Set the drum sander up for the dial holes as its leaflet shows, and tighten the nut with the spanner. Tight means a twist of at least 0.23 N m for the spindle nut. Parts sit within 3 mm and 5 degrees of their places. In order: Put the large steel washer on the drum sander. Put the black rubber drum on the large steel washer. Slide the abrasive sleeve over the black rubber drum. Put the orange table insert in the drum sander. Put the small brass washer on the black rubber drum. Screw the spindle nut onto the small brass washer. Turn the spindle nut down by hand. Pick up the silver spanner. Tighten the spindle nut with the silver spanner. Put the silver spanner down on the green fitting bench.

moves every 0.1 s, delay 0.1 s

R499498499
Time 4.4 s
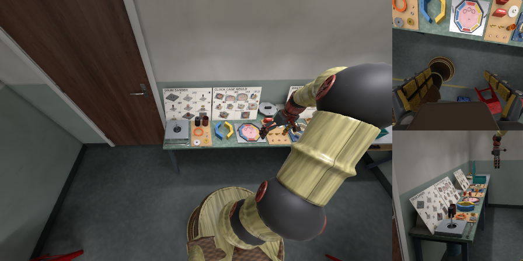C556 R610676365500600500598500521132e567541295

B503501500
B510503500
B520507500
B528510500
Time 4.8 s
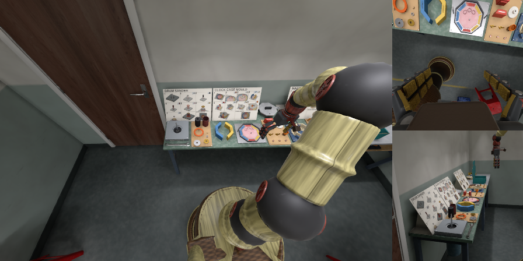C555 R609676366499600500598501521132e566542296

B533512500
B534512500
B532511500
B525508500
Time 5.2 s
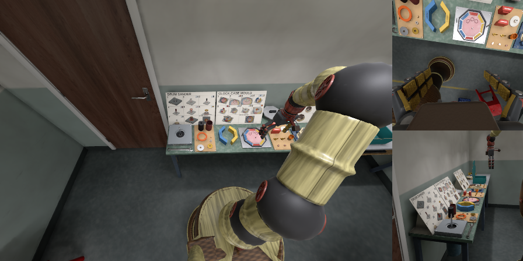C556 R609676365500600499598500521132e568542293

B515505500
hold
R501498495
hold
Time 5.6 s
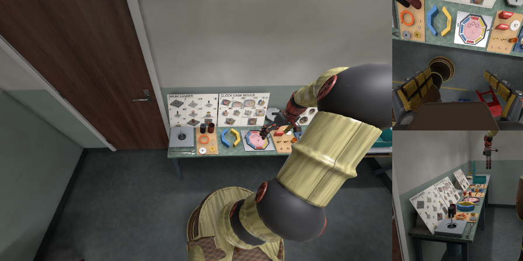C556 R610676364500600500598501521132e567541294

hold
hold
hold
hold
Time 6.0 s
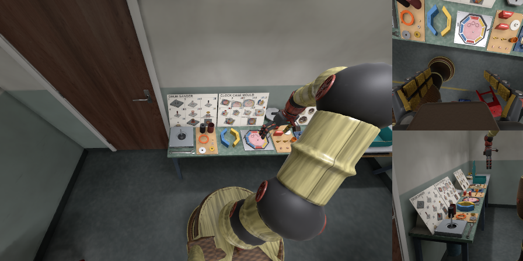C556 R609676365500600499598501521132e567542295

hold
hold
hold
R496499499500500500460
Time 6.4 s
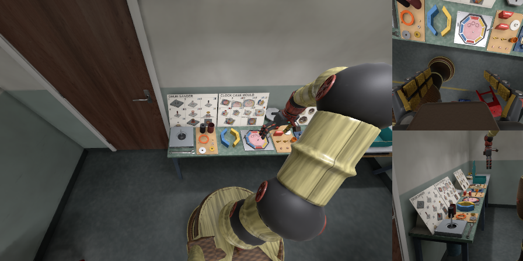C556 R610676365499600500598501521132e567541295

R491500500500500500460
R483502501500501500460
R476504502
R467507503500501500500
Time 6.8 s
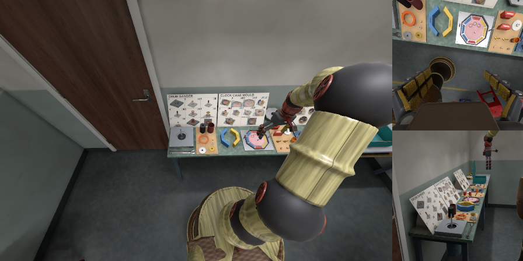C556 R605677365500600499598501520132e566541295

R459508504501501500460
R452510505501502500465
R447512505
R445513506500502501500
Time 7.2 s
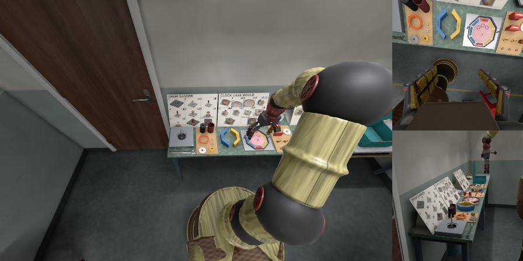C556 R589681367500600500598500518104e560541296

R445512506500502501500
R445512506501502501500
R444512505501502501500
R444512505501502501500
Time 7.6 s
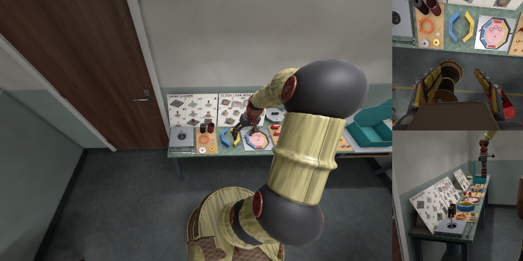C556 R567687370501600500599499515090e553542299

R445512506500502501500
R445513506500502501500
R445513506500502502500
R446514506501502502500
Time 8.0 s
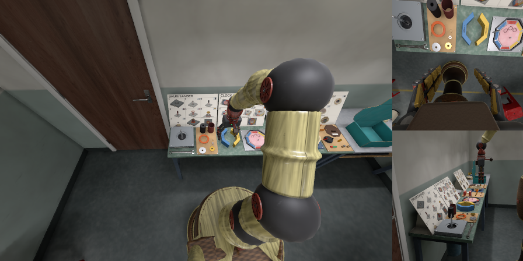C556 R543693373501600499599499512090e543545305

R448515506501502501500
R450520505501502501500
R451523505500502501500
R454528505500503502500
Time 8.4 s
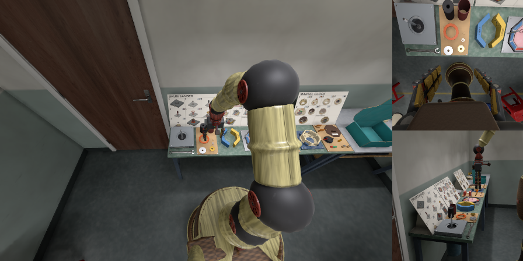C556 R523701376501600500600499509090e534550311

R457531506
R463532504501502502500
R468530504501502501500
R475525502
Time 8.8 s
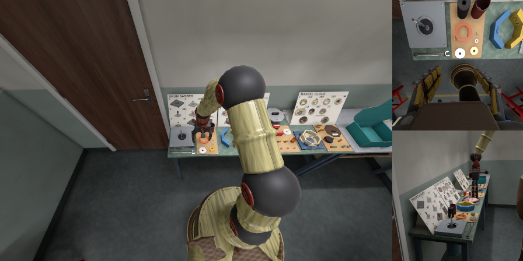C556 R508713377501600500600499506090e527557318

R480520502
R488513501
R493507500
R498502500
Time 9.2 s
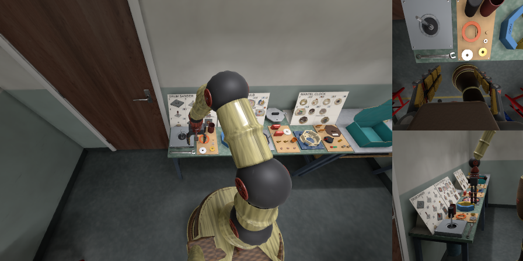C556 R501721378501600500600499505090e520564323

R500500500
R501499500500501501500
hold
hold
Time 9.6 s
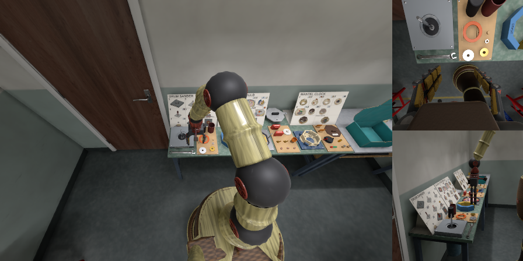C556 R500721378500600500600500504090e520564324

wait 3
R502497498
hold
R502497499
R502498499
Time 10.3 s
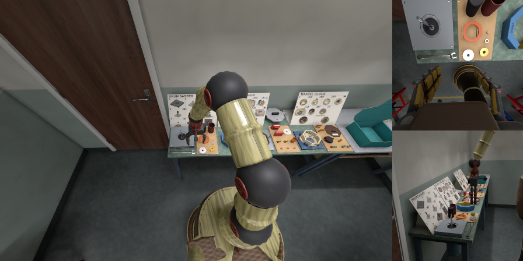C556 R500721378500600500600500504090e520564323

hold
hold
R502495499500498500500
R503493500500496500482
R506497501500493500500
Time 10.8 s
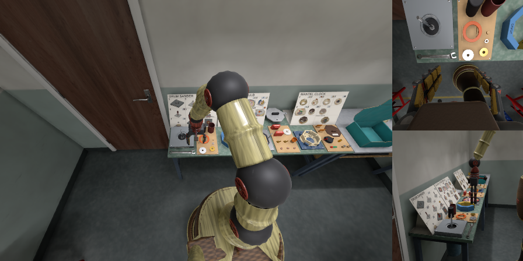C556 R501720378500600500600500505090e521564323

R510507502500490500500
R516523504500487500500
R520537507500485500500
R522548507500485500500
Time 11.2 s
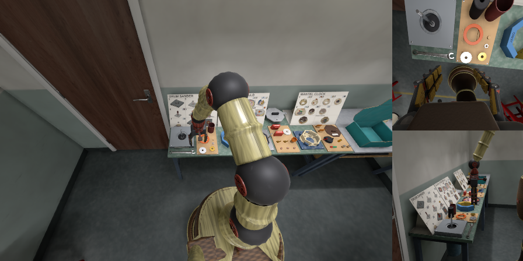C556 R505725380500600499598500520084e522566326

R522550507501485500500
R520547505501486500500
R516540503501488500500
R511529502501492500500
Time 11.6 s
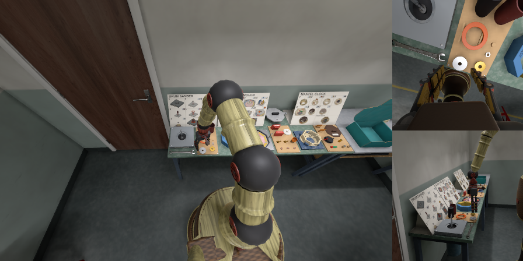C556 R513745382500600499592501540072e524580337

R506518501501495500500
R503509500
hold
R501500499
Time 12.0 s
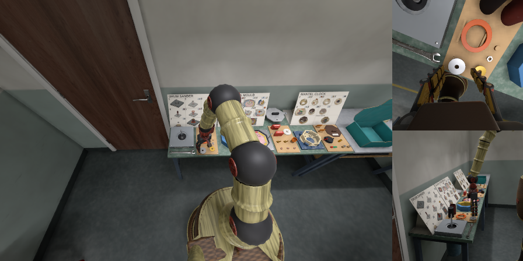C556 R515753383500600499589500545072e525588341

R501499500501500500500
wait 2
R501498499
R501499499
R500502499
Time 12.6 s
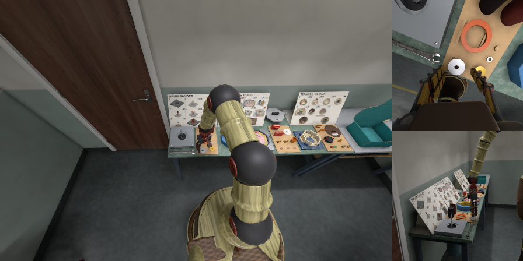C556 R515753383500600500589500545072e525588341

R500508499
R499513500
R499516500
R500515500
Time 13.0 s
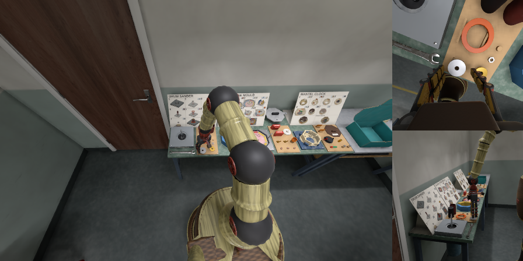C556 R514757384500600500589500545072e524593344

R500512500501500500500
R501507499
R501503499
hold
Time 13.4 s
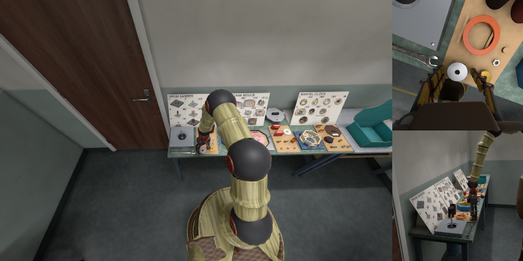C556 R514762383501600500589499545072e523596344

hold
R501498499500500500478
hold
hold
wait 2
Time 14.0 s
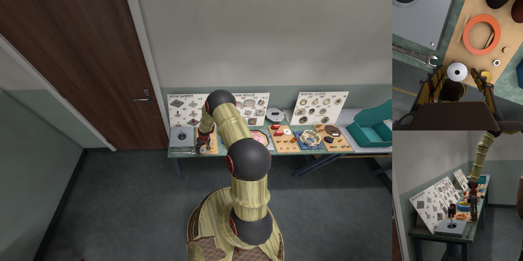C556 R514762384501600500589499545068e523596345

hold
hold
hold
R501499499500500501493
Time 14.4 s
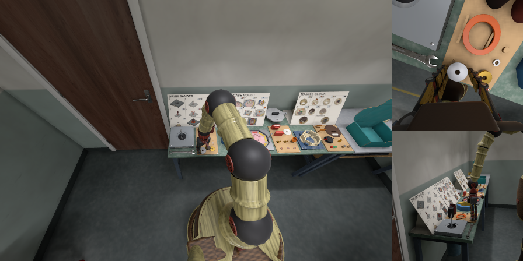C556 R514762384501600500589499545056e523596345

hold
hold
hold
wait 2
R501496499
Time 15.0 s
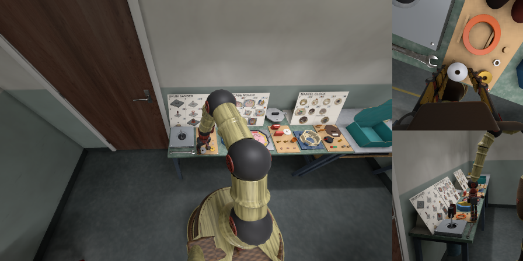C556 R514762384500600500589500545056e523596345

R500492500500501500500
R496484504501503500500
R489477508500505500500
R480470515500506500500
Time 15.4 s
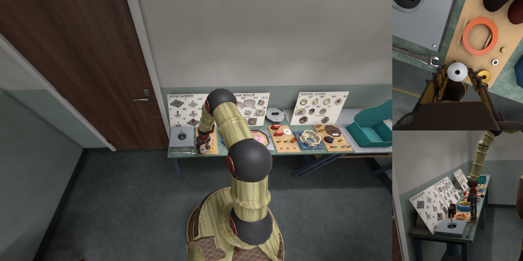C556 R512758385500600501591500542057e522592343

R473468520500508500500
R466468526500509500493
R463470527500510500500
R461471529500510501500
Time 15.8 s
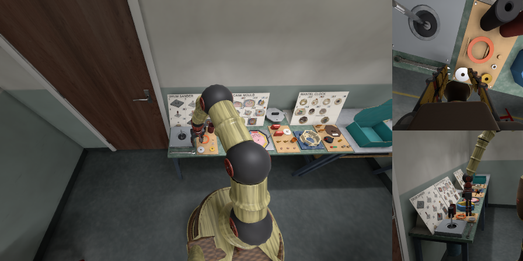C556 R501747393501600501595499532052e518588341

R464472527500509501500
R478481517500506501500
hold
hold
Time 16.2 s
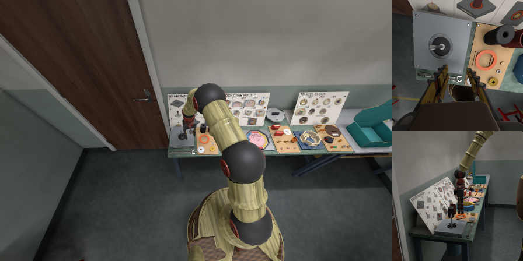C556 R489739402500600500598500522050e513586340

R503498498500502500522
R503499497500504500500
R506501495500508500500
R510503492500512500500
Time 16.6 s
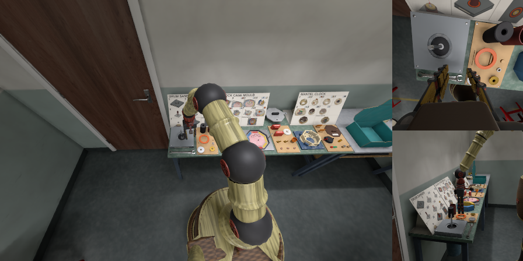C556 R490739402500600500598500518050e512586341

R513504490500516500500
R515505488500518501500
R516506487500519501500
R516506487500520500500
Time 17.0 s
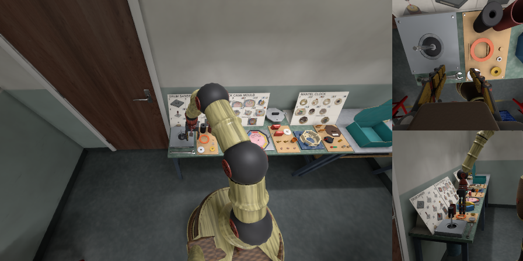C556 R495741398500600500600500496071e515586340

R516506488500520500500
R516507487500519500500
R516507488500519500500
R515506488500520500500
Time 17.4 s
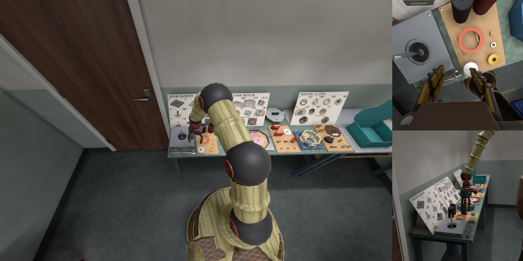C556 R501744393500600500595500469072e517586340

R516506487500520500500
R516506487500519500500
R515507488500519500500
R514507489500519501500
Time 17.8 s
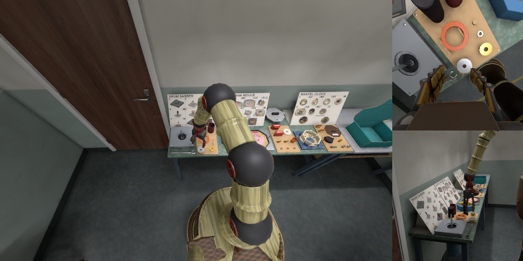C556 R506748388500600500583500444072e520586340

R512508491500516500500
R509508493500513500500
R505508495500509500500
R503507497500505500500
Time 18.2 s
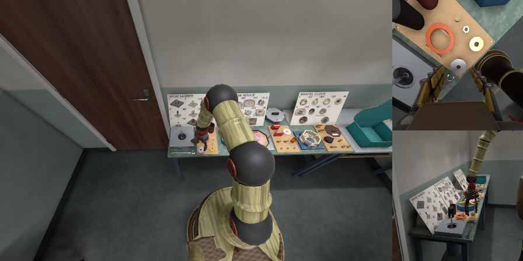C556 R510751386500600500569500427072e522587341

R502504499
R501502500
hold
hold
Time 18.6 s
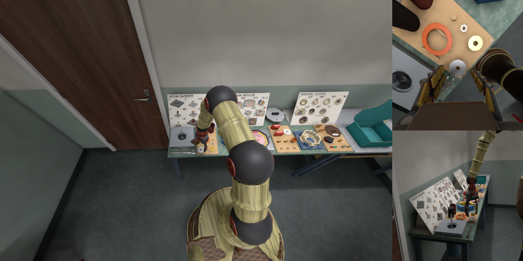C556 R511754385500600500567500426072e522589342

R501498499
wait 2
R501501499
R501504499
R501510499
R501514499
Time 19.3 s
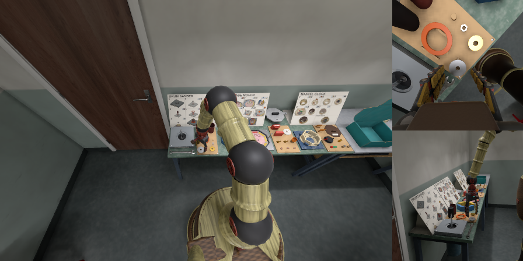C556 R510755385500600500567500426072e522590342

R501515499
R501513499
R501509499
R501505499
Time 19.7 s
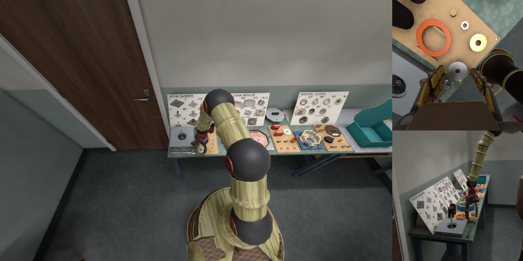C556 R510761385500600500567500426072e521596344

hold
hold
R501498499500500500478
hold
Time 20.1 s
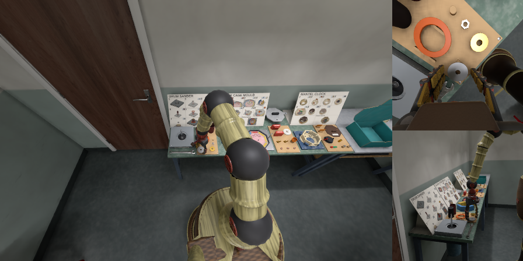C556 R510762385500600500567500426072e521597345

hold
hold
hold
hold
hold
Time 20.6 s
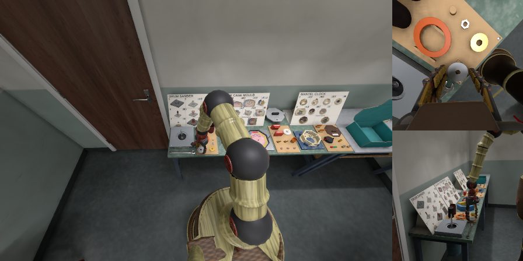C556 R510762385500600500567500426060e521597345

hold
hold
R501499499500500501494
hold
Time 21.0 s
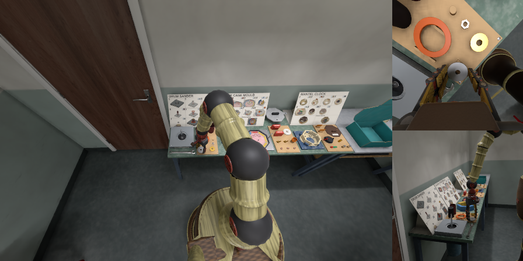C556 R510762385500600500567500426055e521597345

hold
hold
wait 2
R501496499
R501491499500499500500
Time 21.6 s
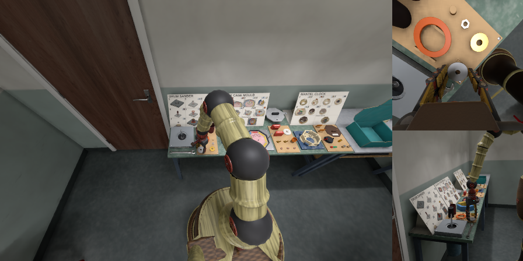C556 R510762385500600500567500426055e521597345

R500480501501495500500
R498471502501491500500
R491463507500487500500
R483462512499484500500
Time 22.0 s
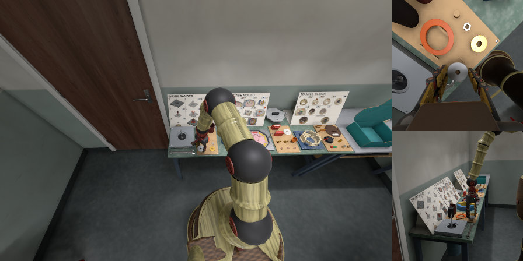C556 R510755385500600501573501432055e521589341

R473464522499481500500
R466469528500480500500
R462473530500480500500
R460474531500481500500
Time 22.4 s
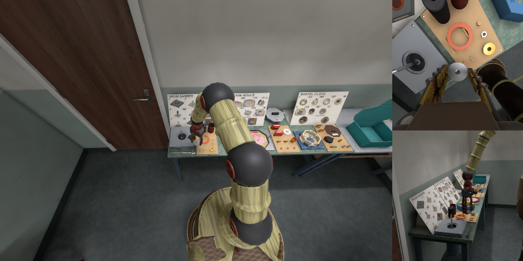C556 R498742395500600500588500453055e516585340

R460474531500481500500
R461474530501481501500
R463478529501481501500
R466482527500481501500
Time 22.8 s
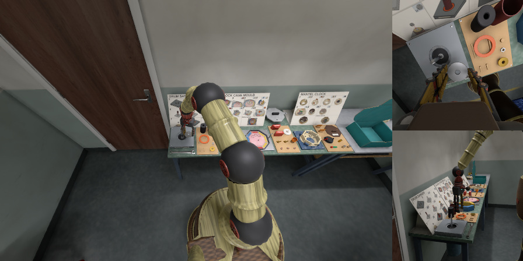C556 R484733405500600500597500475055e511585340

R472492521500483500500
R480499515501486500500
R490506507501491501500
R497507503501495501500
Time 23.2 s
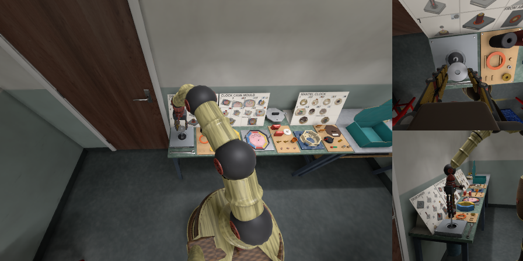C556 R472730415501600500600499500055e505592343

R501505500
R501502499
hold
R501499499
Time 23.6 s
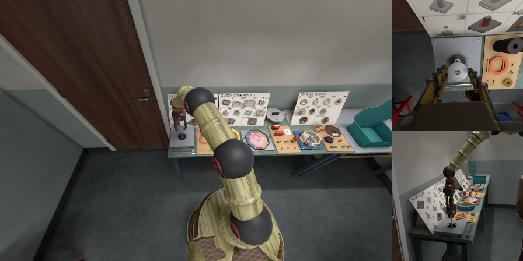C556 R471733416500600500600500503055e504593343

hold
hold
hold
R502499499
R502500499
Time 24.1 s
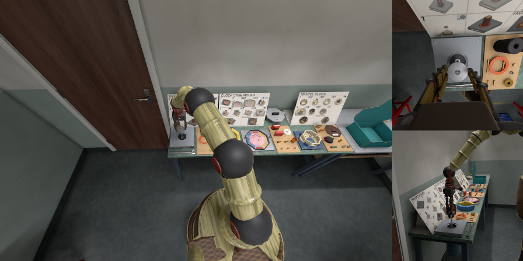C556 R471733416500600500600500503055e504593343

R501504499
R501508500
R501512499
R501514499
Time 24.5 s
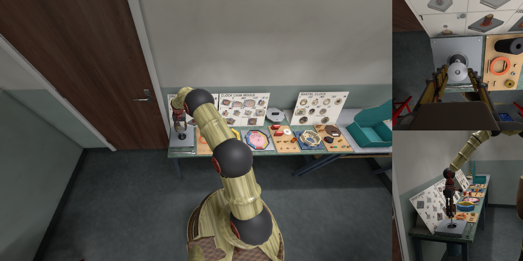C556 R471736416500600500600500503055e504595344

R502518498
R502522498
R501528499
R501533499
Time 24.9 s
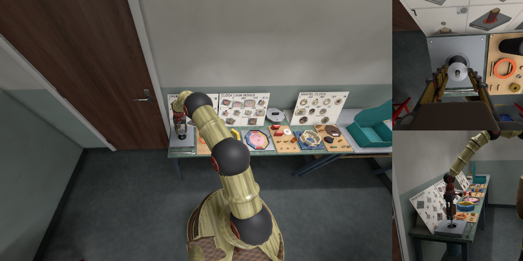C556 R471745416500600500600500503055e503601346

R501532499
R501526499
R501515499
R501507498500500500510
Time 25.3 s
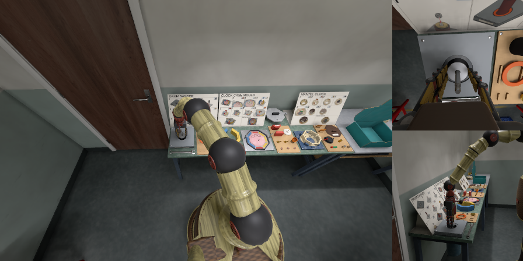C556 R471758415500600500600500503055e502612349

hold
hold
R502498499
hold
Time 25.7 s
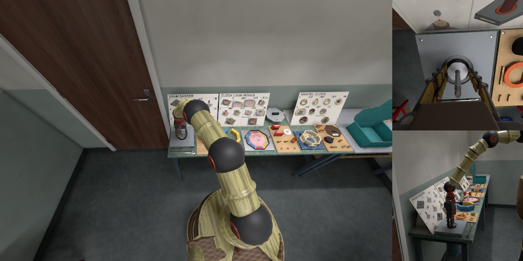C556 R471759415500600500600500503061e502613349

hold
hold
hold
R501493499501501501500
R501486499501503501500
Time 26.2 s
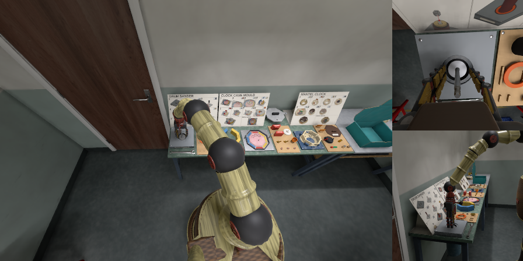C556 R471758415500600500600500502065e502612349

R501472499500505500500
R501462499500508500500
R502451500500510500500
R506449500500512500500
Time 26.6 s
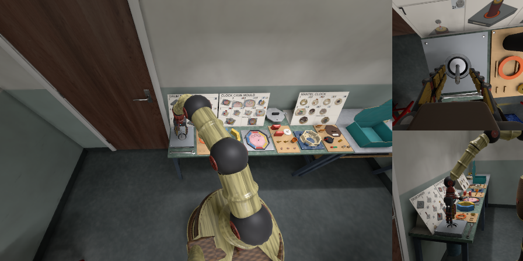C556 R471748415500600501600500494065e503605347

R514455504499513500500
R524466507499513500500
R537481513499513500500
R546491517499513500500
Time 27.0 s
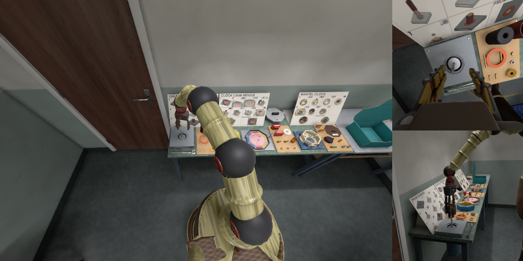C556 R480731419500600501597501475065e510592345

R553500518499513500500
R554501519500513500500
R555502518500513499500
R552502517501512499500
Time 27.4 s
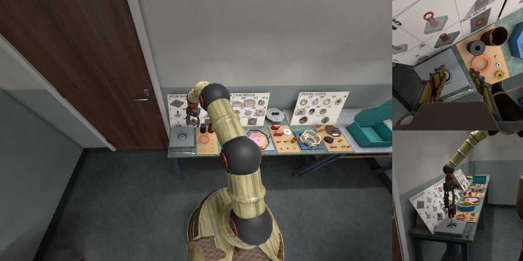C556 R500732426499600499590500457065e521593349

R545504514501511499500
R536506511500509500500
R523507507500506500500
R513507503
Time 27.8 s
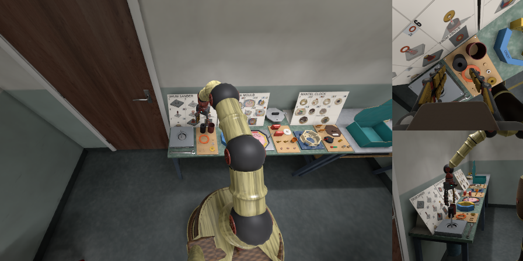C556 R514734431499600499585500447065e527595352

R504504501501501499500
R501502499
R500500498
hold
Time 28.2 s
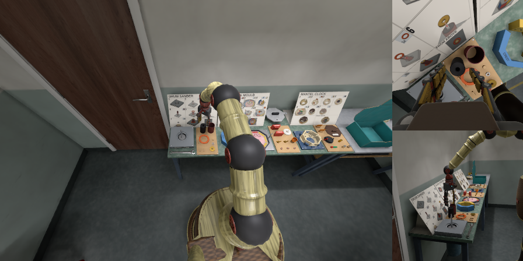C556 R516737432500600500584500445065e529598353

hold
hold
R501501499
R501506499
R501514499
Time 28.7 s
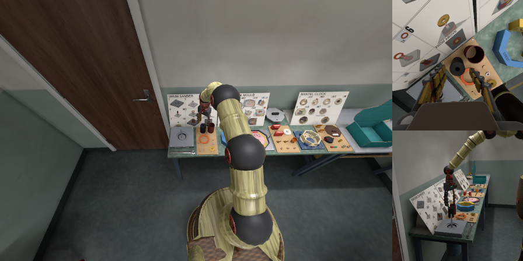C556 R516737432500600500584500445065e528599353

R500520499
R500523499
R500523499
R501517498
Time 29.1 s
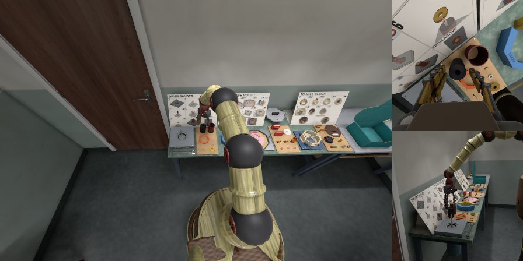C556 R515745432500600500584500445065e528604355

R501510498
R501502500
R501500499
hold
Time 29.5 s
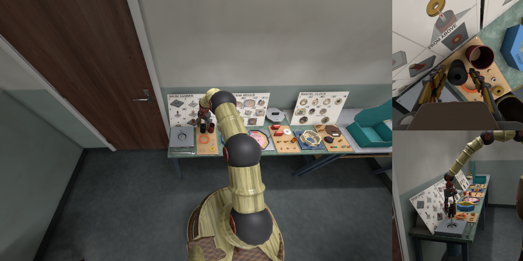C556 R516750432500600500584500445065e528608356

R501499499500500500477
hold
hold
hold
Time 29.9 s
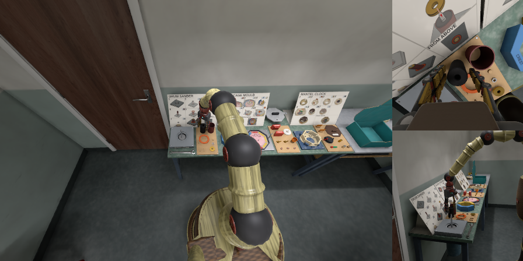C556 R516751432500600500584500445063e528608356

hold
hold
hold
hold
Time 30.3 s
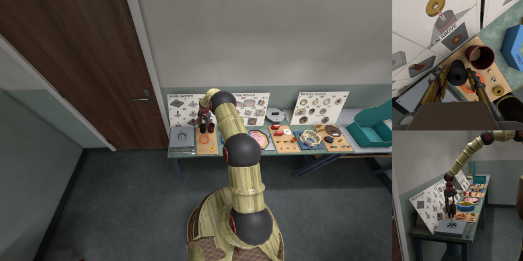C556 R516751432500600500584500445047e528608356

R501498499500500501494
hold
hold
hold
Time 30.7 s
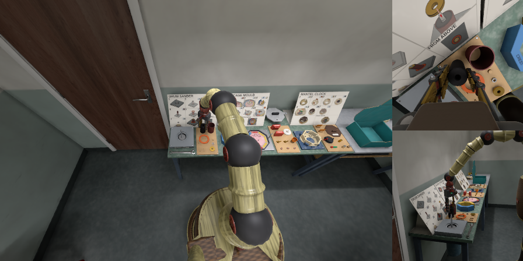C556 R516751432500600500584500445047e528608356

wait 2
R500495499
R499492498500499500500
R495484497500497500500
R490477495500494500500
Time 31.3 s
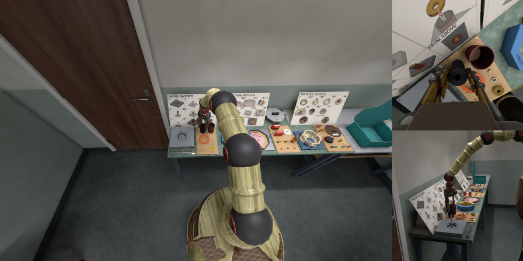C556 R515749431500600500584500446046e528606355

R481468493501491500500
R472465489500488500500
R464464487500487500500
R460466485499486500500
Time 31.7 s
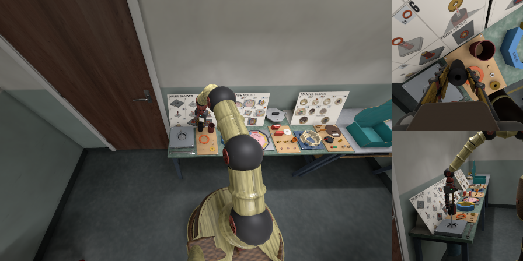C556 R508740429500600501590501456046e524598352

R458468484499486500500
R458467484500486500500
R458467484500486500500
R460467484500486500500
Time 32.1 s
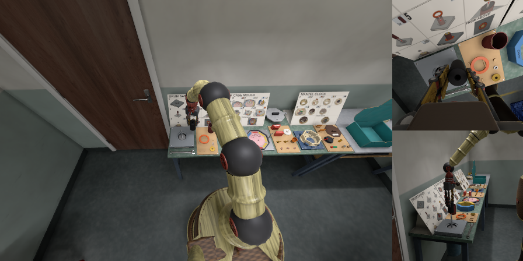C556 R490725422500600501597500476046e514587344

R462472486499486501500
R467479487499486501500
R474490490499488501500
R482499492500491500500
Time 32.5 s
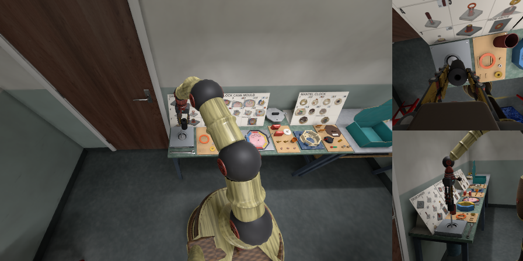C556 R476716418500600500600500493046e509583341

R492505495500495500500
R498506498500497500500
R501504499
R501501499
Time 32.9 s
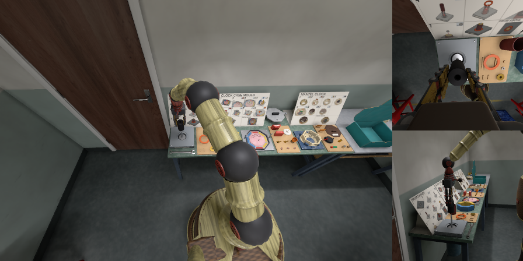C556 R471718416500600500600500503046e507584340

R501499499
hold
hold
hold
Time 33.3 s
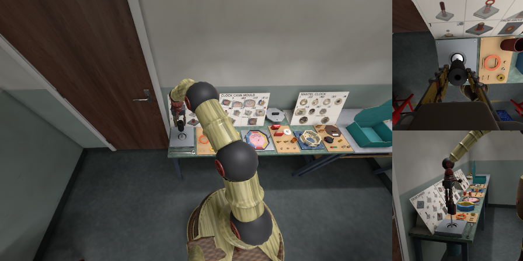C556 R471719416500600500600500503046e506585340

R501498499
R501500499
R501505499
R502509499
R502513499
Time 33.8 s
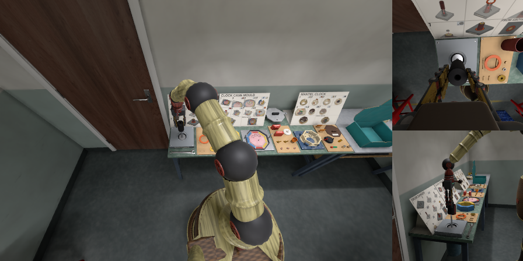C556 R471722416500600500600500503046e506586341

R501515499
R501521498
R501528498
R502536498
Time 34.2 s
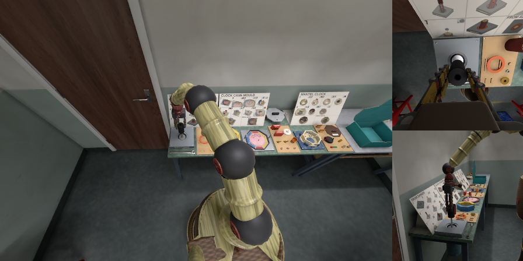C556 R471731416500600500600500503046e504592343

R502538499
R502534499
R501528499
R501517499501500501500
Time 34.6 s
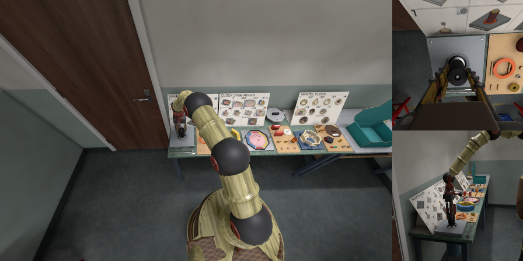C556 R471746416500600499600500503046e503603347

R501508499501500501516
hold
R501499499
hold
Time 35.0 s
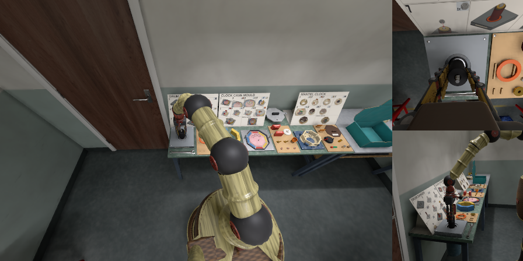C556 R471748416500600500600500503051e503604347

hold
hold
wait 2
R502493499500500500507
R502486499
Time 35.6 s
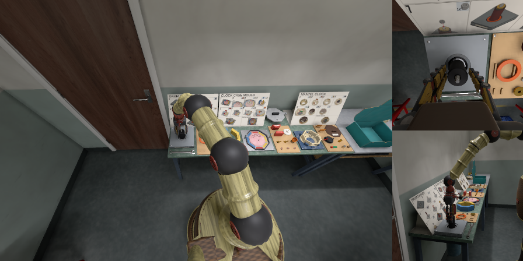C556 R471748416500600500600500503062e503604347

R501473499
R502464499
R508459501
R516462503
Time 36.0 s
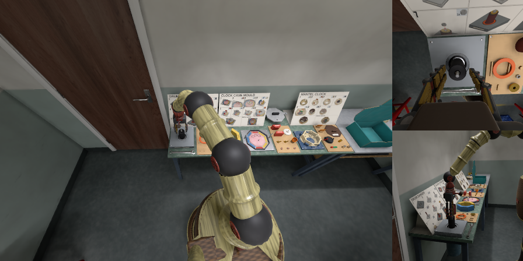C556 R471738416500600501600500503070e505595344

R528472506
R538484510
R548496513
R553502514
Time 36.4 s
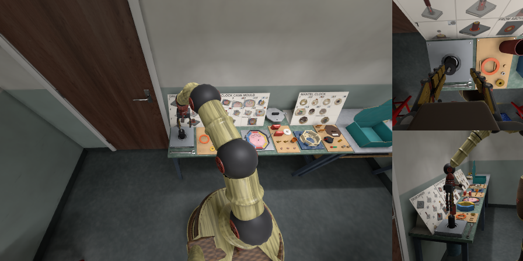C556 R481729419500600500600500503069e510590345

R555504514
R556504514
R555504514
R555504513
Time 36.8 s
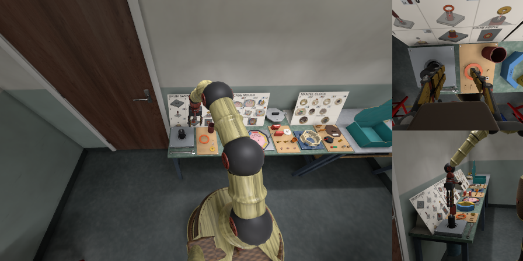C556 R501730425499600500600501503069e521590348

R554504514
R553505513
R545507511
R535507508
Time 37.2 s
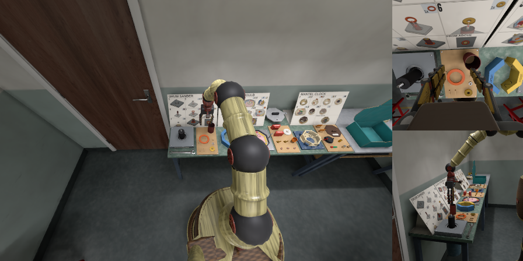C556 R523733431499600500600501503069e533593352

R521507505
R511507501
R504504500
R501501499
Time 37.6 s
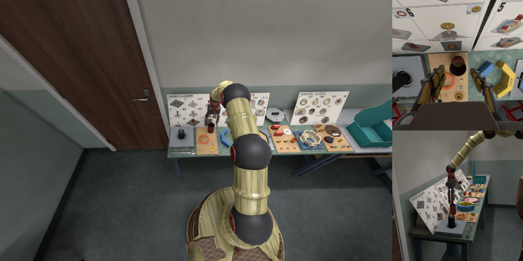C556 R533737433499600500600501503069e538598354

R500500499
hold
hold
hold
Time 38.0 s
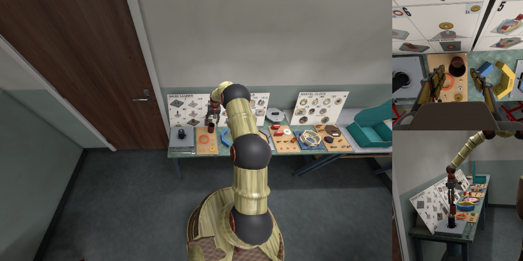C556 R533738433500600500600500503070e538598354

hold
hold
R499498498
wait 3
R500502499
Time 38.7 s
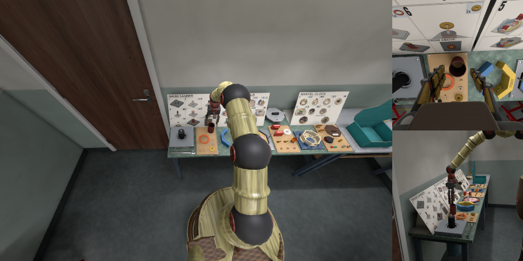C556 R533738433500600500600500503069e538598354

R500506499
R500514498
R501519498
R501523498
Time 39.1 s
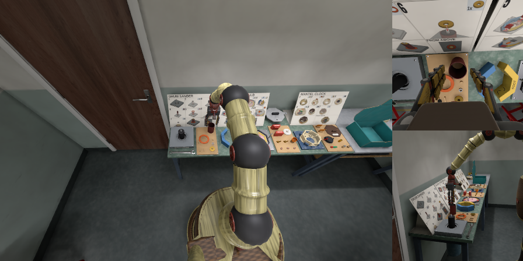C556 R533743433500600500600500503069e538602356

R500522499
R500517499
R500510498
R501503499
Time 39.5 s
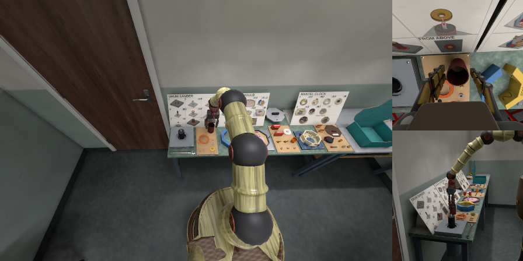C556 R533751433500600500600500503070e538607357

hold
hold
R500498499500500500483
hold
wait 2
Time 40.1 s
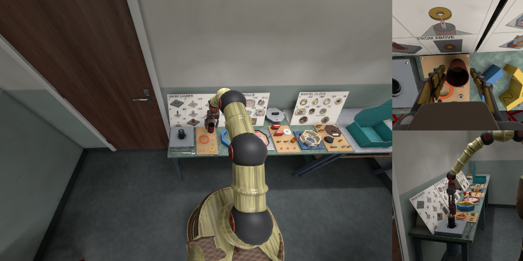C556 R533751433500600500600500503070e538608357

hold
hold
hold
hold
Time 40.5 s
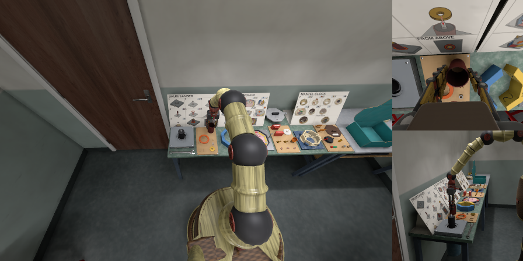C556 R533751433500600500600500503054e538608357

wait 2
R500495499
R499491498
R494484497
R487479495
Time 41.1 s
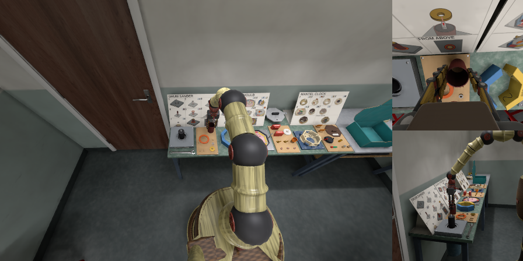C556 R532750433500600500600500503054e538607357

R475473493
R465471489
R457470487
R454472486
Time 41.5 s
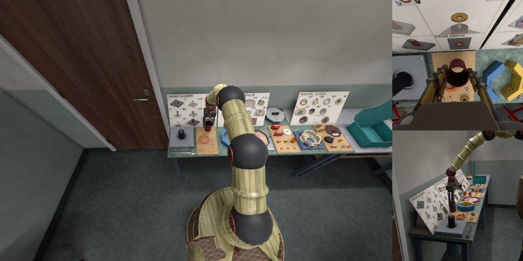C556 R524741430500600500600500503054e533599354

R452473486
R452473485
R452473485
R453473486
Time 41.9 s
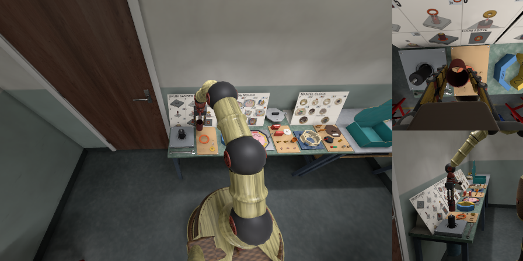C556 R503729424500600500600500503054e520588347

R453473486
R454474486
R456477486
R460482487
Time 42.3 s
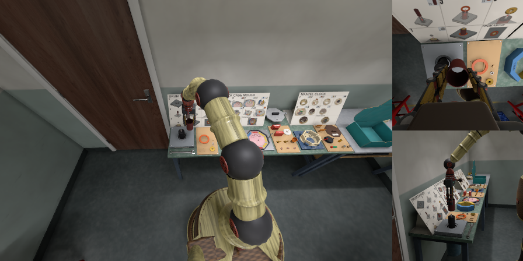C556 R483719419500600500600500503054e511583341

R468491490
R478500493
R489507496
R497508497
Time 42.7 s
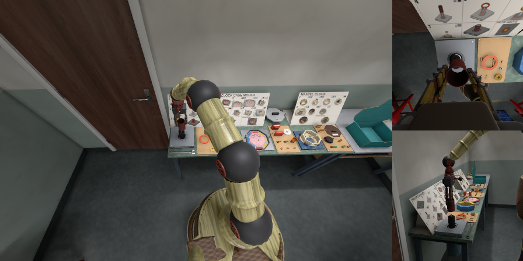C556 R472717416500600500600500503054e507583340

R501505499
R502502499
hold
hold
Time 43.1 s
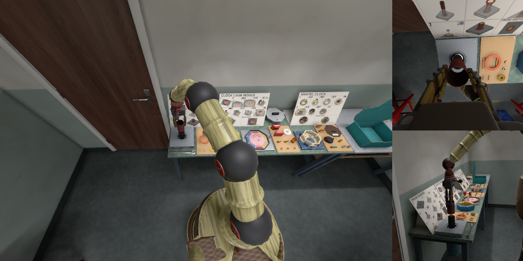C556 R471720416500600500600500503054e506585340

hold
R501498499
hold
R502498499
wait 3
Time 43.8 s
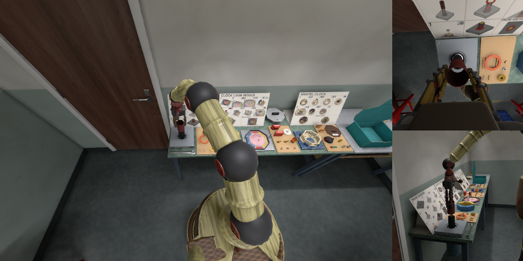C556 R471720416500600500600500503054e506585340

R501499499
R501501499
R501506499
R501511499
R502514499
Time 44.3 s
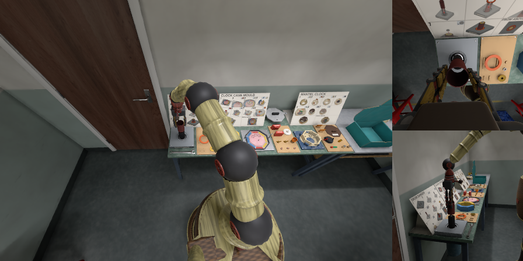C556 R471721416500600500600500503054e506586341

R502513499
R501510499
R501507499
R501504499
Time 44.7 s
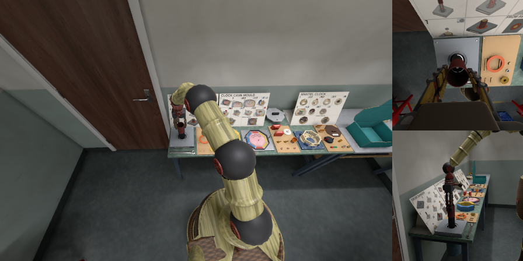C556 R471728416500600500600500503054e505590342

R502502499
hold
R501499499
hold
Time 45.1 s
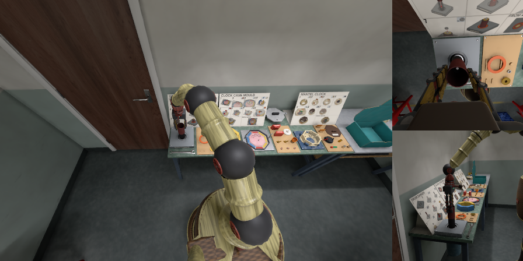C556 R471729416500600500600500503054e505591343

hold
R501502499
R501508499
R502518499
R501525499
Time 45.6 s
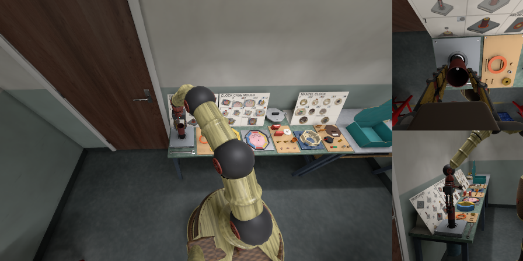C556 R471731416500600500600500503054e505592343

R501529499
R501528499
R501524499
R501520499
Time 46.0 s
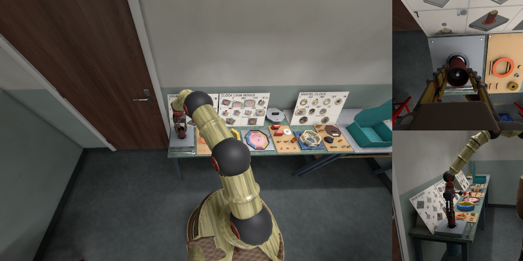C556 R471742416500600499600500503054e503600346

R501512499
R502506498500500500514
R501500499
hold
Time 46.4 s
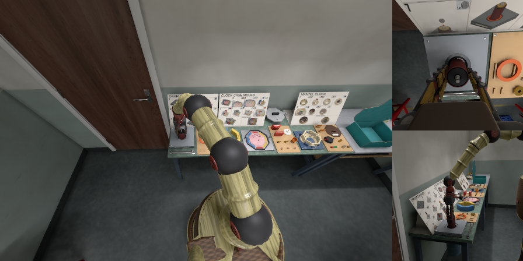C556 R471749416500600500600500503054e503605347

hold
hold
hold
hold
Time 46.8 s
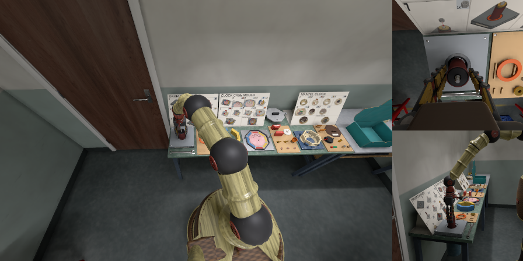C556 R471749416500600500600500503068e503605347

hold
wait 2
R501494499501498501534
R501489499501495501500
R502479499500491500500
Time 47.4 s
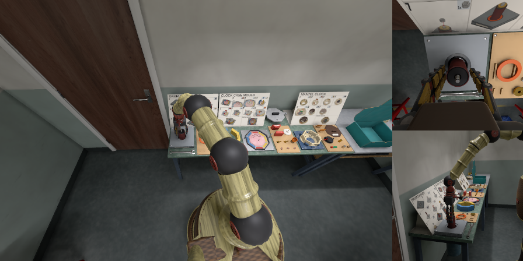C556 R471748415500600500600500505068e503605347

R502472499500488500500
R502464500500484500500
R504463499500482500500
R510470498500481500500
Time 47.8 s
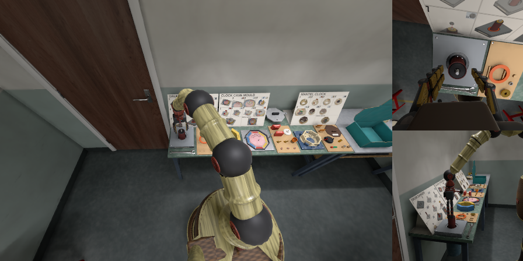C556 R472735416499600501596500526085e505594344

R517482497499480499500
R527496496499480499500
R533507496500480500500
R538515495500481500500
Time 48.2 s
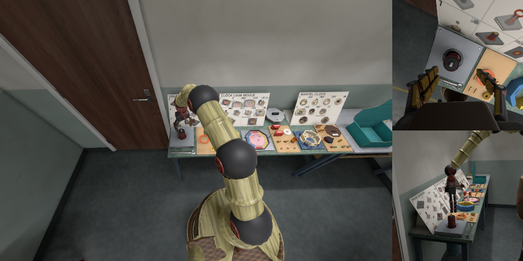C556 R481732415500600500585500552102e510590344

R539516495500481500500
R539516495500480500500
R539517494500480500500
R539517495500480500500
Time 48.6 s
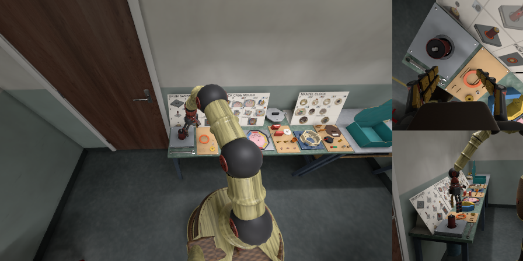C556 R494739413499600500570501571102e515591345

R539517495500481499500
R539518494501481499500
R536517495501481500500
R531516496501483500500
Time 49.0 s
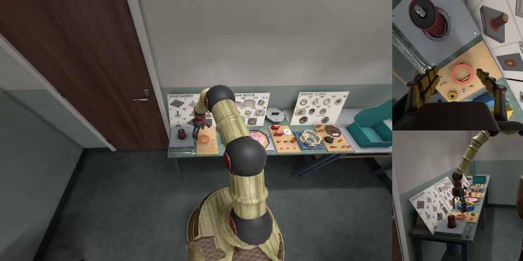C556 R510748411499600500545500589102e524595348

R525516496500486500500
R516513497500491499500
R509509498500495499500
R503505499
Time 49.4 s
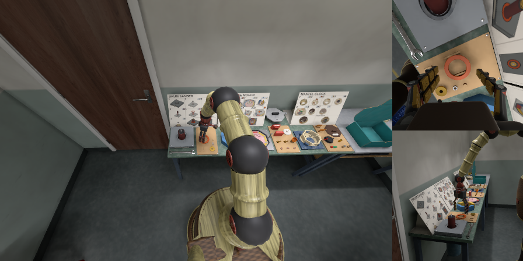C556 R517754410500600499532501595102e528598350

R501502499
hold
hold
hold
R501501499
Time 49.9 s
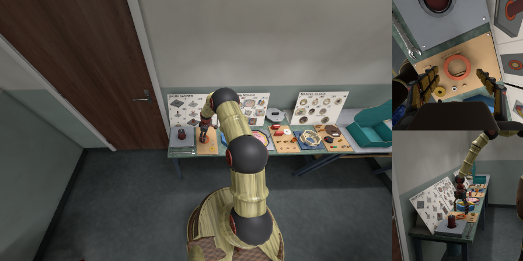C556 R517755410500600500531500595102e528599351

R501505499
R501510499
R501514499
R501515498
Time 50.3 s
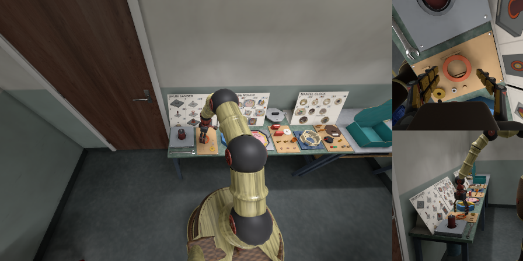C556 R517759410500600499531500595102e528603352

R501514499
R501509499
R501505499
hold
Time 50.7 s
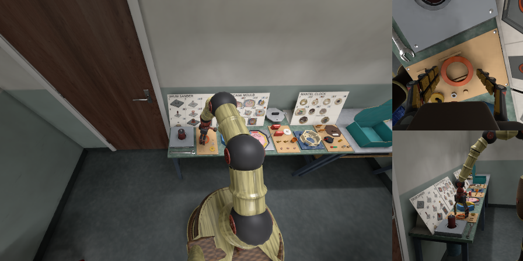C556 R518763410500600499531500595102e528606353

hold
hold
R500499499500500500483
hold
hold
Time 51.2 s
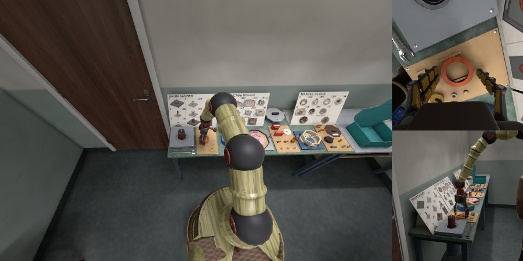C556 R517764410500600500531500595102e527607353

hold
hold
hold
R501498499
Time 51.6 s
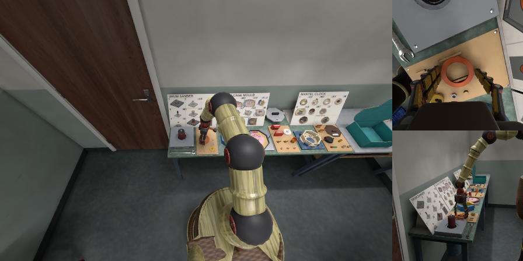C556 R517764410500600500531500595089e527607353

hold
hold
R501498499500500501496
hold
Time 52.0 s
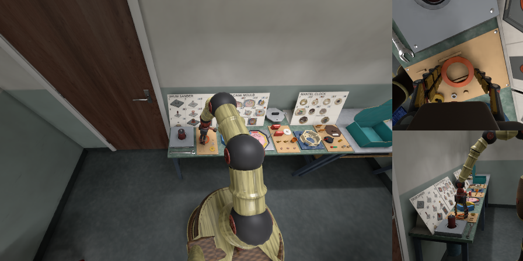C556 R517764410500600500531500595088e527607353

hold
hold
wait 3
R501496499
R500492499501502500500
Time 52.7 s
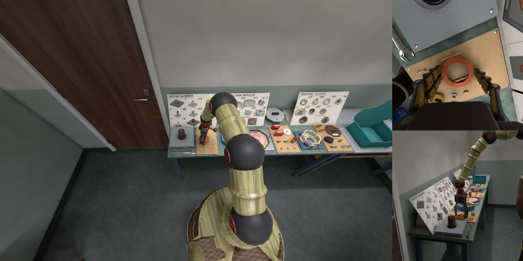C556 R517764410500600500531501595088e528606353

R497485500501505500500
R493479500500509500500
R485473502499513500500
R478472502499516500500
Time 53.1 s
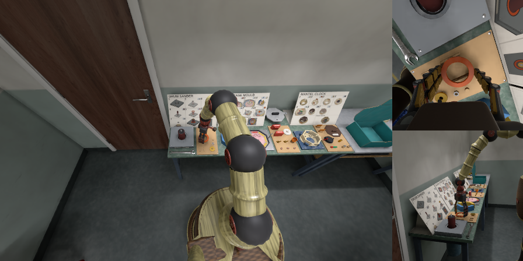C556 R514757411500600500542500591088e526601351

R472471503500518500500
R468473502500519500500
R466473503500519500500
R466473503500519500500
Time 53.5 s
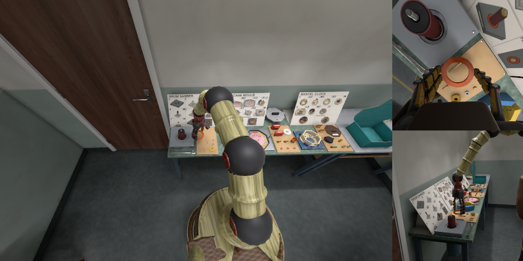C556 R502746412500600500564500577088e519595348

R467473504500519501500
R467472504500520501500
R467472503499519501500
R466472503499519501500
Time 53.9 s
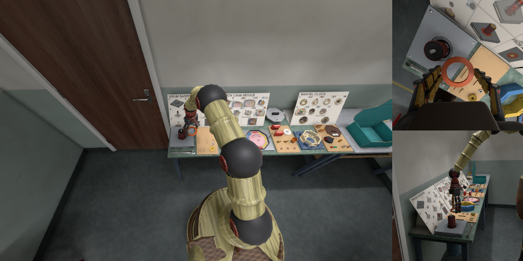C556 R488736414500600500583500556088e513590344

R467474503500519501500
R468476503500519500500
R473484502500519500500
R478494502500519500500
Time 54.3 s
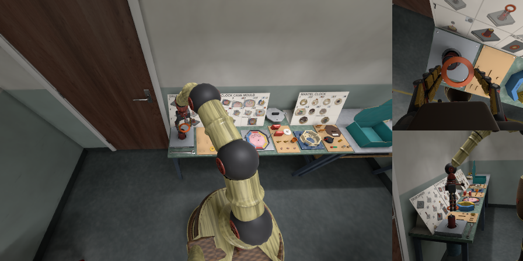C556 R477727415500600500593500536088e509588342

R487507501500516501500
R493514501500513501500
R499516499500509501500
R500512498
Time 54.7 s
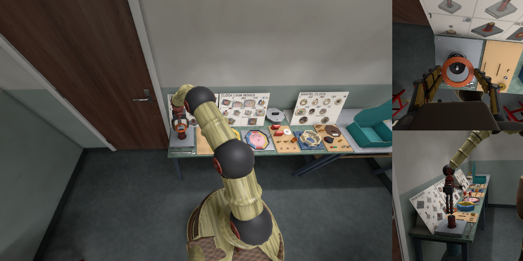C556 R471731416500600499599500514088e505592343

R501505498501502500500
R501501499
R501499500
hold
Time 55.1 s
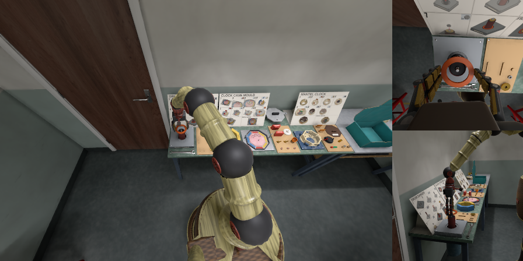C556 R471734416500600500599500511088e504594344

hold
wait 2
R501499499
R501501499
R501507499
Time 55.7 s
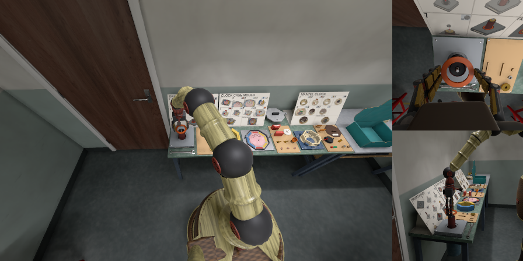C556 R471735416500600500599500512088e504595344

R501513499
R502521498
R501526499
R501532499
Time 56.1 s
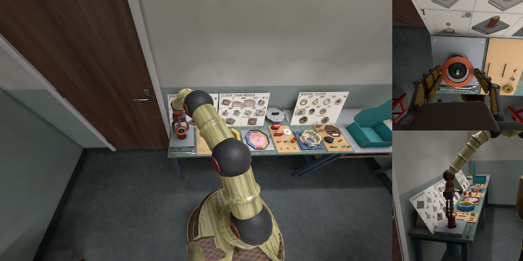C556 R471740416500600500599500512088e503598346

R501535499
R502533498
R501526499
R501515499
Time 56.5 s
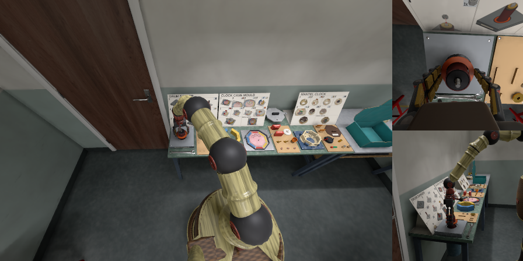C556 R471755416501600500599500511088e502611349

R501506499
hold
hold
hold
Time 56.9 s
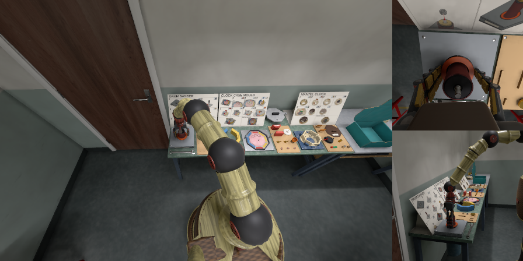C556 R471759416500600500599500512088e502613349

R501499499
hold
hold
hold
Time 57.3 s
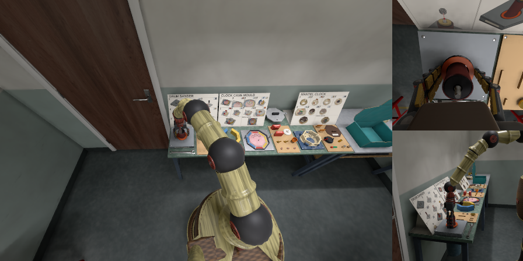C556 R471759416500600500599500512088e502613349

R501498500
R501500500
R502501500
R502501499
R501499499500500501510
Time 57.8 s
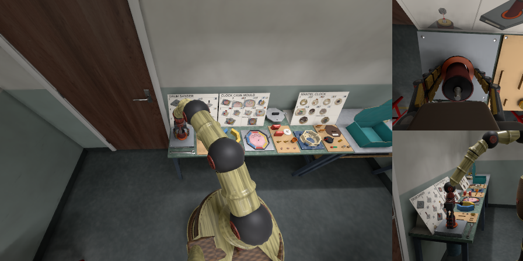C556 R471760416500600500599500512088e502614349

R501499499500500501509
R501498499
hold
hold
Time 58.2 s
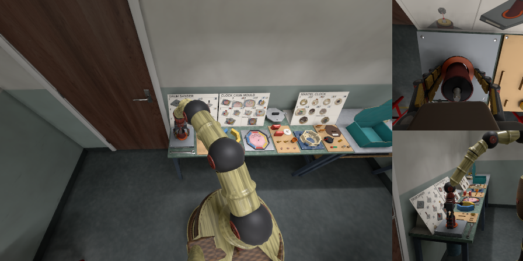C556 R471760416499600500599501511091e502614350

hold
hold
hold
R501493499
R501486499
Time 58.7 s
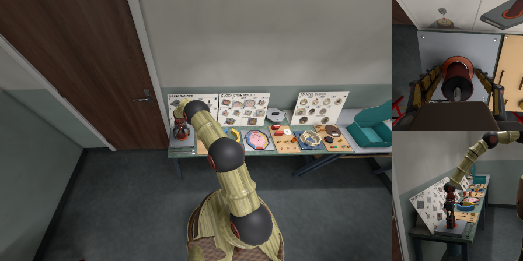C556 R471760416500600500599500512097e502614350

R501474500
R502465499500501500500
R502454499
R502449498
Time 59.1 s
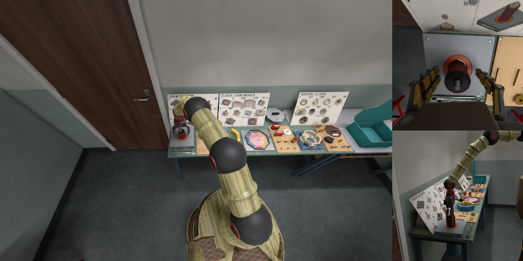C556 R471750416499600500599501511097e503603347

R506450497500501500500
R512459494499502499461
R523475490
R531490486499501500500
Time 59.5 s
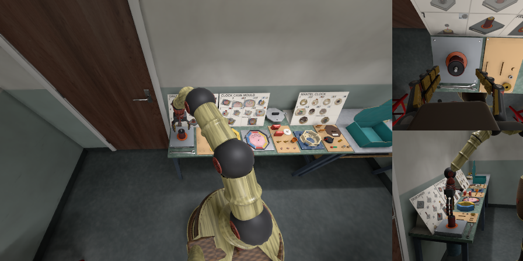C556 R474732415500600501600500509097e507590343

R541504481499501500500
R546511479500502500500
R549515477
R549515477500501500500
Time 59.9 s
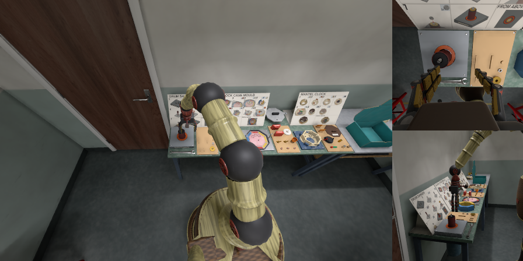C556 R490734407499600500600501507087e515585341

R549515477500501499500
R549515477500502499500
R549515477
R548515478
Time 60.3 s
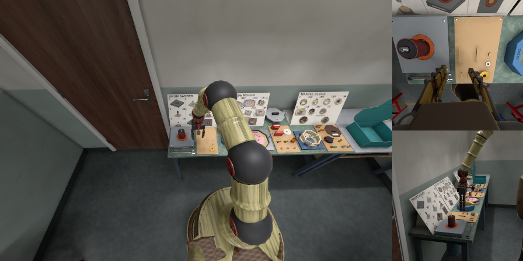C556 R509741399500600500600500505058e525584341

R548516478499501500500
R545516479
R539516481500501499500
R529515486500501499500
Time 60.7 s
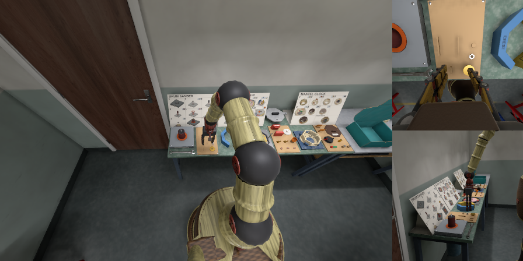C556 R527748391499600500600501504058e534586342

R518512491
R509509495
R503504498
R501502499
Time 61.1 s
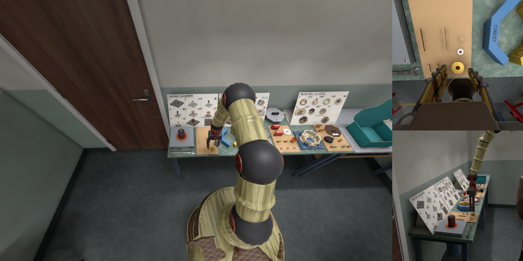C556 R533753387500600499600500503058e537589344

hold
hold
hold
hold
hold
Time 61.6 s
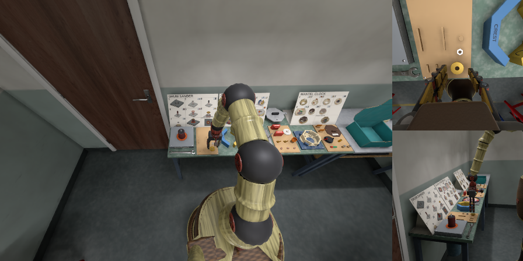C556 R534754388500600500600500503058e537589344

R500498499
R499498499
hold
R500499499
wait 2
R501501499
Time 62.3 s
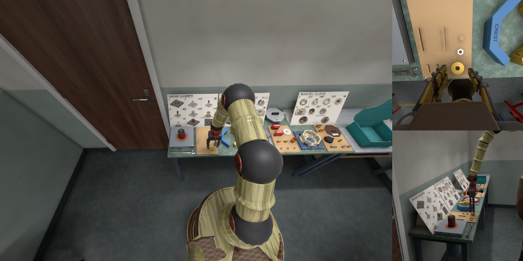C556 R533754388500600500600500503058e537589344

R501504498
R500509498
R500513498
R500515498
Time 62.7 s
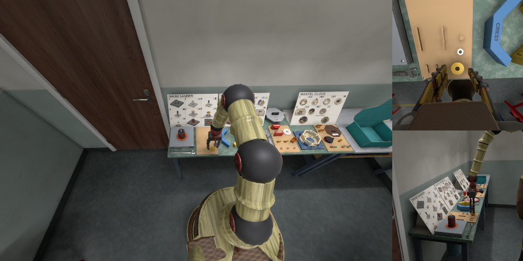C556 R533756388500600500600500503058e537591345

R500513499
R500509499
R501504499
R501500499
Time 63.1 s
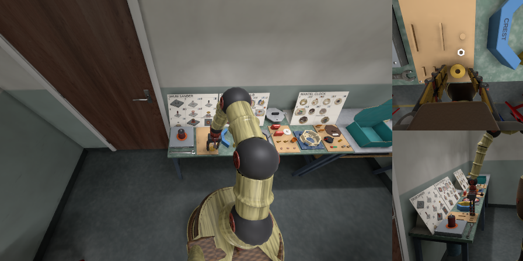C556 R533762387500600499600500503058e537596347

hold
R500499499
R500499499501500500478
hold
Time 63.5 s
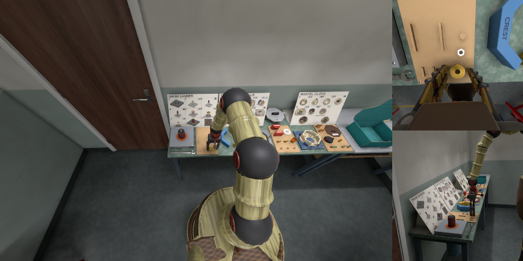C556 R533762387500600500600500503058e537596347

hold
hold
hold
hold
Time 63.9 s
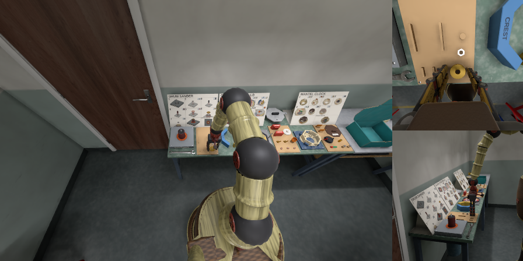C556 R533762387500600500600500503047e537596347

hold
hold
R501498500500500500493
hold
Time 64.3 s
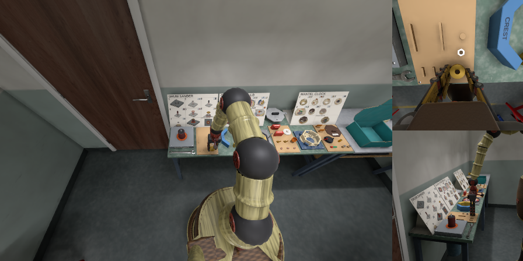C556 R533762387500600500600500503042e537596347

hold
hold
hold
hold
R500495499
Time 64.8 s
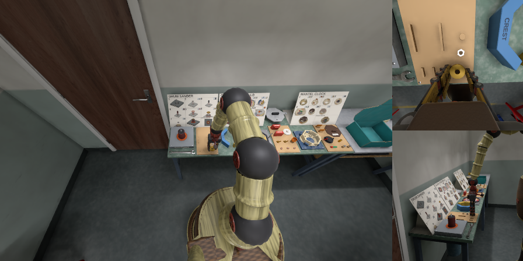C556 R533762387500600500600500503041e537596347

R499491499
R493484502
R486479505
R475474511
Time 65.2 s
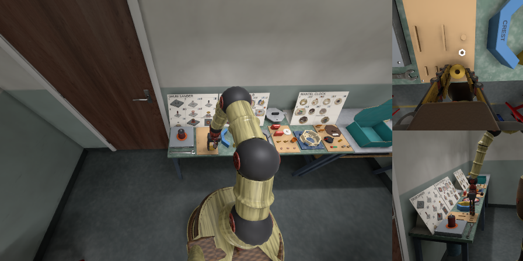C556 R531758388500600501600500503041e536594346

R466472515
R458472520
R454474521
R452476520
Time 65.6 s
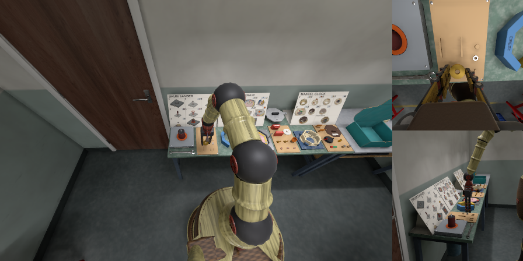C556 R515747396501600500600499503041e526587343

R452475521500500501500
R453475521
R454475521
R454475521
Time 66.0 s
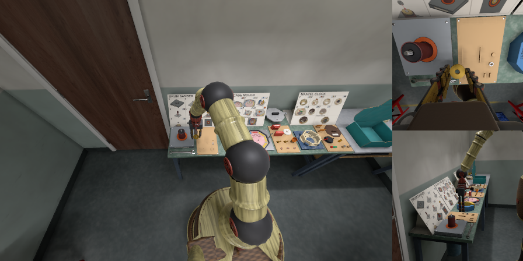C556 R496738404501600500600500503041e516586342

R454475521
R455478520
R459483519
R468492515
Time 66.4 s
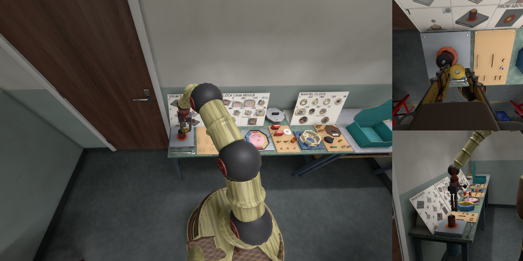C556 R478730413501600500600499503041e508588342

R477499511
R488506505
R495508501
R501506499
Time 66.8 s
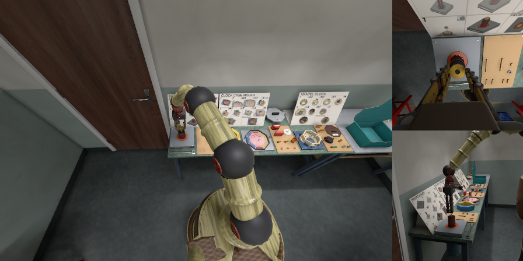C556 R471732416500600500600500503041e505593343

R502502499
R501499500
hold
hold
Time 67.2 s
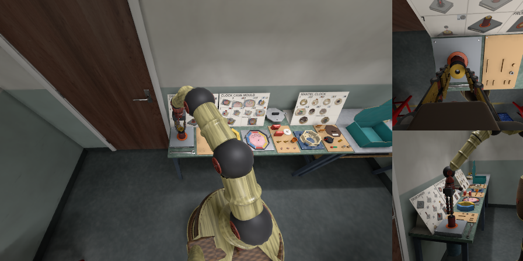C556 R471733416500600500600500503041e504593344

hold
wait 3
R503497499
hold
hold
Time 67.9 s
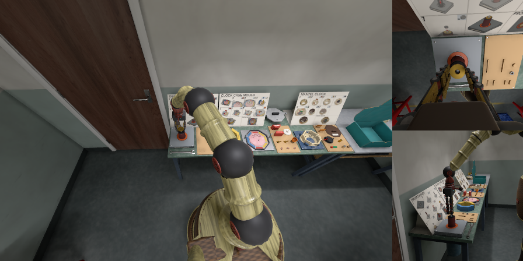C556 R471733416500600500600500503041e505593344

hold
R501499499
R501500499
R501502499
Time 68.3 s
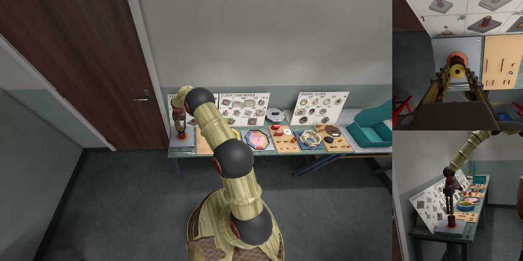C556 R471733416500600500600500503041e504593344

R501504499
R501506498
R501508498
R501508499
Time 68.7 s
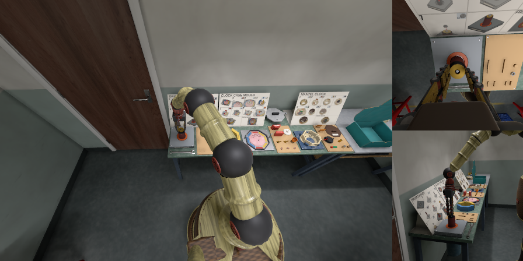C556 R471736416500600500600500503041e504595344

R501507499
R502505499
R502503499500500500510
hold
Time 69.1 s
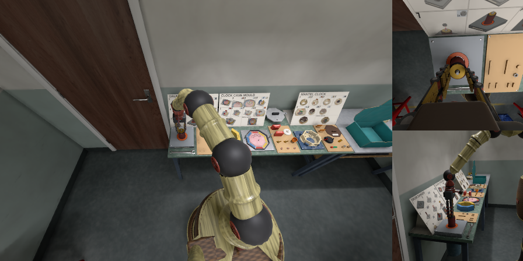C556 R471739416500600500600500503041e504597345

R501498499
hold
hold
hold
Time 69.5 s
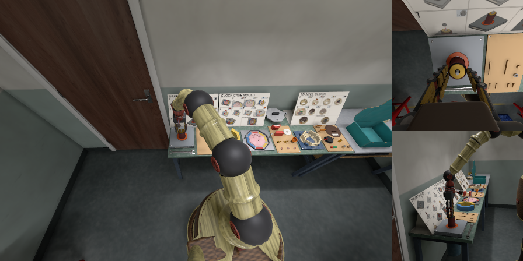C556 R471740416500600500600500503052e504598345

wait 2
R501493499
R502487499500499500500
R504478498500497500500
R509474497500495500482
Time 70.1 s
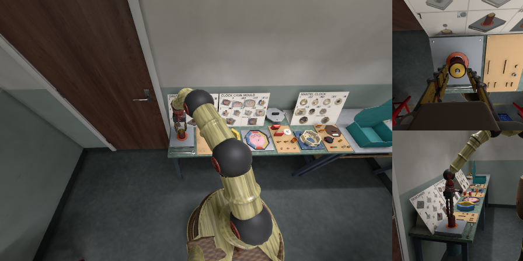C556 R472736415500600500600500505052e505595344

R518477495500493500500
R528485493500492500500
R539499490500492500500
R547510489500492500500
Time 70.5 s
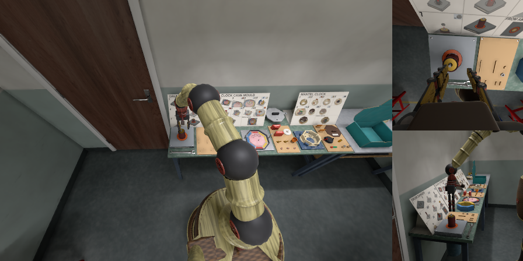C556 R479730414500600500599500514051e508589342

R551517488499492500500
R552518488500492500500
R552518487500492500500
R553518486500492499500
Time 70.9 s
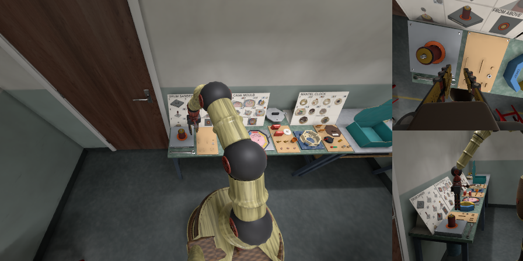C556 R501738409499600500596501526034e520587344

R553518487500492499500
R552519487500492499500
R551519488500492500500
R549518488500492500500
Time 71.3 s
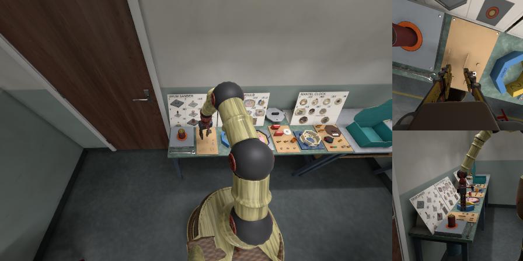C556 R521746404499600500593501537034e531589346

R542517489500493500500
R533516491500495499500
R520513495501497499500
R510510497
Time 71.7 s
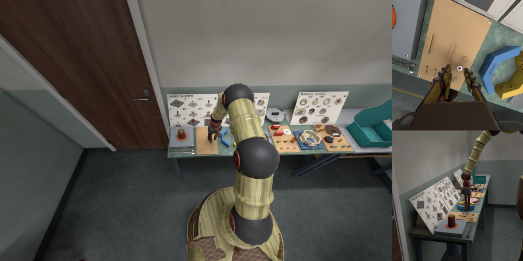C556 R535753401499600500590501544034e538593348

R503506498
R501502499
hold
hold
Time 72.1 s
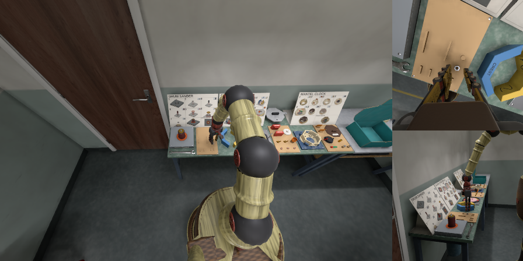C556 R536755401500600500590500545034e539594348

hold
hold
hold
R499499499
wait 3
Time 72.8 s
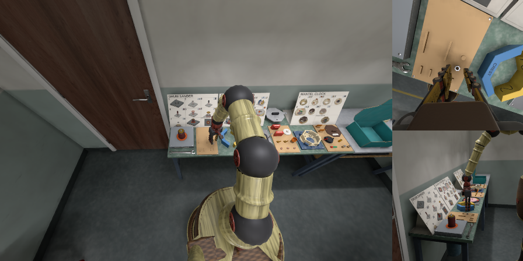C556 R536755401500600500590500544034e539594348

R500501498
R500505498
R500511498500501500500
R501514499
R501515499500501500500
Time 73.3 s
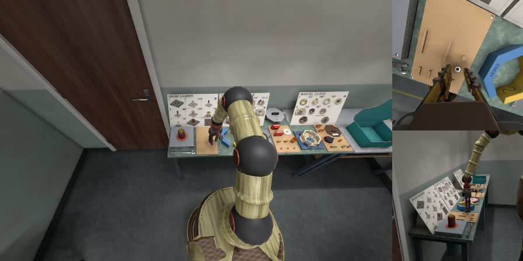C556 R535759400500600500590500544034e539598350

R500513499
R500509498
R500505499
hold
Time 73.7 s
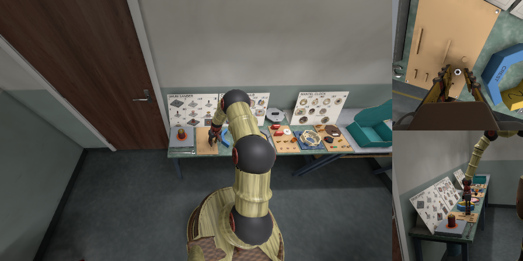C556 R535764400500600500590500543034e539602351

hold
hold
R500498499500501500479
hold
R501499499500500500500
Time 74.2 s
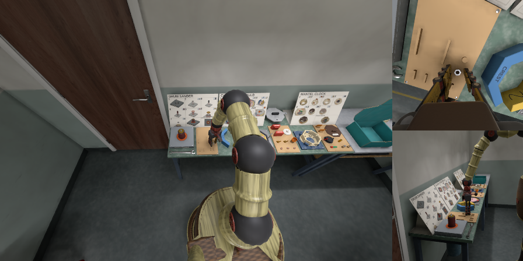C556 R535764400500600500590500543034e538602351

R501499499
hold
hold
R500498499
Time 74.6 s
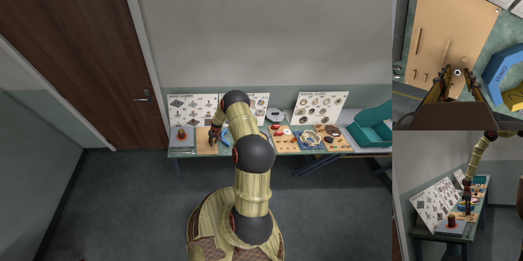C556 R536764400500600500590500543033e539602351

hold
hold
hold
hold
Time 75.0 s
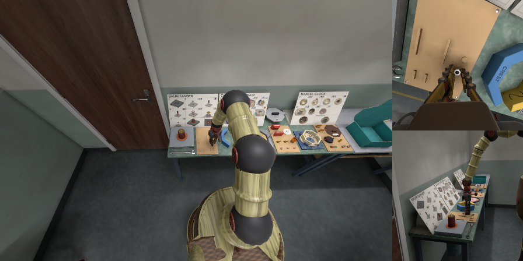C556 R535764400500600500590500543016e539602351

R500498499500500500496
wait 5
R501494499
R501489499
R501485499
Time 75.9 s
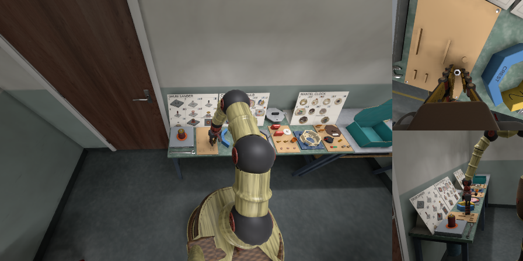C556 R535764400500600500590500543016e538601351

R500487498500498500500
R500491499500490500500
R500496500500479500500
R500498500500463500500
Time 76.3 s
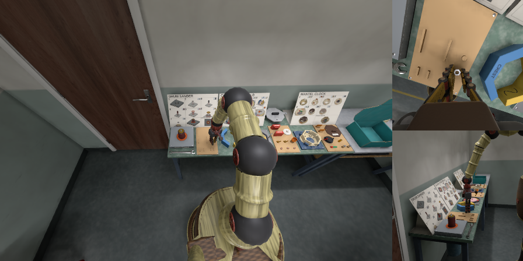C556 R535759400500600500586500551016e539598350

R500498500500449500500
R500498499500442500500
R501498499500443500500
R501499498500454500500
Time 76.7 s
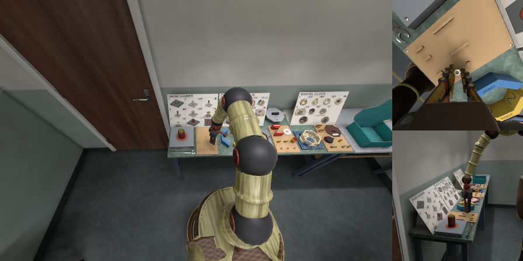C556 R535759400500600500534500594016e539598350

R500498499501467500500
R500495499501481500500
R498490500500489500500
R493484501500490500500
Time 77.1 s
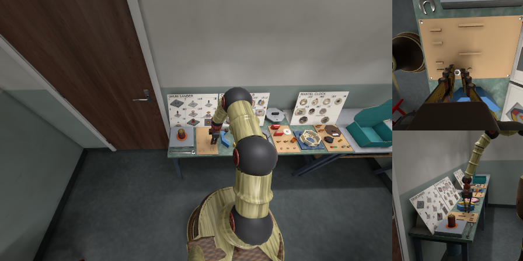C556 R535758400500600500493500600016e539597349

R486479502500488500500
R477478504500484500500
R469479506499482500500
R463481509500480500500
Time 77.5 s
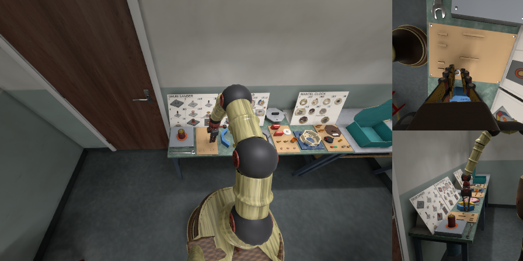C556 R529751402500600500474500597016e533592347

R460483509500480500500
R459484508500480500500
R459483509500480501500
R460483509500480501500
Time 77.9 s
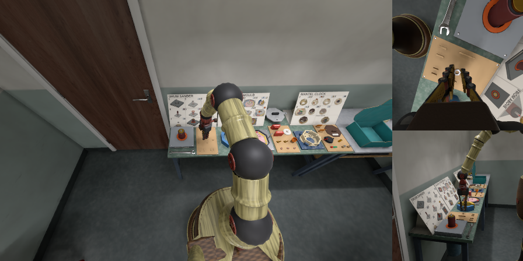C556 R515746405501600500451500587016e526590346

R460483508500481501500
R460483509500481501500
R460483509500480501500
R460484508500480500500
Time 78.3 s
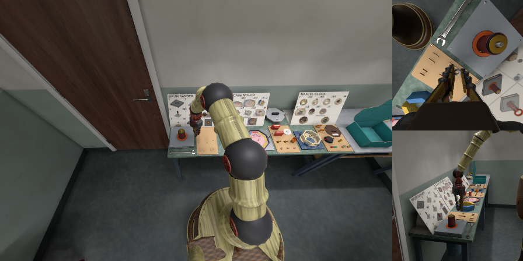C556 R496738410500600500427500568016e516589344

R460484509500480500500
R460484509500480501500
R463485508500481501500
R469489506500484501500
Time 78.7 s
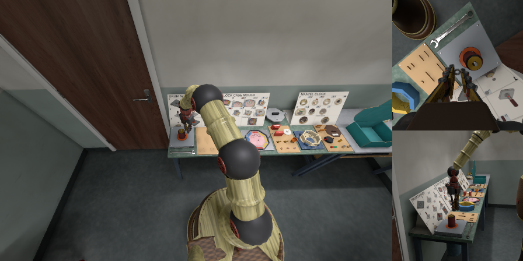C556 R480733413500600499411501545016e508590343

R475494506501486501500
R485500502500491501500
R493502501500495500500
R499502500500498500500
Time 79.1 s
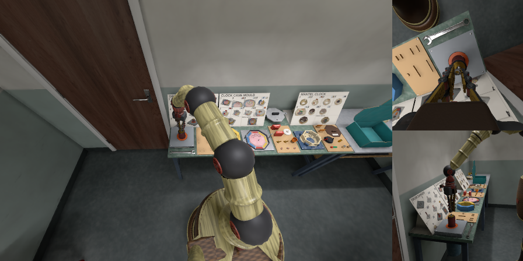C556 R471732415500600499405500530016e505593343

R501502500
R501499499501500501500
hold
R501498499
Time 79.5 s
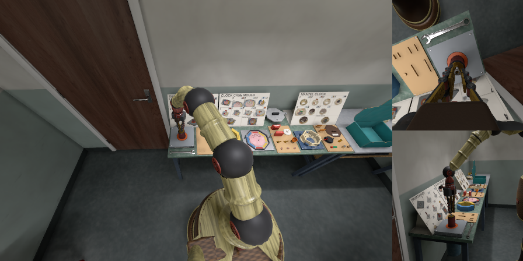C556 R471733415500600500404500529016e504593343

hold
hold
hold
hold
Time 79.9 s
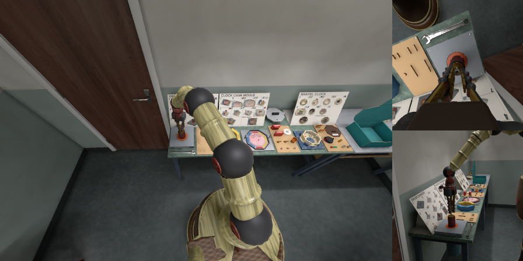C556 R471733416500600500404500529016e504593344

R502497499
R503497499
hold
hold
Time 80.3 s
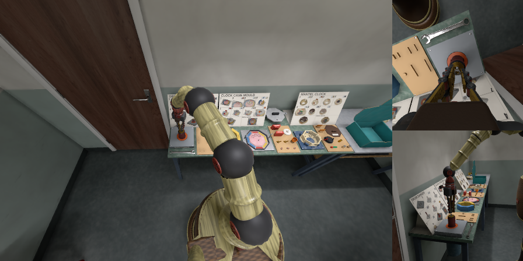C556 R471733416500600500404500529016e504593343

hold
R500499500
hold
R501501499
R501502499
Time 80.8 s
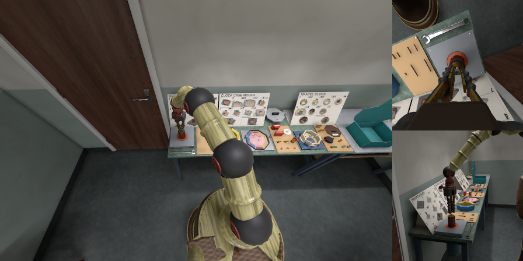C556 R471733416500600500404500529016e504594344

R501504499
R501503500
R501502499
hold
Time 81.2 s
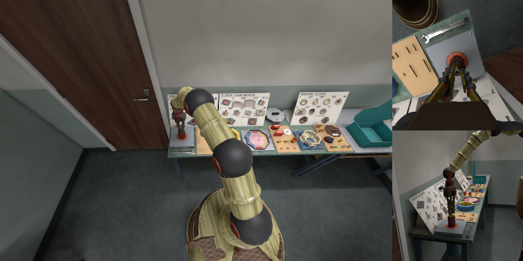C556 R471735416500600500404500529016e504595344

hold
R501499500
hold
hold
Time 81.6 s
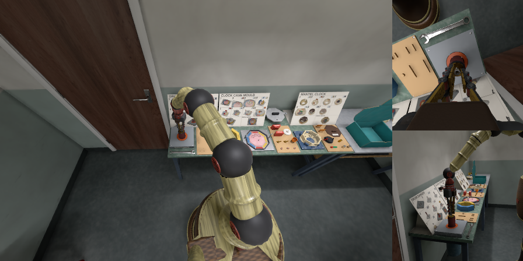C556 R471736416500600500404500529016e504595345

R500497500
R500497499
R500497498
hold
R502498498
hold
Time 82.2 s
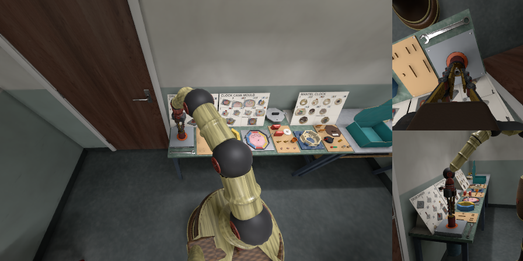C556 R470735416500600500404500529016e504595344

R503498498
R503498500
R503498501
R502498501
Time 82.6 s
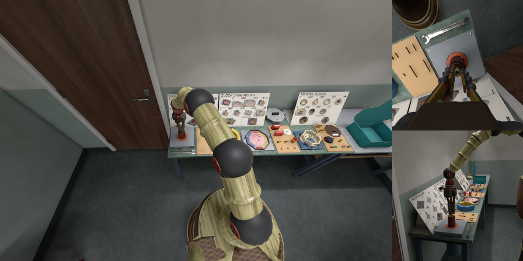C556 R471735416500600500404500529016e504595344

R501498501
hold
R500498500
hold
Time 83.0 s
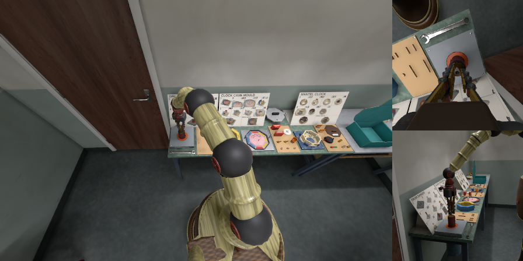C556 R471735416500600500404500529016e504595345

R501499499
hold
hold
hold
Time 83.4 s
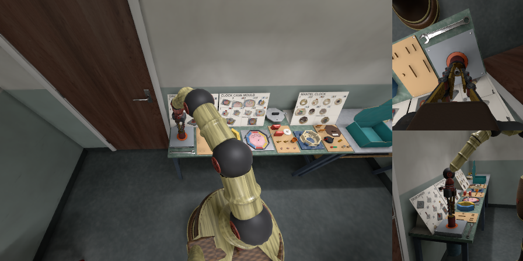C556 R471736416500600500404500529016e504595344

R501500499
R501502499500502500500
R501502499500517500500
R501500500500534500500
R501498500500549500500
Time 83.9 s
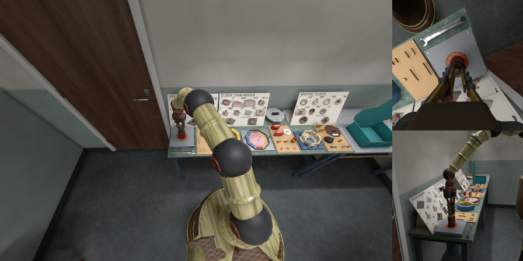C556 R471737416500600500413500549016e504596345

R501498499500556500500
R501499499500559500500
R501499499500560500500
R501499499500560500500
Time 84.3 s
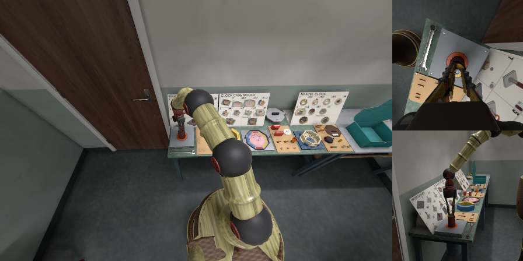C556 R471737416500600500464500593016e504596345

R501499499500560500500
R500499499500560501500
R500498499500560501500
R500498499500560501500
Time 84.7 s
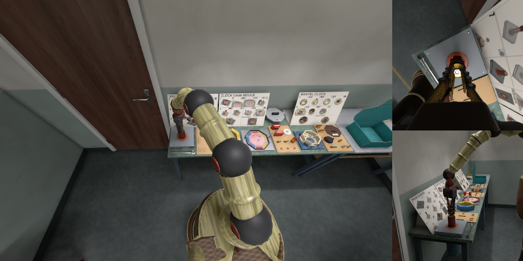C556 R471737416500600500546500589016e503596345

R500499499500560501500
R500499499500560501500
R499498499500560501500
R499498499500560501500
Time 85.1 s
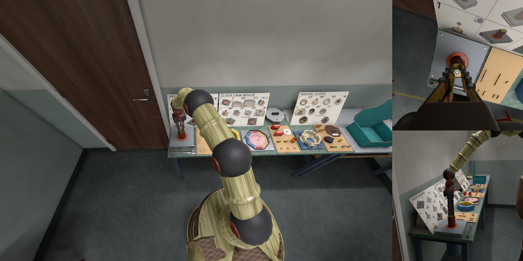C556 R471737416500600500599500516016e503596345

R499498500501560501500
R499499500501561501500
R499498500501561501500
R499498500500560501500
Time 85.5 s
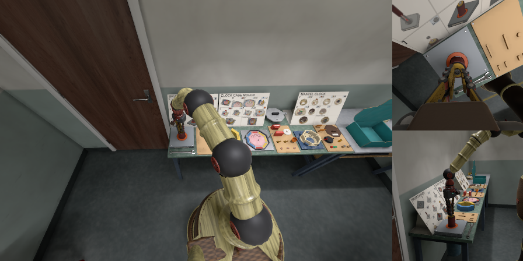C556 R471737416501600500584499445016e503596345

R499498500500560501500
R499498501501560501500
R500498501501560501500
R500498501501560501500
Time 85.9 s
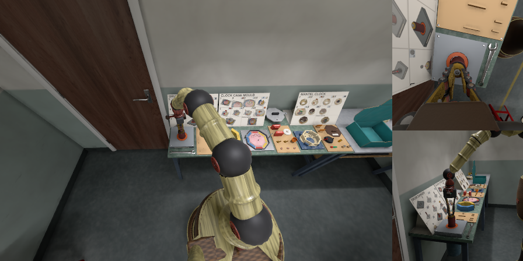C556 R471737416500600499516499401016e503597345

R500498501501559501500
R500498501501554500500
R500498501501546500510
R500498501501528500500
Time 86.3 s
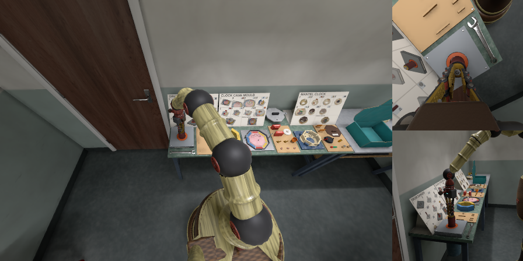C556 R471737416500600499442499419016e503597345

R501498501501511501500
R501498501501502501500
hold
hold
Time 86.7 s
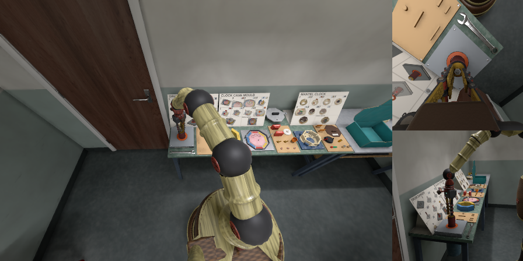C556 R471737416500600500429500430027e504597345

hold
hold
R501498498
hold
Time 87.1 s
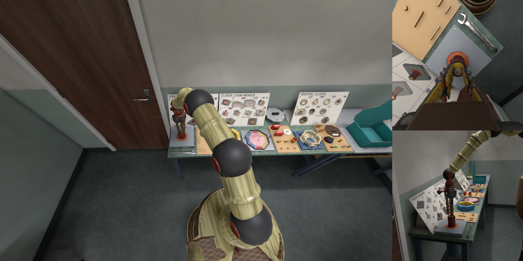C556 R471737416500600500429500430026e504596345

R501499498
hold
hold
hold
R501498499500482500500
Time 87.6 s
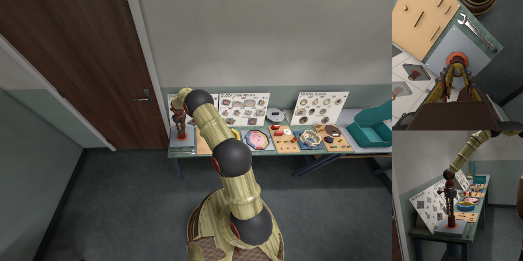C556 R471737416500600500429500430026e504596345

R501498499500464500500
R501498499500449500500
R502498498500444500500
R502498498500441500500
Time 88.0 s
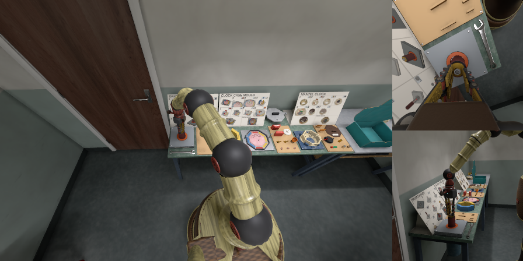C556 R471737416500600500473500404026e504596345

R501498499500440500500
R501498499500440500500
R501498499500440500500
R502498499500440500500
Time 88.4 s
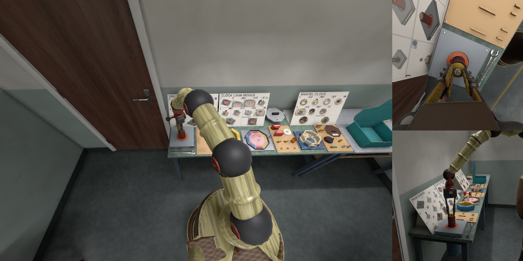C556 R471737415500600500561500421026e504596345

R502498499500440500500
R502498499500440500500
R501498499500440500500
R501498499500440500500
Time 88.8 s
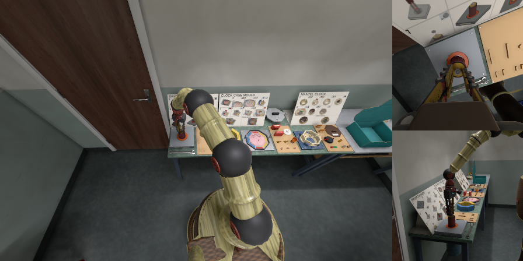C556 R471737415500600500600500492026e504596345

R501498499500440500500
R501499498500440500500
R501498499500440500500
R502498499500440500500
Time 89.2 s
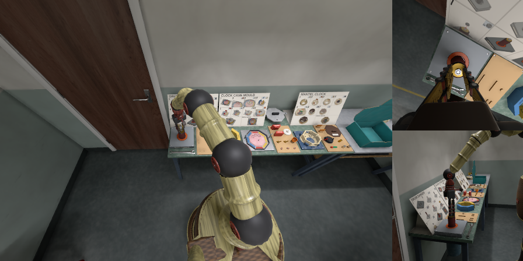C556 R471737415500600500573500569026e504596345

R502498499500440500500
R502498498500440500500
R501498499500439500500
R501498499500439500500
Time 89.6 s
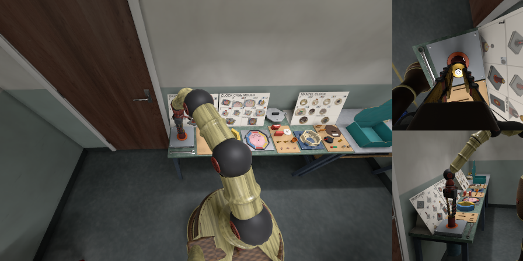C556 R471737415500600500497500600026e504596345

R501499499500440500500
R501498499500440501500
R501498499500441501500
R502498499501446500500
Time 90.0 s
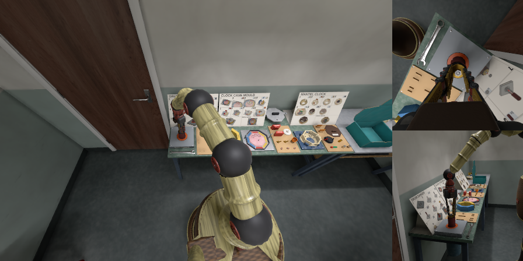C556 R471737415500600499424500565026e504596345

R502498498501454500500
R501498498500471500500
R501498499500488500500
hold
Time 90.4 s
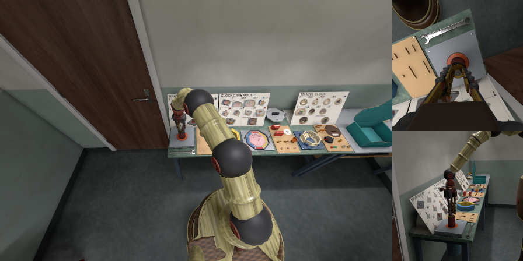C556 R471737415500600500404500527026e504596345

R501498499500500500487
hold
hold
hold
hold
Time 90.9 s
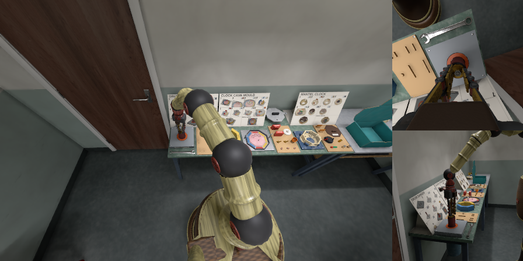C556 R471737415500600500403500526024e504596345

hold
hold
R502498499
hold
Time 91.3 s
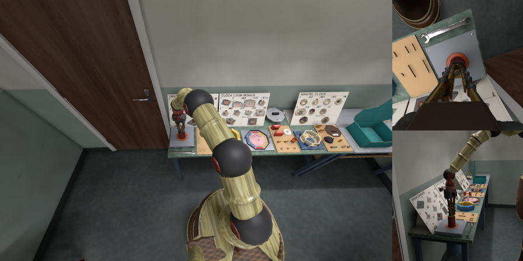C556 R471737415500600500403500526017e504596344

hold
R502498498500503500500
R502498498500518500500
R502498498500535500500
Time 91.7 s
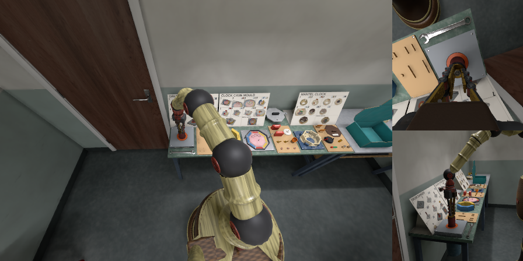C556 R471737415500600500404500529017e504596344

R502498498500550500500
R502498498500557500500
R503498498500560500500
R503498497499561500500
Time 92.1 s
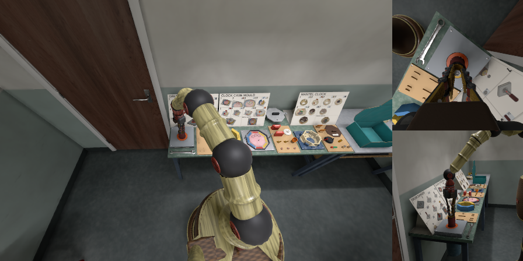C556 R471737415500600501453499589017e504596344

R503498497499561501500
R502498496499561501500
R502498496499561500500
R502498496499561500500
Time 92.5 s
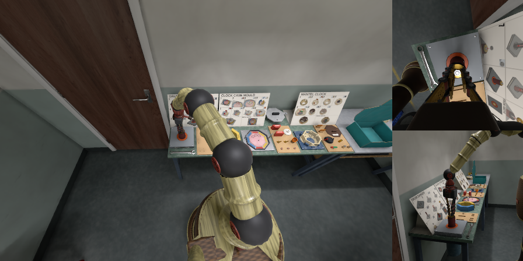C556 R471737415500600501535500594016e504596344

R501498496499560500500
R501498496499560500500
R501498496499561501500
R501498496499561501500
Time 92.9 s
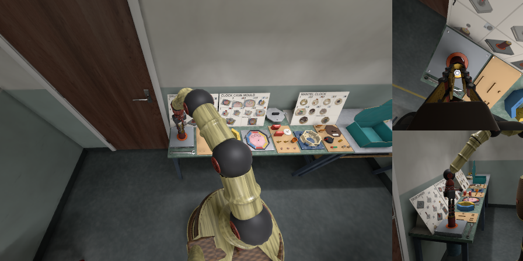C556 R471738415500600500588500547016e504596344

R501498496499561501500
R500498496499561500500
R500498496499561500500
R500498496499561501500
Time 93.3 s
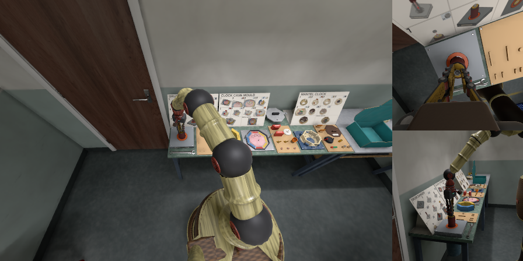C556 R471738415500600500594500466016e504596344

R500498497500561501500
R500498497500561501500
R500498497500560501500
R500498497500560501500
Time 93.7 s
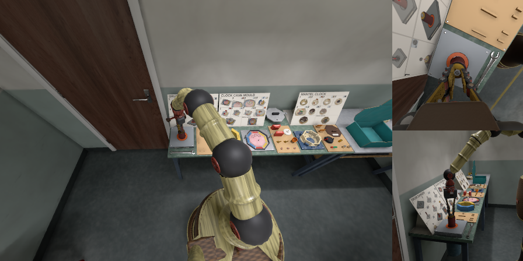C556 R471738415500600500537500407016e503596344

R500498497500561501500
R500498498499560501500
R501498498499555501500
R501498498500547501510
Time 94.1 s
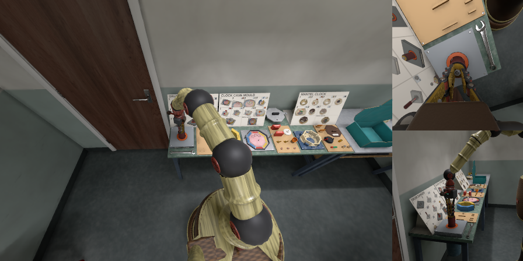C556 R471738415500600500450500414016e504596344

R501498498500530500500
hold
hold
hold
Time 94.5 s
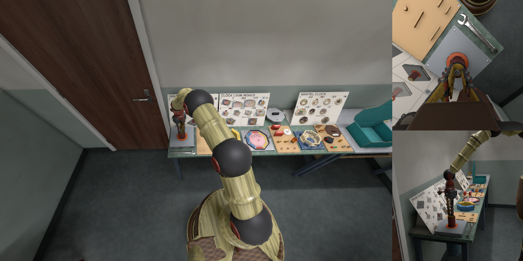C556 R471738415500600500429500430023e504596344

R501498499
hold
hold
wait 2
R502497500
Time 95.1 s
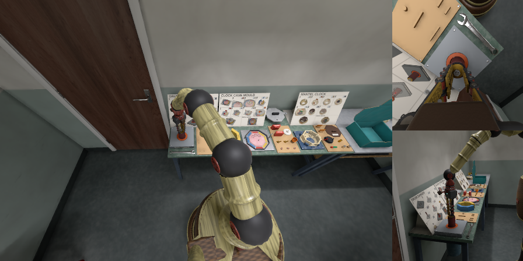C556 R471738415500600500429500429026e504596345

hold
hold
hold
R501498499500489500500
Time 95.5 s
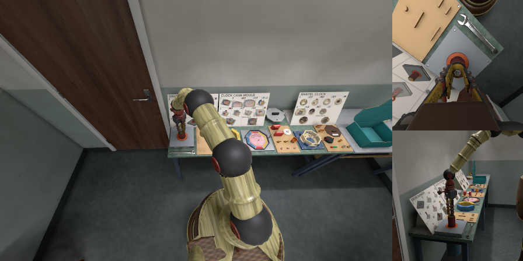C556 R471738415500600500429500429026e504596345

R501498499500476500500
R501498499500460500500
R501498499500449500500
R501498499500442500500
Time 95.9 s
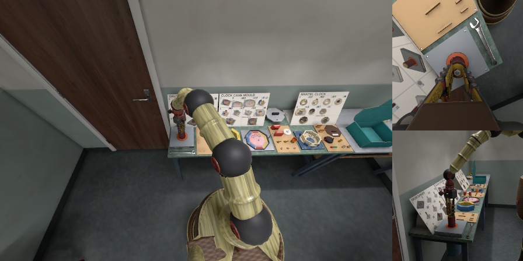C556 R471738415500600500471500404026e504596345

R501498499500440500500
R501498499500439500500
R502498499500440500500
R502498499500440500500
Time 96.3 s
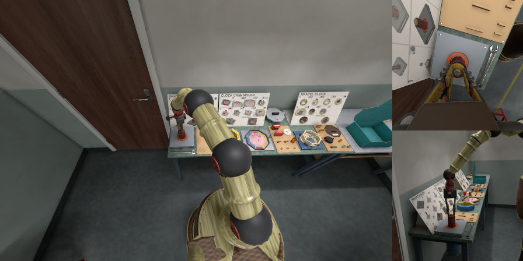C556 R471738415500600500552500414026e504596345

R502498499500440500500
R501498499500440500500
R501497499500440500500
R501498499500440500500
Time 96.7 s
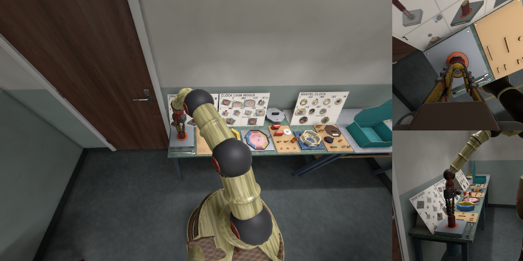C556 R471737415500600500598500481026e504596345

R501498499500440500500
R501498499500440500500
R501497500500440500500
R502498499500440500500
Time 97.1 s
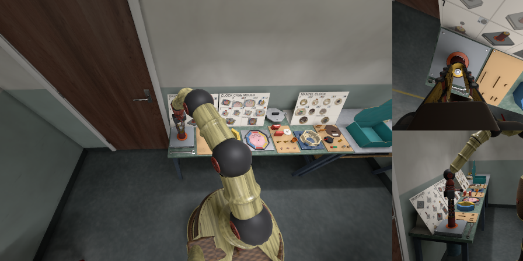C556 R471737415500600500580500560026e504596345

R502498499500440500500
R501498499500440500500
R501498500501440500500
R501498499501440500500
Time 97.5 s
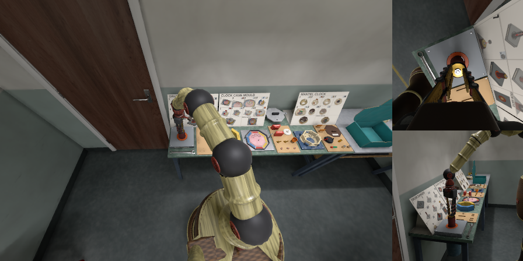C556 R471737416500600500509500600026e504596345

R501498498500440500500
R501497499500440500500
R501498499500442500500
R502498499500452500500
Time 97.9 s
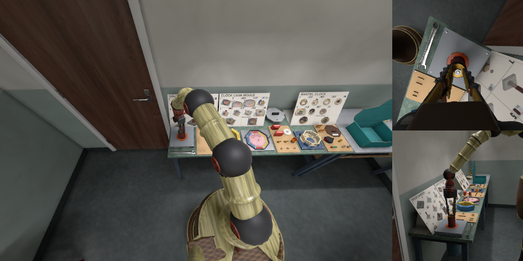C556 R471737415500600500433500574026e504596345

R501498499500465500500
R501498499501481500500
hold
R502498499500499500500
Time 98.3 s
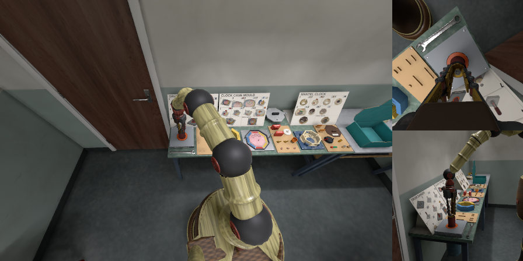C556 R471737415500600500413500549026e504596345

R502498499500500500487
hold
hold
hold
hold
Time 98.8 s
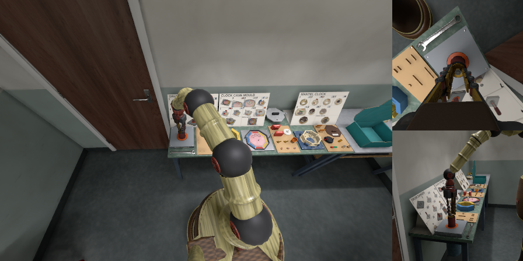C556 R471737415500600500413500549026e504596345

hold
hold
hold
R503498498500502500500
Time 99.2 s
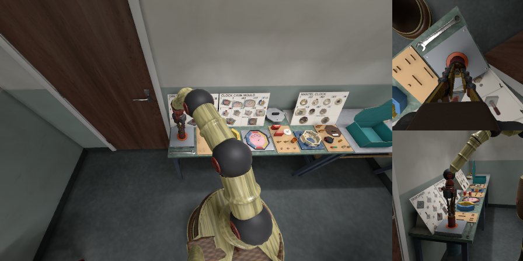C556 R471737415500600500413500549017e504596344

R503498498500511500500
R503498498499523500500
R503498498499540500500
R503498498500552500500
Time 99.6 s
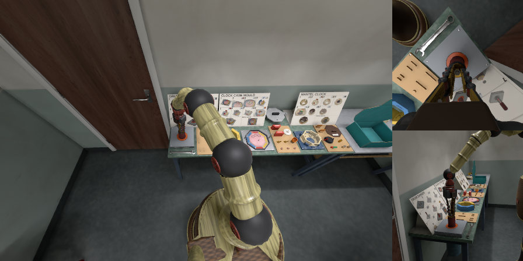C556 R471737415500600500425500566016e504596344

R503498498500559500500
R502498498499561500500
R502498498499561500500
R502498497499561500500
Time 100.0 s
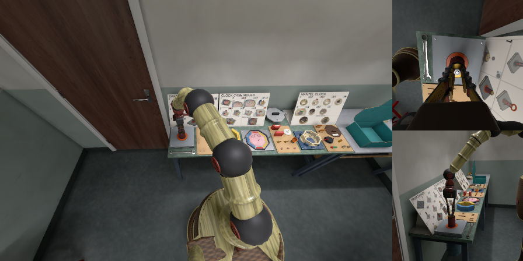C556 R471737416500600500506500600016e504596344

R502499497500561500500
R502499497500561500500
R502499497499561501500
R501499498499561501500
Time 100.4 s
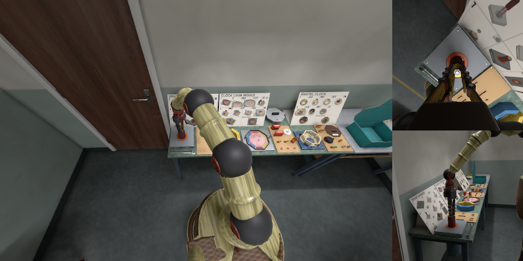C556 R471737416500600501578500563016e504596344

R501499498499561501500
R501498498500560500500
R501498498500560501500
R501499498500561501500
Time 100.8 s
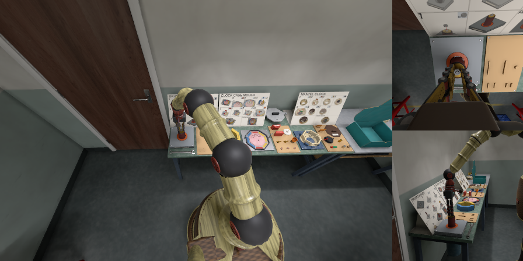C556 R471737416500600500600500495016e504596345

R501499498500561501500
R501498499500560501500
R501498499500560501500
R501498499500560501500
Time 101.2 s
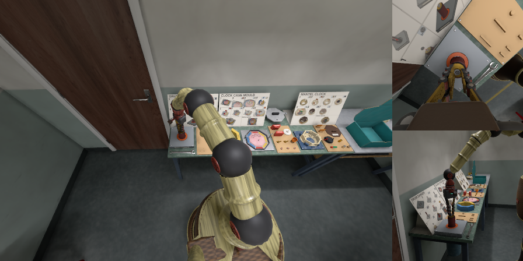C556 R471737415500600500563500422016e504596345

R501498499500560501500
R501498499500560501500
R501498499500560500500
R501498499500558500500
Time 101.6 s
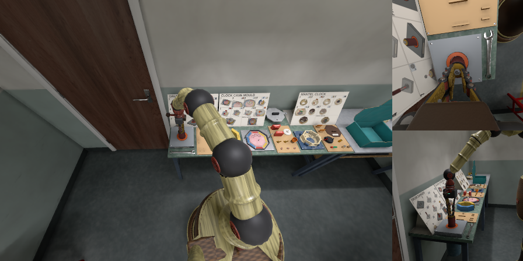C556 R471737415500600500484500401016e504596345

R502498499500548500500
R502498499500535500510
R502498499500519500500
hold
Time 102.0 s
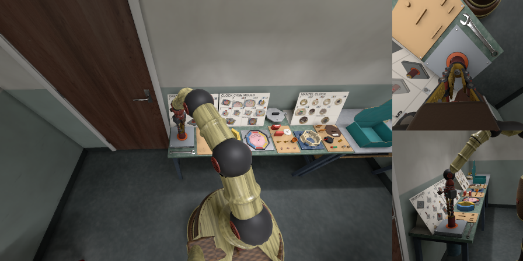C556 R471737415500600500430500429016e504596345

R502498499500501500500
hold
hold
hold
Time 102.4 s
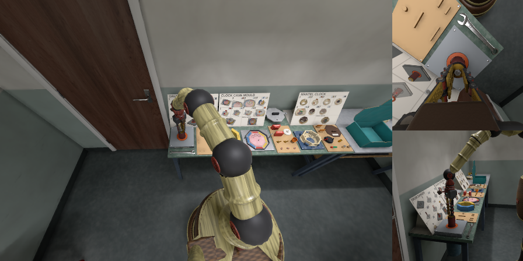C556 R471737415500600500429500430027e504596345

hold
hold
hold
hold
R502498499500482500500
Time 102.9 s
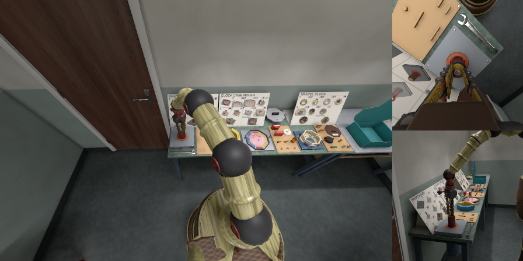C556 R471737415500600500429500430026e504596345

R502498499500463500500
R501498499500448500500
R501498499500443500500
R501498499500441500500
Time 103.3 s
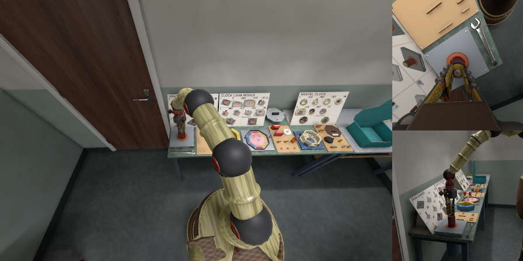C556 R471737415500600500464500407026e504596345

R501498499500440500500
R501498499500440500500
R501498499500440500500
R502498499500440500500
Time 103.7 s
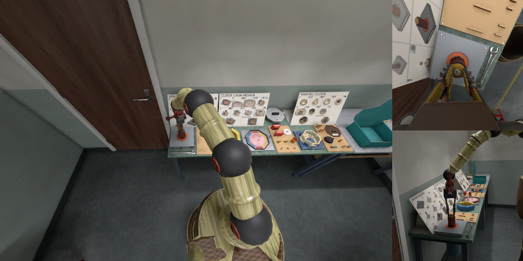C556 R471737415500600500545500411026e504596345

R502498499500440500500
R501498499500440500500
R501498499500440500500
R501498499500440500500
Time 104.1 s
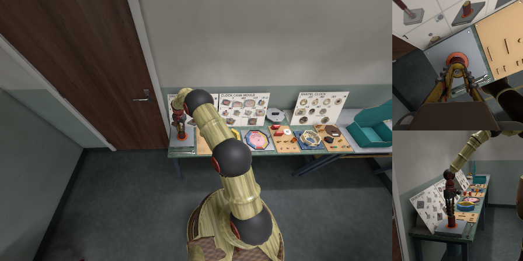C556 R471737415500600500599500483026e504596345

R501498499500440500500
R501498499500440500500
R501499499500440500500
R501499499500440500500
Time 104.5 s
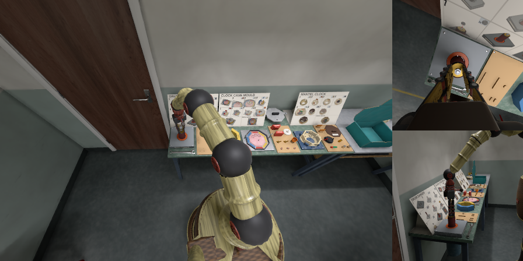C556 R471737415500600500585500553026e504596345

R501498499500440500500
R501497499500440500500
R502498499500440500500
R502498499500440500500
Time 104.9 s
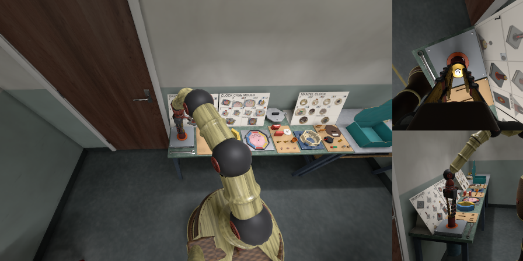C556 R471737415500600500507500600026e504596345

R501498499501440500500
R501498499501440500500
R501498499500440500500
R501498499500444500500
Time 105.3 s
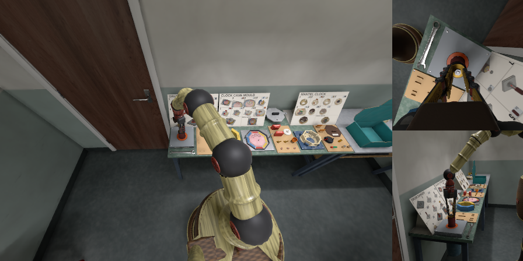C556 R471738415500600500431500572026e504596345

R501498500500452500500
R501498499500471500500
R501498499500488500500
hold
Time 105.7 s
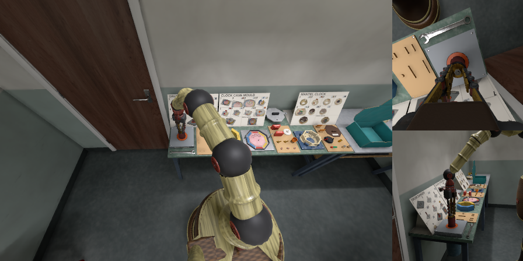C556 R471738416500600500403500526026e504596345

R502498498500500500487
R502498499
hold
hold
hold
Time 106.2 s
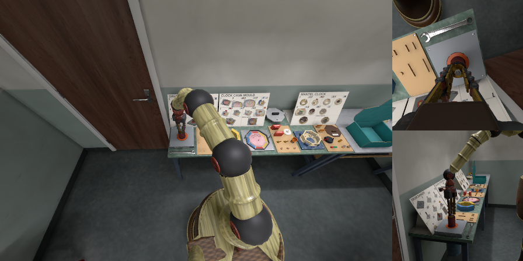C556 R471738415500600500403500524026e504596345

hold
hold
hold
R501498499
hold
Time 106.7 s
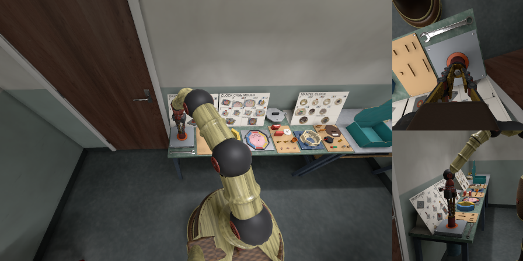C556 R471738416500600500403500524017e504596345

R502498498500503500500
R502498498500519500500
R502498498500536500500
R502498498500550500500
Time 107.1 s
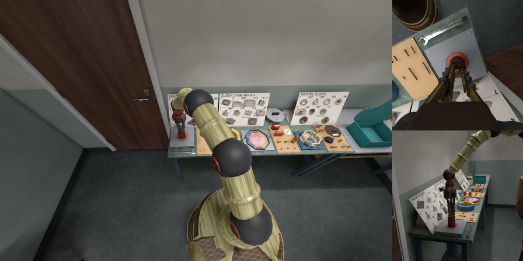C556 R471738415500600500411500546017e504596345

R503498498500557500500
R503498498500560500500
R503498498500561500500
R502498498499561500500
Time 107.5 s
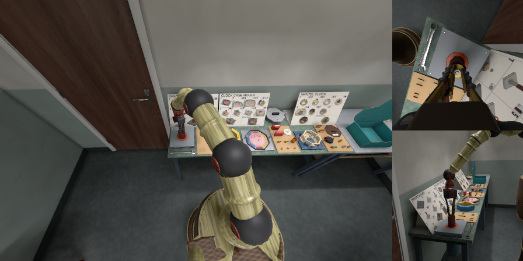C556 R471738415500600501472499596016e504596344

R502498497499561501500
R502498497499561501500
R502498497500561500500
R501498497499560500500
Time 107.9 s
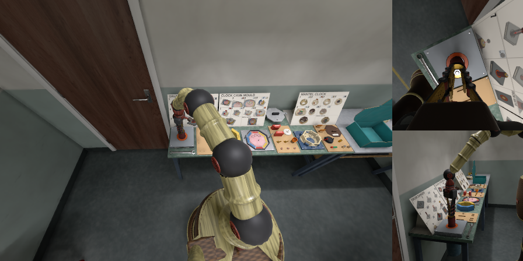C556 R471738415499600500543500590016e504596344

R501498497499560500500
R501498497499561501500
R501498497499561501500
R501498498500561501500
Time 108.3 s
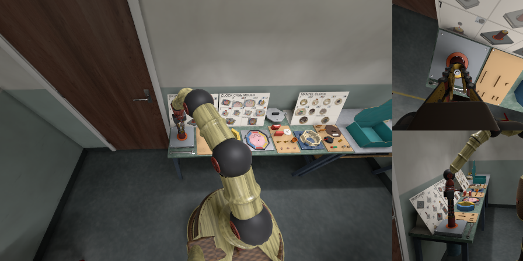C556 R471738415500600500598500518016e504596344

R501498498500561500500
R500498498500561500500
R500498498499561501500
R500498498500560501500
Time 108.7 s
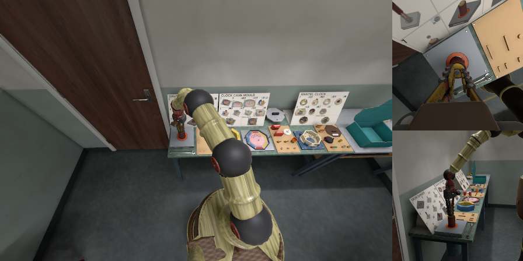C556 R471738415500600500579500439016e504596345

R501498499500560501500
R501498499500560501500
R501498499500561501500
R501498499500560500500
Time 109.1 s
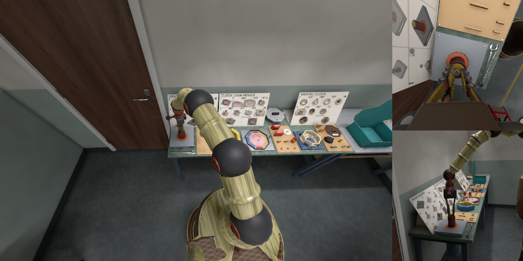C556 R471738415500600500508500400016e504596345

R501498499500559500500
R501498499500555500500
R501498499500548500510
R502498499500530500500
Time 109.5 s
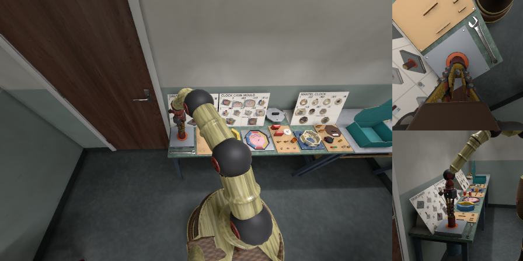C556 R471738415500600500437500422016e504597345

hold
R502498499
R502498499500500500500
hold
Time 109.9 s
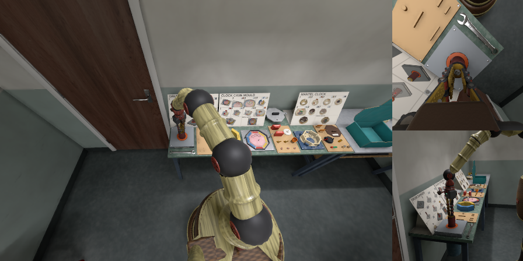C556 R471738415500600500429500430020e504596345

hold
hold
hold
hold
hold
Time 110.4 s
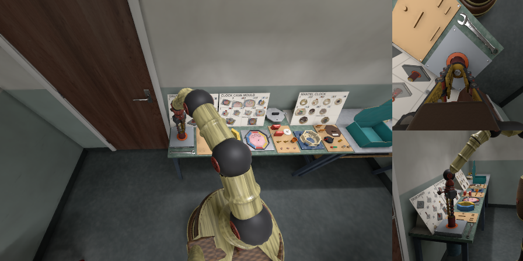C556 R471738415500600500429500430027e504597345

R501498499501483500500
R501498499501465500500
R501498499500450500500
R501498499500444500500
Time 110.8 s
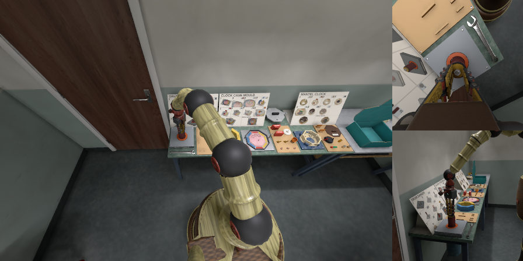C556 R471738415500600500462500407026e504596345

R502498499500440500500
R502498499500440500500
R501497499500440500500
R501498499500440500500
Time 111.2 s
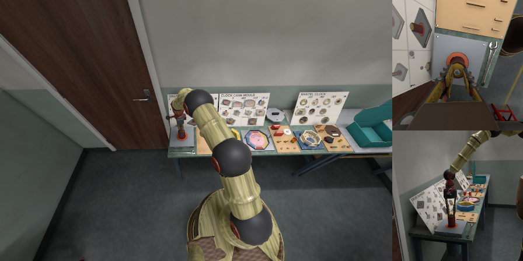C556 R471738415500600500533500406026e504596345

R501498499500440500500
R502498499500440500500
R501498499500440500500
R501498499500440500500
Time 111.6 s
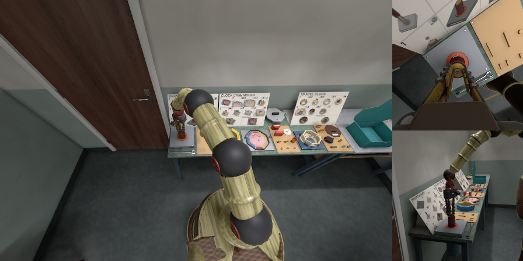C556 R471738415500600500596500471026e504596345

R501498499500440500500
R501498500500440500500
R501498499500440500500
R501498499501440500500
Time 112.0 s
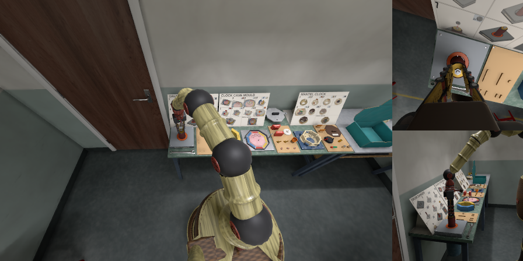C556 R471738416500600499586500552026e504597345

R501498499501440500500
R502498499500440500500
R501498499500440500500
R501498499500440500500
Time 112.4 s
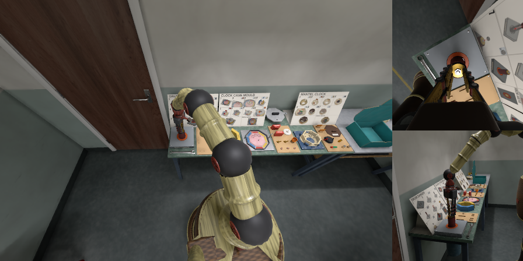C556 R471738416500600500529500596026e504596345

R501498499500440500500
R501498499501440500500
R502498499501440500500
R502498498500441500500
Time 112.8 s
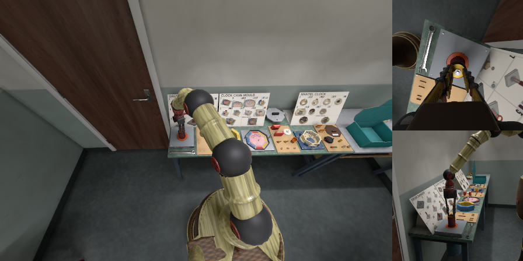C556 R471738415500600500440500580026e504596345

R501498499500446500500
R501498499500454500500
R501499499500472500500
R501498499500488500500
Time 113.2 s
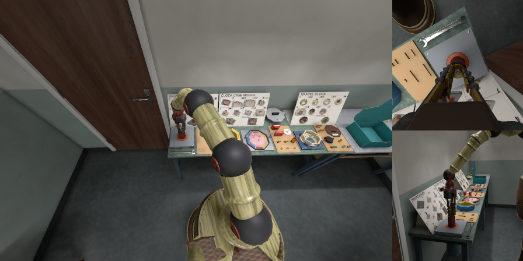C556 R471738415500600500405500532026e504597345

hold
R501498499501500500487
hold
hold
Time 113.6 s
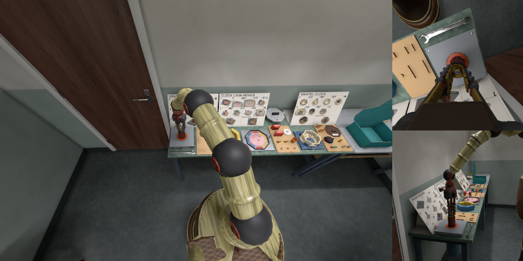C556 R471738415500600500404500528026e504596345

hold
hold
hold
hold
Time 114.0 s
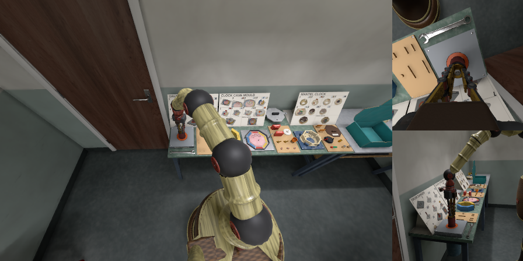C556 R471738415500600500404500528018e504596345

hold
R502498499500503500500
R502498499500517500500
R502498499500534500500
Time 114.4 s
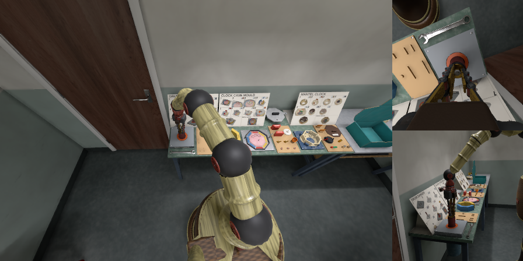C556 R471738415500600500405500531017e504596345

R502498499500549500500
R502498498499557501500
R502498498499560501500
R503498498500561500500
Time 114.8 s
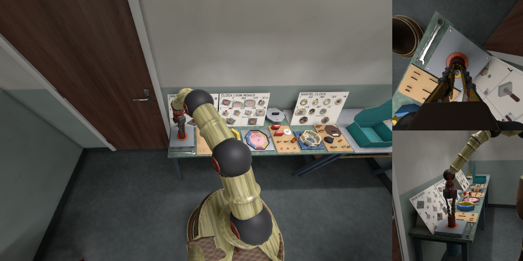C556 R471738416499600500445500584017e504596345

R502498498500561500500
R502498497499561500500
R502498497499561500500
R502498497499560500500
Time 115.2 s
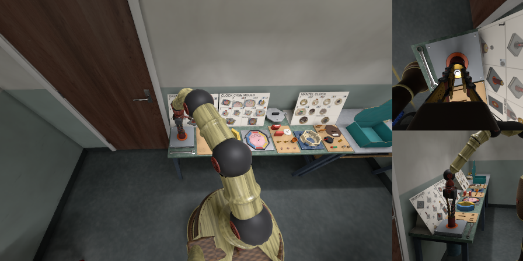C556 R471738415500600500536500593016e504596344

R501498497499560500500
R501498497500561501500
R501498497500561501500
R501498497499561501500
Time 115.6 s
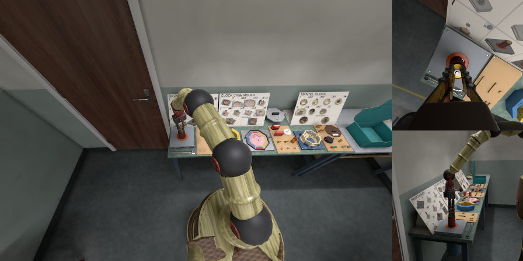C556 R471738415500600501589500546016e504596344

R500498498499561501500
R500498498499561500500
R500498498500561500500
R500498498500561501500
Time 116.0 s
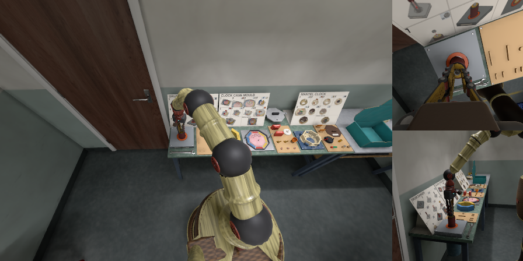C556 R471738415500600500594500465016e504597345

R500498498500560501500
R500498499500560501500
R500498499500561501500
R501498499500561501500
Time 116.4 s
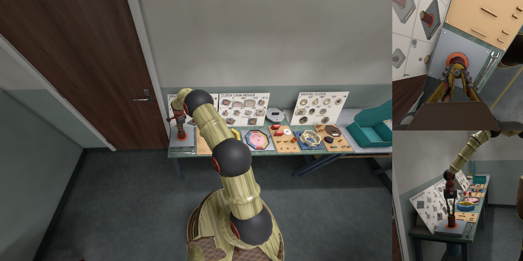C556 R471738415500600500537500407016e504597345

R501498499500560501500
R501498499500559500500
R501498499500554500500
R501498499500546500510
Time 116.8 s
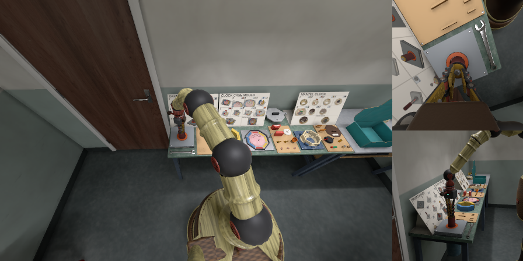C556 R471738415500600500456500410016e504597345

R501498499500528500500
R502498499500511500500
hold
hold
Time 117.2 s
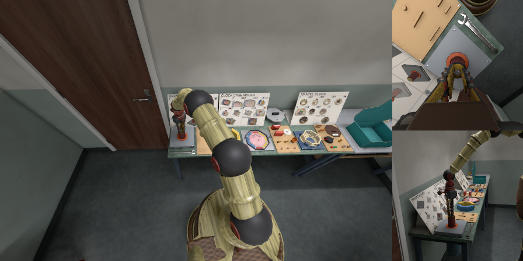C556 R471738415500600500429500430027e504597345

hold
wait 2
R501498499500483500500
R501498499500465500500
R501497499500450500500
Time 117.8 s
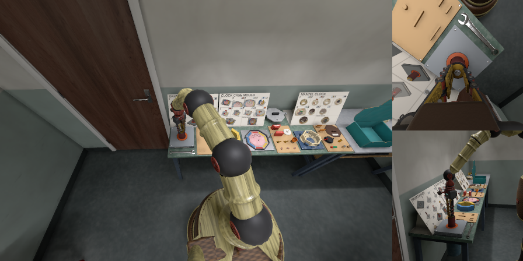C556 R471738415500600500440500420026e504597345

R501497499500444500500
R501498499500441500500
R501498499500440500500
R502498499500440500500
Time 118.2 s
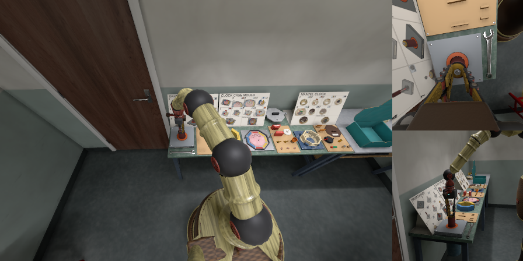C556 R471738415500600500513500401026e504597345

R502498499500440500500
R502498499500440500500
R501498499500440500500
R501498499500440500500
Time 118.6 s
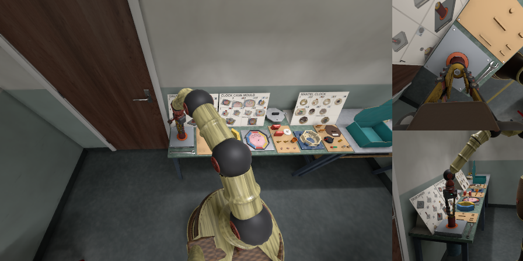C556 R471738415500600500582500443026e504597345

R501498499500440500500
R501498499500440500500
R501498499500440500500
R501498499500440500500
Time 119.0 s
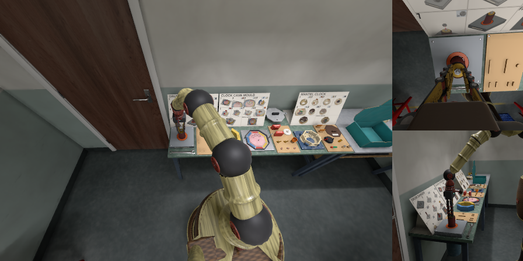C556 R471738415500600500597500523026e504597345

R501498499500440500500
R502498499500440500500
R502498499500440500500
R501498499500440500500
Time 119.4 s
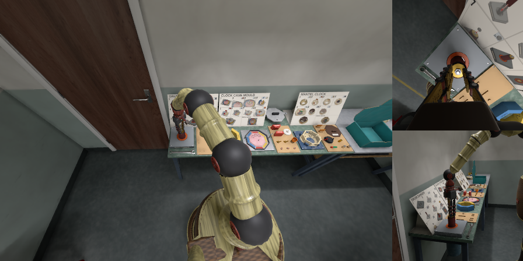C556 R471738415500600500548500588026e504597345

R501498499500440500500
R501498499501439500500
R501498499501439500500
R501498499500440500500
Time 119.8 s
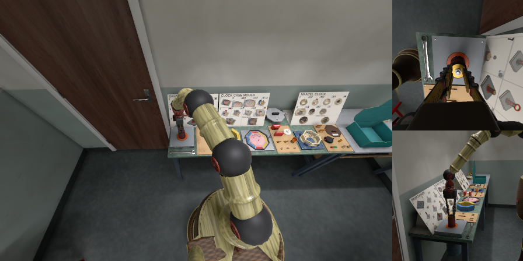C556 R471738415500600500477500597026e504597345

R501498499500441500500
R501498499500446500500
R502498499500454500500
R501498499500472500500
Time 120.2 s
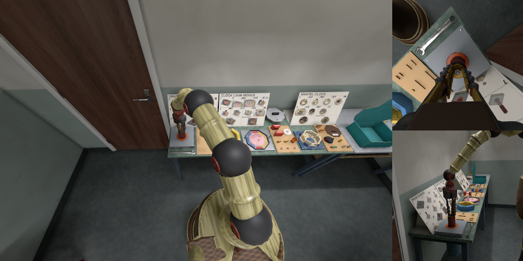C556 R471738415500600500410500544026e504597345

hold
R501498499
R502498499500500500487
hold
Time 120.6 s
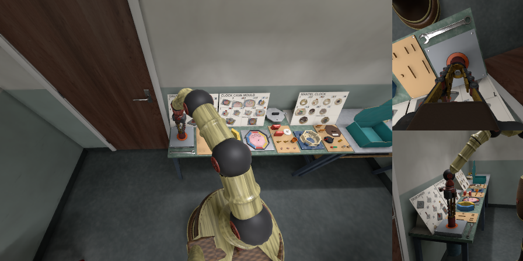C556 R471738415500600500404500528027e504597345

R501498499
hold
hold
hold
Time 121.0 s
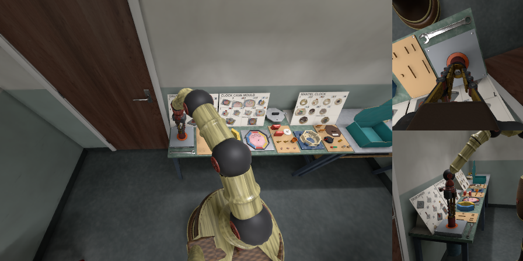C556 R471738416500600500404500528018e504597345

hold
hold
R502498499500503500500
R502498499500520500500
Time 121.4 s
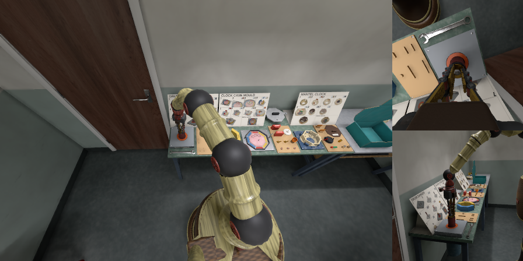C556 R471738415500600500404500528017e504597345

R502498499500539500500
R502498498500553500500
R503498498500558500500
R503498498500560500500
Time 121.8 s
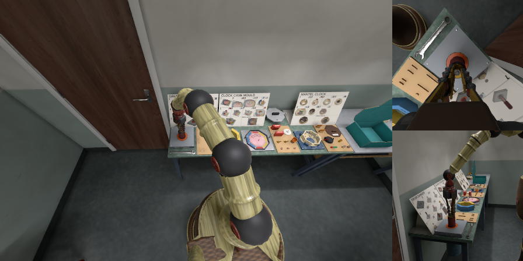C556 R471738415500600500433500574017e504597345

R503498498500560500500
R502498497499561500500
R502498497499561500500
R502498497499561500500
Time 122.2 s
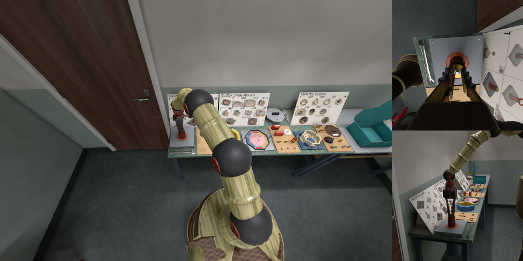C556 R471738415500600500520500598016e504596344

R502498497500560500500
R501498497500561500500
R501498497499561501500
R501498497499561501500
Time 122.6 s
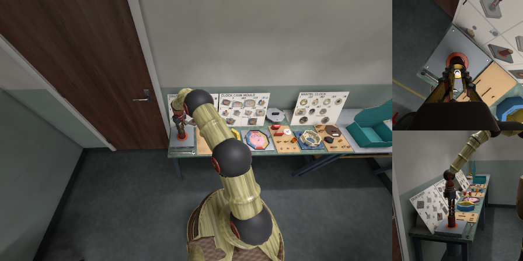C556 R471738415500600500586500551016e504596344

R501498498499560501500
R501498498500560500500
R500498498500561500500
R500498498500561501500
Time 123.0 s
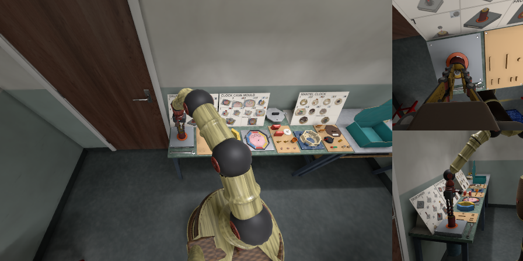C556 R471738415500600500598500481016e504597345

R500498498500561501500
R500498498500561501500
R500498499500560501500
R501498499500560501500
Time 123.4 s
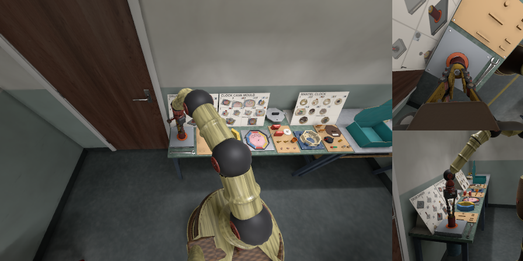C556 R471738415500600500542500409016e503597345

R501498499500561501500
R501498499500561501500
R501498499500559501500
R501498499500556500500
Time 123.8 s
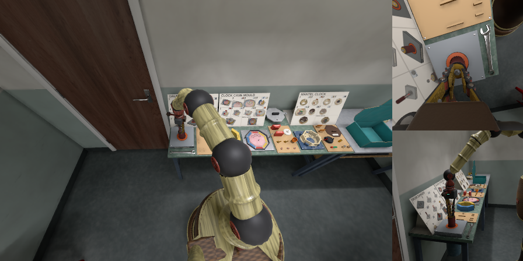C556 R471738415500600500461500408016e504597345

R501498499500550500509
R502498499500532500500
hold
R502498499500503500500
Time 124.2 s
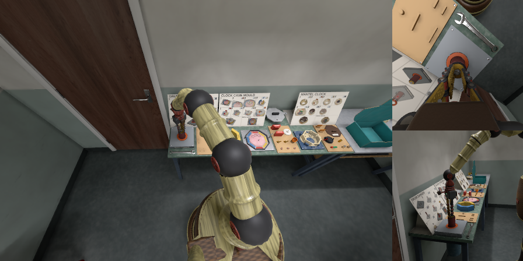C556 R471738415500600500423500436020e504597345

hold
hold
hold
hold
R501493499500498500500
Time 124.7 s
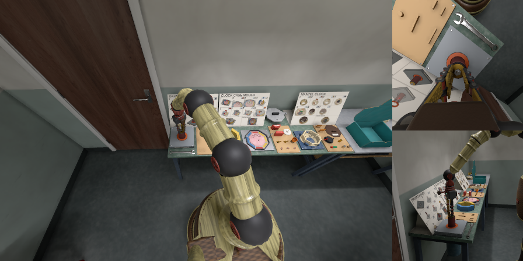C556 R471738416500600500423500437025e504597345

R501487499500495500503
R501477499500491501500
R502470497500488500500
R502470494500484500500
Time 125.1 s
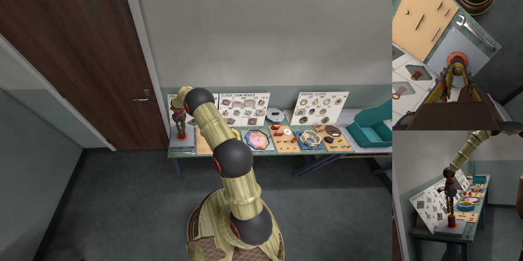C556 R471733415500600500428500430027e504594344

R501477488500482500500
R502494480500481500500
R502509473500481500500
R503523467500480500500
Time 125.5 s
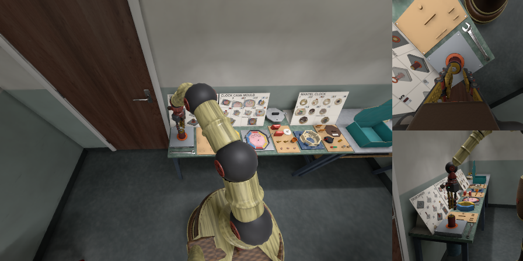C556 R471727410500600500448500415028e505586340

R503529465500480500500
R503532463499480500500
R503532464500481500500
R503532464500481500500
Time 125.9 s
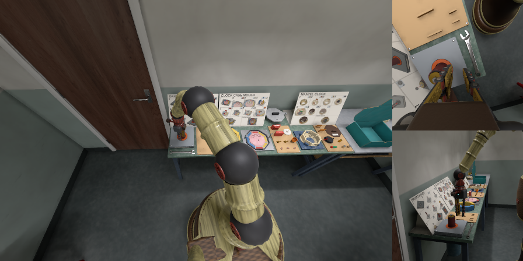C556 R472741395500600500477500403028e502588337

R503531465500481500500
R502528470500483500500
R502525477500487501500
R502519486500491501500
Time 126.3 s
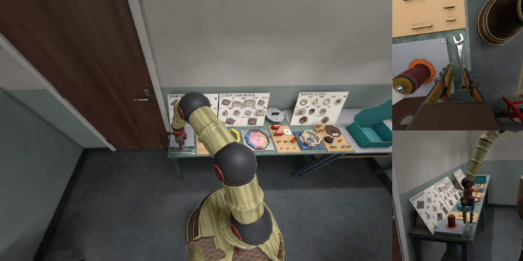C556 R473752384500600500498500400028e500592337

R502513492500495500500
R501506497500498500500
hold
R501499499
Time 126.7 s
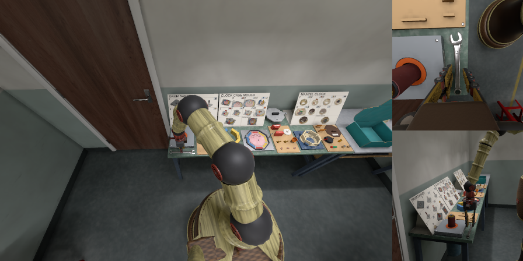C556 R473757381500600500505500400028e498596337

hold
hold
R501501500
R501504500
R501510499
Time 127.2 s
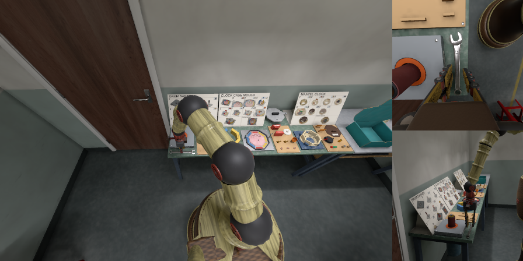C556 R473758381500600500504500400029e498596337

R501513498500501500500
R502515498
R501513499
R502509499
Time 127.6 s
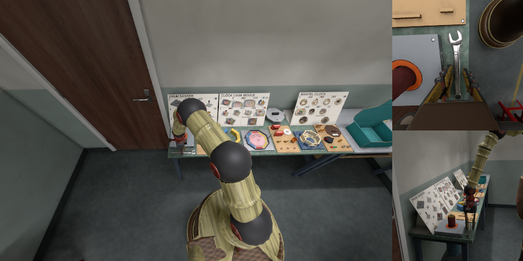C556 R473764381500600500504500400028e497600339

R502505498
hold
R501500499
R501499499500500500480
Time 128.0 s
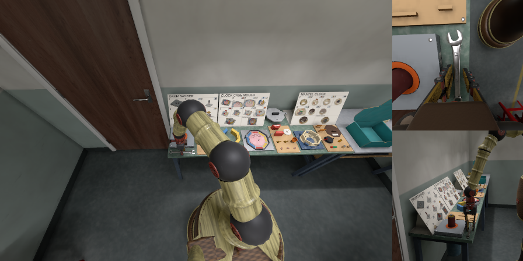C556 R473766381500600500504500400028e497603339

hold
hold
hold
hold
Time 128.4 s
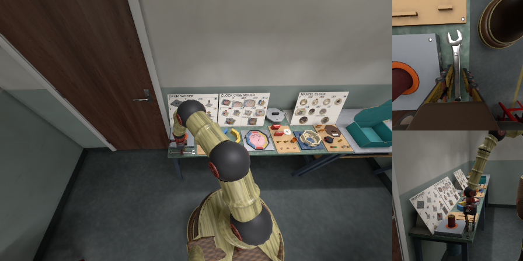C556 R473766381500600500504500400018e497603339

hold
hold
hold
hold
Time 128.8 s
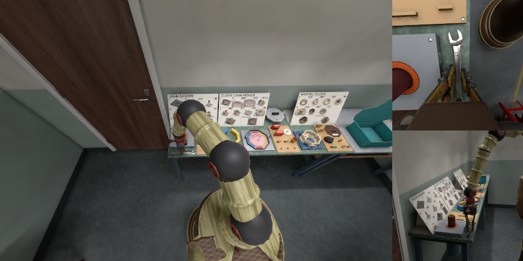C556 R473766381500600500504500400017e497603339

hold
hold
hold
R501494500
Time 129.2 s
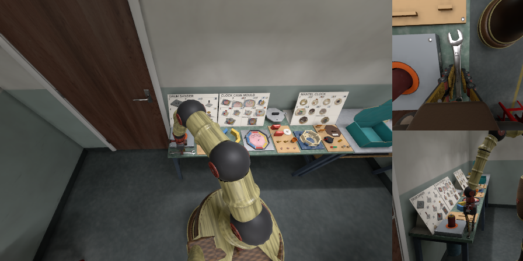C556 R473766381500600500504500400017e497603339

R500489500500498501500
R499478501501495501500
R497468501500491500500
R490458506500486500500
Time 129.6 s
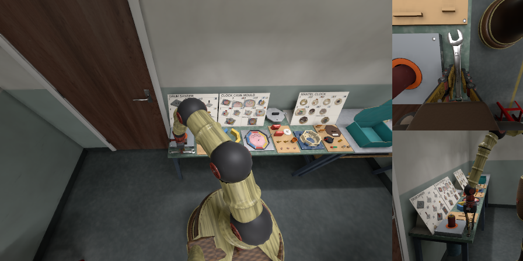C556 R472759381499600500510500401017e498597337

R482454511500483499500
R473455517500481500500
R466459521499481500500
R463464522499480500500
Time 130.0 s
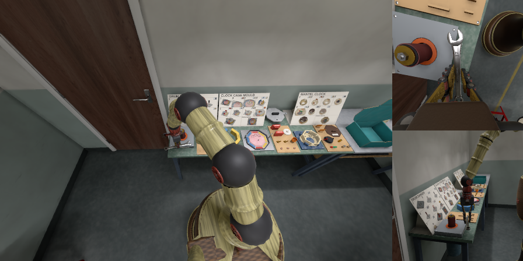C556 R462743387500600500534500406017e496589334

R464468522500481500500
R471479517501483500500
R479490512501486500500
R489502506500490501500
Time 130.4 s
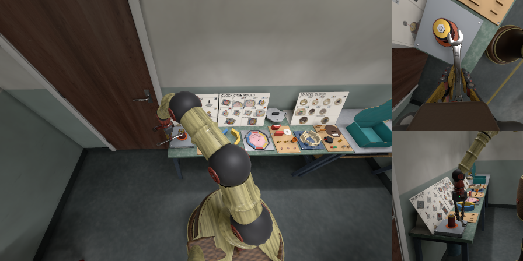C556 R451735394500600500554500416017e493589333

R496507503500494501500
R500506501
hold
R501498499
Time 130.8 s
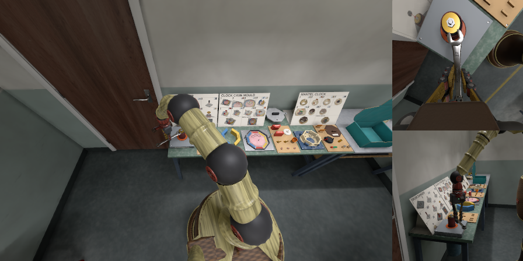C556 R449738395500600500560500420017e491592334

hold
hold
hold
R503498500
R504499502500499500500
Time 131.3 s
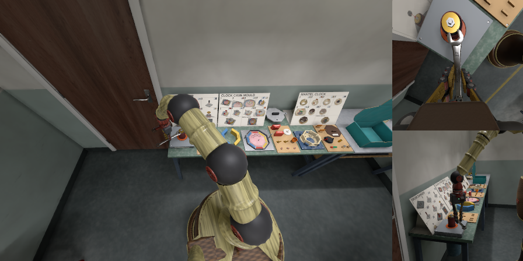C556 R449738396500600500560500420017e491592335

R506499504
R507499505500499500500
R507498506
R506497506
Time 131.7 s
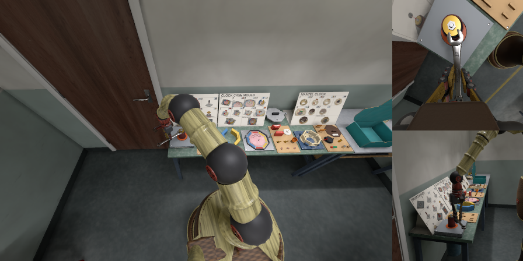C556 R451738397500600500561500421017e492593336

R505497505
R504498503
hold
hold
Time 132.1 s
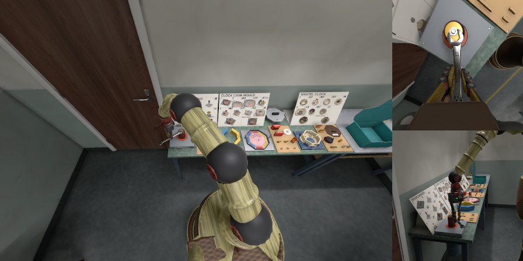C556 R452738399500600500561500421017e493594337

hold
R502497500
R503497501
R502497504500503500500
R501498507500506500500
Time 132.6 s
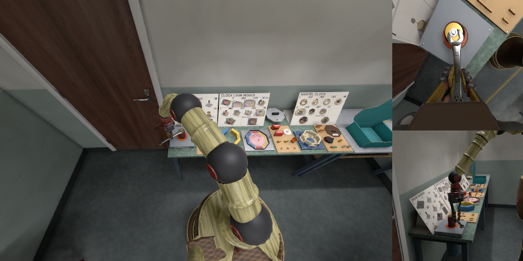C556 R452738400500600500561500421017e493594337

R498498509500511500500
R496498510501514500500
R495498511501517501500
R495497512501517501500
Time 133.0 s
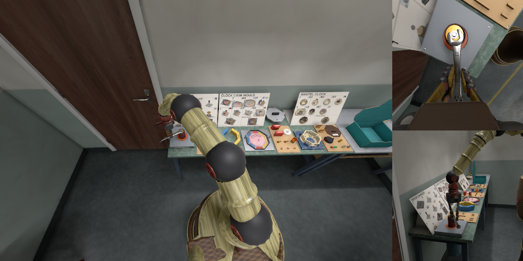C556 R451738404501600499547499412017e492597339

R496497512501517501500
R497497513501517501500
R498497513501517501500
R499497513502517501500
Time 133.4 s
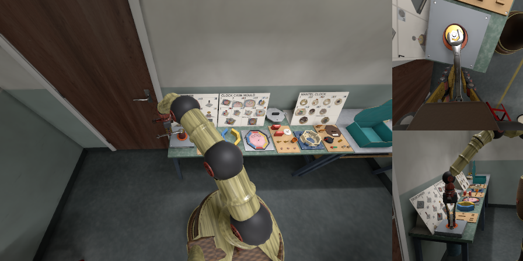C556 R449738409500600499525499403017e492601341

R500498513502517500500
R500498514502517500500
R501497513502516500500
R502497511502514501500
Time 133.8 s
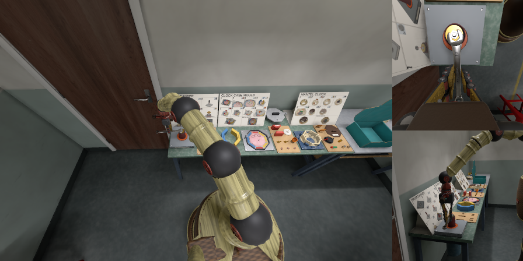C556 R448738414500600499503499400017e492604343

R502497510502513501500
R503497509502512500500
R503498509502511500500
R503497508502510500500
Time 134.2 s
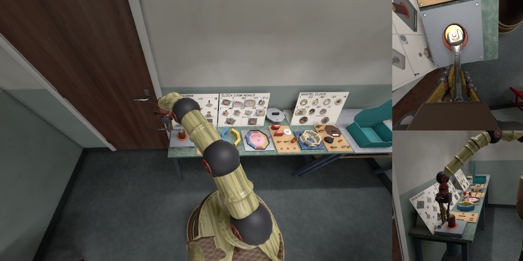C556 R448738418500600499487499401017e493607345

R503497506502508500500
R503497505502506500500
hold
R503497502501503500500
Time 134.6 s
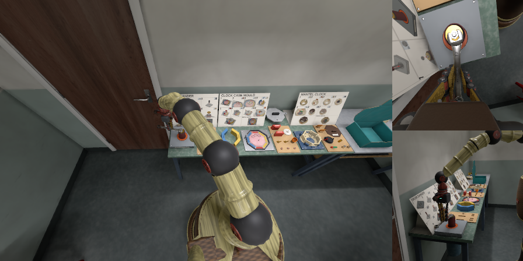C556 R448738420500600499479499402017e493608346

hold
hold
hold
R502497500502500500500
R500497499502499500500
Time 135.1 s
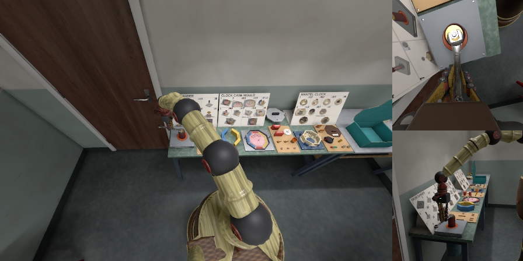C556 R448738420500600499478499402017e493608346

R496497497501498500500
R492497496501497500500
R487493496501497500500
R485489496501497500500
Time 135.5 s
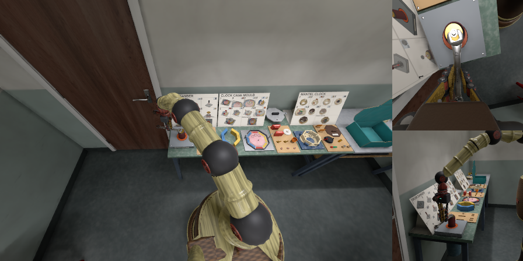C556 R445738419500600500481500402017e490608344

R490484494500497500500
R499481490500496500500
R512485482500496501500
R522494473500496500500
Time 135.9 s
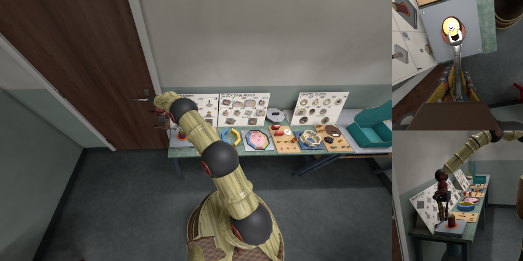C556 R444732415500600501486501401017e491601341

R530508465499496500500
R533517460499495500500
R535524458499495500500
R535524458499496499500
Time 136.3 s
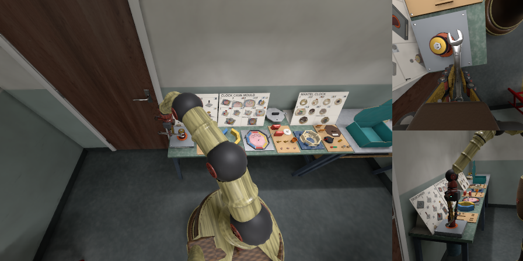C556 R456738401499600500492500400017e495593338

R535523458499496499500
R534524459500495500500
R530528463500495500500
R525532470500496499500
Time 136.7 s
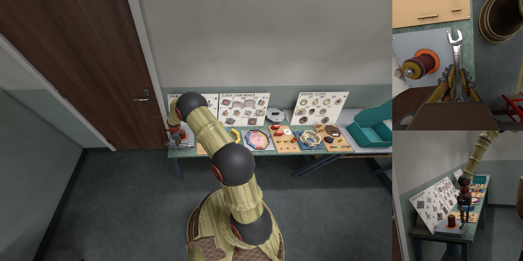C556 R467748387499600500498500400017e498591336

R517535480499496499500
R510535488499497500500
R505528495500498500500
R502518498
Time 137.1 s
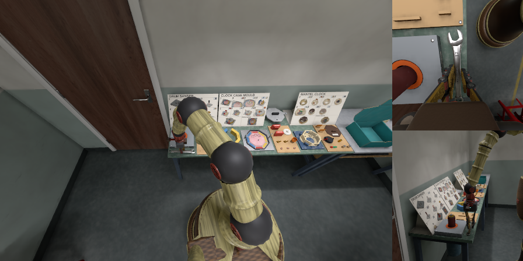C556 R473762380500600499502499400017e498598338

R501508499
R501503498501499501510
hold
hold
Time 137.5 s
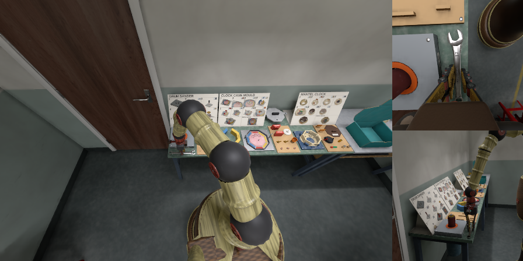C556 R473766380500600500504500400017e497603339

hold
hold
hold
hold
hold
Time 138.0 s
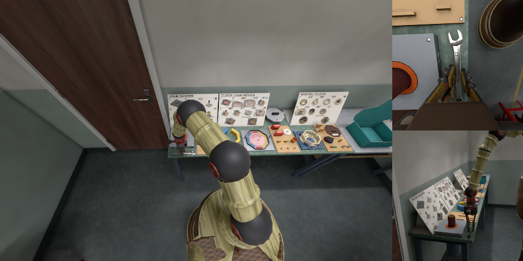C556 R473766380500600500504500400018e497603339

hold
hold
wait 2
R501496499
R501492499
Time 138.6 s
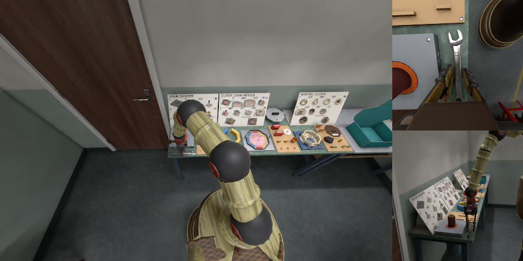C556 R473766380500600500504500400027e497603339

R501484499
R502475499
R501465497
R501458494500500500540
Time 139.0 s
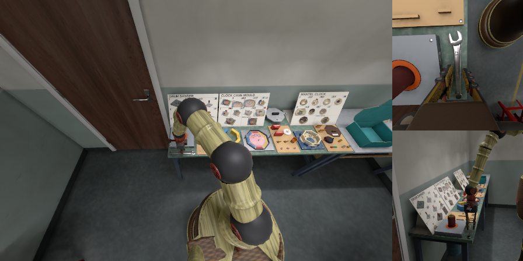C556 R473760380499600500504500400027e499595336

R501454487500500500540
R502454481499500499540
R502455475499501499540
R502458472499500500540
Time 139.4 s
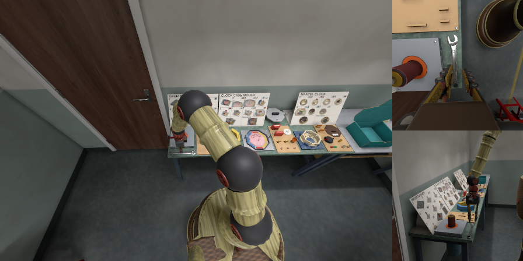C556 R473744375500600501504501400027e500583330

R502464472499500500540
R502470476499500500540
R501478484499500500535
R501486490
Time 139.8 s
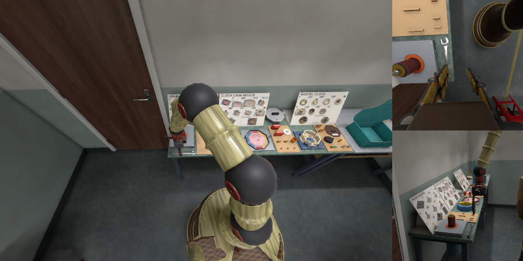C556 R474729365499600501503501400058e504568319

R501493495
hold
hold
hold
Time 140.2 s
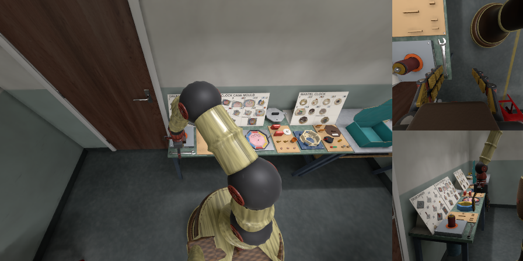C556 R474726363500600500504500400080e504567318

hold
hold
hold
hold
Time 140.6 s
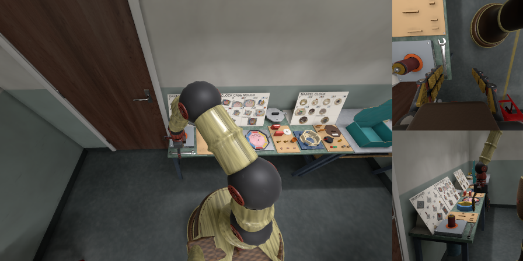C556 R474726363500600500504500400080e504567318

hold
hold
hold
hold
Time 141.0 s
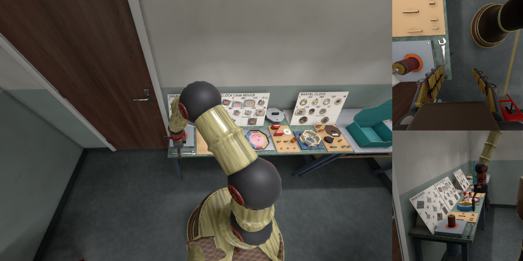C556 R474726363500600500504500400080e504567318

done
